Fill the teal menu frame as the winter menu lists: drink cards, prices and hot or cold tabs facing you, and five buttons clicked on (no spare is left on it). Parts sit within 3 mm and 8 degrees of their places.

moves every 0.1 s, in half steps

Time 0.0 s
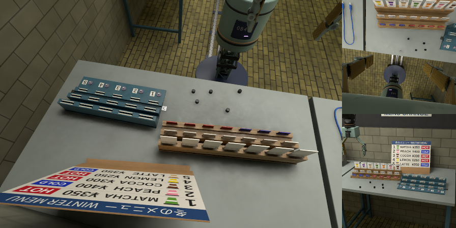C563 R581583362500600500402500521176e602430456

R500500500500500500460
R500500497500500500460
R500502494500500500460
R497506483500502500460
R495512469500506500460
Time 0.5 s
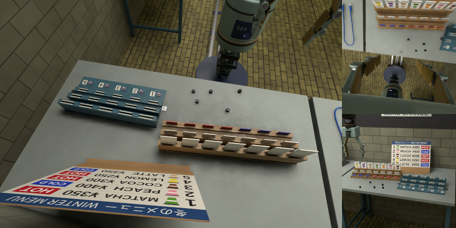C563 R581584360500600500402500522129e602430454

R493518450499514501460
R491522436497524503460
R491524431496532504460
R489522429496536504460
R491520433496538504460
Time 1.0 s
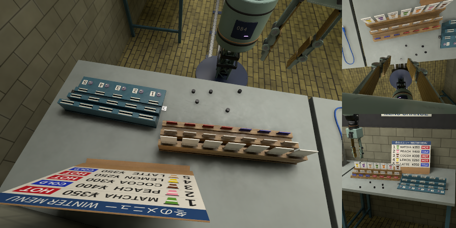C563 R578589344498600500411498546057e600436440

R491520439494538506460
R492520443494538506472
R492518446494536506500
R492518446494536506500
R492518449493536504500
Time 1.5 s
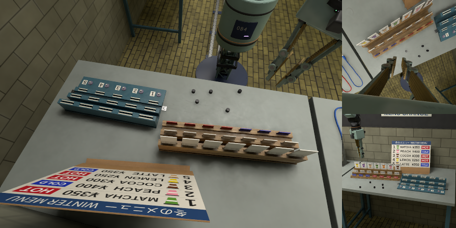C563 R576594329493600499431496573022e599443427

R492516449493538504500
R492518449494538506500
R493518448494536506500
R493518448494536506500
R491518450494536506500
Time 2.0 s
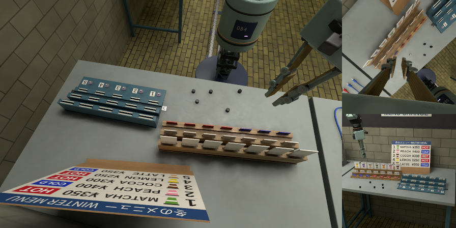C563 R574599316489599499459496591022e599450416

R492522449496536504500
R492524446496536504500
R492526443494538506500
R492528441494538506500
R491534436494536506500
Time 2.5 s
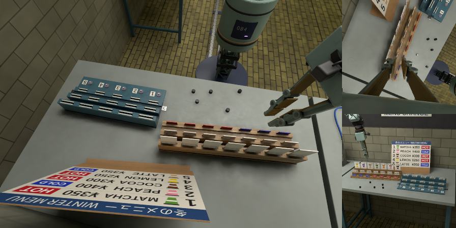C563 R572605302485599501492497600022e599460403

R489542435496534504500
R492550435496530504500
R492552449496520504500
R495550469
R496536487
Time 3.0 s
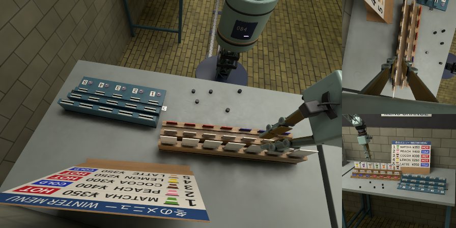C563 R570617289483598504511498599022e598475388

R499522496
R500508500
R501500501497500500500
hold
R500500500
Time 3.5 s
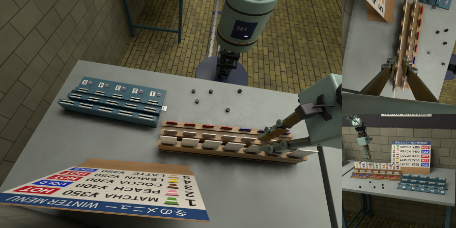C563 R570619289483598502511500599022e598475388

hold
R500504500
R500510500
R500524500
R500540500
R500540500
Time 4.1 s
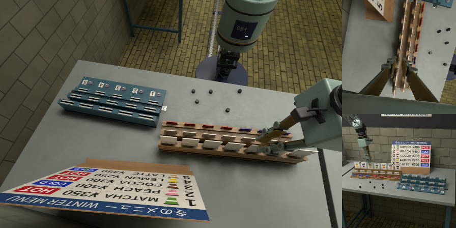C563 R570624289483598502511500599022e598477386

R500528500
R501512501
R500506500
hold
R499500501500500500478
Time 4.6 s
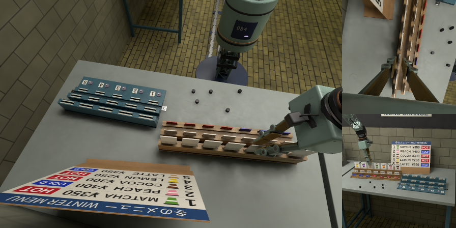C563 R570628289483598502511500599021e598479385

hold
R500500500
hold
hold
hold
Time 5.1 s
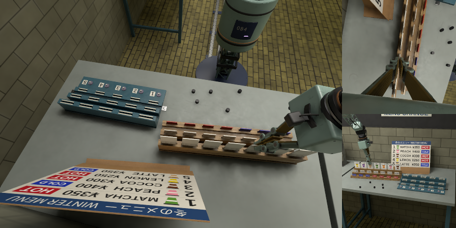C563 R570628289483598502511500599001e598479385

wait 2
R500496500
R500490500
R500474500
R500458500
R499432501
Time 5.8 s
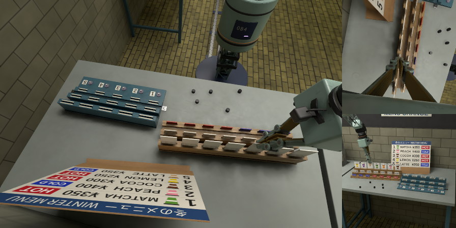C563 R570622289483598502511500599001e598477386

R496414501
R489408503
R477418505
R456448512
R433476518
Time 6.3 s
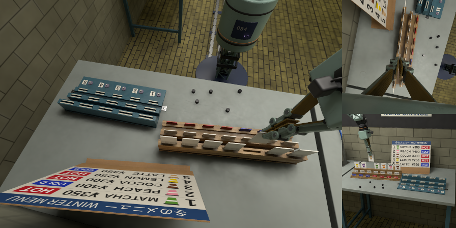C563 R563603291483598502511500599001e596469394

R413500523
R399504529
R392506530499502501500
R392506530
R391508531500502503500
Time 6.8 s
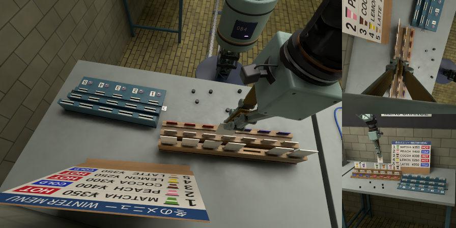C563 R537604299484599502512500599001e583468398

R389508533
R388508531501502501500
R389506530501502501500
R389506530500504503500
R391506531
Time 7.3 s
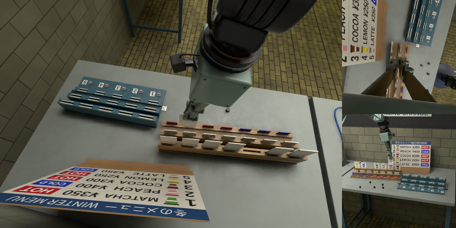C563 R509605307484599503514500599001e567470401

R391508531
R389508530500502503500
R388508531
R388506531500502503500
R391506531500502503500
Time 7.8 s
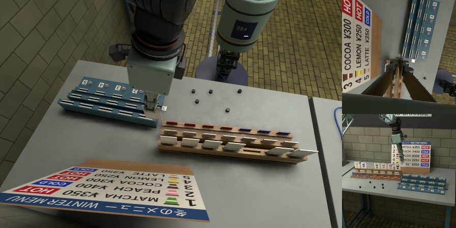C563 R480607315484599503516500599001e552475404

R391508531500504503500
R389508530
R388506531
R391508531500502503500
R391506531
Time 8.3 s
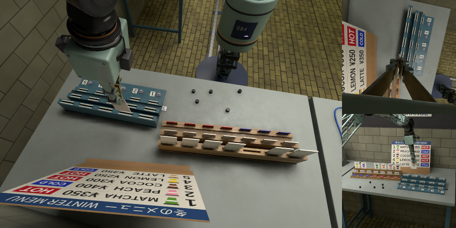C563 R452609324485599504518499598001e536483407

R389508530499502504500
R388508531499502504500
R388508531499502504500
R389508530500502503500
R389510530
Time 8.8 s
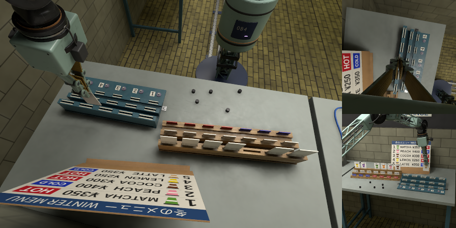C563 R424611332485599504520499598001e519496410

R391514531500502503500
R389518530499502504500
R391520529
R398526527
R412530525
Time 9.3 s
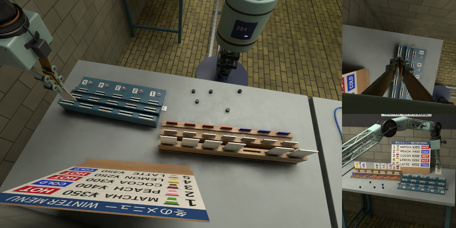C563 R397616340485599504521500598001e501517412

R439534515
R465534507
R487526501
R497514500
R501504499
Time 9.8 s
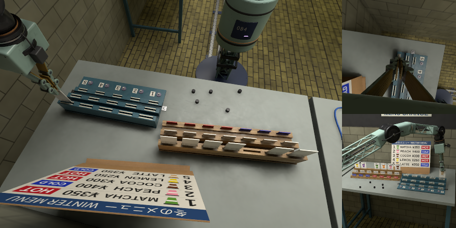C563 R390622341483598503521500598001e496527413

hold
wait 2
R500504500
R500508500
R500514500
R500518500
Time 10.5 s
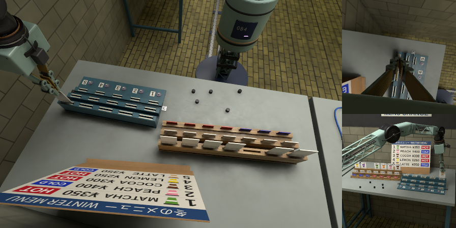C563 R390623341483598503521500598001e496527412

R500520500
R500520500
R500514500
R500510500
hold
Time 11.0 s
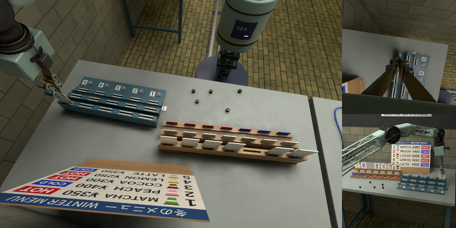C563 R390628341483598503521500598001e495528412

hold
R500500500500502500516
hold
R500500500500500500500
hold
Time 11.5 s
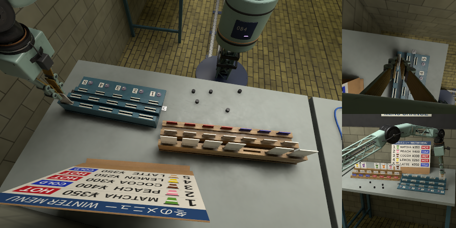C563 R390628341483598503521500598019e495528412

hold
hold
hold
R500496500
R500490500
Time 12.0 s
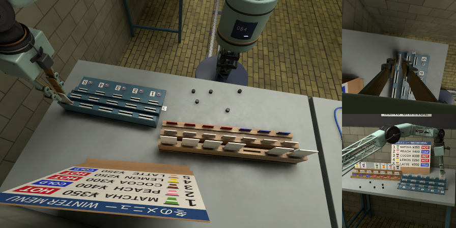C563 R390628341483598503521500598022e495528412

R500476500
R503464500
R520454495
R545454489
R575462480
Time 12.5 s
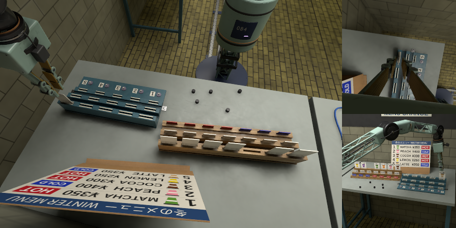C563 R394619340483598503521501598022e499520413

R596474476501500499500
R608486473
R611488473501498496500
R615490472
R615494472500498494500
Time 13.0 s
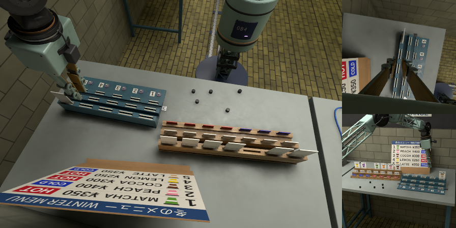C563 R421615333483598503520501598022e516498411

R615496472
R613496470500498494500
R613496470500498492500
R613496473
R612498472
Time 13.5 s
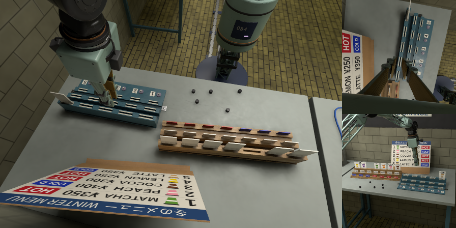C563 R450614326485599502519501598022e532485408

R613498470501498493500
R613498470500498492500
R612498472500498492500
R615496472
R615498472500498494500
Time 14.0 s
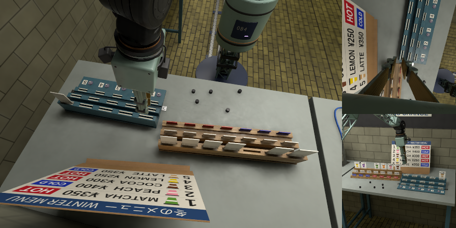C563 R479613318488599502517500599022e547477405

R615500472500498492500
R612498472
R612498469500498492500
R613498470
R612496472500498494500
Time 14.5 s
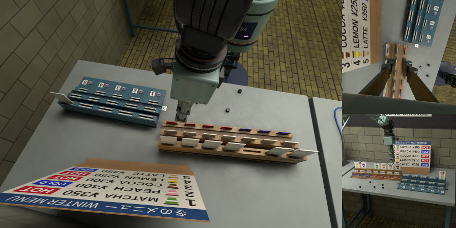C563 R509613310491600502516500599022e562472402

R615498472499498493500
R613498470499498493500
R612498472500498494500
R612498472500498494500
R613498470499498493500
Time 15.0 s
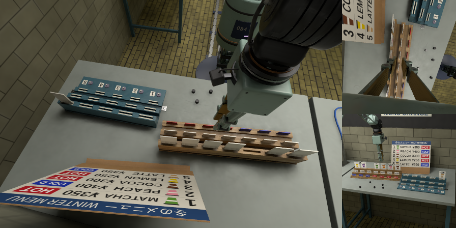C563 R538612303494600501514500599022e576469399

R613498470499498493500
R615498472500498494500
R615498472500498494500
R612498472
R611500470500498494500
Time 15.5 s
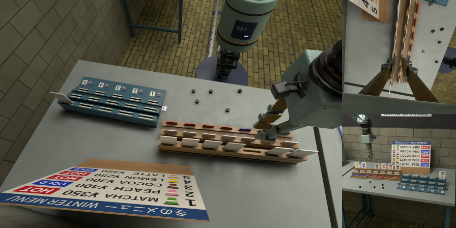C563 R567612295497600501513500599022e591469395

R613502470
R612506472497498494500
R612508474
R604514474
R594522476
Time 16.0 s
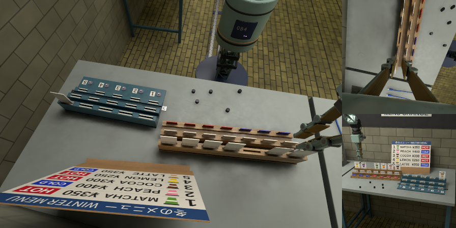C563 R596613288498600500511500599022e605471391

R567530482
R540532489
R516526496499500496500
R504516499
R499506501
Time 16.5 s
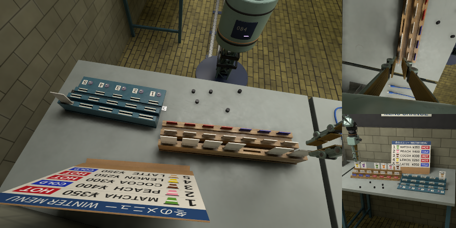C563 R606620285499600500511500599022e610475387

hold
R500500500
hold
hold
R500506500
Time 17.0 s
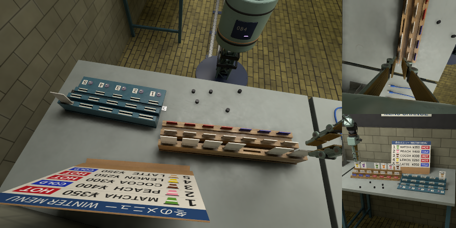C563 R606620285500600500511500599022e610475387

R500514500
R500528500
R500538500
R499534499
R500520500
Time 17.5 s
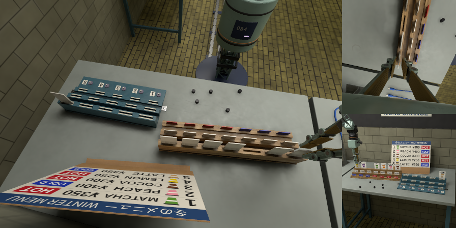C563 R606627285500600500511500599022e610478384

R500508500
hold
hold
R500500500500500500478
hold
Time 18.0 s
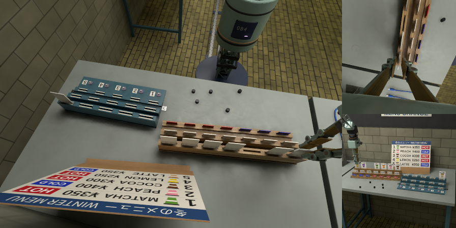C563 R606628285500600500511500599014e610479384

R500500500
hold
hold
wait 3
R500496500
R500490500
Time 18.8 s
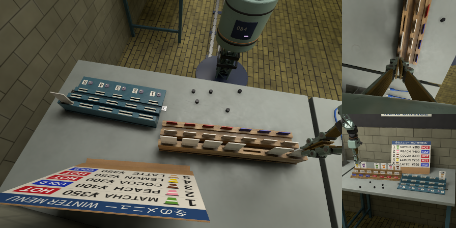C563 R606628285500600500511500599001e610478384

R500474500
R500456500
R499430501
R496412501
R487406504
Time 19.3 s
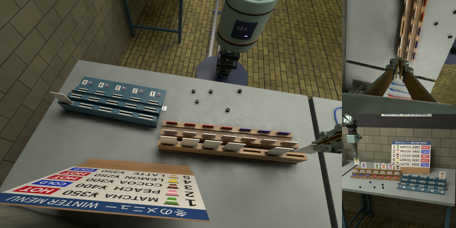C563 R605612285500600499511501599001e610473389

R474418505
R453450512
R431480518
R411502523
R396504526
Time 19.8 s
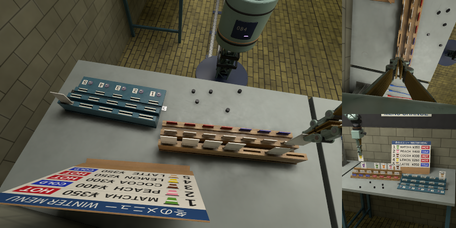C563 R589603290501600499511500599001e603467395

R389506527501502501500
R388506528
R388508528
R387506530500502503500
R387506530
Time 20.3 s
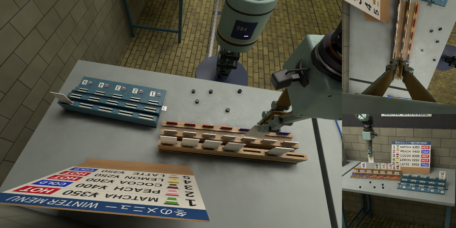C563 R560605297501600500513500599001e588466399

R387506530501502501500
R388506528
R388508528501502504500
R388506528501502504500
R388506528500502503500
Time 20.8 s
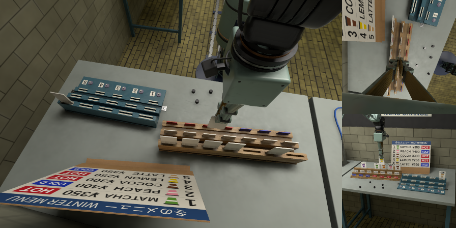C563 R531606305501600500514500599001e572468402

R387508527500504503500
R388508528
R388506528500502503500
R388506528500502503500
R388508528
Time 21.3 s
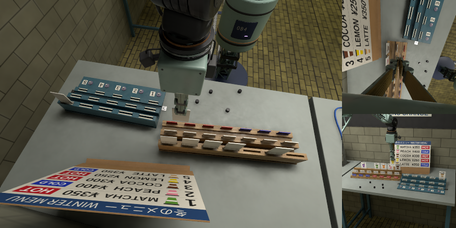C563 R503608313501600500516500599001e556472405

R387508527500502503500
R388506528500502503500
R388506528
R388506528500502503500
R388506528500504503500
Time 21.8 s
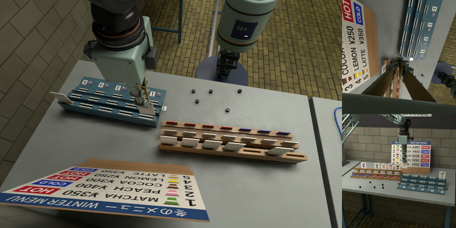C563 R474609320501600500518499598001e540480407

R388508528
R388508528
R387508530499502504500
R388508528
R387510527
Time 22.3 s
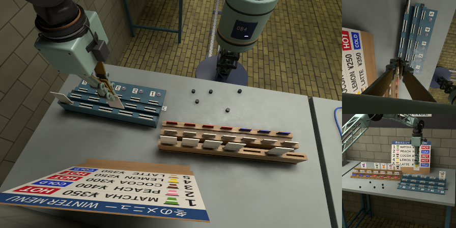C563 R445611328501600500520500598001e523491410

R387512527500502503500
R387516527
R392518527
R398526524
R409532522
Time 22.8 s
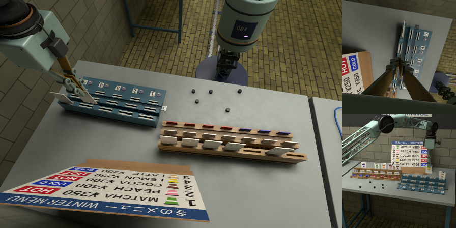C563 R417616336501600500520499598001e505511412

R438536513
R466536508
R487526501
R497514497
hold
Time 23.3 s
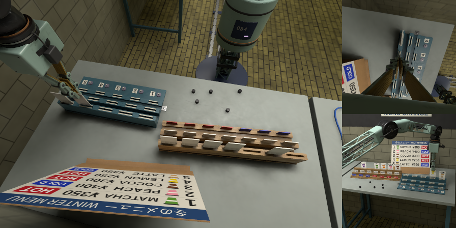C563 R410622337500600500520500598001e499520412

R501500499
hold
hold
R500502500
R500506500
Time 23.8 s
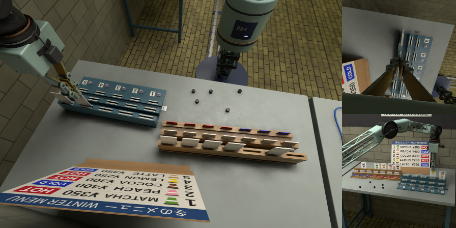C563 R410622337500600500520500598001e500520412

R500514500
R500518500
R500522500
R500520500
R500516500
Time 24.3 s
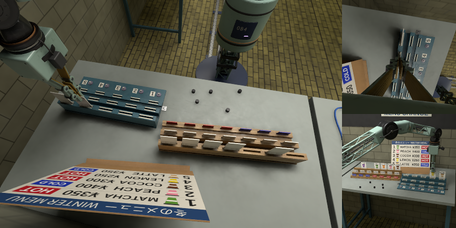C563 R410627337500600500520500598001e499521412

R500510500
hold
hold
hold
R500500500500502500516
hold
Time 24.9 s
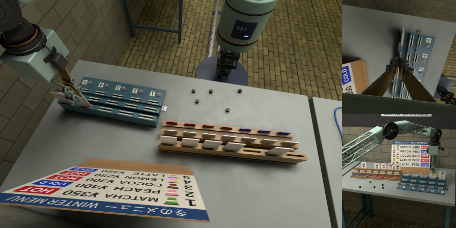C563 R410628337500600500521500598002e499521412

R500500500500500500500
hold
hold
hold
R500498500
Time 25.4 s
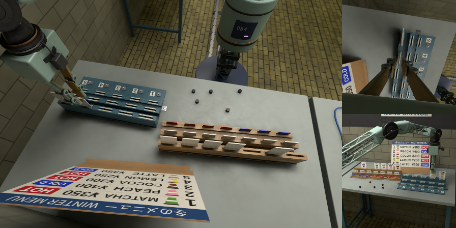C563 R410628337500600500521500598022e499521412

R500494500
R500486500
R500472500
R510462496
R527454488
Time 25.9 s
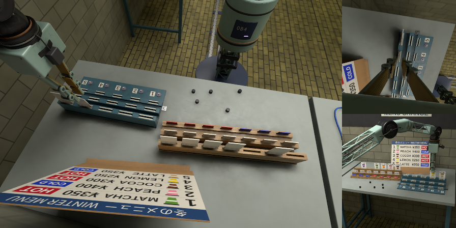C563 R411622337500600500521500598022e500519412

R550458476
R571466467500498500500
R588476461
R598482457501496499500
R598486454501496499500
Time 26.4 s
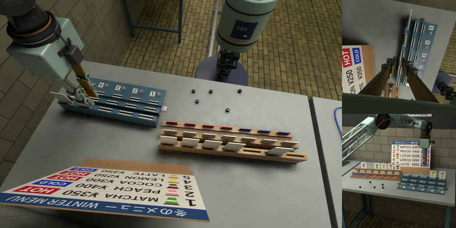C563 R432615327499600500519500598022e512505409

R600490453501496499500
R601490454500496497500
R601492454500496497500
R599496456500496497500
R601496454500496497500
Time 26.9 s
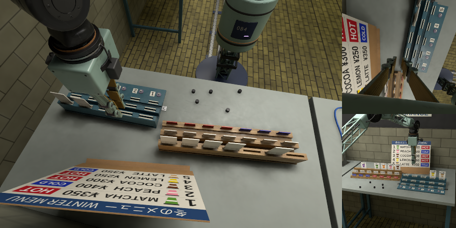C563 R457613315499600500516500599022e527494403

R599496456500494497500
R600498453
R601500454500496497500
R599504456499496499500
R594512459
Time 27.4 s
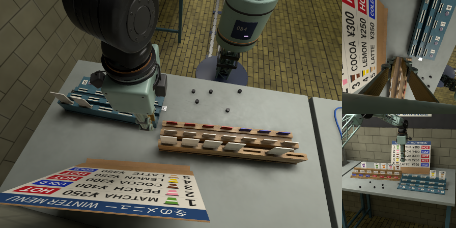C563 R483613303499600500512500599022e542489397

R587516460500498497500
R567524468500498497500
R541530479
R520526492
R506518497
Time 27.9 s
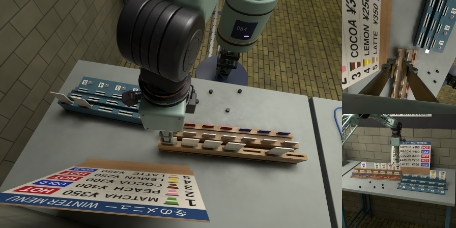C563 R495620297500600500511500599022e549490392

R501508501
hold
hold
hold
R499506499
R499514499
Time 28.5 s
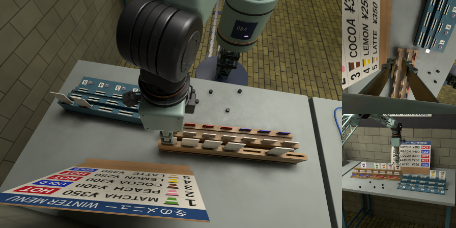C563 R495620297500600500511500599022e549490392

R500530500
R500538500
R500534500
R500520500
R500506500
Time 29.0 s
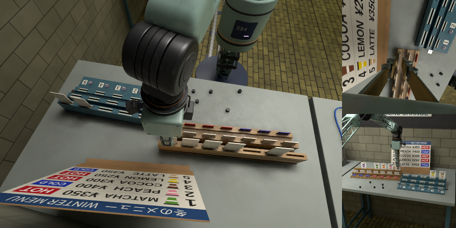C563 R495628297500600500511500599022e548493390

R500502500
hold
R500500500500500500478
hold
hold
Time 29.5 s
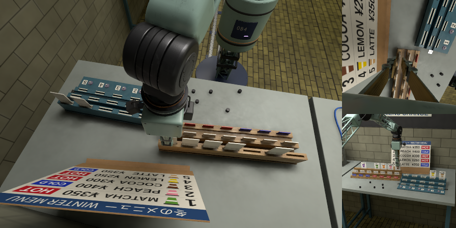C563 R495628297500600500511500599014e548493390

hold
hold
hold
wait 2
R500496500
R500490500
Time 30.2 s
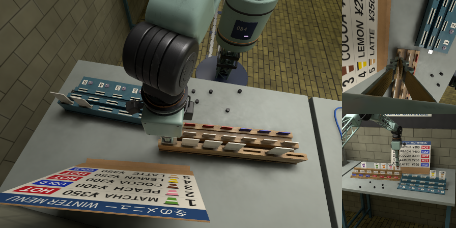C563 R495628297500600500511500599001e548493390

R500478500
R497466503
R479458512
R456456524
R430466537501502499500
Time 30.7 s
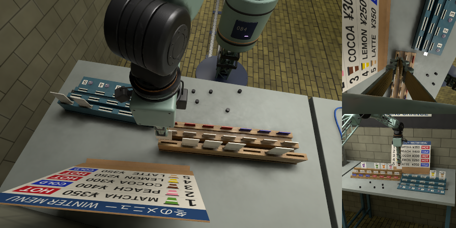C563 R489618301500600500511500599001e547490394

R416474546501504499500
R406486550500506500500
R402488551
R402492551501506501500
R402496554501506501500
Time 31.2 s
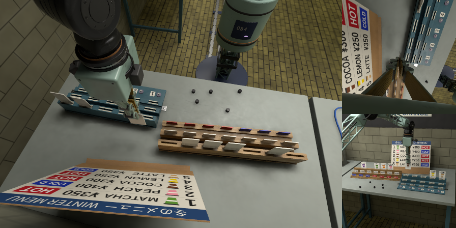C563 R465614314501600500516500599001e534491402

R400498553501506501500
R400500553500506503500
R402502551
R405508551500504503500
R410516549
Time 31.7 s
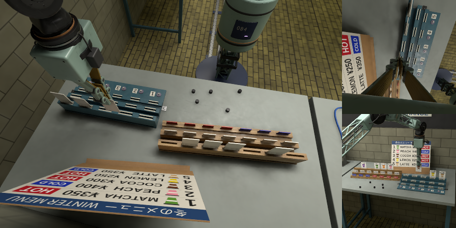C563 R440615327501600500520500598001e520497409

R425524540501504501500
R450528526
R473532515
R490522504
R497512500
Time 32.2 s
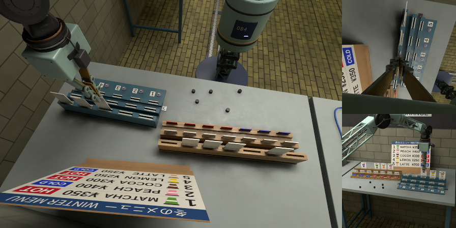C563 R431622333501600500521500598001e512503411

R501506499
hold
R503500500499500501500
hold
hold
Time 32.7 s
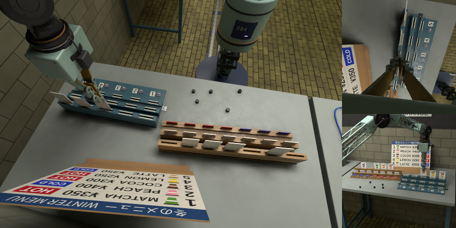C563 R431622333500600500521500598001e513502411

R499502499
R499506499
R499512501
R499518501
R500522500
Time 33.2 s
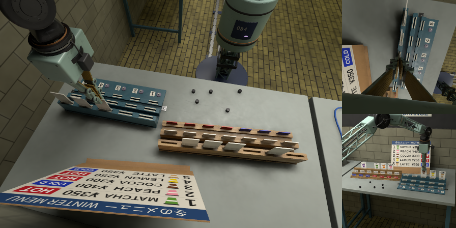C563 R431625333500600500521500598001e512503410

R501522499
R501516499
R500508500
hold
hold
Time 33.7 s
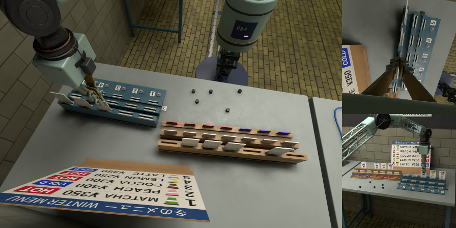C563 R431628333500600500521500598001e512504410

R500500500
hold
R500500500500500500516
hold
hold
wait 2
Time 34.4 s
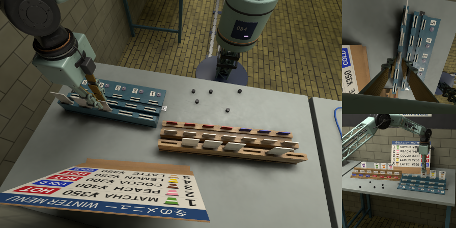C563 R431628333500600500521500598022e512504410

R500498500
R500490500
R500476500
R504462499
R524454490
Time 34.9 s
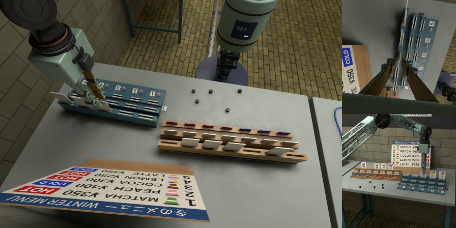C563 R431624333500600500521501598022e512502411

R548454478
R574462467501498499500
R591474461
R602482456501496499500
R607484454500496500500
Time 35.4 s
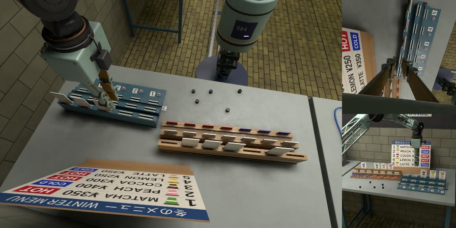C563 R450615324500600500520500598022e525492408

R607490452500494500500
R607492452
R607492452500496497500
R607494454500496497500
R607498454500494497500
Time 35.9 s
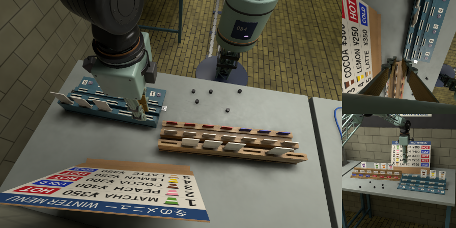C563 R477613312499600500516501599022e541484402

R607498452500494497500
R605500453
R605506453500496497500
R601512457
R588520461
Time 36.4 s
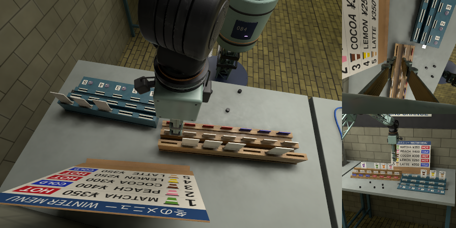C563 R504614300499600500512500599022e555482395

R563526472500498497500
R537532483
R516526493
R506514497
R500504500
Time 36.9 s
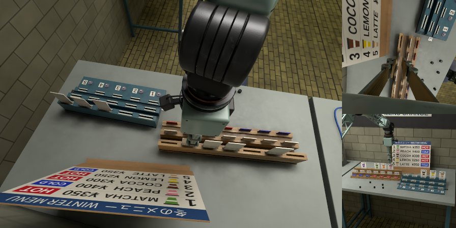C563 R514620295500600501511500599022e560485391

hold
hold
hold
R500506500
R500512500
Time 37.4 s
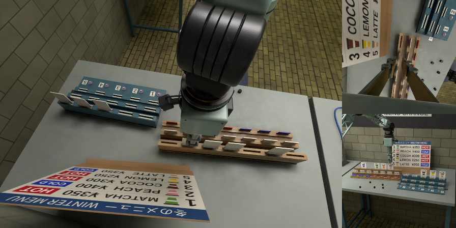C563 R514620295500600500511500599022e559485391

R500528500
R500538500
R500536500
R500522500
hold
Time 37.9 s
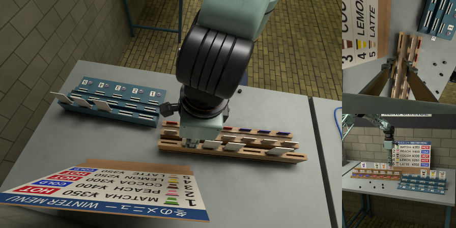C563 R514628295500600500511500599022e558488389

hold
R500500500
R500500500500500500478
hold
hold
hold
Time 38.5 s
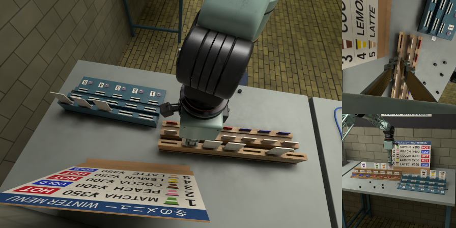C563 R514628295500600500511500599002e558488389

hold
hold
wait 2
R500496500
R500492500
R500480500
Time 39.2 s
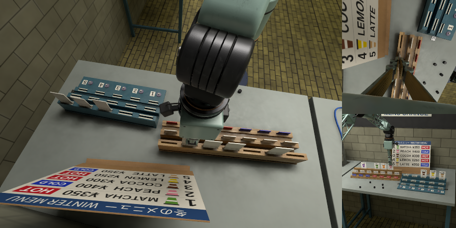C563 R514627295500600500511500599001e558487390

R496468501
R480458511
R460456522
R436464532500502500500
R419472540500504500500
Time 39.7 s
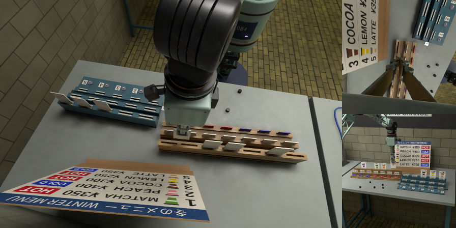C563 R504617300500600500512500599001e556483394

R409484547500506500500
R405488551500506500500
R402492551501506501500
R403494550501504501500
R403498550501506501500
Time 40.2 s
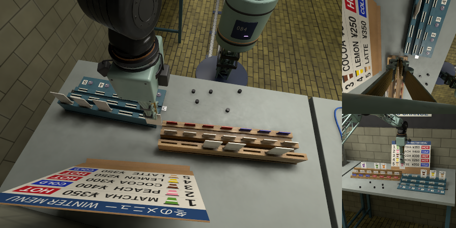C563 R480614313501600500516500599001e542483402

R403500550501506501500
R403504550501506501500
R406508547500504503500
R416516546500504503500
R429522536
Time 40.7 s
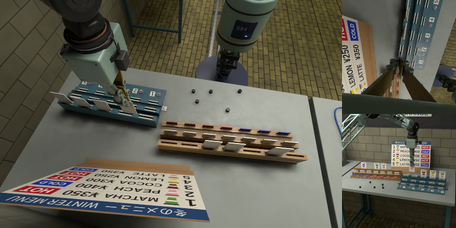C563 R457617326501600500521500598001e529488408

R453530524
R476530512
R493522504
R499512501
hold
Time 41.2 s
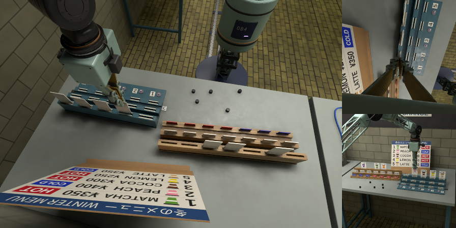C563 R452622328500600500521500598001e524491409

hold
hold
R500504500
R500508500
R500514500
R500516500
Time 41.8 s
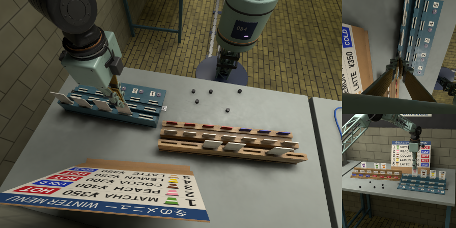C563 R452624328500600500521500598001e524492409

R500520500
R500520500
R500516500
R500508500
R500504500
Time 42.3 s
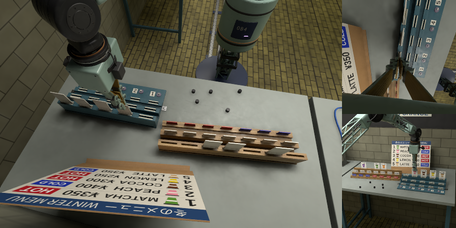C563 R452628328500600500521500598001e523493408

hold
hold
R500500500500500500516
hold
hold
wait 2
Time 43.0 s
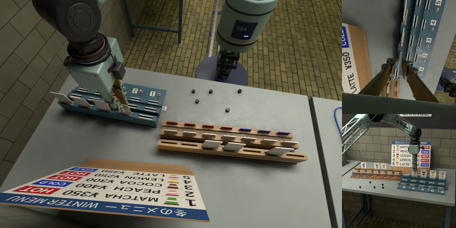C563 R452628328500600500521500598022e523493408

hold
hold
R500496500
R500490500
R500474500
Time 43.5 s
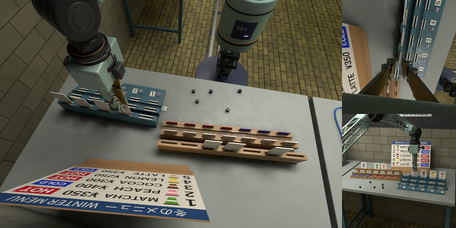C563 R452627328500600500521500598022e524493408

R504460499
R524452490
R551456481
R581468471
R599474464501498501500
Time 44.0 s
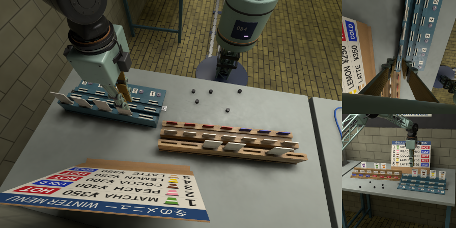C563 R461617325500600499521501598022e531486409

R608482462501496499500
R611486459501496499500
R611492459501496499500
R614494459500496497500
R612494460500496497500
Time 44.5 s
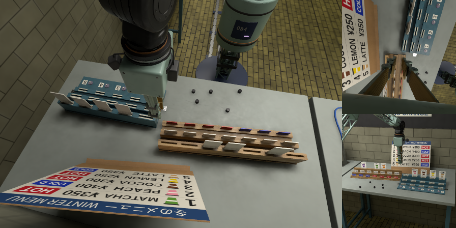C563 R490614314499600500518500598022e548478404

R609496460500496497500
R611496459500496497500
R611494459500496497500
R612496460500496497500
R612500460500496497500
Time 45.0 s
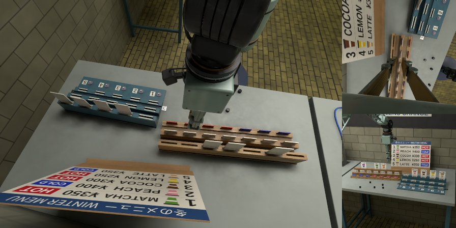C563 R518612303499600500514500599022e563474399

R611504459500496497500
R609506460500496497500
R605512462
R594518467499498499500
R567528474
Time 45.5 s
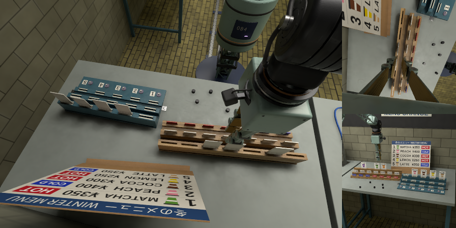C563 R545615293499600501512500599022e578475393

R541532485
R516526493
R504514499
R500506500
hold
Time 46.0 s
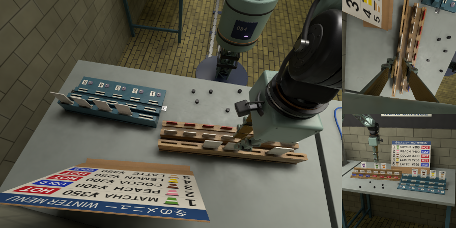C563 R551620291499600500511500599022e580477390

hold
hold
R500504500
R500512500
R500528500
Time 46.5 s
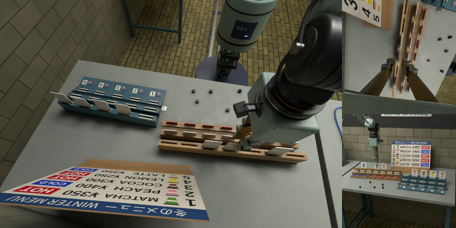C563 R551622291500600500511500599022e580478390

R500540500
R500536500
R500520500
R500506500
hold
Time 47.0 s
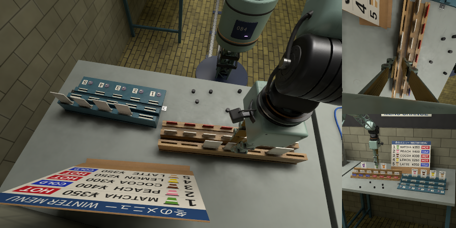C563 R551628291500600500511500599022e579481387

hold
R500498500500500500478
hold
hold
hold
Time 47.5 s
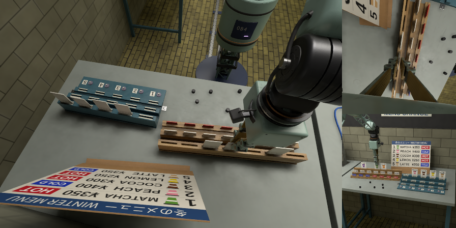C563 R551628291500600500511500599004e579481387

hold
hold
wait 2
R500496500
R500492500
R499478501
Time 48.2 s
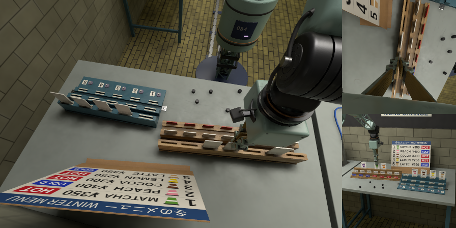C563 R551627291500600500511500599001e579480388

R496466504
R481456518
R461458535
R440466553501502499500
R424474563
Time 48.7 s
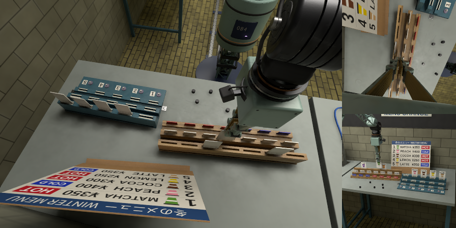C563 R542617299500600499512501599001e576473395

R413484563501504499500
R407488563503504500500
R402492557503504500500
R400494553501504501500
R396494546503506503500
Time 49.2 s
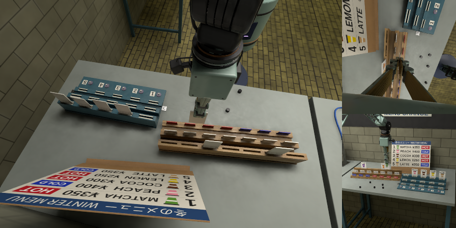C563 R517615315501600499515501599001e563469405

R395496541503506503500
R391500534
R391504529501504501500
R389506521500506503500
R391510517
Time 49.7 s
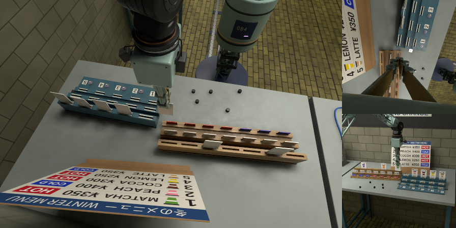C563 R489615323502600500520499598001e548473408

R398514510
R411522506500502503500
R439530501
R466532500
R490524498
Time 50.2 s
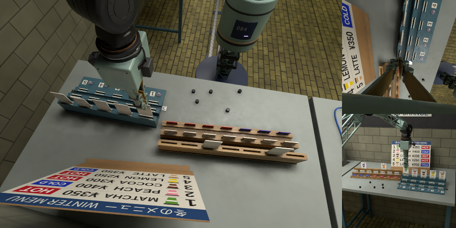C563 R472621324501600501521499598001e536483407

R499514499499500504500
hold
hold
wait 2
R500504500
R500508500
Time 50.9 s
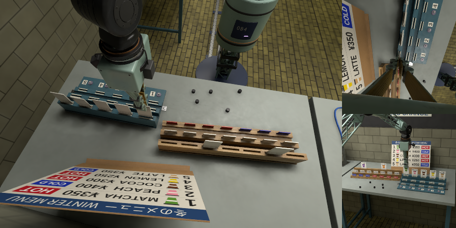C563 R473622324500600500521500598001e536483407

R500514500
R500518500
R500520500
R500520500
R500514500
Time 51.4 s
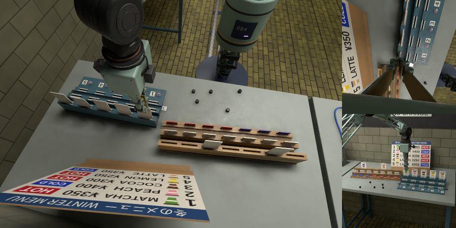C563 R472627324500600500521500598001e535485406

R500510500
hold
hold
hold
R500500500500500500516
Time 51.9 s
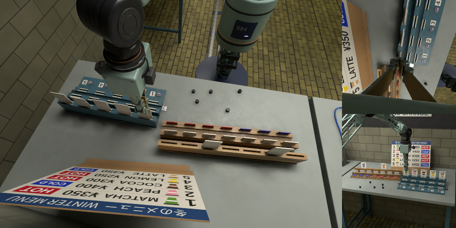C563 R472628324500600500521500598001e535485405

hold
hold
hold
hold
hold
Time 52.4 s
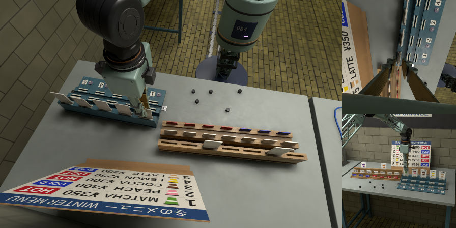C563 R472628324500600500521500598022e535485405

hold
R500496500
R500484500
R500468500
R513460496500500500494
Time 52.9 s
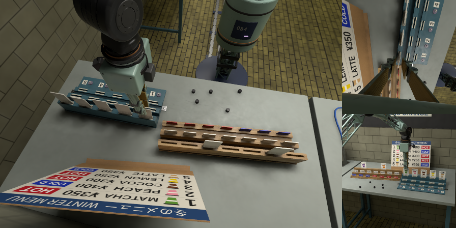C563 R473624324500600500521500598022e536484406

R534460489
R561472482500498500500
R584488477
R599504473500496500500
R609516469501494499500
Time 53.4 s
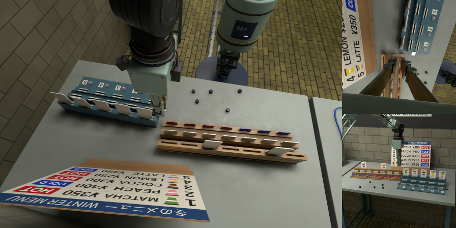C563 R492620318499600499519501598016e546477406

R609520469501492499500
R608522467501492499500
R608526470500494497500
R606530469500494497500
R602536473500494497500
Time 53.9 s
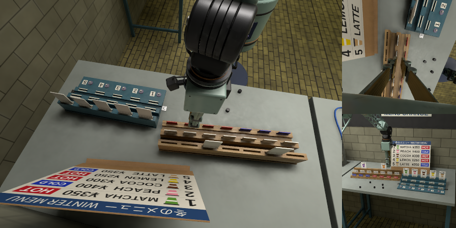C563 R519627310499600500513500599016e561476399

R595540471
R575546480499498499500
R547544485499498499500
R523538495
R507524499
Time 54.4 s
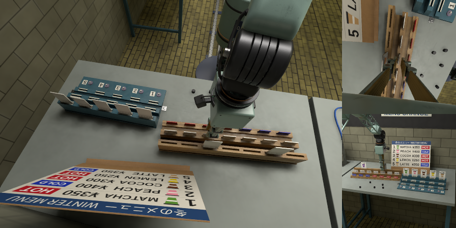C563 R533637306499600501511500599016e569479392

R501510501
R500500500
R499500499
hold
hold
R500506500
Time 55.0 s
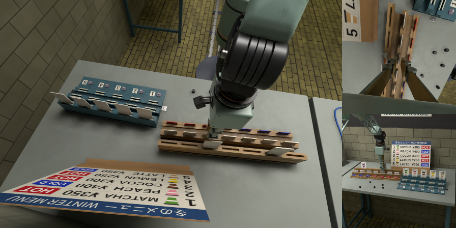C563 R534638306500600500511500599016e568480392

R500512500
R500528500
R500536500
R500534500
R500520500
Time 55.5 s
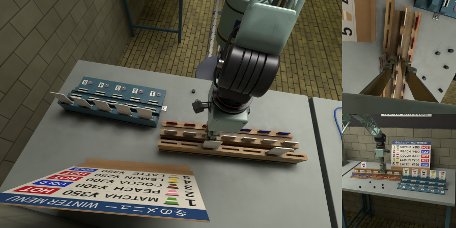C563 R534644306500600500511500599016e567483389

R500506500
R500502500
R500500500500500500484
hold
hold
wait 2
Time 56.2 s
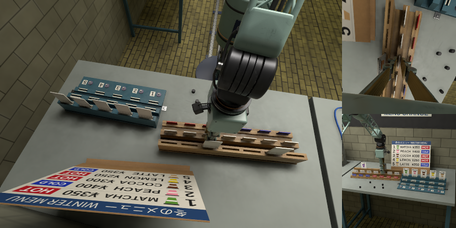C563 R534645306500600500511500599016e567484389

hold
hold
hold
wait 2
R500496500
R500490500
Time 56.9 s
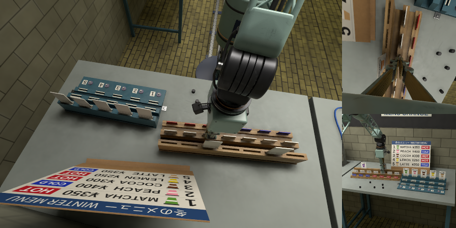C563 R534645306500600500511500599001e567484389

R499472501
R494456503
R477440514
R456436526
R429444542
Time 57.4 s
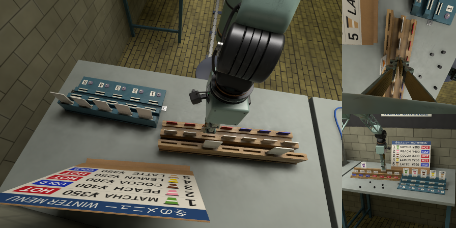C563 R529633308499600500511500599001e566477395

R412460550501502499500
R400476553
R398484553
R396492551501502501500
R395496550501504501500
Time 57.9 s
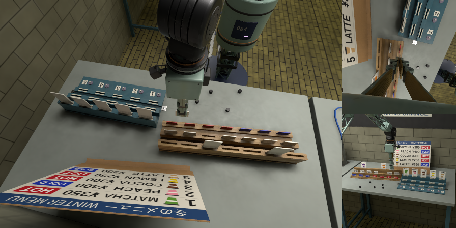C563 R505627322501600500512500599001e553474405

R392502550
R392504547500502503500
R391506545500502503500
R391504543501504504500
R389504541
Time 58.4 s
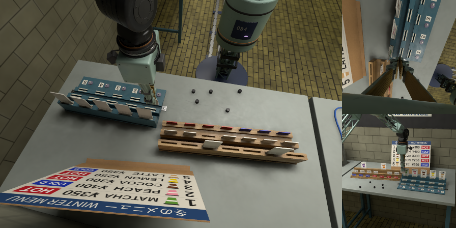C563 R477627334501600500515500599001e537478412

R389504538500504503500
R386506536500504503500
R387506533
R388504531500502503500
R387504530
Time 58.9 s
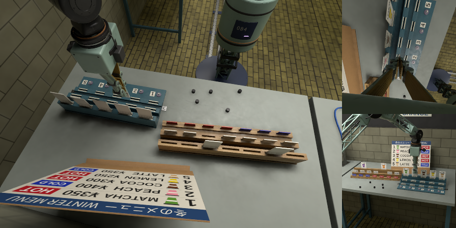C563 R448628344502600500517499598001e521487416

R387506527500504503500
R387506524
R384508521
R384510521499502504500
R384516519
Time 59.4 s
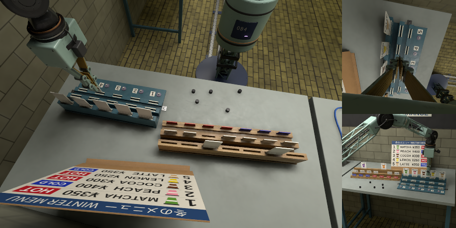C563 R419629350502600501519499598001e503504419

R387520516499502504500
R394528512499502504500
R408536509
R436540504
R463540500
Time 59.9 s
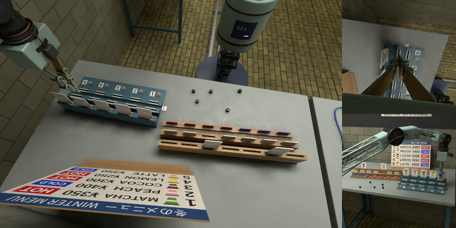C563 R394637354502600500521499598001e488531420

R486528497
R497516497
hold
R501502499
hold
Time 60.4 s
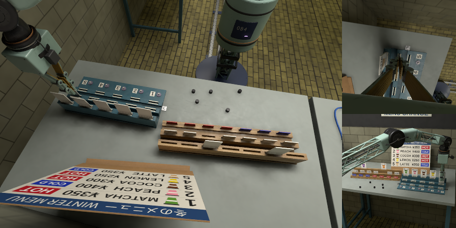C563 R392641354500600500521500598001e487533420

hold
R499504499
R499508499
R499516499
R500520500
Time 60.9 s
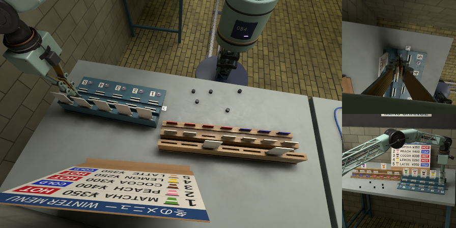C563 R392642354500600500521500598001e487534420

R500518500
R500514500
hold
hold
hold
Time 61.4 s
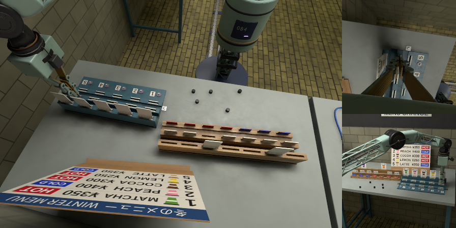C563 R392645354500600500521500598001e487535420

hold
R500500500500500500510
hold
hold
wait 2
R500496500
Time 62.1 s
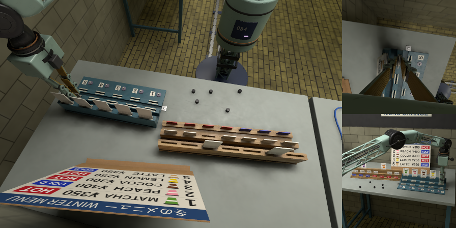C563 R392645354500600500521500598016e487535420

R500490500
R500478500
R504466499
R525456497
R550456496
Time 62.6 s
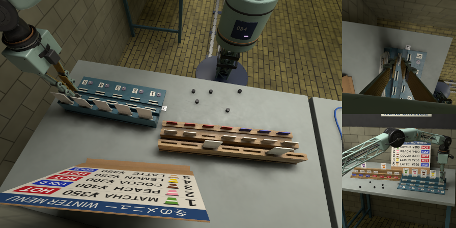C563 R394639354500600500521500598016e488530420

R576464492
R593474490
R608482487
R613486487501498499500
R615492486
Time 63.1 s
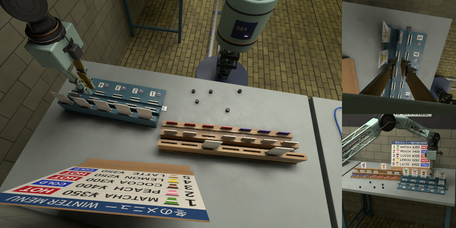C563 R418633351499600499520501598016e504503420

R613492484
R613494481
R612496480501498496500
R611498479
R612498480501498496500
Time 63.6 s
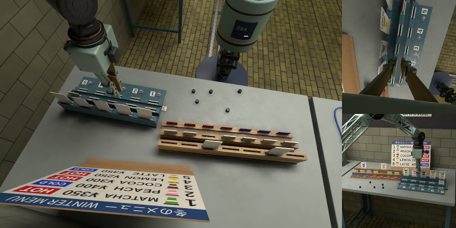C563 R447632346498600499519501598016e521487417

R611496479501498496500
R611496476
R611498476501498496500
R612498474
R611498473500496497500
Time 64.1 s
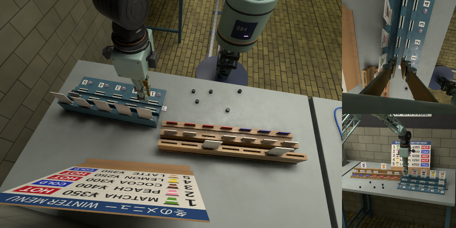C563 R475631340499600500518501598016e537476414

R609496471
R609496471
R608498470501498496500
R609498469
R611498467501498496500
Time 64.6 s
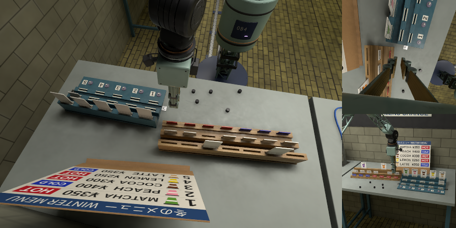C563 R504631332499600500516500599016e552470409

R609498466500498497500
R608498467500496497500
R606498466
R608498464500498497500
R608498462
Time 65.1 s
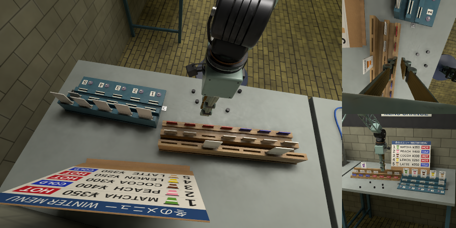C563 R532630323499600500514500599016e568467404

R608498462500498497500
R607498460
R607500460
R605500459499498496500
R605502459
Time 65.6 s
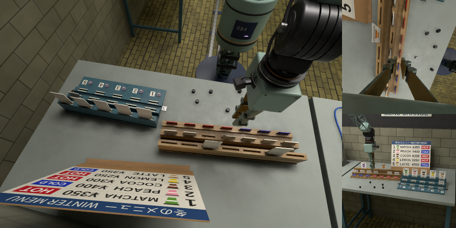C563 R559630313499600500512500599016e584468398

R604506457500498497500
R602510456499498499500
R597516456
R584520463
R560528472
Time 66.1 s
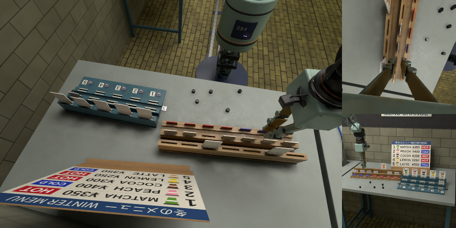C563 R584633302499600501511500599016e598472391

R534532483
R513524496
R503516500
hold
hold
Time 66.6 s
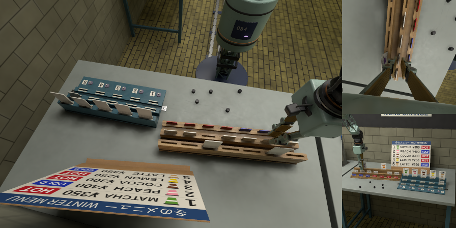C563 R589638300499600500511500599016e600475388

hold
R500506500
R500514500
R500528500
R500536500
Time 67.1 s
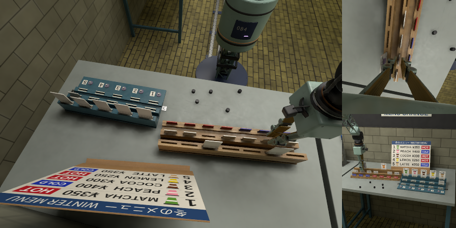C563 R589641300500600500511500599016e599477386

R501532499
R500520500
hold
R500502500
hold
R500500500500500500484
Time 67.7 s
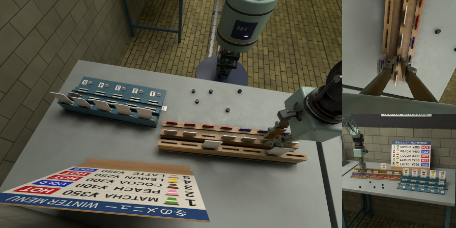C563 R589645300500600500511500599016e599479384

hold
hold
hold
hold
hold
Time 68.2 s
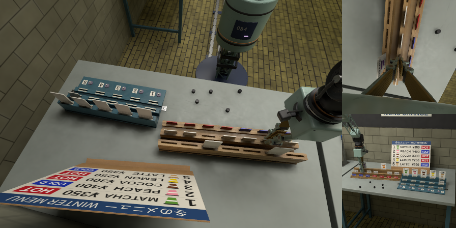C563 R589645300500600500511500599001e599479384

R500500500
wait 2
R500496500
R500490500
R500472500
R493456501
R474440508
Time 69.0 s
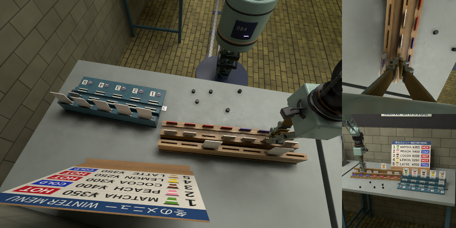C563 R588640300500600500511500599001e599476387

R452434514
R425440520
R406454524
R394472529
R389482530503502500500
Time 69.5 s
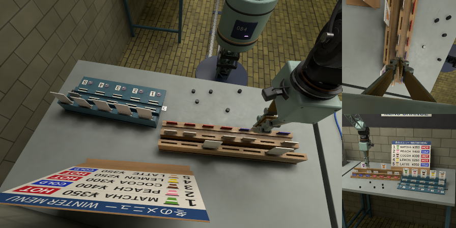C563 R569627305501600499511501599001e589469396

R387488530501502501500
R387494530
R389498530500502503500
R388500531
R388502531501504504500
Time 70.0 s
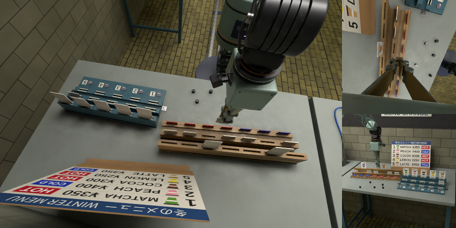C563 R540625313501600500513500599001e573469401

R388502531
R388502531
R388500531500502503500
R388502531
R389504530500504503500
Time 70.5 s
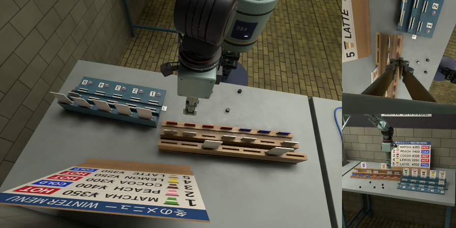C563 R511626322501600500515500599001e557471405

R388502528
R387502530
R387500530500502503500
R388502531
R388502531500504503500
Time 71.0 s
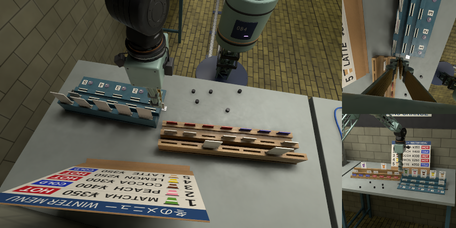C563 R482626330501600500517500599001e541477409

R388502531
R388504528500502503500
R388502528500502503500
R387502530
R388504531500502503500
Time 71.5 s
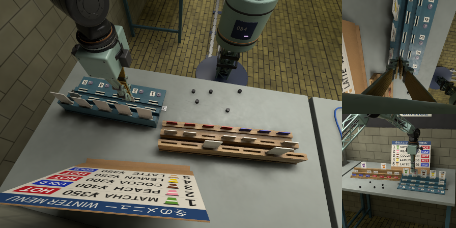C563 R453626338502600500519500598001e524487413

R388508531
R389512530499502504500
R389518530
R394524529500502506500
R402536526
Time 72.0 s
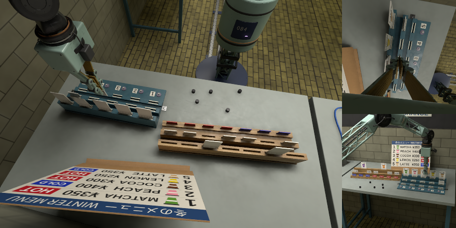C563 R425629346501600500520500598001e507501417

R419546520
R448548512
R474544505
R494530500
R501516499
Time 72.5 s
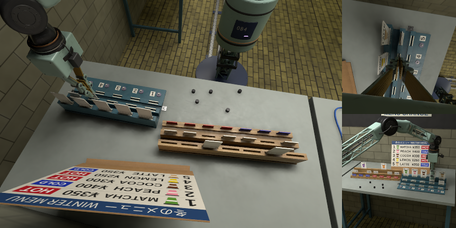C563 R413640350500600500521500598001e499513418

R503506497
hold
hold
hold
R500504500
R500510500
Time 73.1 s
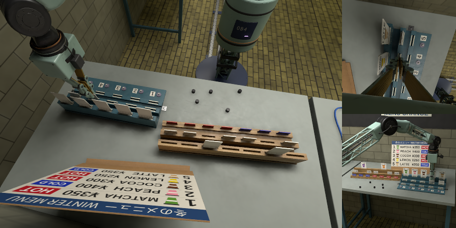C563 R413641349499600500521500598001e499513417

R500518500
R500520500
R500518500
R499512499
hold
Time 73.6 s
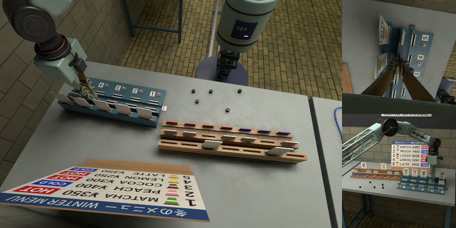C563 R413645349500600500521500598001e499515417

hold
R500500500
hold
R500500500499500499510
hold
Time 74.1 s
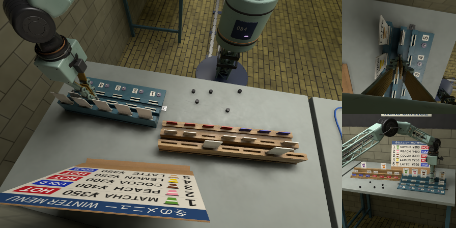C563 R413645349500600500521500598001e498515417

hold
hold
hold
R500496500
R500490500
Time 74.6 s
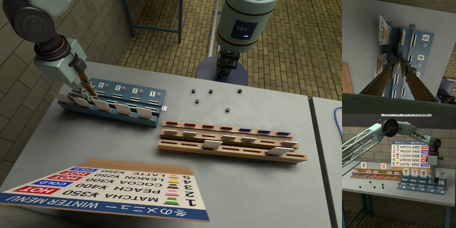C563 R413645349500600500521500598016e498515417

R500474500
R506462500
R528454497
R557458495
R585466492
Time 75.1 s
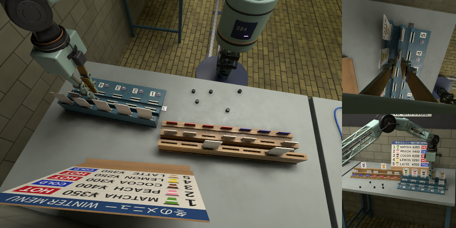C563 R418636349500600499521501598016e503506418

R602474490
R613484487501498499500
R616488484
R618492483503498497500
R618494480503498497500
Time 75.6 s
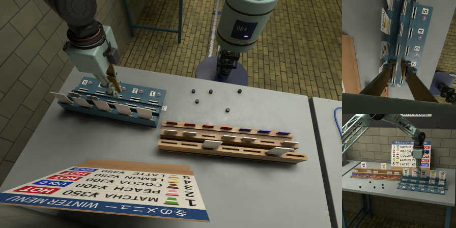C563 R446632345499600499520501598016e520487417

R618496477
R618496477501498496500
R616496476501496496500
R613496473
R615498472501498496500
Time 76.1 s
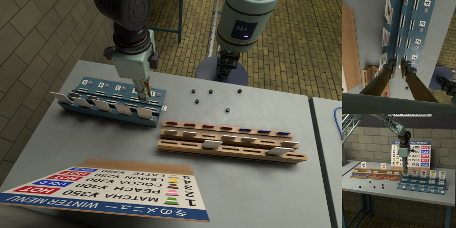C563 R473631340498600500518501598016e537476413

R613498470500498497500
R612496469500496497500
R612498466
R612498463501496496500
R612498463
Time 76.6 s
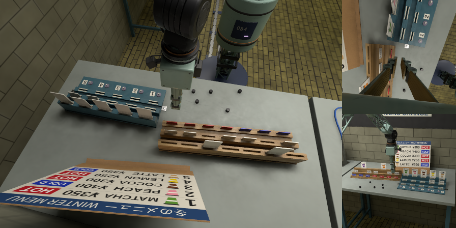C563 R506631330498600500515500599016e554470408

R609496460
R611496459500498497500
R611498456
R609498455500496497500
R608500453
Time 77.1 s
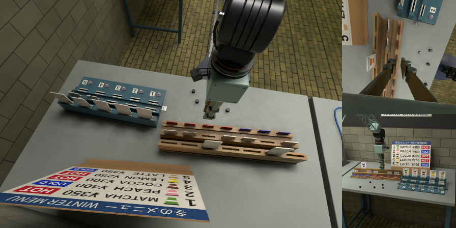C563 R534630319498600501513500599016e570469402

R608500453499498496500
R608504450499498496500
R605506450
R598514452
R588522456
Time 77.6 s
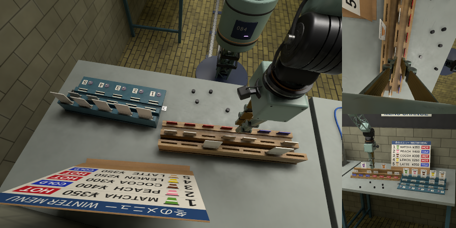C563 R561631307499600501512499599016e585471394

R563530467
R538534479
R516526490497498497500
R504516496
hold
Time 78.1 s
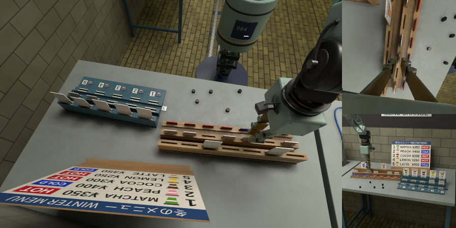C563 R571638301500600501511499599016e589476389

hold
hold
R499506501
R499514501
R500528500
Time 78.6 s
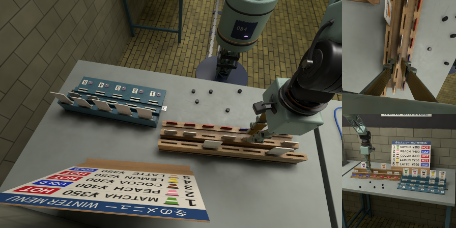C563 R570639302500600500511500599016e589476388

R500536500
R501534501
R500522500
R500508500
hold
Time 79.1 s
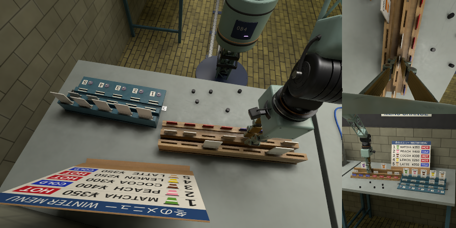C563 R570645302500600500511500599016e588480386

R501498501500500500484
hold
R500500500
hold
hold
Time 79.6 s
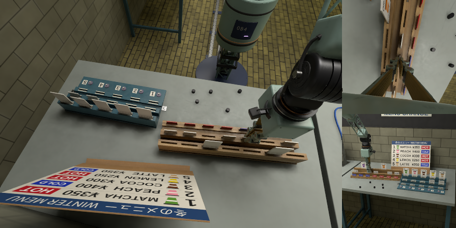C563 R570645302500600500511500599001e588480386

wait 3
R500496500
R500490500
R497476503
R490464507
R464460521
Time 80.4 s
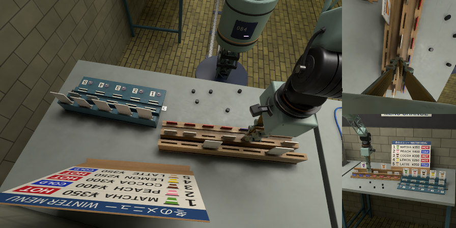C563 R570641302500600500511500599001e588477388

R439464535
R413472546500502500500
R400480553
R393488554
R393492551501502501500
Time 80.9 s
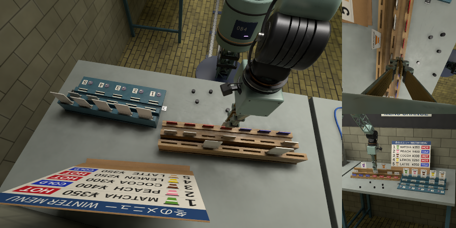C563 R548634314501600499512501599001e576470398

R393496548503504503500
R392498547503504503500
R391496545
R388496543501502501500
R388498540501504501500
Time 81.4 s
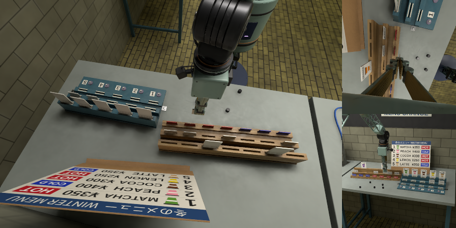C563 R520633326501600499514501599001e560470405

R386500538
R386500536501504504500
R388498534
R387498530501504504500
R385498528
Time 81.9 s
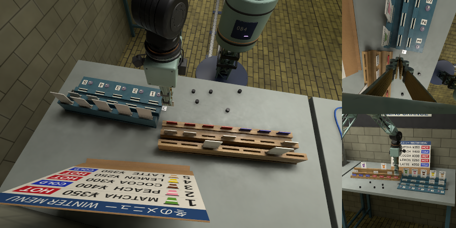C563 R491633336501600500517500599001e544474410

R384500524500504503500
R384500524
R384500521
R384502519499502504500
R381506516
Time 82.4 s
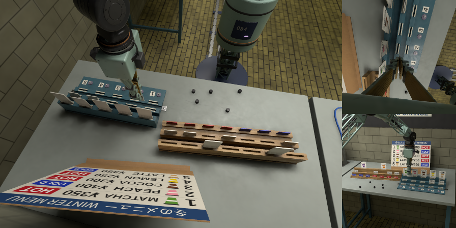C563 R461632342501600500519500598001e527483414

R384510516500502503500
R390516510
R404524507499502504500
R432530502
R462534501
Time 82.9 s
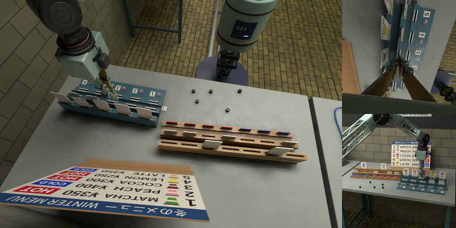C563 R436637345502600500521499598001e512498415

R484526498
R496516499
hold
hold
R503500500
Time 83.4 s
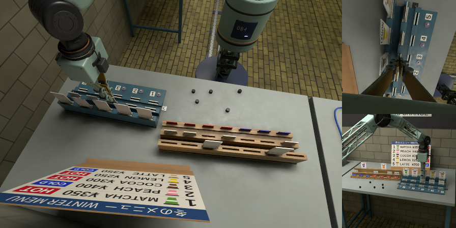C563 R433641345500600500521500598001e511500415

hold
hold
R500504500
R500510500
R500518500
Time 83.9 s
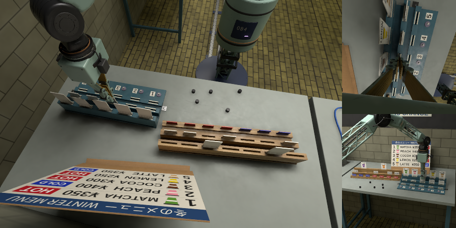C563 R434642345500600500521500598001e511500415

R500520500
R500518500
R500512500
R500506500
hold
hold
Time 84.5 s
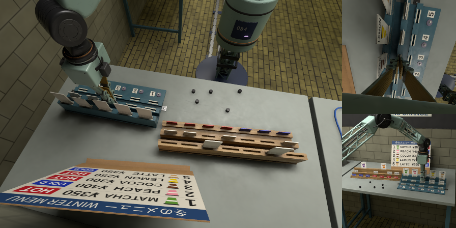C563 R434645345500600500521500598001e510502414

R500500500500500500510
hold
hold
hold
R500498500
R500494500
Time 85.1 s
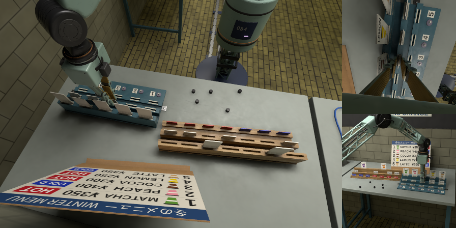C563 R434645345500600500521500598016e510502414

R500484500
R500472500
R510460499
R531452498
R559454495
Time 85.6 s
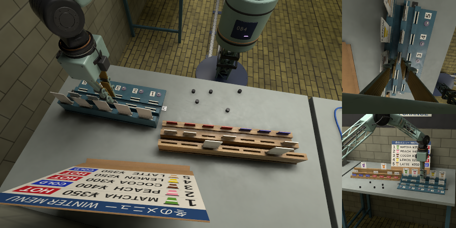C563 R436638345500600499521501598016e513496415

R582460492503498500500
R596470487
R603474480501496499500
R606478474
R606482471501496496500
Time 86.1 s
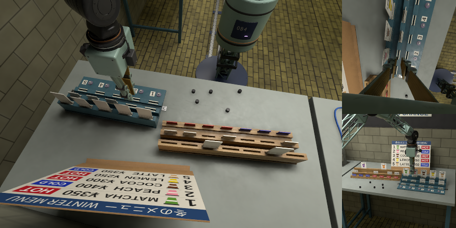C563 R460629341499600499519501598016e529481415

R605486464503496497500
R602486462501494499500
R602488456
R600488450500496497500
R597492444501496496500
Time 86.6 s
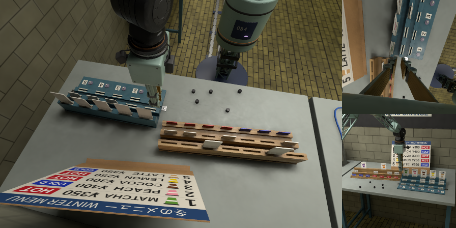C563 R487626330498600500515500599016e544475410

R593498440501494496500
R588506436
R586512433499496496500
R577522436
R563536444499498499500
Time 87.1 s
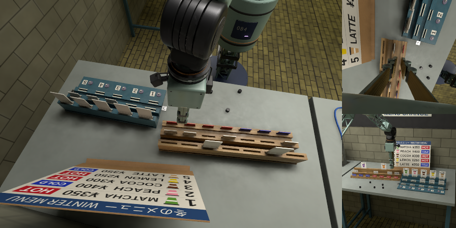C563 R509628314500600501512499599016e556478399

R544546459
R524548476
R507536490
R501522499
R499510501
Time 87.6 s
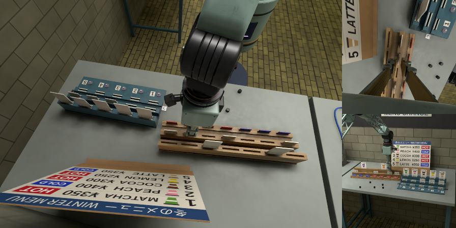C563 R515638308500600501511499599016e558484393

hold
hold
hold
hold
R500506500
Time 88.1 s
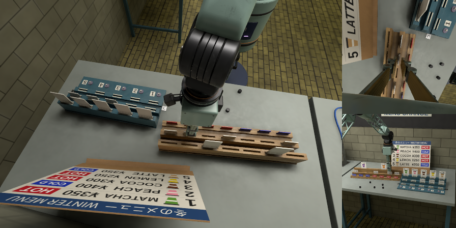C563 R515638308500600500511500599016e557484393

R500514500
R500528500
R500536500
R500532500
R500520500
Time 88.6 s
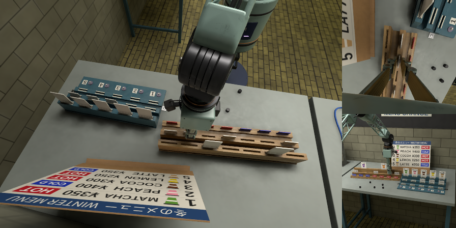C563 R515645308500600500511500599016e556487391

R500508500
hold
hold
R500498500500500500484
hold
R500500500
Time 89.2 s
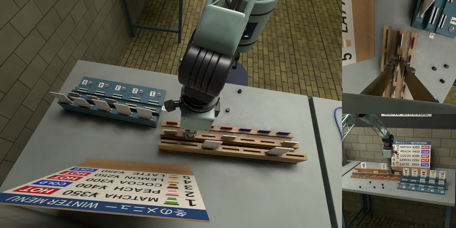C563 R515645308500600500511500599003e556487391

hold
hold
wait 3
R500498500
R500492500
R499480501
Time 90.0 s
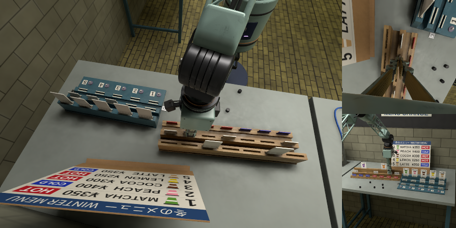C563 R515645308500600500511500599001e556487391

R497468506
R483460522
R466460542
R447466560499502499500
R436478571501504499500
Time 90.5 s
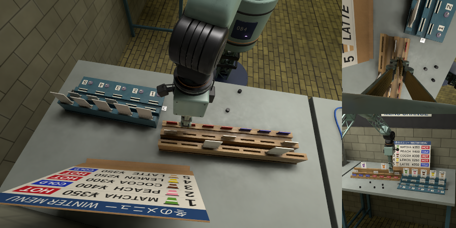C563 R509636315500600499512501599001e554480398

R424484571501506499500
R417490567503506500500
R412492561503506500500
R406496556
R400498547501506501500
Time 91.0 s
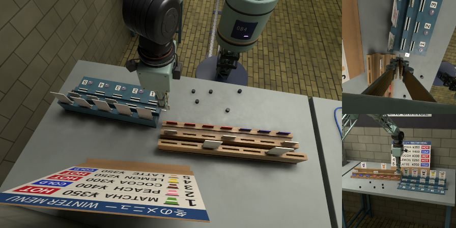C563 R488633332501600499516500599001e542477409

R398500538
R398504530501506504500
R398510522501504504500
R407518513501504504500
R421524508
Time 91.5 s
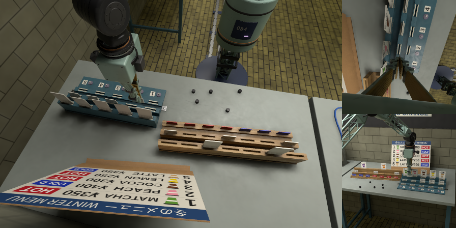C563 R462635340502600500520499598001e527485413

R448530504
R473530501
R493522499
R500512500
hold
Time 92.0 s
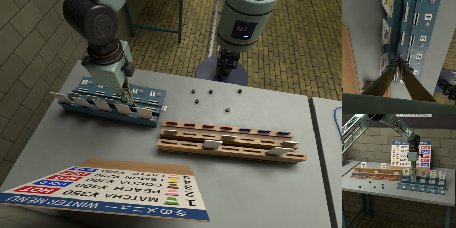C563 R454640341500600500521500598001e522490412

hold
hold
R499504499
R499510499
R499518499
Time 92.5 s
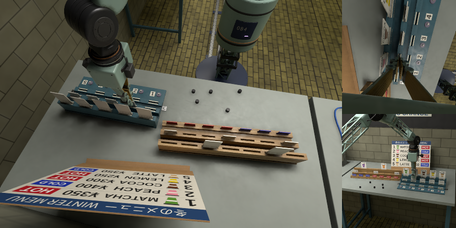C563 R454642340500600500521500598001e522491411

R500520500
R500518500
R501512501
hold
hold
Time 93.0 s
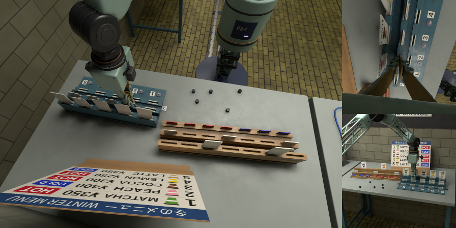C563 R454645341499600500521500598001e521493410

R500500500
hold
R500500500500500500510
hold
hold
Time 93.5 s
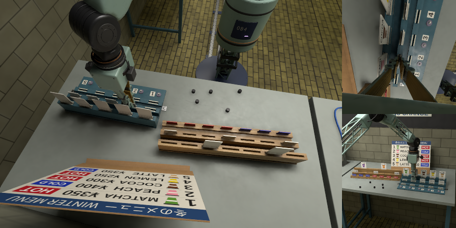C563 R454645341500600500521500598014e521493410

hold
hold
R499496499
R499492499
R500478500
R506468500
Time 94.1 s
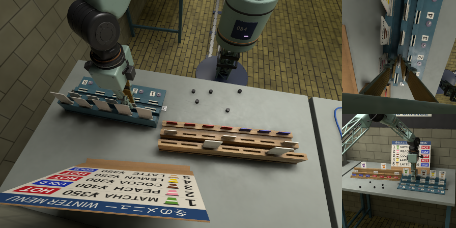C563 R454643340500600500521500598016e522492411

R521458499
R542458498
R571464495
R591472492501498499500
R603482488
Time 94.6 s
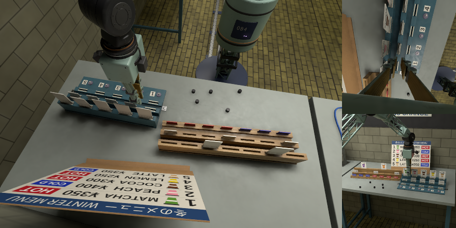C563 R467634339499600499520501598016e531481413

R606486486501496499500
R609490480
R608492476501496496500
R608494473501496496500
R606494471
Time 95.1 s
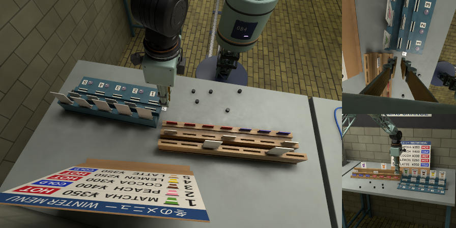C563 R495631334499600500517500598016e547472410

R604496466500496497500
R602496462500496497500
R602498456500496497500
R602498453500496497500
R598500452500496497500
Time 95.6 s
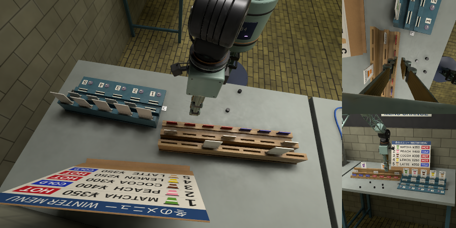C563 R522630323499600500514500599016e563469404

R597500447500496497500
R595504443500496497500
R591508442
R581514443
R570520448497498497500
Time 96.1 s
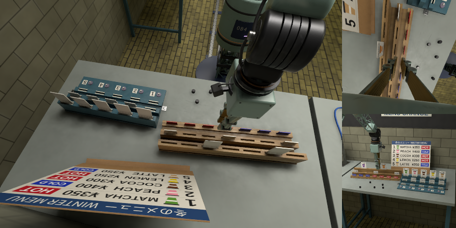C563 R545632309499600501512499599016e576473395

R547528462497498497500
R527532479
R509524492
R501512499
hold
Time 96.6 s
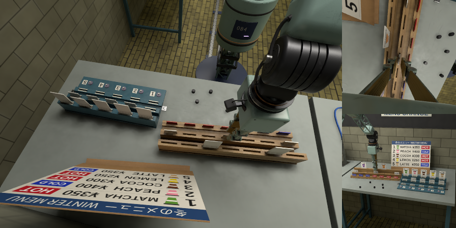C563 R552638304499600500511500599016e579477390

hold
R500500500
hold
R500502500
R500506500
R500512500
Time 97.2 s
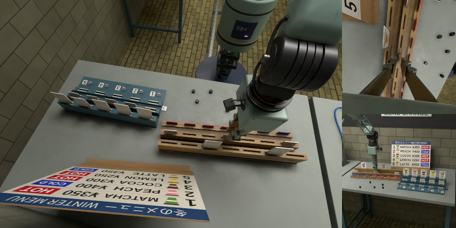C563 R552638304500600500511500599016e578477390

R500526500
R500538500
R500536500
R500520500
R500504500
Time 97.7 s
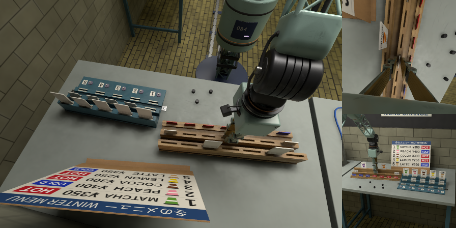C563 R552645304500600500511500599016e577481387

hold
hold
R500500500500500500484
hold
hold
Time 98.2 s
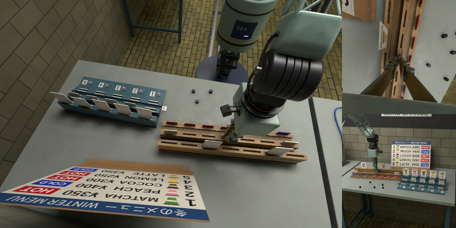C563 R552645304500600500511500599002e577481387

hold
hold
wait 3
R500496500
R499490501
R496476501
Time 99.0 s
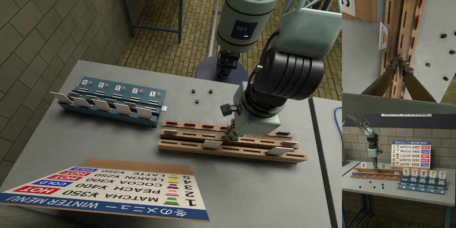C563 R552644304500600500511500599001e578481388

R487462504
R462458515
R435464528500502500500
R410476537501504499500
R398480541501504499500
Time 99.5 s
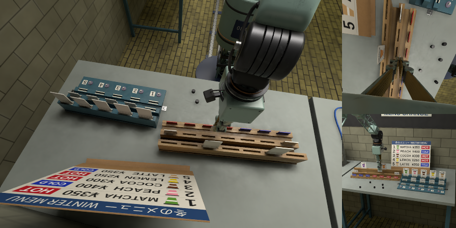C563 R537635310500600500513500599001e572476394

R392486544500504500500
R391490545501504501500
R391492545501506504500
R392496544503506503500
R392498544501506501500
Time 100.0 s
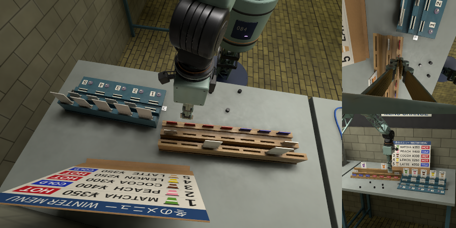C563 R509633322501600500517500599001e556475402

R391502545500504503500
R391504545500504503500
R392506544500504503500
R399512540501504504500
R410520537501504504500
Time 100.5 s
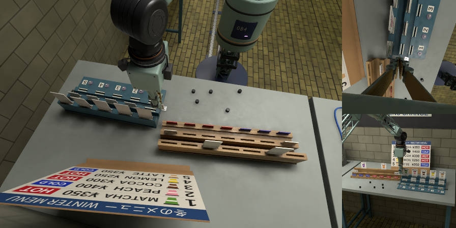C563 R482635333501600500520500598001e540479408

R439530526
R464534515
R486526506
R496516501
hold
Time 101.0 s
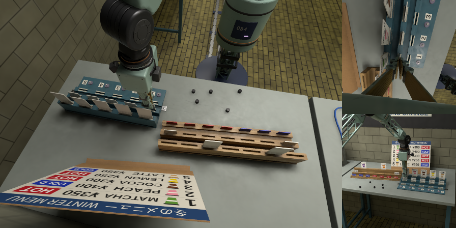C563 R475641336500600500521500598001e534483409

hold
R501500499
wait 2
R500504500
R500508500
R500516500
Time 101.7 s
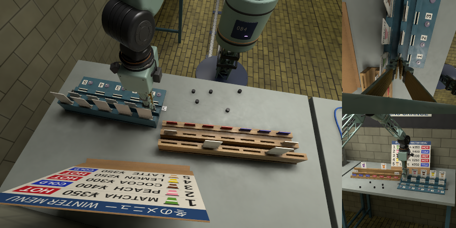C563 R475642336500600500521500598001e534484408

R500520500
R500518500
R500512500
R500506500
hold
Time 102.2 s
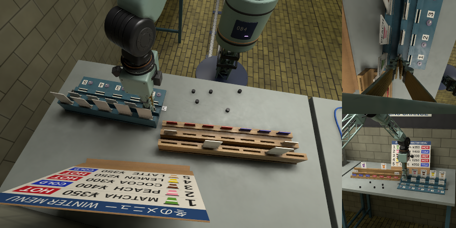C563 R475645336500600500521500598001e533486407

hold
hold
R500500500500500500510
hold
hold
hold
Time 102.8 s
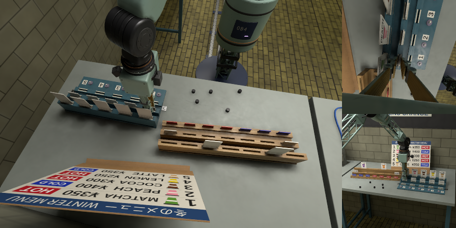C563 R475645336500600500521500598016e533486407

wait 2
R500498500
R500494500
R500484500
R500472500
R511462497
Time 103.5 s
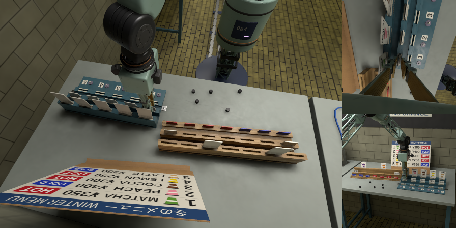C563 R475642336500600500521500598016e534484408

R534458492
R562464487
R585474481501498499500
R601484477501496499500
R606492474501496499500
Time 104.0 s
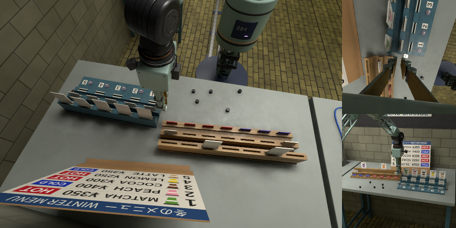C563 R492634332499600500520500598016e545476408

R609496474
R611500476500496497500
R611502476500496497500
R611502476500496497500
R612504474500496497500
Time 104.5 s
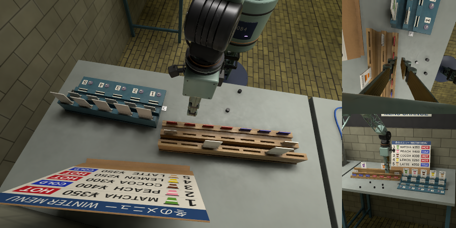C563 R520634325499600500517500599016e561471404

R609504474500494497500
R611504476
R611506476500496497500
R611508476500496497500
R609512474500496497500
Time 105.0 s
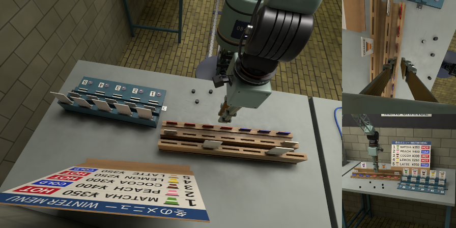C563 R549636319499600500513500599016e577469399

R605514476
R596520478500498497500
R578526482
R550532488
R524530493
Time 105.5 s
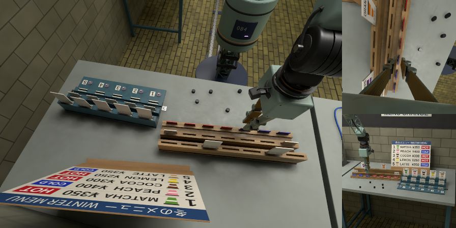C563 R571641313498600501511500599016e589471393

R509520497
R503510500
R499502501
hold
hold
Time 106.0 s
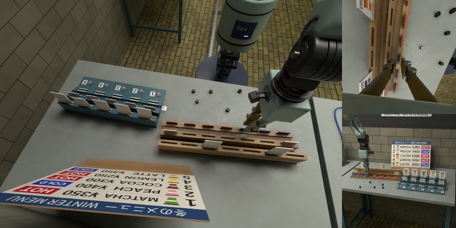C563 R572644313500600500512500599016e589473392

hold
R500506500
R499512501
R499524501
R500530500
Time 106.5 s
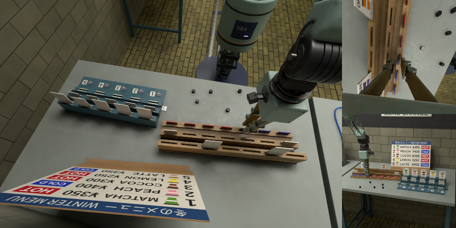C563 R571646313500600500511500599016e589474391

R500528500
R500518500
R500506500
hold
R500500500500498500484
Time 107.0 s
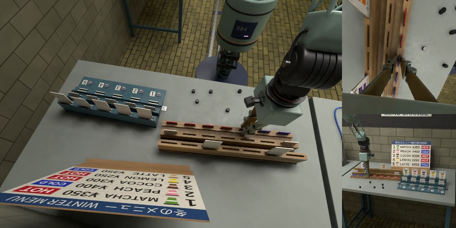C563 R572651313500600500512500599016e588476388

hold
hold
hold
hold
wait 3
R500496500
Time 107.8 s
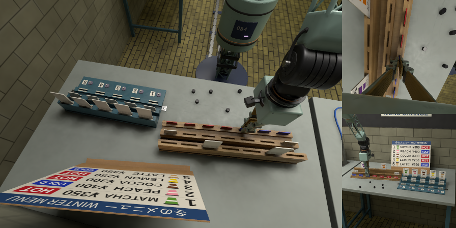C563 R571651313500600500511500599001e588476388

R500490500
R499474501
R494460503
R472446508
R446444514
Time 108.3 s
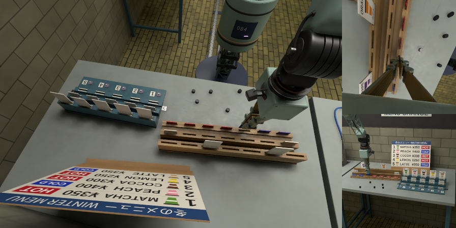C563 R568641314499600500511500599001e588472393

R419452523501502499500
R402468529
R392482530
R389488530501502501500
R389494530
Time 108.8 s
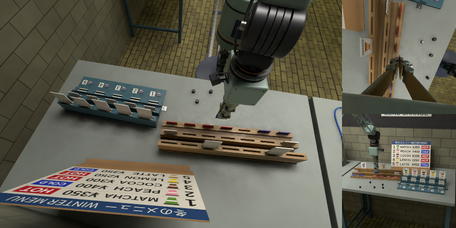C563 R542634322501600500512500599001e574468401

R388498531500502503500
R389500533
R389502533500502503500
R391504531
R389504530501502504500
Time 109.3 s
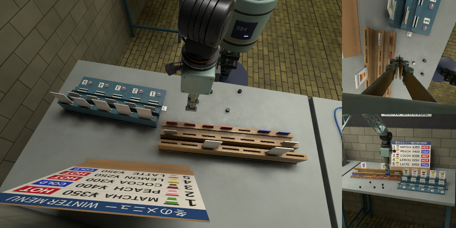C563 R514635330502600500513500599001e558470406

R389504530501502504500
R389504533500504503500
R389504533
R389504530500502503500
R389504530501502504500
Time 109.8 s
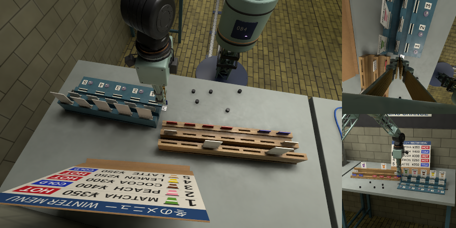C563 R485635339502600500516500599001e541475411

R389506530
R391504531500502503500
R391504531500504503500
R388504531
R388502531
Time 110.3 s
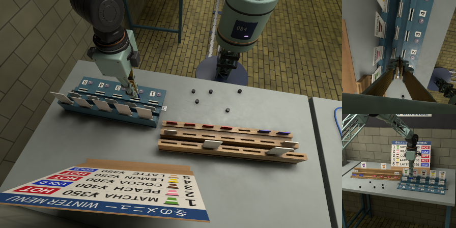C563 R457636347502600501518499598001e525484416

R391504531499502504500
R391504531
R389506530499502504500
R387506530500502503500
R389506530
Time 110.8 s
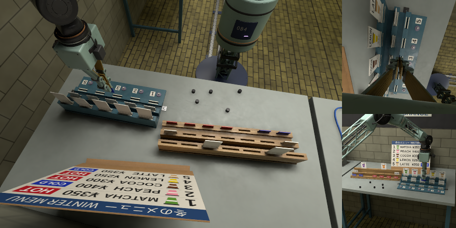C563 R428637356502600500519499598001e509495421

R391508531500502503500
R391510531
R391516529499502504500
R399520529
R412524525
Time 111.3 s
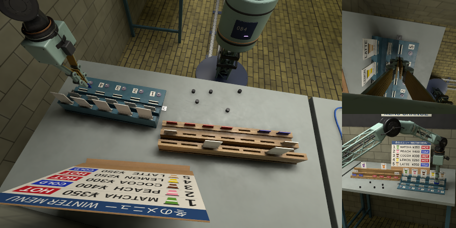C563 R402640364502600500521499598001e493513425

R438528516
R463530508
R484524501
R497514500
R503506497
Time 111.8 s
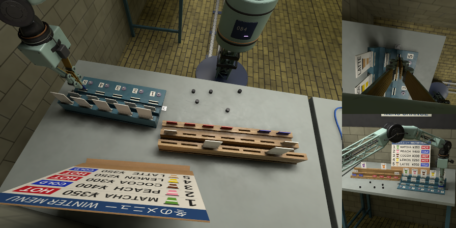C563 R394646366500600500521500598001e488522426

hold
hold
hold
R500504500
R499508499
R499516499
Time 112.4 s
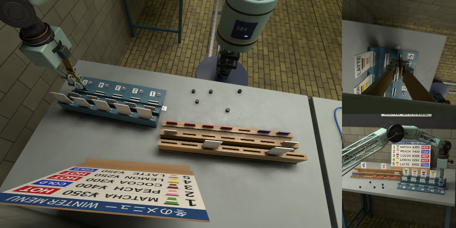C563 R395647365500600500521500598001e488522426

R500522500
R500520500
R500512500
hold
hold
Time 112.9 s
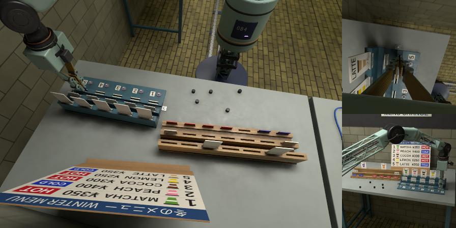C563 R395651365500600500521500598001e487524426

R500500500
hold
R500500500500500500510
hold
hold
hold
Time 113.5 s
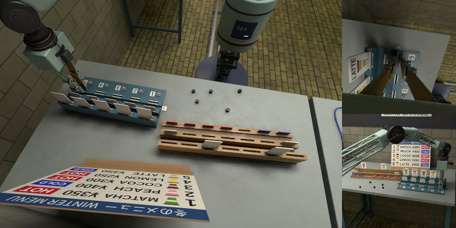C563 R395651365500600500521500598016e487524426

hold
R500496500
R500490500
R500476500
R506466500
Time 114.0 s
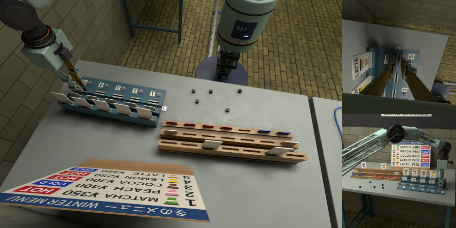C563 R394647365500600500521500598016e488523426

R528456497
R555456494
R582458490
R598466485501498499500
R606474480
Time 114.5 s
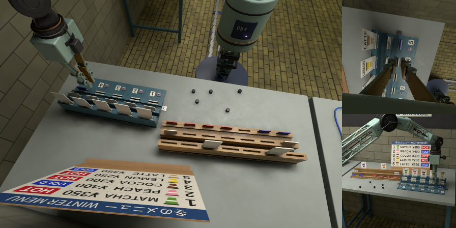C563 R412638363499600499520501598016e498505426

R609476477501496499500
R609480474
R608482473501496496500
R605486467
R605486464501496496500
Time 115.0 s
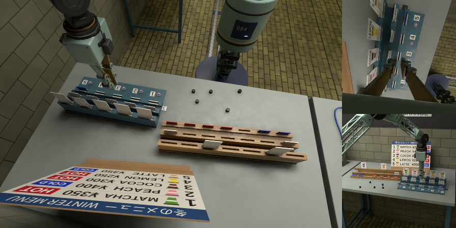C563 R440633355499600499517501598016e515487423

R605486459
R605486456501496496500
R602486453501496496500
R601486452501496496500
R600486447500496497500
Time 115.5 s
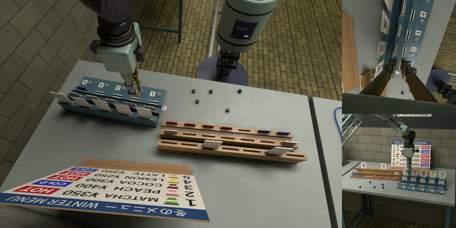C563 R466629343499600500514500599016e530478417

R597488444
R597490442500498497500
R593492440500496497500
R587506437
R580524439
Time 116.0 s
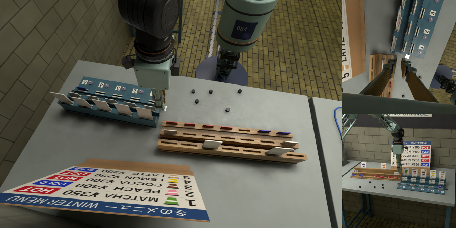C563 R490628328499600500512500599016e544475409

R563550450
R544566465
R521566485
R507554493
R501530499
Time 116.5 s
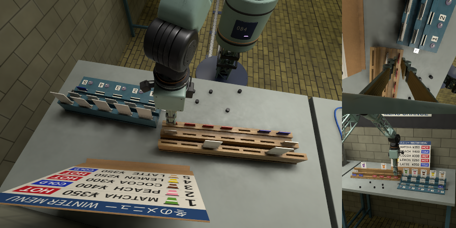C563 R498643321500600501512499599016e547483399

R500516500
R500506500
hold
hold
hold
R500504500
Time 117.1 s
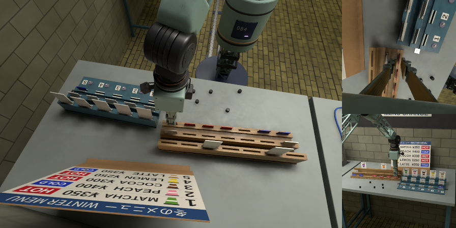C563 R498644321500600500512500599016e546484399

R500510500
R501522501
R501532501
R500530500
R499518499
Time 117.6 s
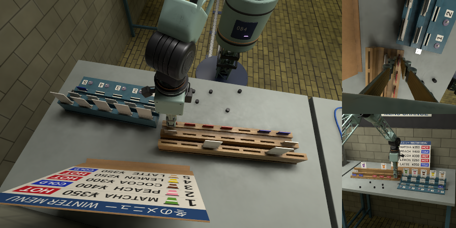C563 R498650321500600500512500599016e545487397

R500506500
hold
R500500500500498500484
hold
R500500500500500500500
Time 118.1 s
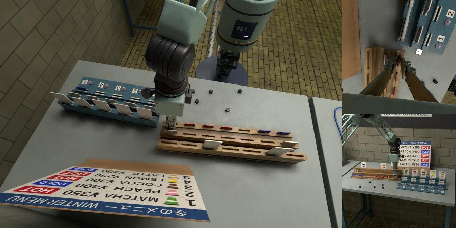C563 R498650321500600500511500599008e545488397

hold
hold
R500500500
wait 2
R500496500
R500490500
R499474501
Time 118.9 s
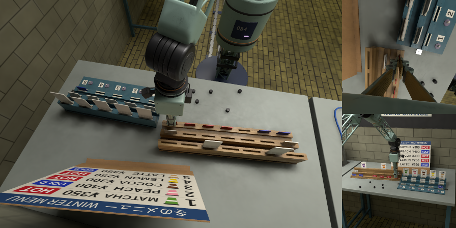C563 R498650321500600500511500599001e545487397

R496460504
R486442514
R471434528
R453438546501502499500
R434452559
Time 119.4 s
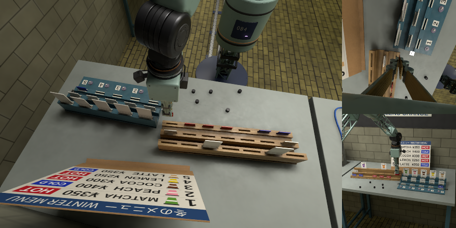C563 R493636327499600499511501599001e545479405

R420468564501502499500
R412480567501504499500
R407490563501504501500
R403496561501504501500
R403500556503504503500
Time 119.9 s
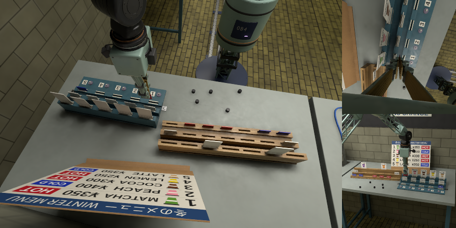C563 R470631344501600499514501599001e533477416

R399504551503504503500
R399508546503506503500
R395512541
R394512534500504503500
R394514531500504503500
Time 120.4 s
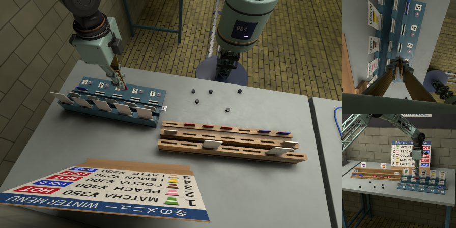C563 R444632355502600501518499598001e517485422

R391520526499504504500
R394528520499504504500
R405538515
R419544509
R448544504
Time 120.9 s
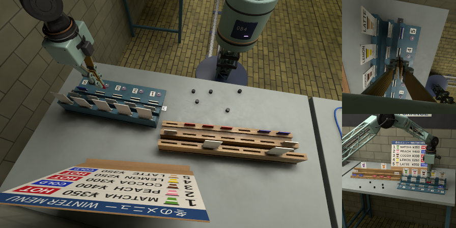C563 R419640361502600500521499598001e502502424

R475540500
R493528499
R500514497
hold
hold
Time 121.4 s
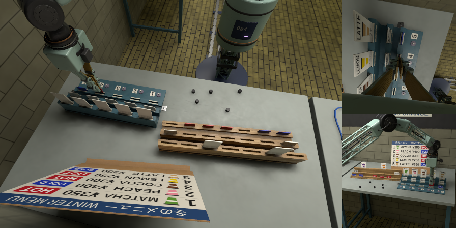C563 R415646361500600500521500598001e499506423

hold
hold
R500506500
R500510500
R500518500
R500520500
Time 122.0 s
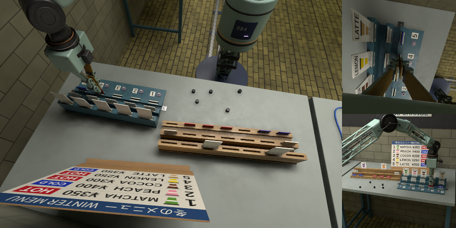C563 R416648361500600500521500598001e499507423

R500518500
R500512500
R500506500
hold
hold
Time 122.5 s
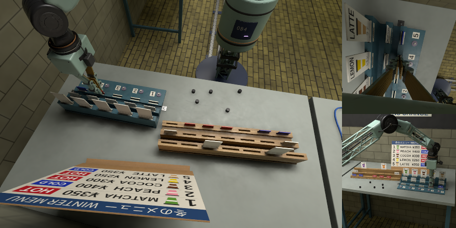C563 R415650361500600500521500598001e498508422

hold
R501500499500500500510
hold
R500500500
hold
hold
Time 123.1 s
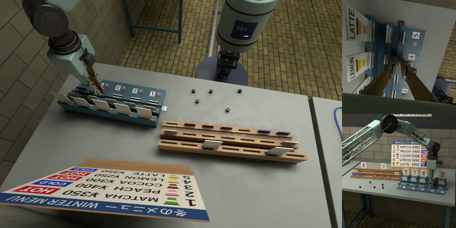C563 R415650361500600500521500598016e498508422

R500496500
R501484499
R503468500
R517456495
R541454485
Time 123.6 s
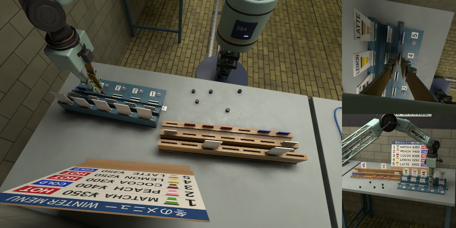C563 R417645361500600500521500598016e500505423

R570456471
R588464464
R599470459501498499500
R604474457501496499500
R607478457
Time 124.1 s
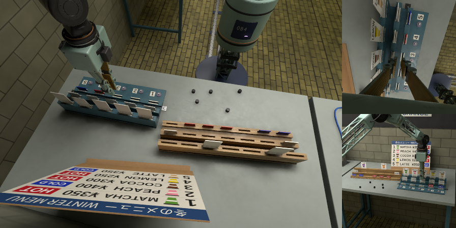C563 R439636351499600500519501598016e515490419

R607482457500496497500
R607484457500496497500
R605484459500496497500
R605484459501496496500
R605486459501496496500
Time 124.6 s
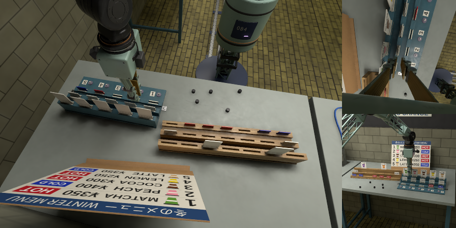C563 R466632340499600500516501599016e531480414

R607488457500496497500
R607488457500496497500
R607492457500496497500
R608496456500496497500
R607506457500496497500
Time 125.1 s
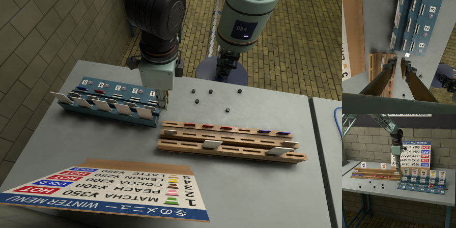C563 R493629329498600500513500599016e547474408

R602516459
R592532463
R578546468500498497500
R554556478
R528556489
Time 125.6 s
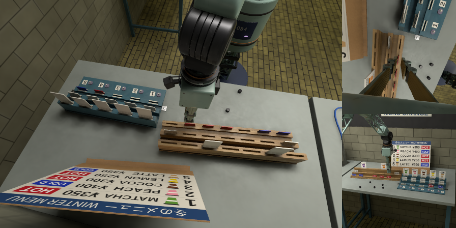C563 R515638320499600501511499599016e558477399

R510540496
R501524499
R500510500
hold
hold
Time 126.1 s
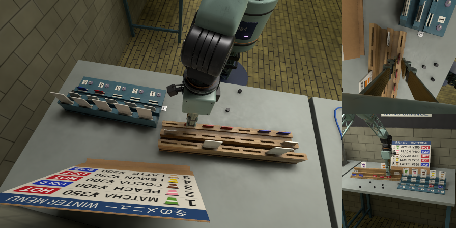C563 R516644319500600500511500599016e557480397

R500500500
hold
R500502500
R500506500
R500516500
R500530500
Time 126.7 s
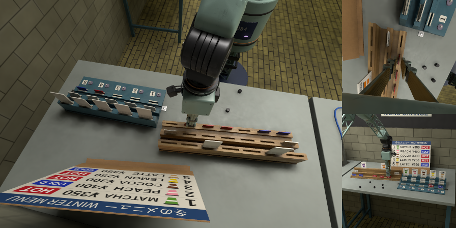C563 R516646319500600500511500599016e556481396

R500532500
R500524500
R500510500
R500504500
hold
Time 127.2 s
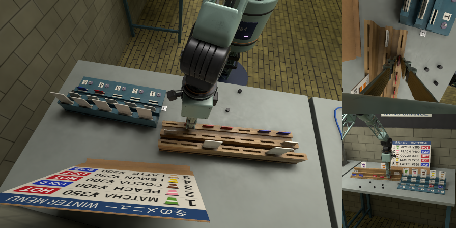C563 R516651319500600500511500599016e555483394

R500500500500500500484
hold
hold
hold
hold
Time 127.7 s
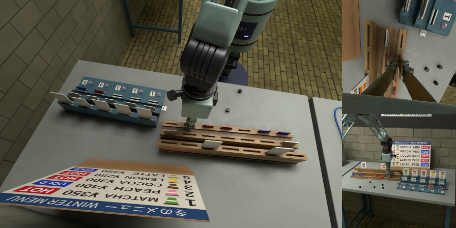C563 R516650319500600500511500599001e555483394

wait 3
R500496500
R500490500
R499474501
R493458504
R472444514
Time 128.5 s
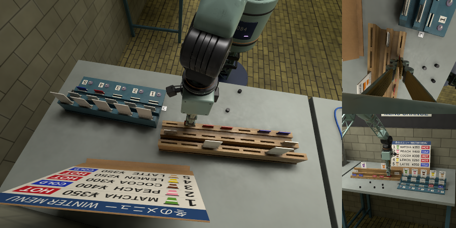C563 R516644320499600500511500599001e556481396

R446442525
R420450536500502497500
R406464541500504497500
R396474546500504500500
R395482547501504501500
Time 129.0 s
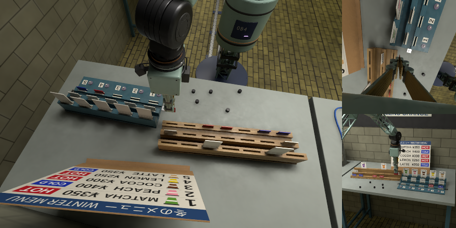C563 R493634330501600499513501599001e547476406

R393488548503504503500
R393496548503506503500
R393498548500506503500
R393500548500504503500
R395504547500504503500
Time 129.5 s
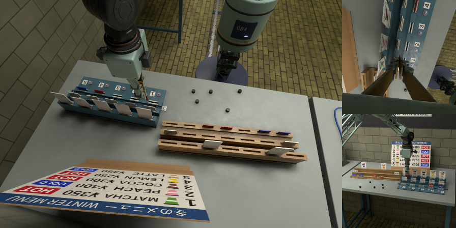C563 R466632343502600500517500599001e531480414

R395508547500504503500
R395514547501504504500
R396520546501504504500
R408534540
R425544535500502503500
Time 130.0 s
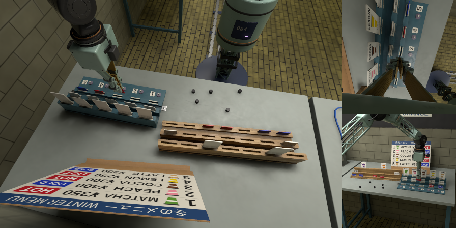C563 R441638354502600500520499598001e516489420

R453548521
R479544510
R496530501
R500516500
R501506499
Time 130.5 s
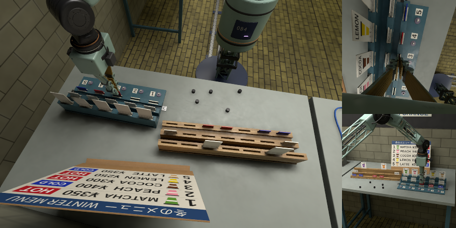C563 R436646357500600500521500598001e510495420

hold
hold
hold
R500504500
R500510500
R500518500
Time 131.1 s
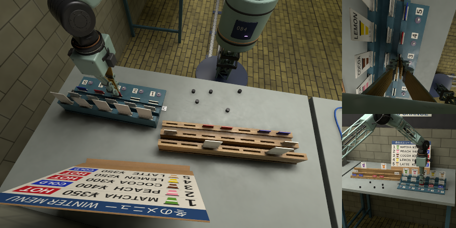C563 R436647356500600500521500598001e510495419

R500520500
R500518500
R500512500
R500506500
hold
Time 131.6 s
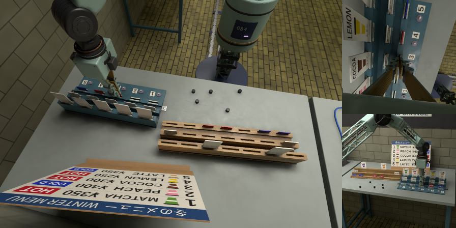C563 R436650356500600500521500598001e509497419

hold
R500500500500500500510
hold
hold
hold
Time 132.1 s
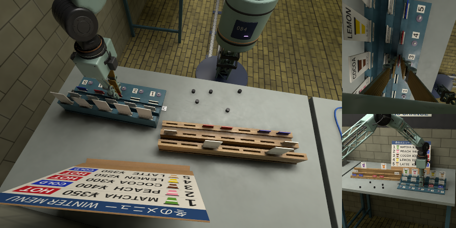C563 R436651356500600500521500598016e509497419

R500498500
R500494500
R500484500
R500470500
R516462496
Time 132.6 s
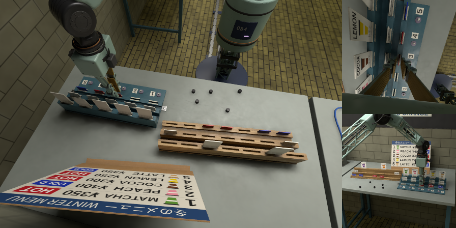C563 R436646356500600500521500598016e510495419

R541460488
R572468480
R592474474
R605482470
R606486469501498499500
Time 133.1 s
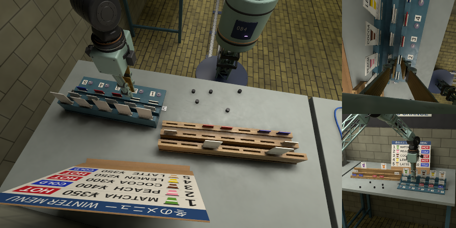C563 R457639350499600500521501598016e522484418

R609490469
R611494470500498497500
R609496469500498497500
R609496469501496496500
R611496467
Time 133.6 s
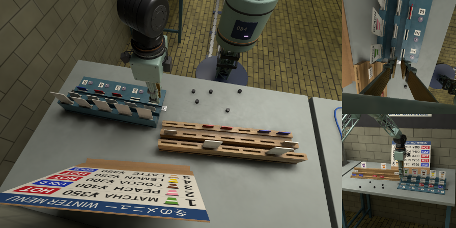C563 R485638342499600500518500598016e539476413

R611496470500498497500
R609498469500498497500
R609498469500496497500
R609498469
R611496470500498497500
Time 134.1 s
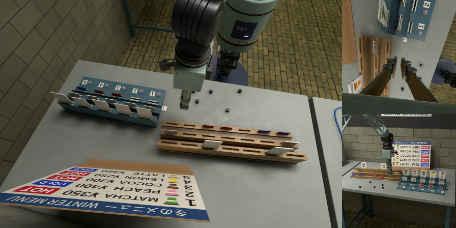C563 R514637334498600500516500599016e555470408

R609498469500498497500
R609498469500496497500
R609496469
R609496469499498496500
R609496469499498496500
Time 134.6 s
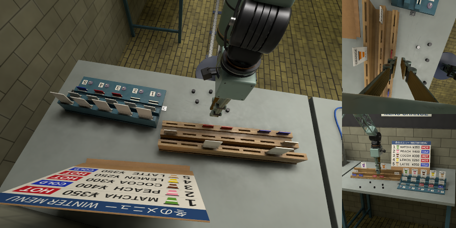C563 R542636325498600500514500599016e571467403

R609498469
R609500469500496497500
R611502467
R609504469
R609506469
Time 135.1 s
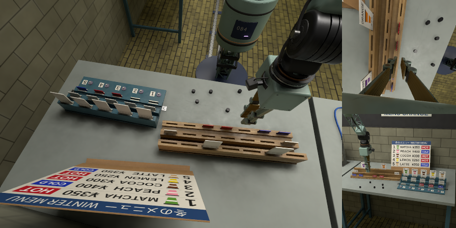C563 R570636317498600500512500599016e588467398

R605512470499498496500
R598518471
R577526478
R550530485
R523528492500500497500
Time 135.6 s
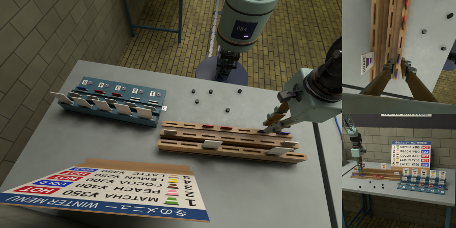C563 R590642311499600500511500599016e600471392

R506520497
R500510500
hold
hold
R500500500
hold
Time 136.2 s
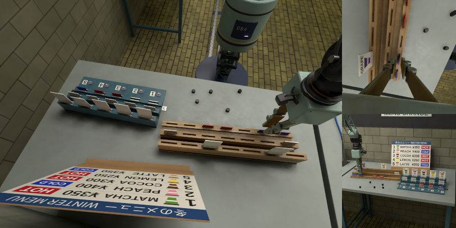C563 R590644311500600500511500599016e600472390

R500502500
R500506500
R500516500
R500530500
R500532500
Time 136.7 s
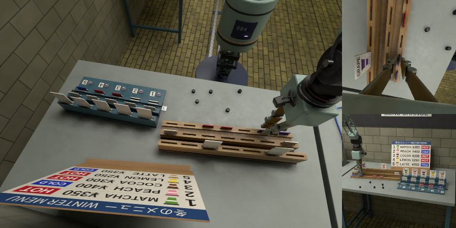C563 R590648311500600500511500599016e600474389

R500524500
R500510500
hold
hold
R500500500500500500484
hold
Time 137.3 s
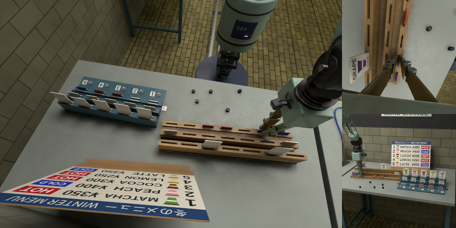C563 R590650311500600500511500599016e599476387

hold
hold
hold
hold
R500496500
R500490500
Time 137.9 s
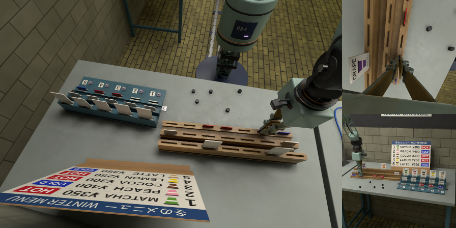C563 R590650311500600500511500599001e599476387

R499476501
R490466504
R465462512
R436466518
R411472526
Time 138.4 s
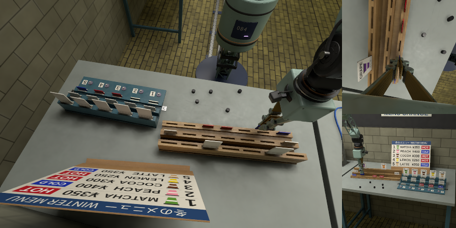C563 R583643313500600500511500599001e596471392

R398480530500502500500
R392488533
R389490533501502501500
R389494533501502501500
R388496531501504501500
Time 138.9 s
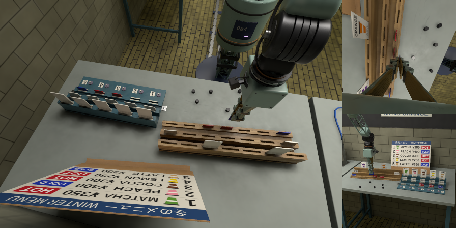C563 R556639322501600500512500599001e579468399

R389498533501504504500
R389498533501504504500
R389498533
R389498533500504503500
R389498533
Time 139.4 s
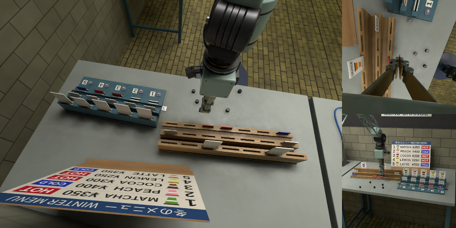C563 R528638330501600500516500599001e563469405

R389498533501504504500
R389498533
R389498533501502504500
R389500533500502503500
R391500531500504503500
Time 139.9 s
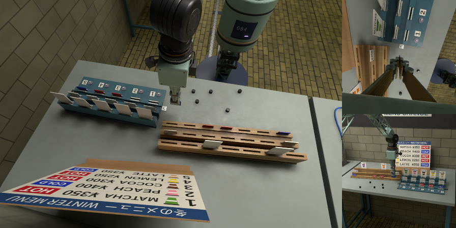C563 R499638339501600500518500598001e547472410

R391502531
R389502533500502503500
R391508534500502503500
R392510533
R399516529500502503500
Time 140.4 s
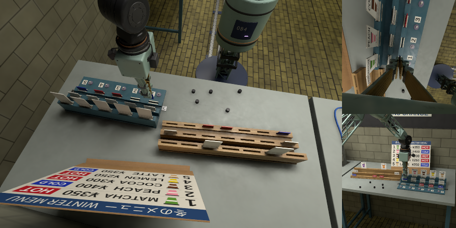C563 R471639348502600500520500598001e531479416

R412522525
R440530516
R467532510
R487524501
R497514500
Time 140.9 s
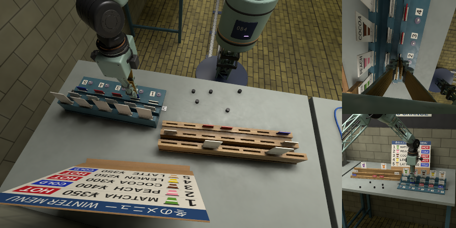C563 R457645352501600500521500598001e521486417

hold
hold
hold
R500504500
R500510500
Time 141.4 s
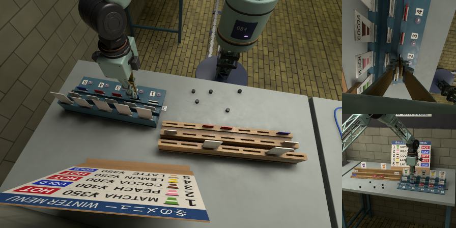C563 R457646352500600500521500598001e521487416

R500516500
R500520500
R500518500
R500512500
R500504500
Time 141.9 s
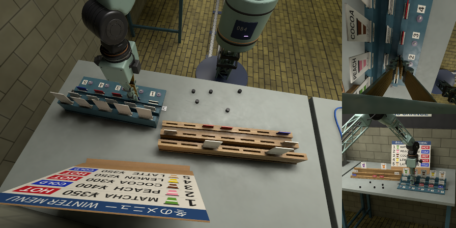C563 R457650352500600500521500598001e520489415

hold
hold
R500500500501500501510
hold
hold
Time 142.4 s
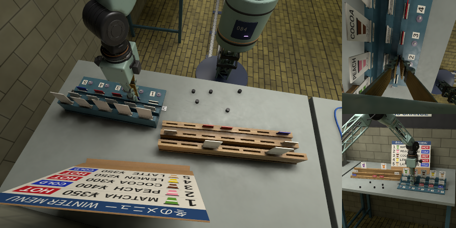C563 R457651352500600500521500598015e520489415

hold
hold
R500496500
R500492500
R500478500
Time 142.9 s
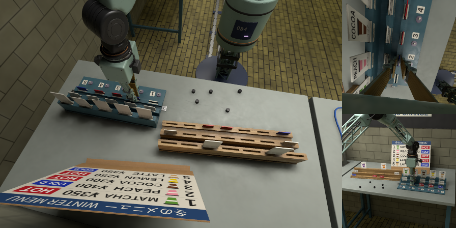C563 R457649352500600500521500598016e521488415

R504464499
R524452490
R547450479
R570460468
R587470463501498499500
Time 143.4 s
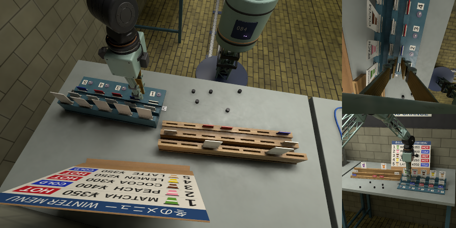C563 R468638347499600500521500598016e528481416

R598482457501496499500
R601486457501496499500
R601492457500494497500
R602496456
R602498456500494497500
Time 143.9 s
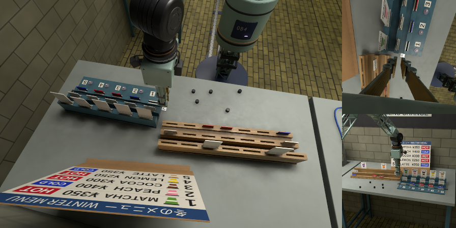C563 R493636336499600500517500599016e544475410

R602502456
R601504457499496499500
R599504456499496499500
R599506456500494497500
R599510456
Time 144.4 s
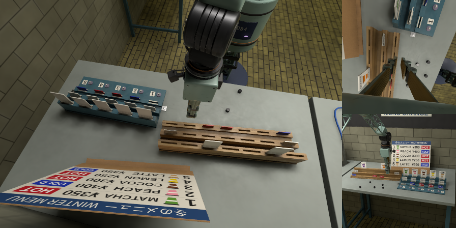C563 R519637324499600501512500599016e559473403

R592516460499496496500
R581520466
R557526475
R533530485
R511524494
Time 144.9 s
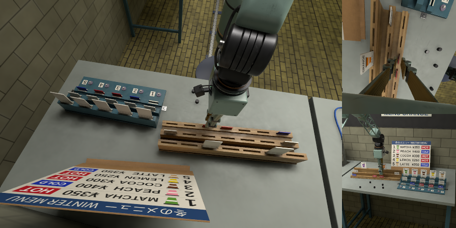C563 R535643317499600501511500599016e568476396

R501514499499500499500
hold
hold
R499504501
R500512500
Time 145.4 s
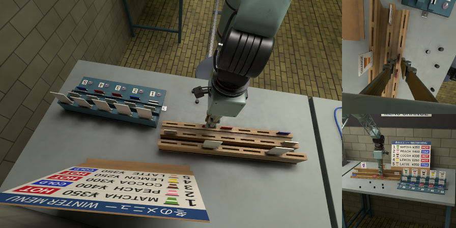C563 R535644317500600500511500599016e567477395

R500524500
R500532500
R500528500
R500518500
R500506500
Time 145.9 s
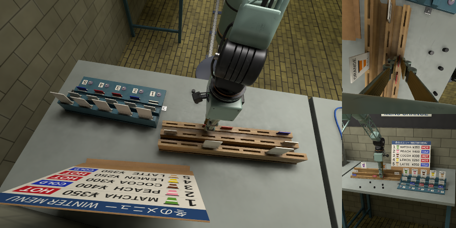C563 R535650317500600500511500599016e566480392

hold
R500500500
R500500500500500500484
hold
hold
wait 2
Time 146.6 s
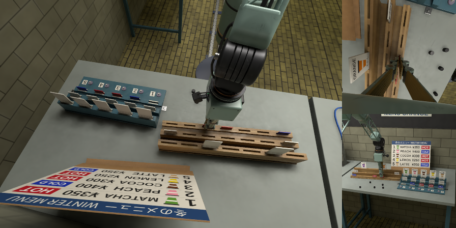C563 R535651317500600500511500599002e566480392

hold
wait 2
R500496500
R500492500
R499478501
R493466504
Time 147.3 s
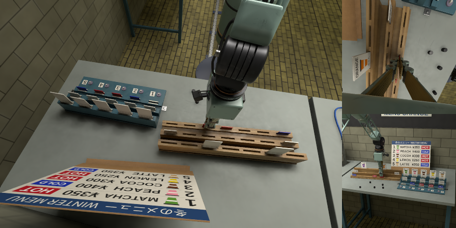C563 R535648317500600500511500599001e566479393

R473460515
R447464526501502499500
R423472539501504499500
R409480547501504499500
R403490550500506500500
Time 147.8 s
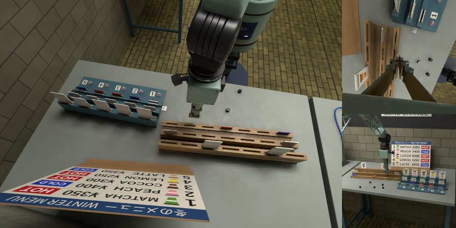C563 R518640326501600500513500599001e559474401

R402494551501506501500
R402498551501506501500
R402502551500506503500
R400504550500506503500
R403506550501506504500
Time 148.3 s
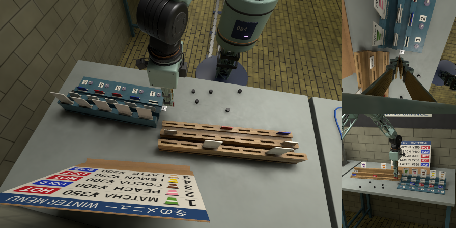C563 R492640340501600499519501598001e544475410

R410512546
R425518540503504503500
R446522528
R470526515
R489522506
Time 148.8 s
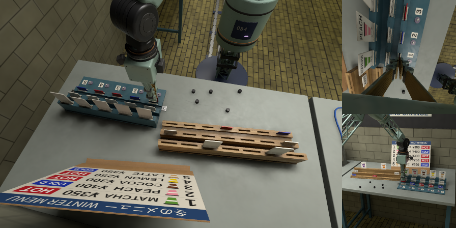C563 R478645348501600500521499598001e533479413

R497512503
R500502500
hold
hold
R500504500
R500510500
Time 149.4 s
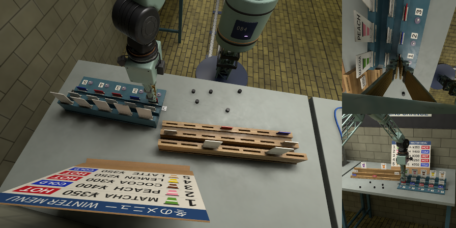C563 R478646348500600500521499598001e533480412

R500516500
R500520500
R500518500499500501500
R500514500
R500506500
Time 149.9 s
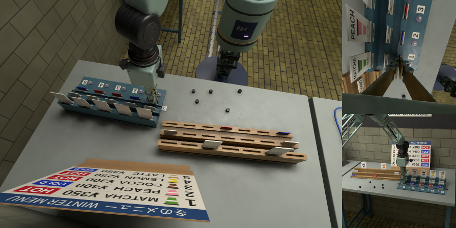C563 R478650348500600500521500598001e532482411

hold
hold
R500500500500500500510
hold
hold
hold
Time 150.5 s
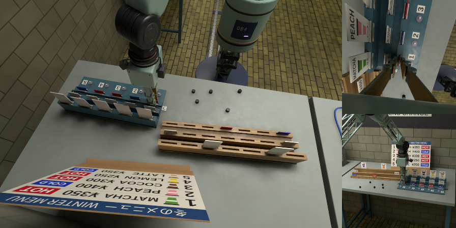C563 R478650348500600500521500598016e532482411

hold
R500498500
R500492500500500500516
R500480500
R504470501
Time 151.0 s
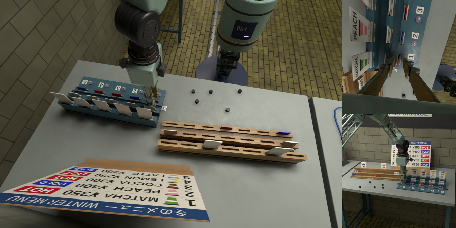C563 R478648348500600500521500598032e532481412

R523466509
R544468516
R569478525
R586486531
R597494536
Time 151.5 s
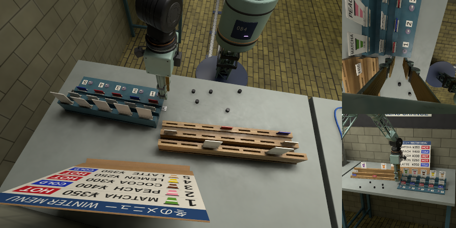C563 R493642353499600499521501598032e541471416

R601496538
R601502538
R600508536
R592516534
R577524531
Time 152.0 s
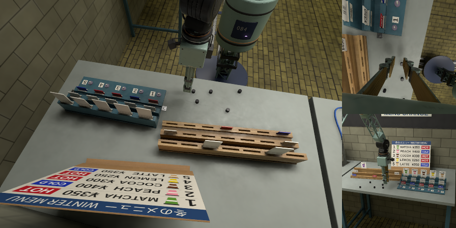C563 R518644362498600499521501598032e555462418

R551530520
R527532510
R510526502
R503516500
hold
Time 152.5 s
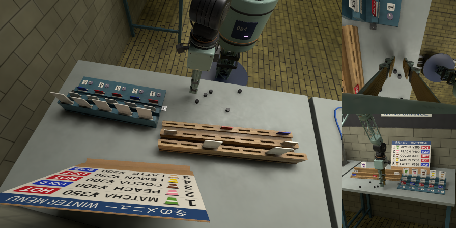C563 R523650364499600500521500598032e556464415

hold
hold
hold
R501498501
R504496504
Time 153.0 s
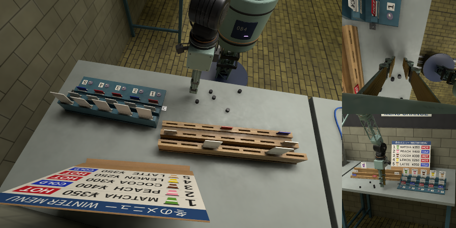C563 R523650364500600500521500598032e556464415

R510492507
R517488511
R522488517
R524490519
R515504513
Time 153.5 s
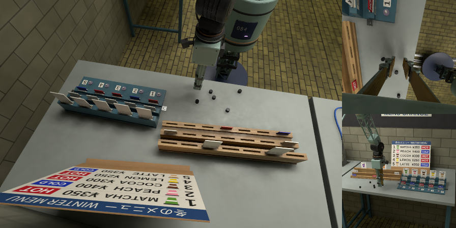C563 R528647368499600500521501598032e559460418

R507514507
R503516503
R501508501
R500502500
hold
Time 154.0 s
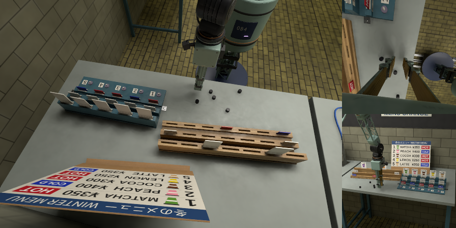C563 R529650368500600500521500598032e558461416

hold
R500500500
hold
R503500497
R506498494500502500500
R516496487500510500500
R523492483500520500500
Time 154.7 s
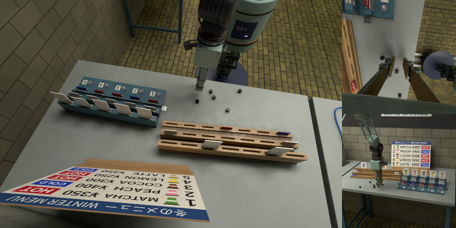C563 R531649367500600500526500597032e559461416

R530492479500530500500
R531492478500536500500
R530492479499540499500
R528492481499540499500
R528492481499540499500
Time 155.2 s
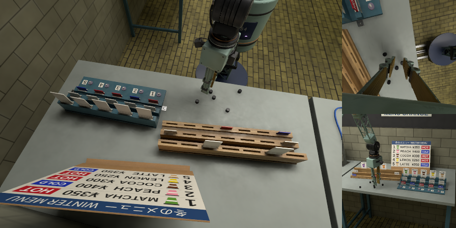C563 R538647361499600500556500583032e565460414

R529494478500540500500
R530496476500540500500
R533500476500536497500
R528510481500526497500
R520518486499514499500
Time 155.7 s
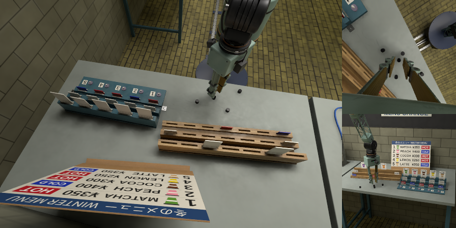C563 R546648356500600501578500562032e570461411

R510520493
R501512499
hold
hold
R500500500
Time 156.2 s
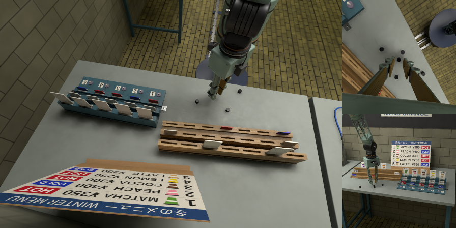C563 R546650355500600500579500562032e570463409

hold
R500502500
R500504500
R500510500
R500518500
R500526500
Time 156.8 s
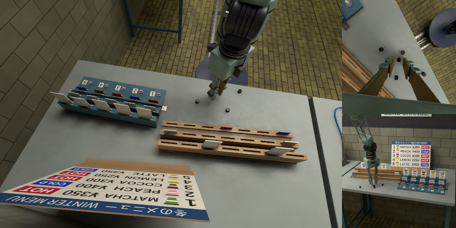C563 R546652355500600500579500562032e569464407

R500524500
R500516500
hold
hold
R500500500500500500468
hold
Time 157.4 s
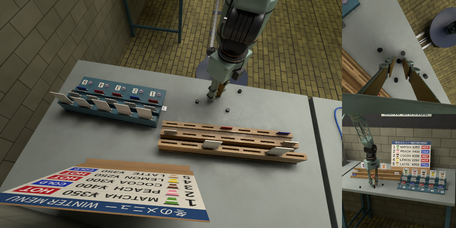C563 R547655355500600500579500562032e569466405

hold
hold
hold
hold
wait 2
R500496500
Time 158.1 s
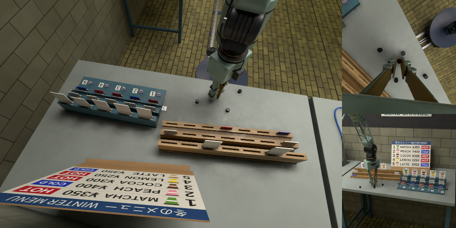C563 R547656355500600500579500562015e568466405

R500490500
R496478501
R487468501
R463464505
R436468509500498500500
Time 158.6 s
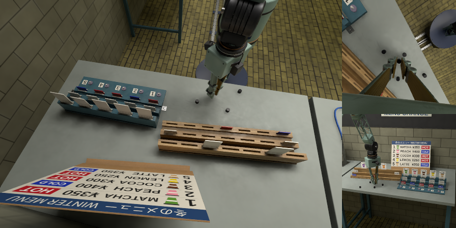C563 R542649356500600500578500562015e568463409

R411476512501494499500
R397480514500490500500
R390486516501488501500
R388490517500486503500
R390492516501486504500
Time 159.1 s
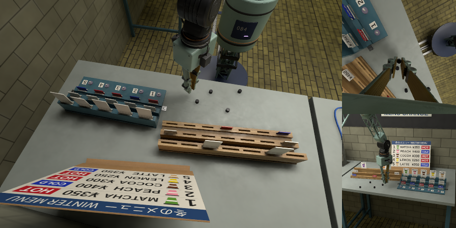C563 R515644360502600500572499570015e554464417

R387494516501484504500
R388496514500482506500
R387498516499482504500
R388496517499482504500
R387496516500480503500
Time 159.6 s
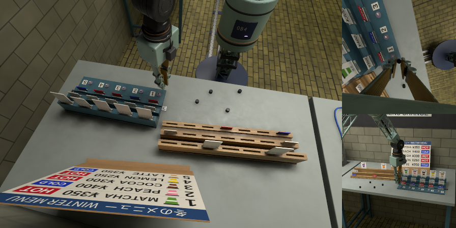C563 R486643364502600500560499580015e538469422

R388496514501480504500
R388498514501480504500
R388498514500480506500
R387496516499480504500
R390498516499480504500
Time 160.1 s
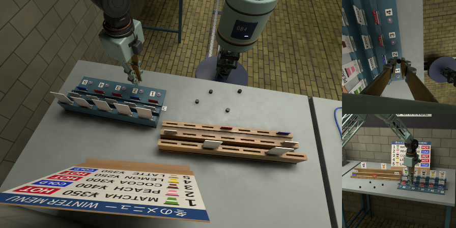C563 R457642369502600500544499590015e523477426

R387498516499482504500
R388498514500482503500
R388498514500482503500
R388502514499484504500
R387502516500486506500
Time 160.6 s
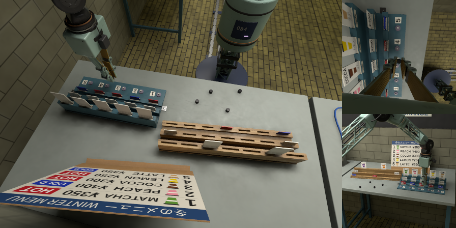C563 R428641373502600500530499595015e507489430

R388504514500486506500
R391510514499488504500
R398518513499490504500
R412524510499494504500
R441528505
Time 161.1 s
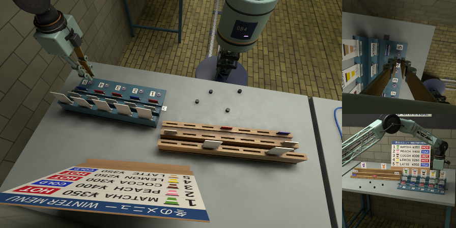C563 R403644377502600500521499598015e493507432

R467532504
R489524500
R499514499
R501504499
hold
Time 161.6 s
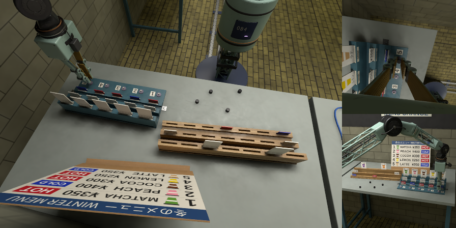C563 R400649377500600500521500598015e490511432

hold
hold
R501502499
R501506499
R501512499
R500516500
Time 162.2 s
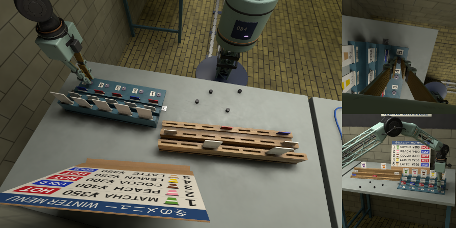C563 R400650377500600500521500598015e490511432

R500514500
R500510500
hold
hold
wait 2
R500500500500500500510
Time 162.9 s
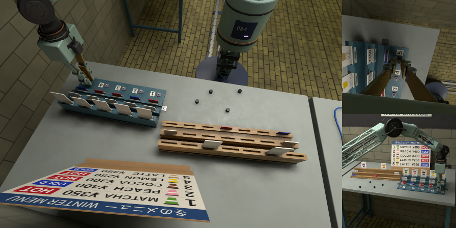C563 R400652377500600500521500598015e490512432

hold
hold
hold
R500498500
R500492500
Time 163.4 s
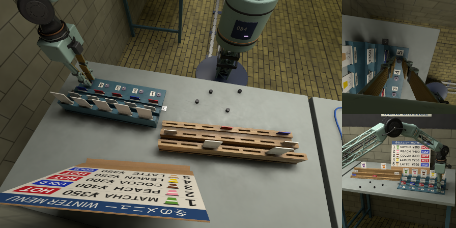C563 R400652377500600500521500598025e490512432

R500488500
R500486500
R500490500
hold
hold
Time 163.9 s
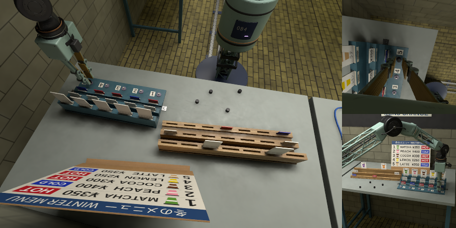C563 R400649377500600500521500598025e490511432

R500500500500500500475
hold
hold
hold
hold
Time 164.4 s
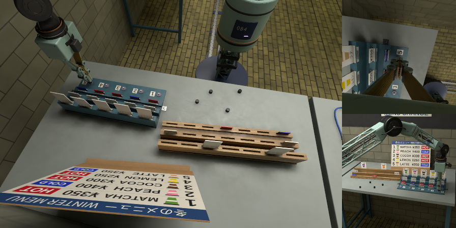C563 R400649377500600500521500598000e490511432

hold
hold
R499506501
R499512501
R500522500
R501524499
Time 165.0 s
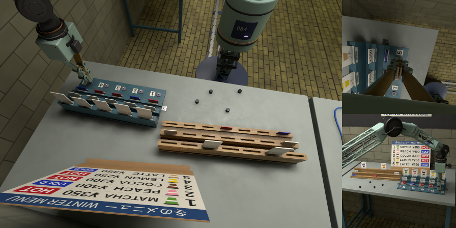C563 R400650377500600500521500598000e490512432

R501532499
R500534500
R500526500
R500514500
R501504499
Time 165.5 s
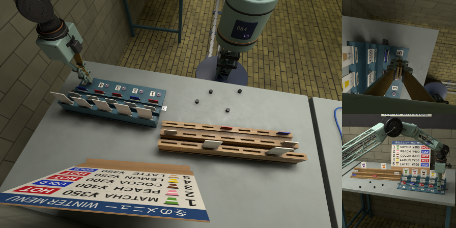C563 R400651377500600500521500598000e490512432

R501496499500500500519
R501494499
R500494500
hold
hold
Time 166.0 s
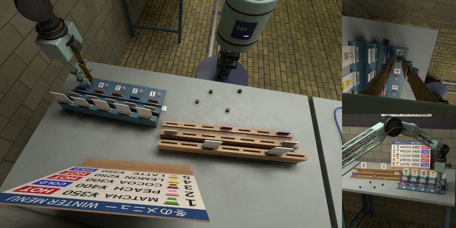C563 R400650377500600500521500598025e490511432

hold
hold
R500506500
R500512500
R500516500
R500514500
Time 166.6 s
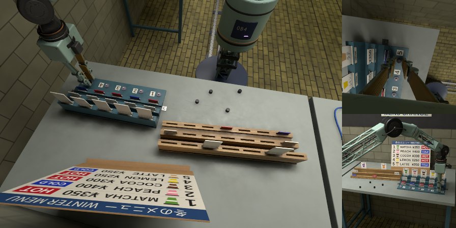C563 R400652377500600500521500598025e490512432

R500510500
hold
hold
R500500500500500500475
R500500500
hold
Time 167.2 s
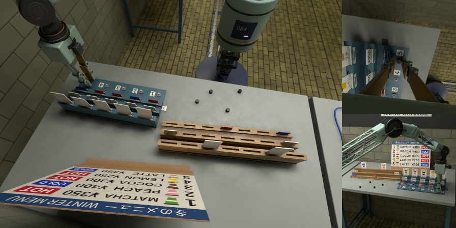C563 R400653377500600500521500598020e489513432

hold
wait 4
R500498500
hold
hold
R500496500500500500510
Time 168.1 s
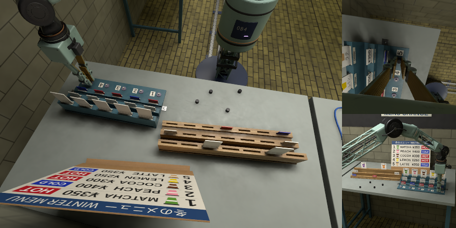C563 R400653377500600500521500598015e489513431

hold
hold
hold
hold
R501496501
R503484500500500500507
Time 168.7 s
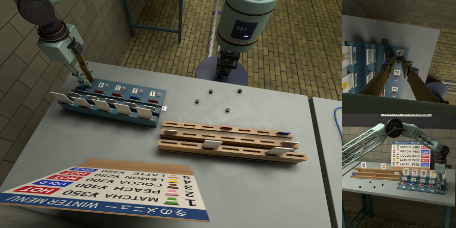C563 R400652377500600500521500598025e489513432

R506470500
R524464496
R554464489
R582468481
R599476478
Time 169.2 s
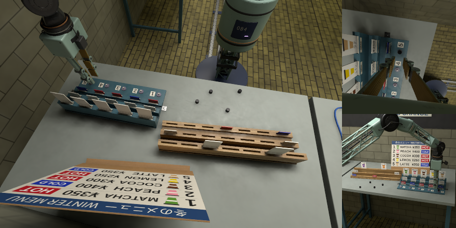C563 R410644375499600500521501598032e497502431

R609484477
R615490477
R613492476
R613496476
R613496476
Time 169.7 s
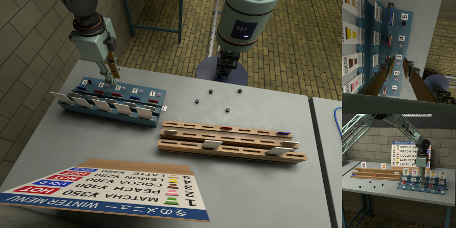C563 R438642369498600500521501598032e513485427

R615500477
R613500479
R613500479
R613498476
R613498476
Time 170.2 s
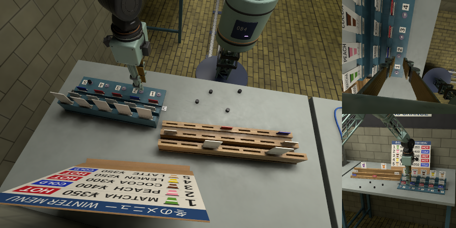C563 R468641363498600500521501598032e529474423

R613500476
R613500476
R613500476
R615502474
R613504476
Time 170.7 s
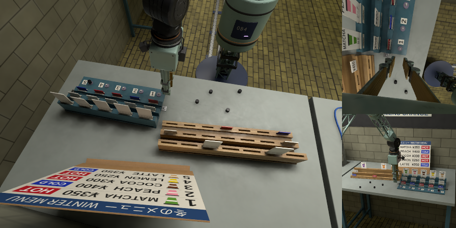C563 R497642356498600500521500598032e545467418

R613508476
R608514479
R602520478
R581526482
R552532488
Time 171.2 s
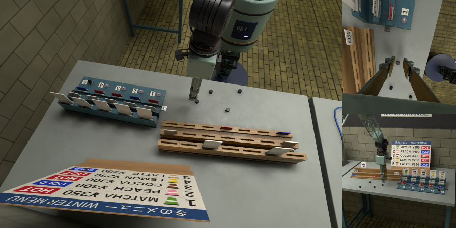C563 R523645351498600500521500598032e559465411

R526530495
R509520497
R503510497
hold
hold
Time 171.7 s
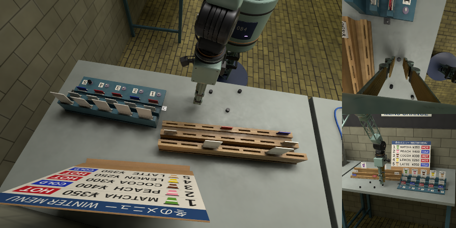C563 R527650350500600500521500598032e559468408

hold
R500504500
R500510500
R500520500
R500526500
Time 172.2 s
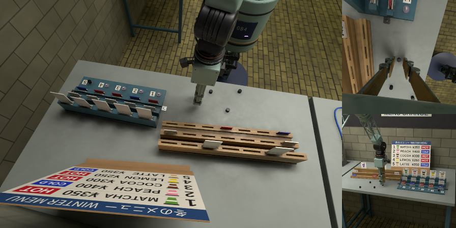C563 R527652350500600500521500598032e558469407

R500522500
R500514500
hold
hold
R500500500
R500500500500500500468
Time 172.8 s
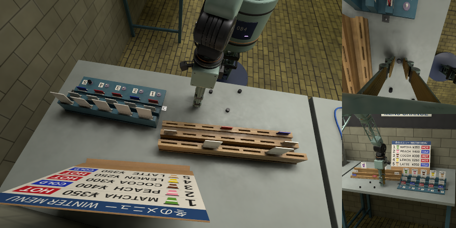C563 R527655350500600500521500598032e557471405

hold
hold
hold
hold
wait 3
R500496500
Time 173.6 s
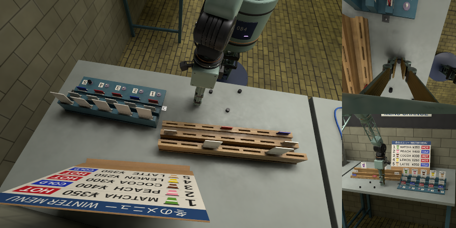C563 R527655350500600500521500598015e557471405

R499490501
R491478503
R479468504
R450462509
R422466515
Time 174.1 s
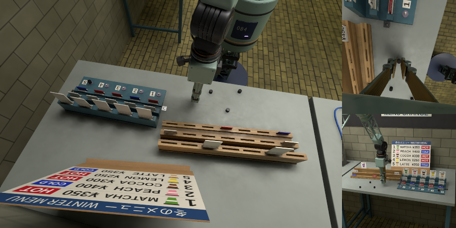C563 R522649351500600500521500598015e556468409

R399474520
R391482523
R387486524
R385488523
R385490523
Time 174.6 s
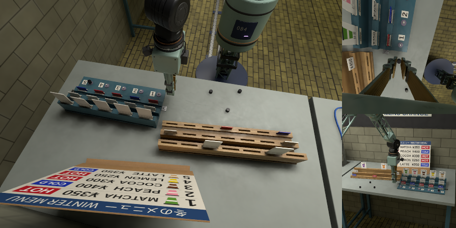C563 R498644356502600500521500598015e541470417

R385492523
R385494523
R385494523
R387496524
R384496524
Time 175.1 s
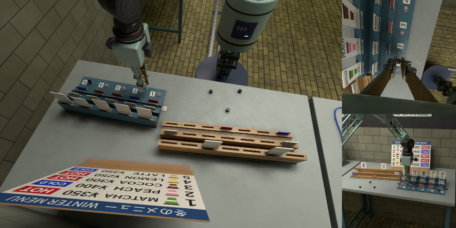C563 R465642363502600500521499598015e526477423

R385496523
R385498523
R385502523
R388506523
R395514521
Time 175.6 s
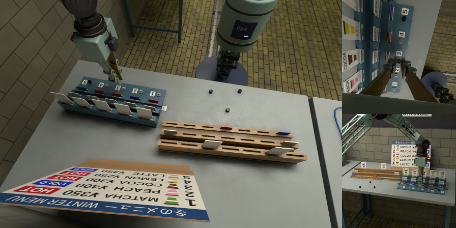C563 R436642370502600501521499598015e510488428

R408520517
R433528512
R463532505
R484526501
R497514500
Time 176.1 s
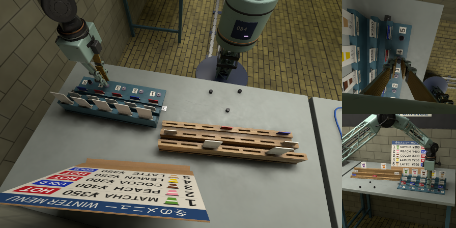C563 R421648373501600500521499598015e501498429

R501504499
hold
hold
hold
R500502500
R500506500
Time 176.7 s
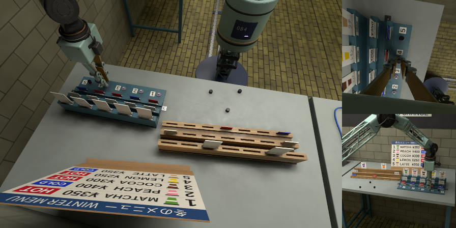C563 R421649373500600500521500598015e501498429

R500512500
R501516499
R501514499
R500508500
R500504500
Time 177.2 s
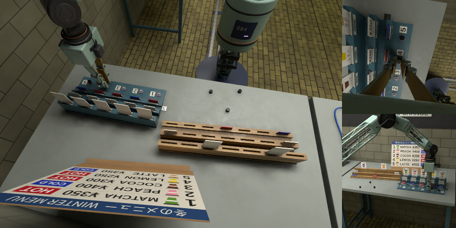C563 R421652372500600500521500598015e500499428

hold
hold
hold
R501500501500500500510
R501500501500500500509
hold
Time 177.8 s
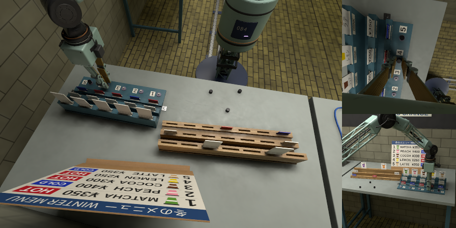C563 R421652373500600500521500598026e500500428

hold
hold
R500496500
R500490500
R500486500
R500488500
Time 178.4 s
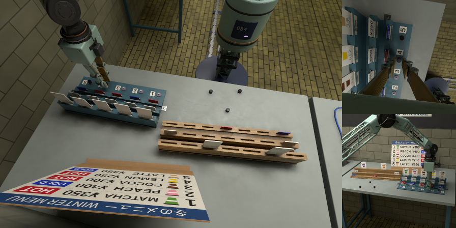C563 R421650373500600500521500598025e501499428

R500494500
hold
R499500499500500500475
hold
R500500500
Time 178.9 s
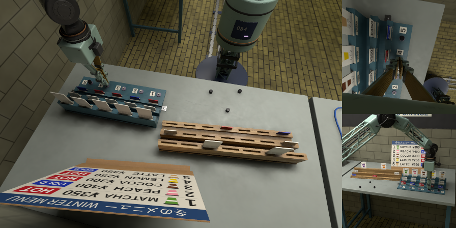C563 R421649372500600500521500598000e501498428

hold
hold
R500506500
R500512500
R500520500
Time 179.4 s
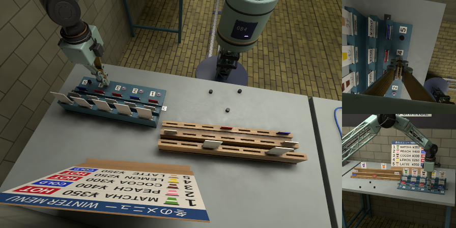C563 R421651372500600500521500598000e501499428

R500524500
R500530500
R500532500
R500524500
R500514500
R500504500
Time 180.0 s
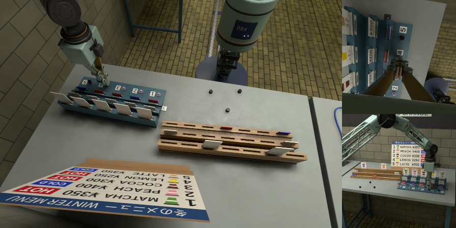C563 R421651372500600500521500598000e500499428

R500496500500500500519
R500494500
hold
R500498500
hold
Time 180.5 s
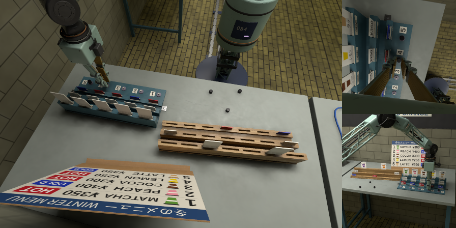C563 R421650372500600500521500598024e501499428

hold
hold
R500506500
R500512500
R500516500
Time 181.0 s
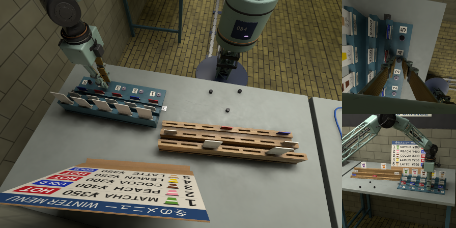C563 R421651372500600500521500598025e501499428

R500514500
R500508500
R500504500
R500500500500500500475
hold
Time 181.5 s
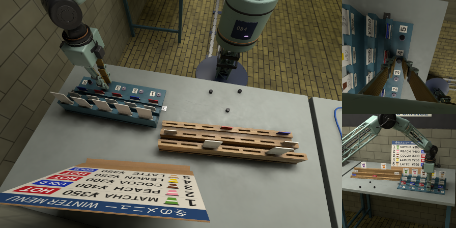C563 R421653372500600500521500598023e500500428

hold
hold
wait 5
R500498500
hold
hold
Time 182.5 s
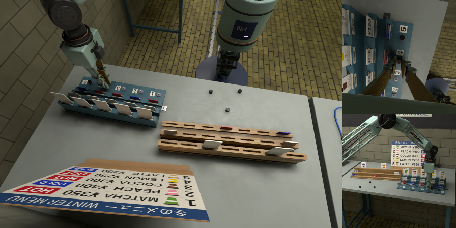C563 R421653372500600501521499598015e500500428

R499498501500500500510
hold
hold
R500498500
hold
hold
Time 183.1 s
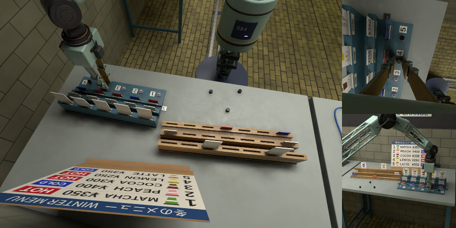C563 R421653372500600501521499598025e500500428

R500498500
R500494500
R503486500499500499507
R506474500
R520466500500500500500
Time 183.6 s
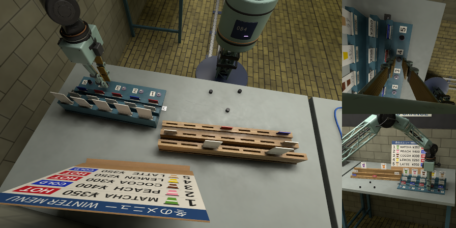C563 R422649372500600500521500598029e501498429

R548464498
R576470495
R595478494
R606486491
R610490493
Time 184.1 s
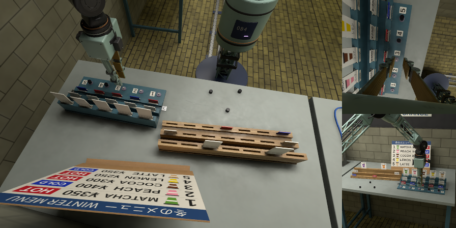C563 R443643371499600500521501598032e513484428

R612492491
R612496491
R612498491
R613500493
R612498494
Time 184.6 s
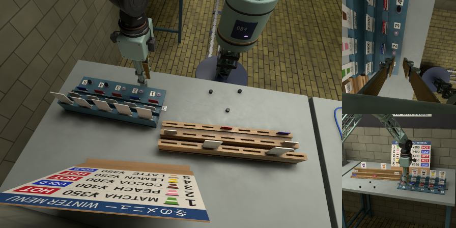C563 R472642369498600500521501598032e529472426

R610500493
R612500491
R610500493
R612500491
R610500493
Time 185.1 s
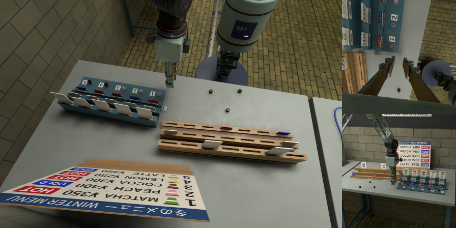C563 R501642366498600500521500598032e545464423

R610502493
R610504493
R612506491
R612508491
R605512493
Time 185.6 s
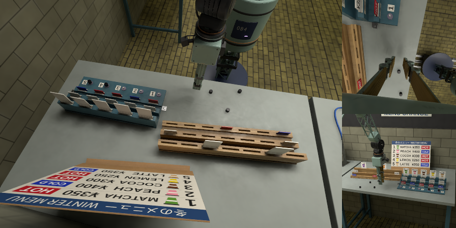C563 R529643364498600500521500598032e560459419

R596516493
R575522494
R551528495
R524528496
R508520500
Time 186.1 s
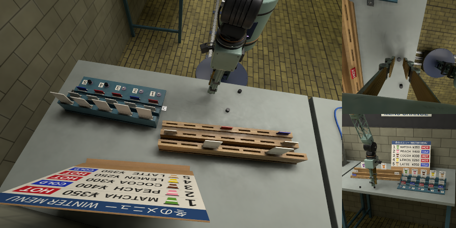C563 R544649363499600501521500598032e568460413

R500510500
hold
hold
hold
R500504500
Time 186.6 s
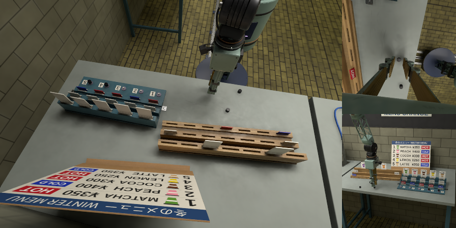C563 R543650363500600500521500598032e567461412

R500510500
R500520500
R500526500
R500522500
R500514500
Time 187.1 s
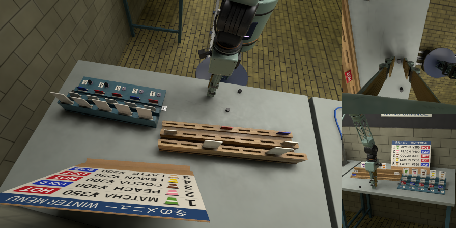C563 R543655363500600500521499598032e566464409

hold
hold
hold
R500500500500500500468
hold
hold
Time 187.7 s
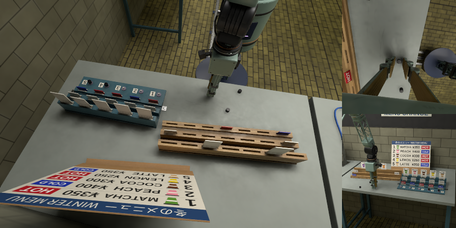C563 R543655363500600500521500598023e566464409

hold
hold
hold
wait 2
R500496500
R500492500
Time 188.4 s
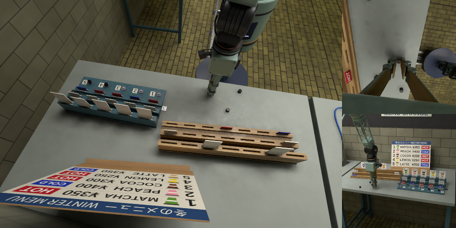C563 R543655363500600500521500598015e566464409

R494480500
R482470501
R455464502
R428466503
R405472503500500500500
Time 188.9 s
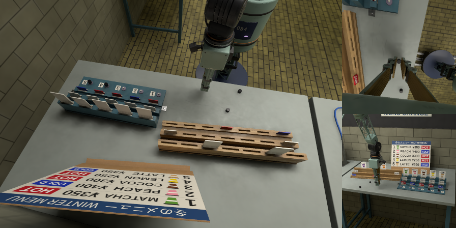C563 R533647364501600500521500598015e563461415

R395478505
R390484504
R388488503
R388490503
R387492504
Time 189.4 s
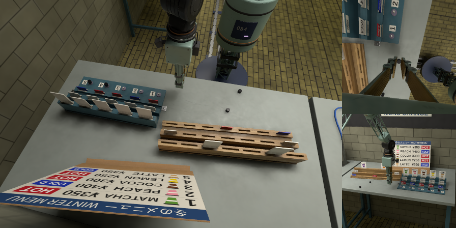C563 R504643365502600500521499598015e548464420

R387494504
R387496504
R388494503
R388496503
R387498504
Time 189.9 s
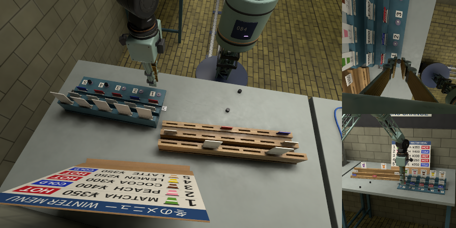C563 R476642366502600500521499598015e533471424

R387500504
R387502504
R390506504
R398514505
R412522502
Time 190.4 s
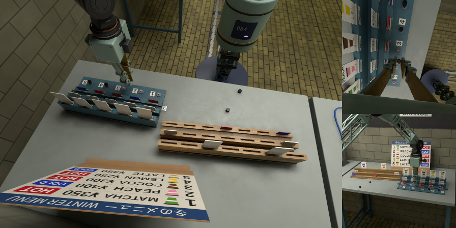C563 R448643368502600501521499598015e517482426

R439528501
R469530500
R489524500
R499514499
hold
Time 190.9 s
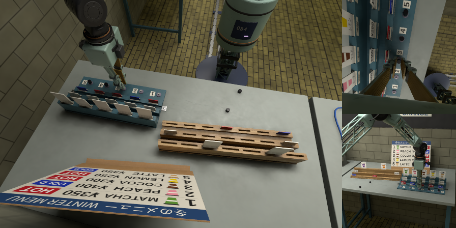C563 R442649368500600500521500598015e512488425

hold
R500500500
hold
hold
R500502500
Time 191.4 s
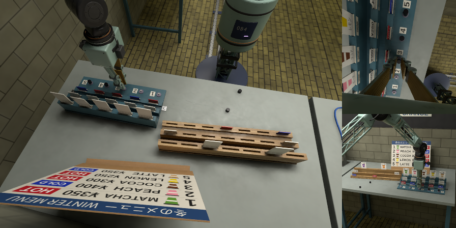C563 R442649368500600500521500598015e512488425

R500506500
R500512500
R500516500
R500514500
R500508500
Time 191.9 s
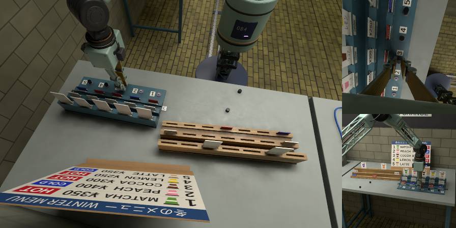C563 R442652368500600500521500598015e511490424

hold
R500502500
hold
hold
R500500500500500500510
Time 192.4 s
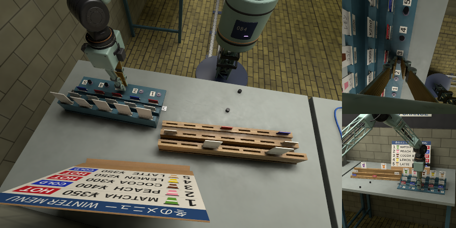C563 R442652368500600500521500598015e511490424

R500500500500500500509
hold
hold
R500498500
R500494500
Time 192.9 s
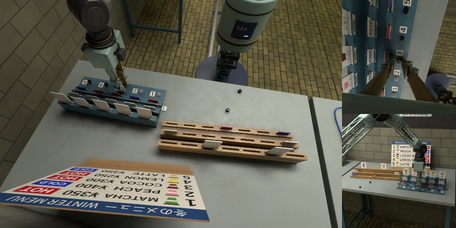C563 R442652368500600500521500598025e511490424

R500490500
R500488500
R500488500
hold
hold
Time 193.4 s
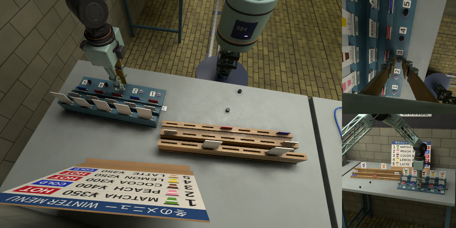C563 R442649368500600500521500598025e512489425

R500500500500500500475
hold
hold
hold
hold
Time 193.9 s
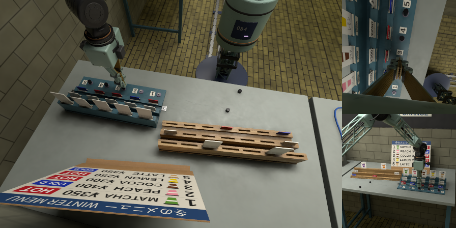C563 R442649368500600500521500598000e512488425

hold
hold
R501506499
R500512500
R500520500
R500524500
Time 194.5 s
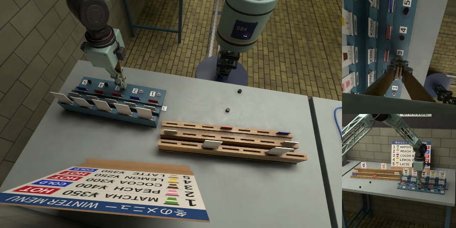C563 R442651368500600500521500598000e511489424

R500530500
R500532500
R501526501
R501514501
R501504501
R500496500501500499519
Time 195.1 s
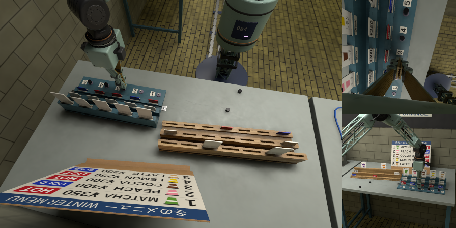C563 R442651368499600500521500598000e512489425

R500494500
R500494500
hold
hold
hold
R500502500
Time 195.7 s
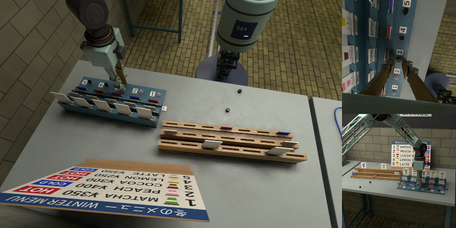C563 R442650368500600500521500598025e512489425

R500506500
R500512500
R500516500
R500514500
R500510500
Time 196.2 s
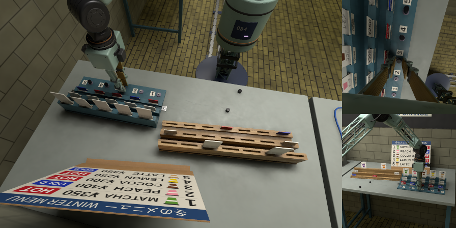C563 R442653368500600500521500598025e511490424

hold
hold
R500500500500500500475
hold
hold
hold
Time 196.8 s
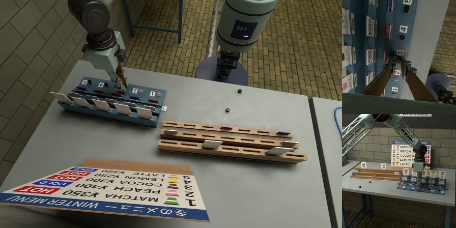C563 R442653368500600500521500598016e511491424

hold
hold
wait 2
R500498500
hold
hold
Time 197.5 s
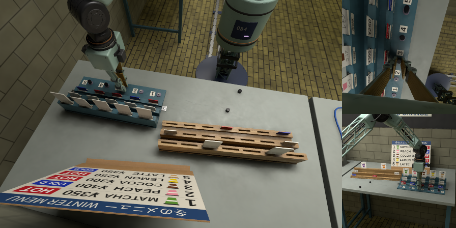C563 R442653368500600501521499598015e511491424

R499496501499500501510
R499496501499500501509
R500496500500500500500
hold
R500500500
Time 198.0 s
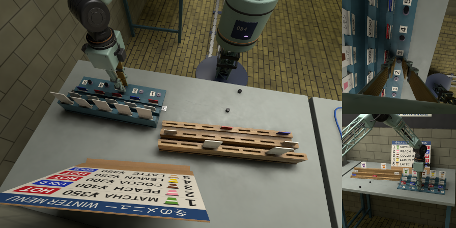C563 R442652368500600500521500598025e511490424

hold
R500500500
R500496500
R503486500500500500507
R504472501
R521464499
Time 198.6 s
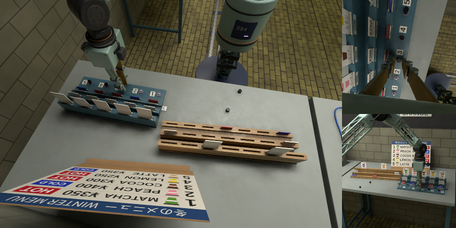C563 R442650368500600500521500598027e512488425

R548464498
R578470497
R598478497
R606486497
R610490498
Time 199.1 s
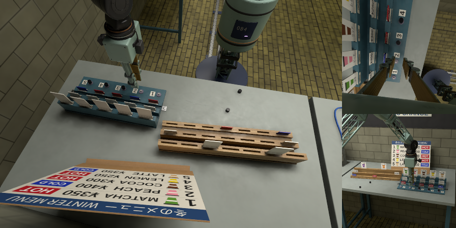C563 R462643367499600499521501598032e525476425

R610494498
R612496497
R613498496
R615500497
R612498497
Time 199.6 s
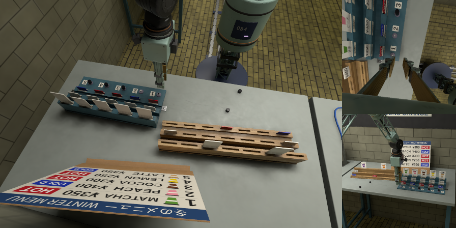C563 R490642366498600500521501598032e541466423

R612500497
R613500498
R612502497
R612500497
R615500497
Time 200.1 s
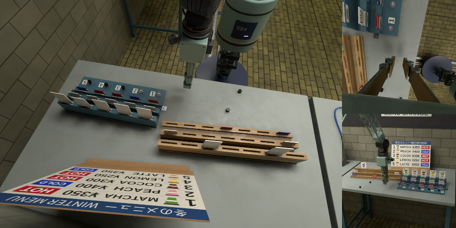C563 R519642365498600500521501598032e557459420

R613500496
R610500496
R612502497
R613504498
R612506497
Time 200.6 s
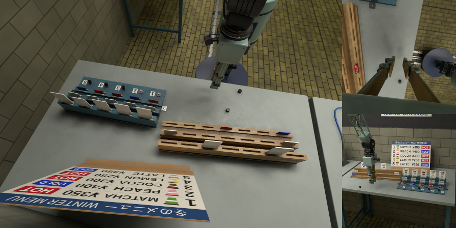C563 R548642365498600500521500598032e573455417

R612508494
R608514496
R598518497
R578524499
R551528498
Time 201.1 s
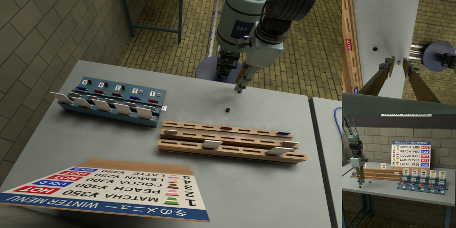C563 R574646363498600500521500598032e588455412

R525528497
R509520497
hold
R500504500
hold
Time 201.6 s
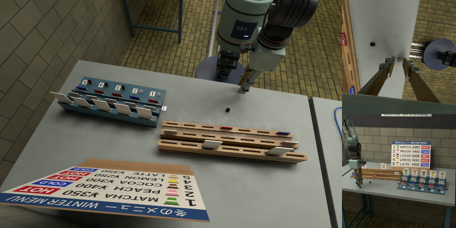C563 R577650363500600500521500598032e589457409

hold
hold
R500502500
R500508500
R500520500
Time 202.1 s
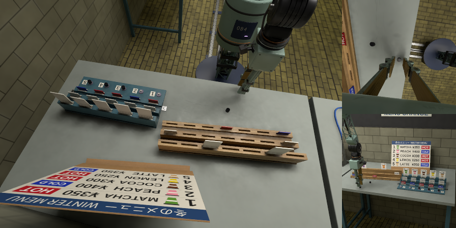C563 R577651363500600500521500598032e589458408

R500528500
R500524500
R500514500
hold
hold
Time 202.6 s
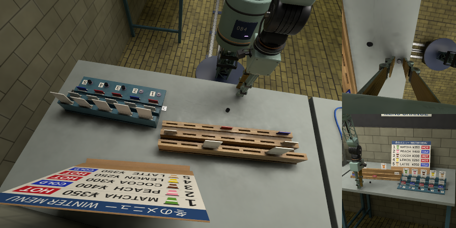C563 R577656363500600500521500598032e588461405

hold
R500500500500500500468
hold
hold
hold
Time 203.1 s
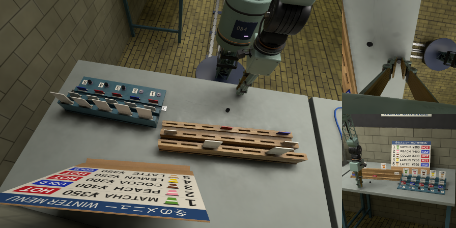C563 R577656363500600500521500598016e588461405

hold
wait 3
R500496500
R499490501
R493478501
R482470501
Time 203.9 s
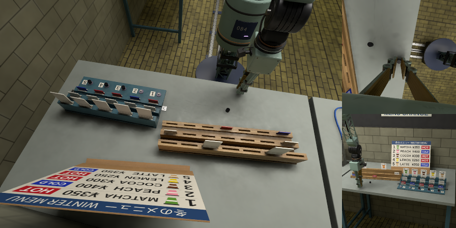C563 R577653363500600500521500598015e588459406

R455466500
R426468499
R404474499
R393480499
R388484500
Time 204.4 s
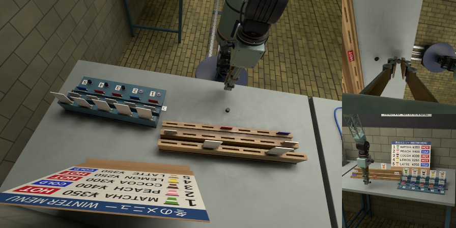C563 R558646363502600500521499598015e577456414

R387488499
R387492499
R387494499
R387494499
R387494499
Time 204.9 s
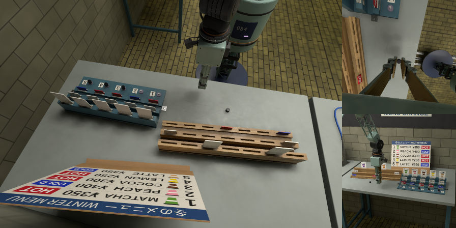C563 R529643363502600500521499598015e560459418

R387496499
R385496500
R385496500
R387496499
R387498499
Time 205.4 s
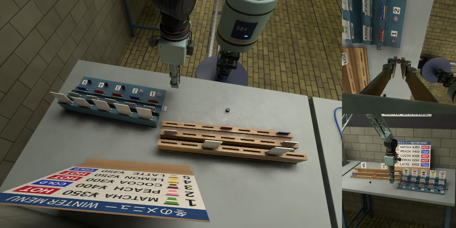C563 R500642364502600500521499598015e544465421

R387500499
R387502499
R388508497
R397514497
R411522498
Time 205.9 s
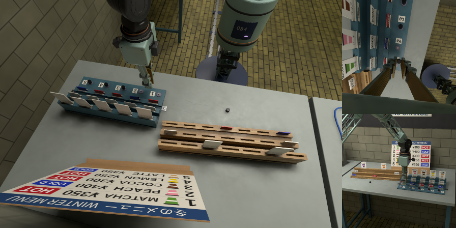C563 R471643364502600501521499598015e529475423

R439528498
R466530500
R489524500
R499514499
hold
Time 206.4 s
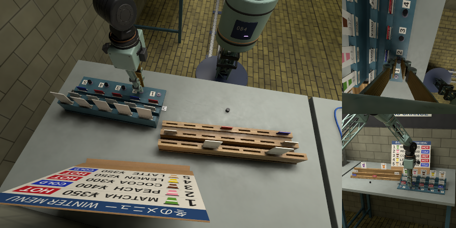C563 R462648364500600500521500598015e523481421

R501502499
hold
hold
R500504500
R499506499
R499512499
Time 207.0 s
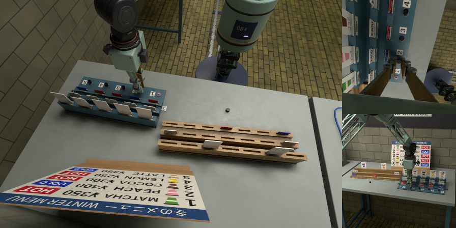C563 R462650364500600500521500598015e523481421

R500514500
R500514500
R500510500
hold
hold
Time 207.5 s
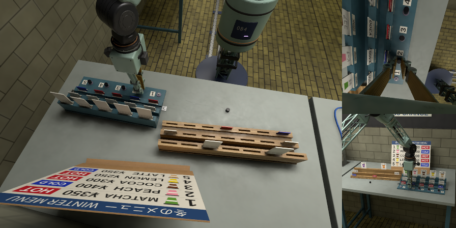C563 R462652364500600500521500598015e522483420

hold
R500500500500500500510
R500500500500500500509
hold
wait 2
R501494499
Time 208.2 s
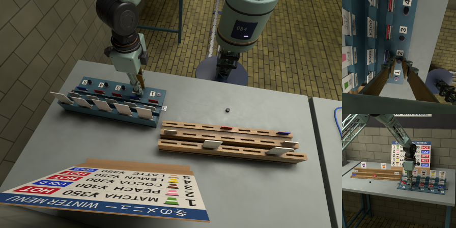C563 R462652364500600500521500598025e522483420

R501490499
R501486501
R501488501
R500492500
hold
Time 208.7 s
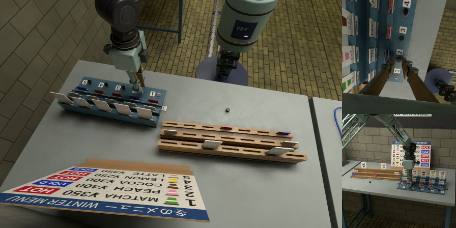C563 R463649364500600500521500598025e523481421

hold
R500500500500500500475
hold
hold
hold
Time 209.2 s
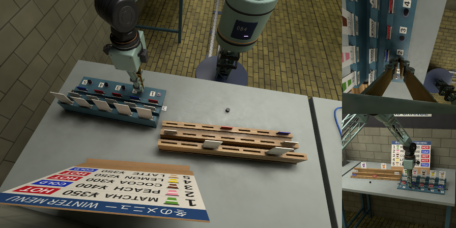C563 R463649363500600500521500598000e523481421

hold
hold
hold
R500506500
R500514500
R500522500
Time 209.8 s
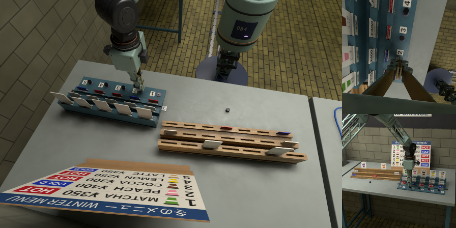C563 R462650363500600500521500598000e522482421

R500524500
R501530501
R501532501
R501526501
R501514501
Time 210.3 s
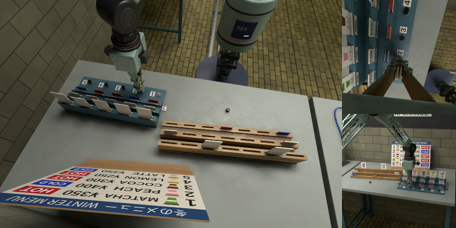C563 R462651363499600500521500598000e522482420

R501504501
R501496501500500500519
R501494501
R500494500
hold
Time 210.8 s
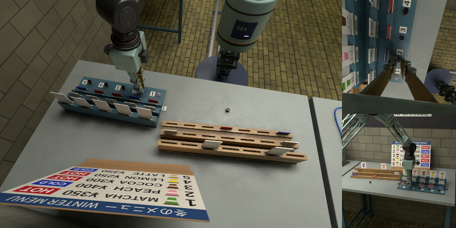C563 R463650364500600500521500598022e523481421

hold
hold
hold
R500506500
R500512500
R500516500
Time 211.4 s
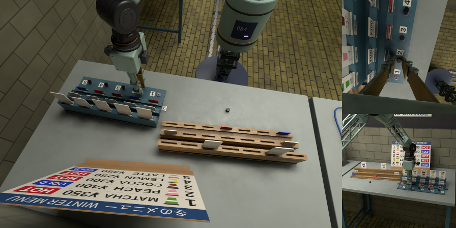C563 R463651364500600500521500598025e522482421

R500514500
R500510500
hold
hold
R500500500500500500475
R500500500
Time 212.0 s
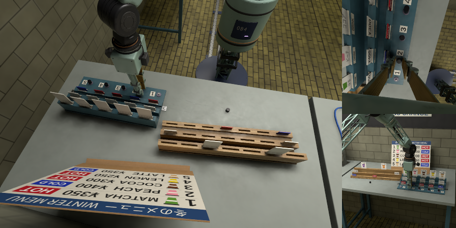C563 R463653364500600500521500598025e522483420

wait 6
R500498500
hold
R500496500
hold
hold
R500496500500500500510
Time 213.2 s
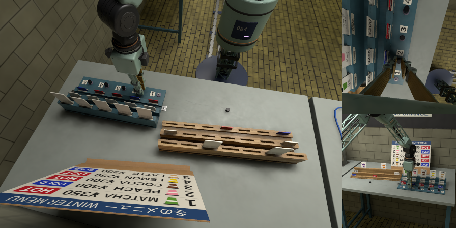C563 R463653363500600500521500598016e522483420

R500496500500500500509
hold
hold
hold
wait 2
R500496500
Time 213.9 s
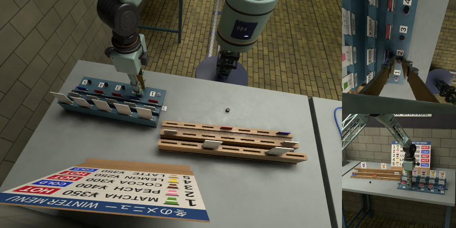C563 R463652363500600500521500598025e522483420

R501486501500500500507
R504472499
R520464495
R547464488
R575470482
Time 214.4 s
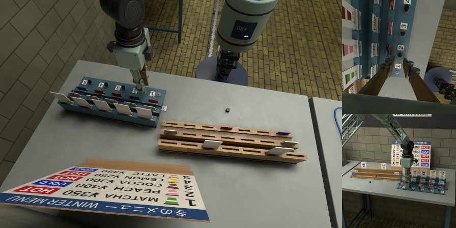C563 R469645362499600500521500598032e526478421

R592478477
R601486474
R606492474
R608494473
R608496473
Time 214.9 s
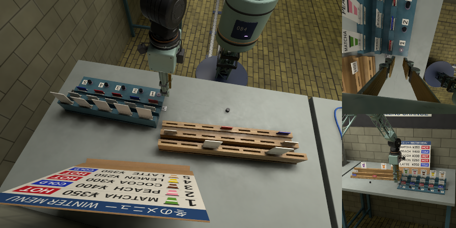C563 R495642355498600500521500598032e542469417

R608498473
R608498473
R609500474
R608500473
R608502473
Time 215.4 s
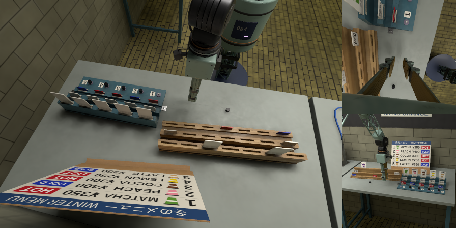C563 R523642348498600500521500598032e559465412

R609504471
R609506471
R606508471
R602512476
R594518478
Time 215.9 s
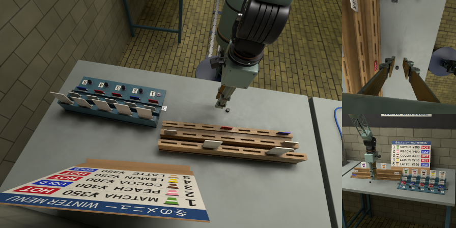C563 R550644341498600500521500598032e574463406

R574524481
R548530486
R524528493
R509518497
hold
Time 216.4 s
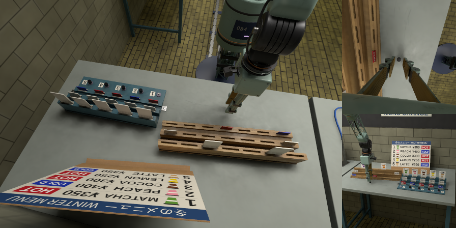C563 R560650338499600500521500598032e580467400

hold
R499502501
hold
hold
hold
R500504500
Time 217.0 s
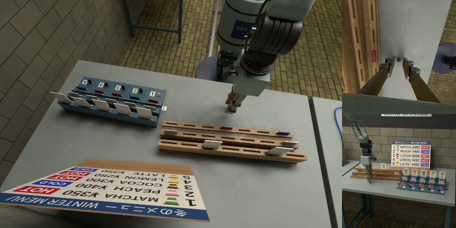C563 R559650339500600500521500598032e579467400

R500508500
R500520500
R501526499
R501524499
R500514500
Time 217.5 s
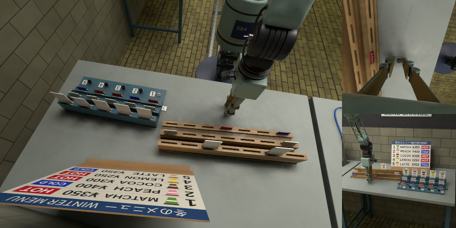C563 R559655338500600500521500598032e579470397

hold
hold
hold
R500500500500500500468
hold
hold
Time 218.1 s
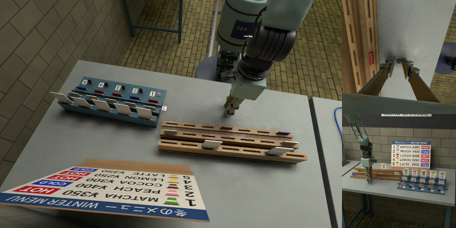C563 R559656339500600500521500598024e578470397

hold
hold
hold
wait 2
R500496500
R500490500
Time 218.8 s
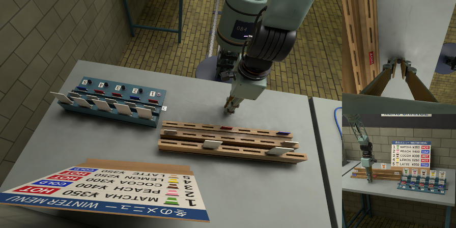C563 R559655338500600500521500598015e578470397

R493478501
R482468504
R456462512
R432464519
R409472524
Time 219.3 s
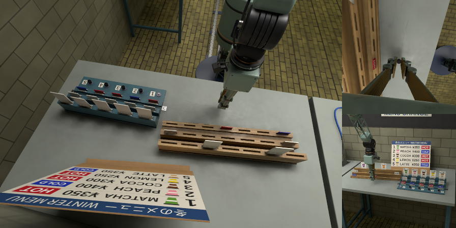C563 R549647341500600500521500598015e575466403

R398478527
R391482526
R391486529
R391488529
R391492529
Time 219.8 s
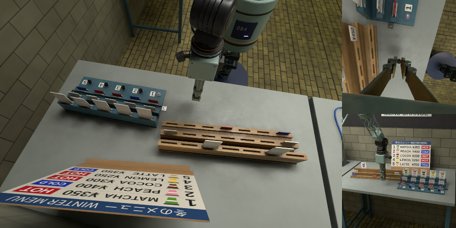C563 R521643349501600500521500598015e559465411

R391494529
R391496529
R392498530
R392504527
R402512526
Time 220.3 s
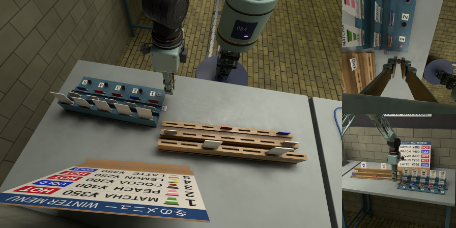C563 R494642356501600500521500598015e543469417

R416520520
R443526514
R469532508
R489524503
R499514499
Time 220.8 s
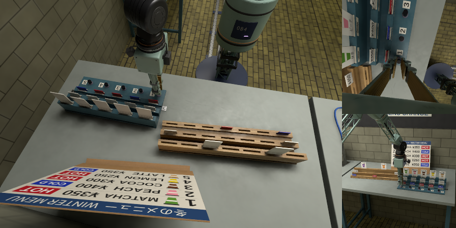C563 R483648359500600500521500598015e534475418

hold
hold
hold
R500502500
R500506500
R500512500
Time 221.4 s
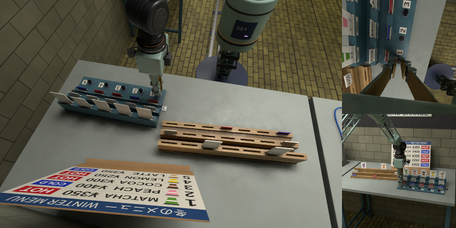C563 R483649359500600500521500598015e534475417

R500516500
R500514500
R500508500
hold
hold
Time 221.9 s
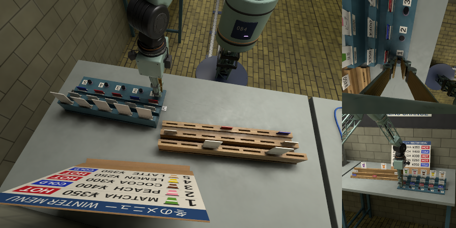C563 R483652359500600500521500598015e533477416

hold
R500500500500500500510
R500500500500500500509
hold
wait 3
R501498499
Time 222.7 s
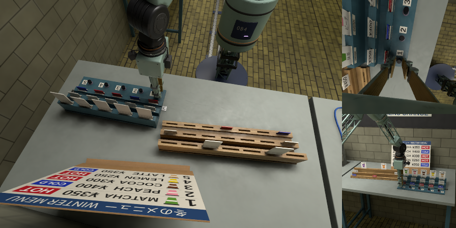C563 R483652359500600500521500598025e533477416

R503492500
R501488501
R500486500
R500490500
hold
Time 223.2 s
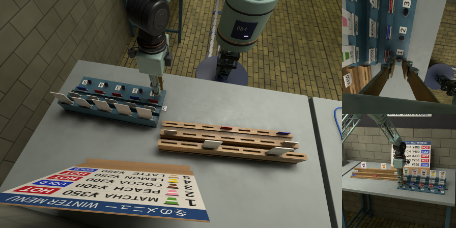C563 R483649359500600500521500598025e534475417

R500500500
R500502500500500500475
hold
R500500500
hold
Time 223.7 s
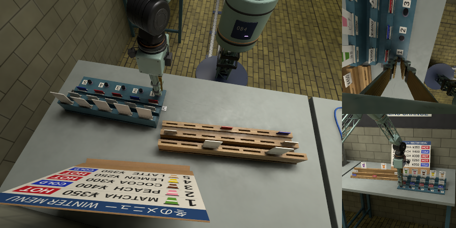C563 R483649359500600500521500598006e534475417

hold
hold
hold
R500506500
R500512500
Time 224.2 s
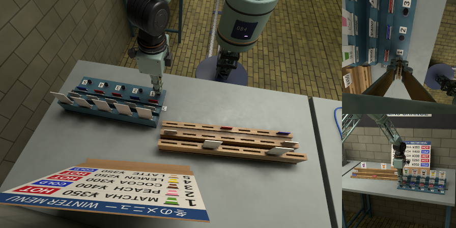C563 R483650359500600500521500598000e534475417

R500520500
R500524500
R500530500
R500532500
R500524500
R500514500
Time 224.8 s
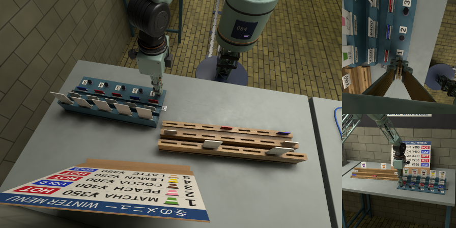C563 R483651359499600500521500598000e534476416

R500504500
R500494500500500500519
R500494500
R500494500
hold
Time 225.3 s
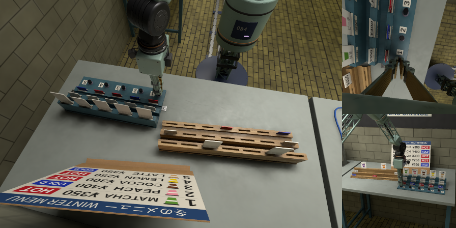C563 R483650359500600500521500598013e534475417

hold
hold
R500502500
R500506500
R500512500
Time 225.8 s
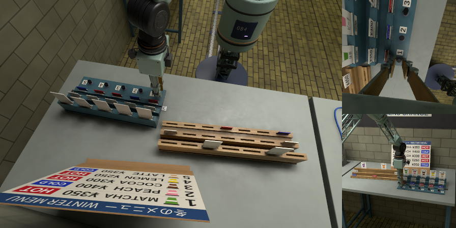C563 R483651359500600500521500598025e534476417

R500514500
R500514500
R500508500
hold
hold
R500500500500500500475
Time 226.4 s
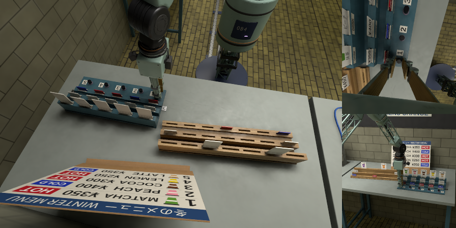C563 R483653359500600500521500598025e533477416

hold
hold
hold
hold
hold
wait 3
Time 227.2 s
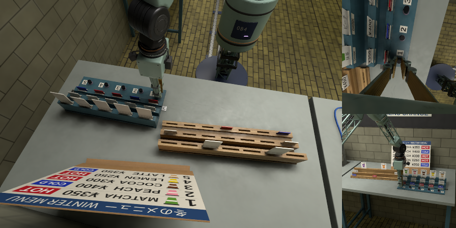C563 R483653359499600500521500598015e533477416

R501498501
hold
hold
R500498500501500499510
R500498500501500499509
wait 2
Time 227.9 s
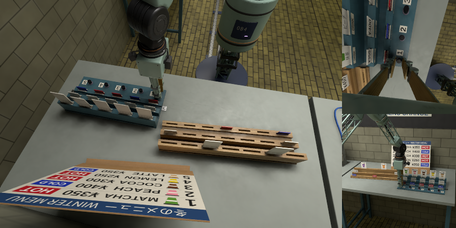C563 R483653359500600501521499598025e533477415

R500500500
hold
R500498500
R500496500
R500486500
R500470500
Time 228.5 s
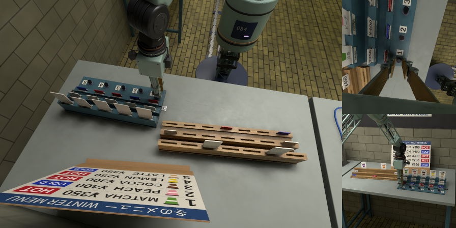C563 R483651359500600500521500598025e534477416

R500448500500500500540
R501428501500500500540
R501412507500500500540
R501402513500500500540
R504402524500500500534
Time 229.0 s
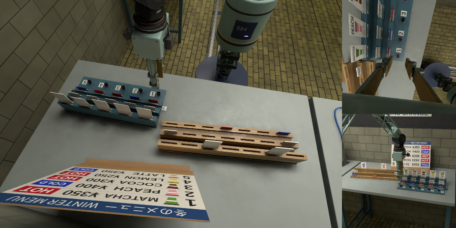C563 R484630361499600500521501598058e540465424

R508412534
R508432540
R507456538503500497500
R504478530
R503490517
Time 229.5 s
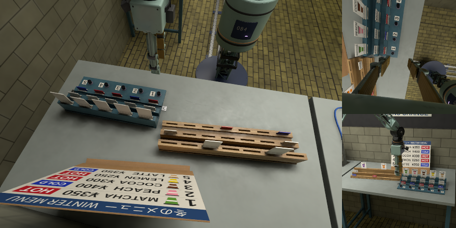C563 R485617370499600499521501598070e547455435

R503496509
hold
hold
hold
hold
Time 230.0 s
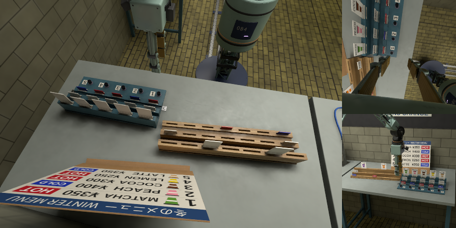C563 R486616370500600500521500598070e547455436

hold
hold
hold
hold
hold
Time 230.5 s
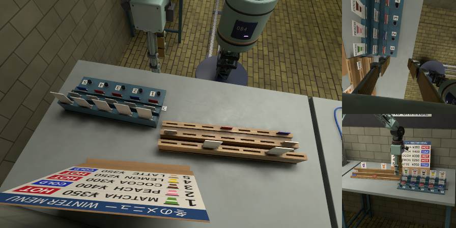C563 R486616370500600500521500598070e547455435

hold
hold
hold
hold
hold
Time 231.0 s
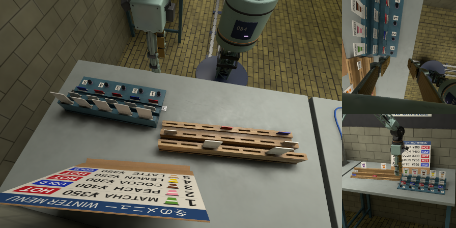C563 R486616370500600500521500598070e547455435

done
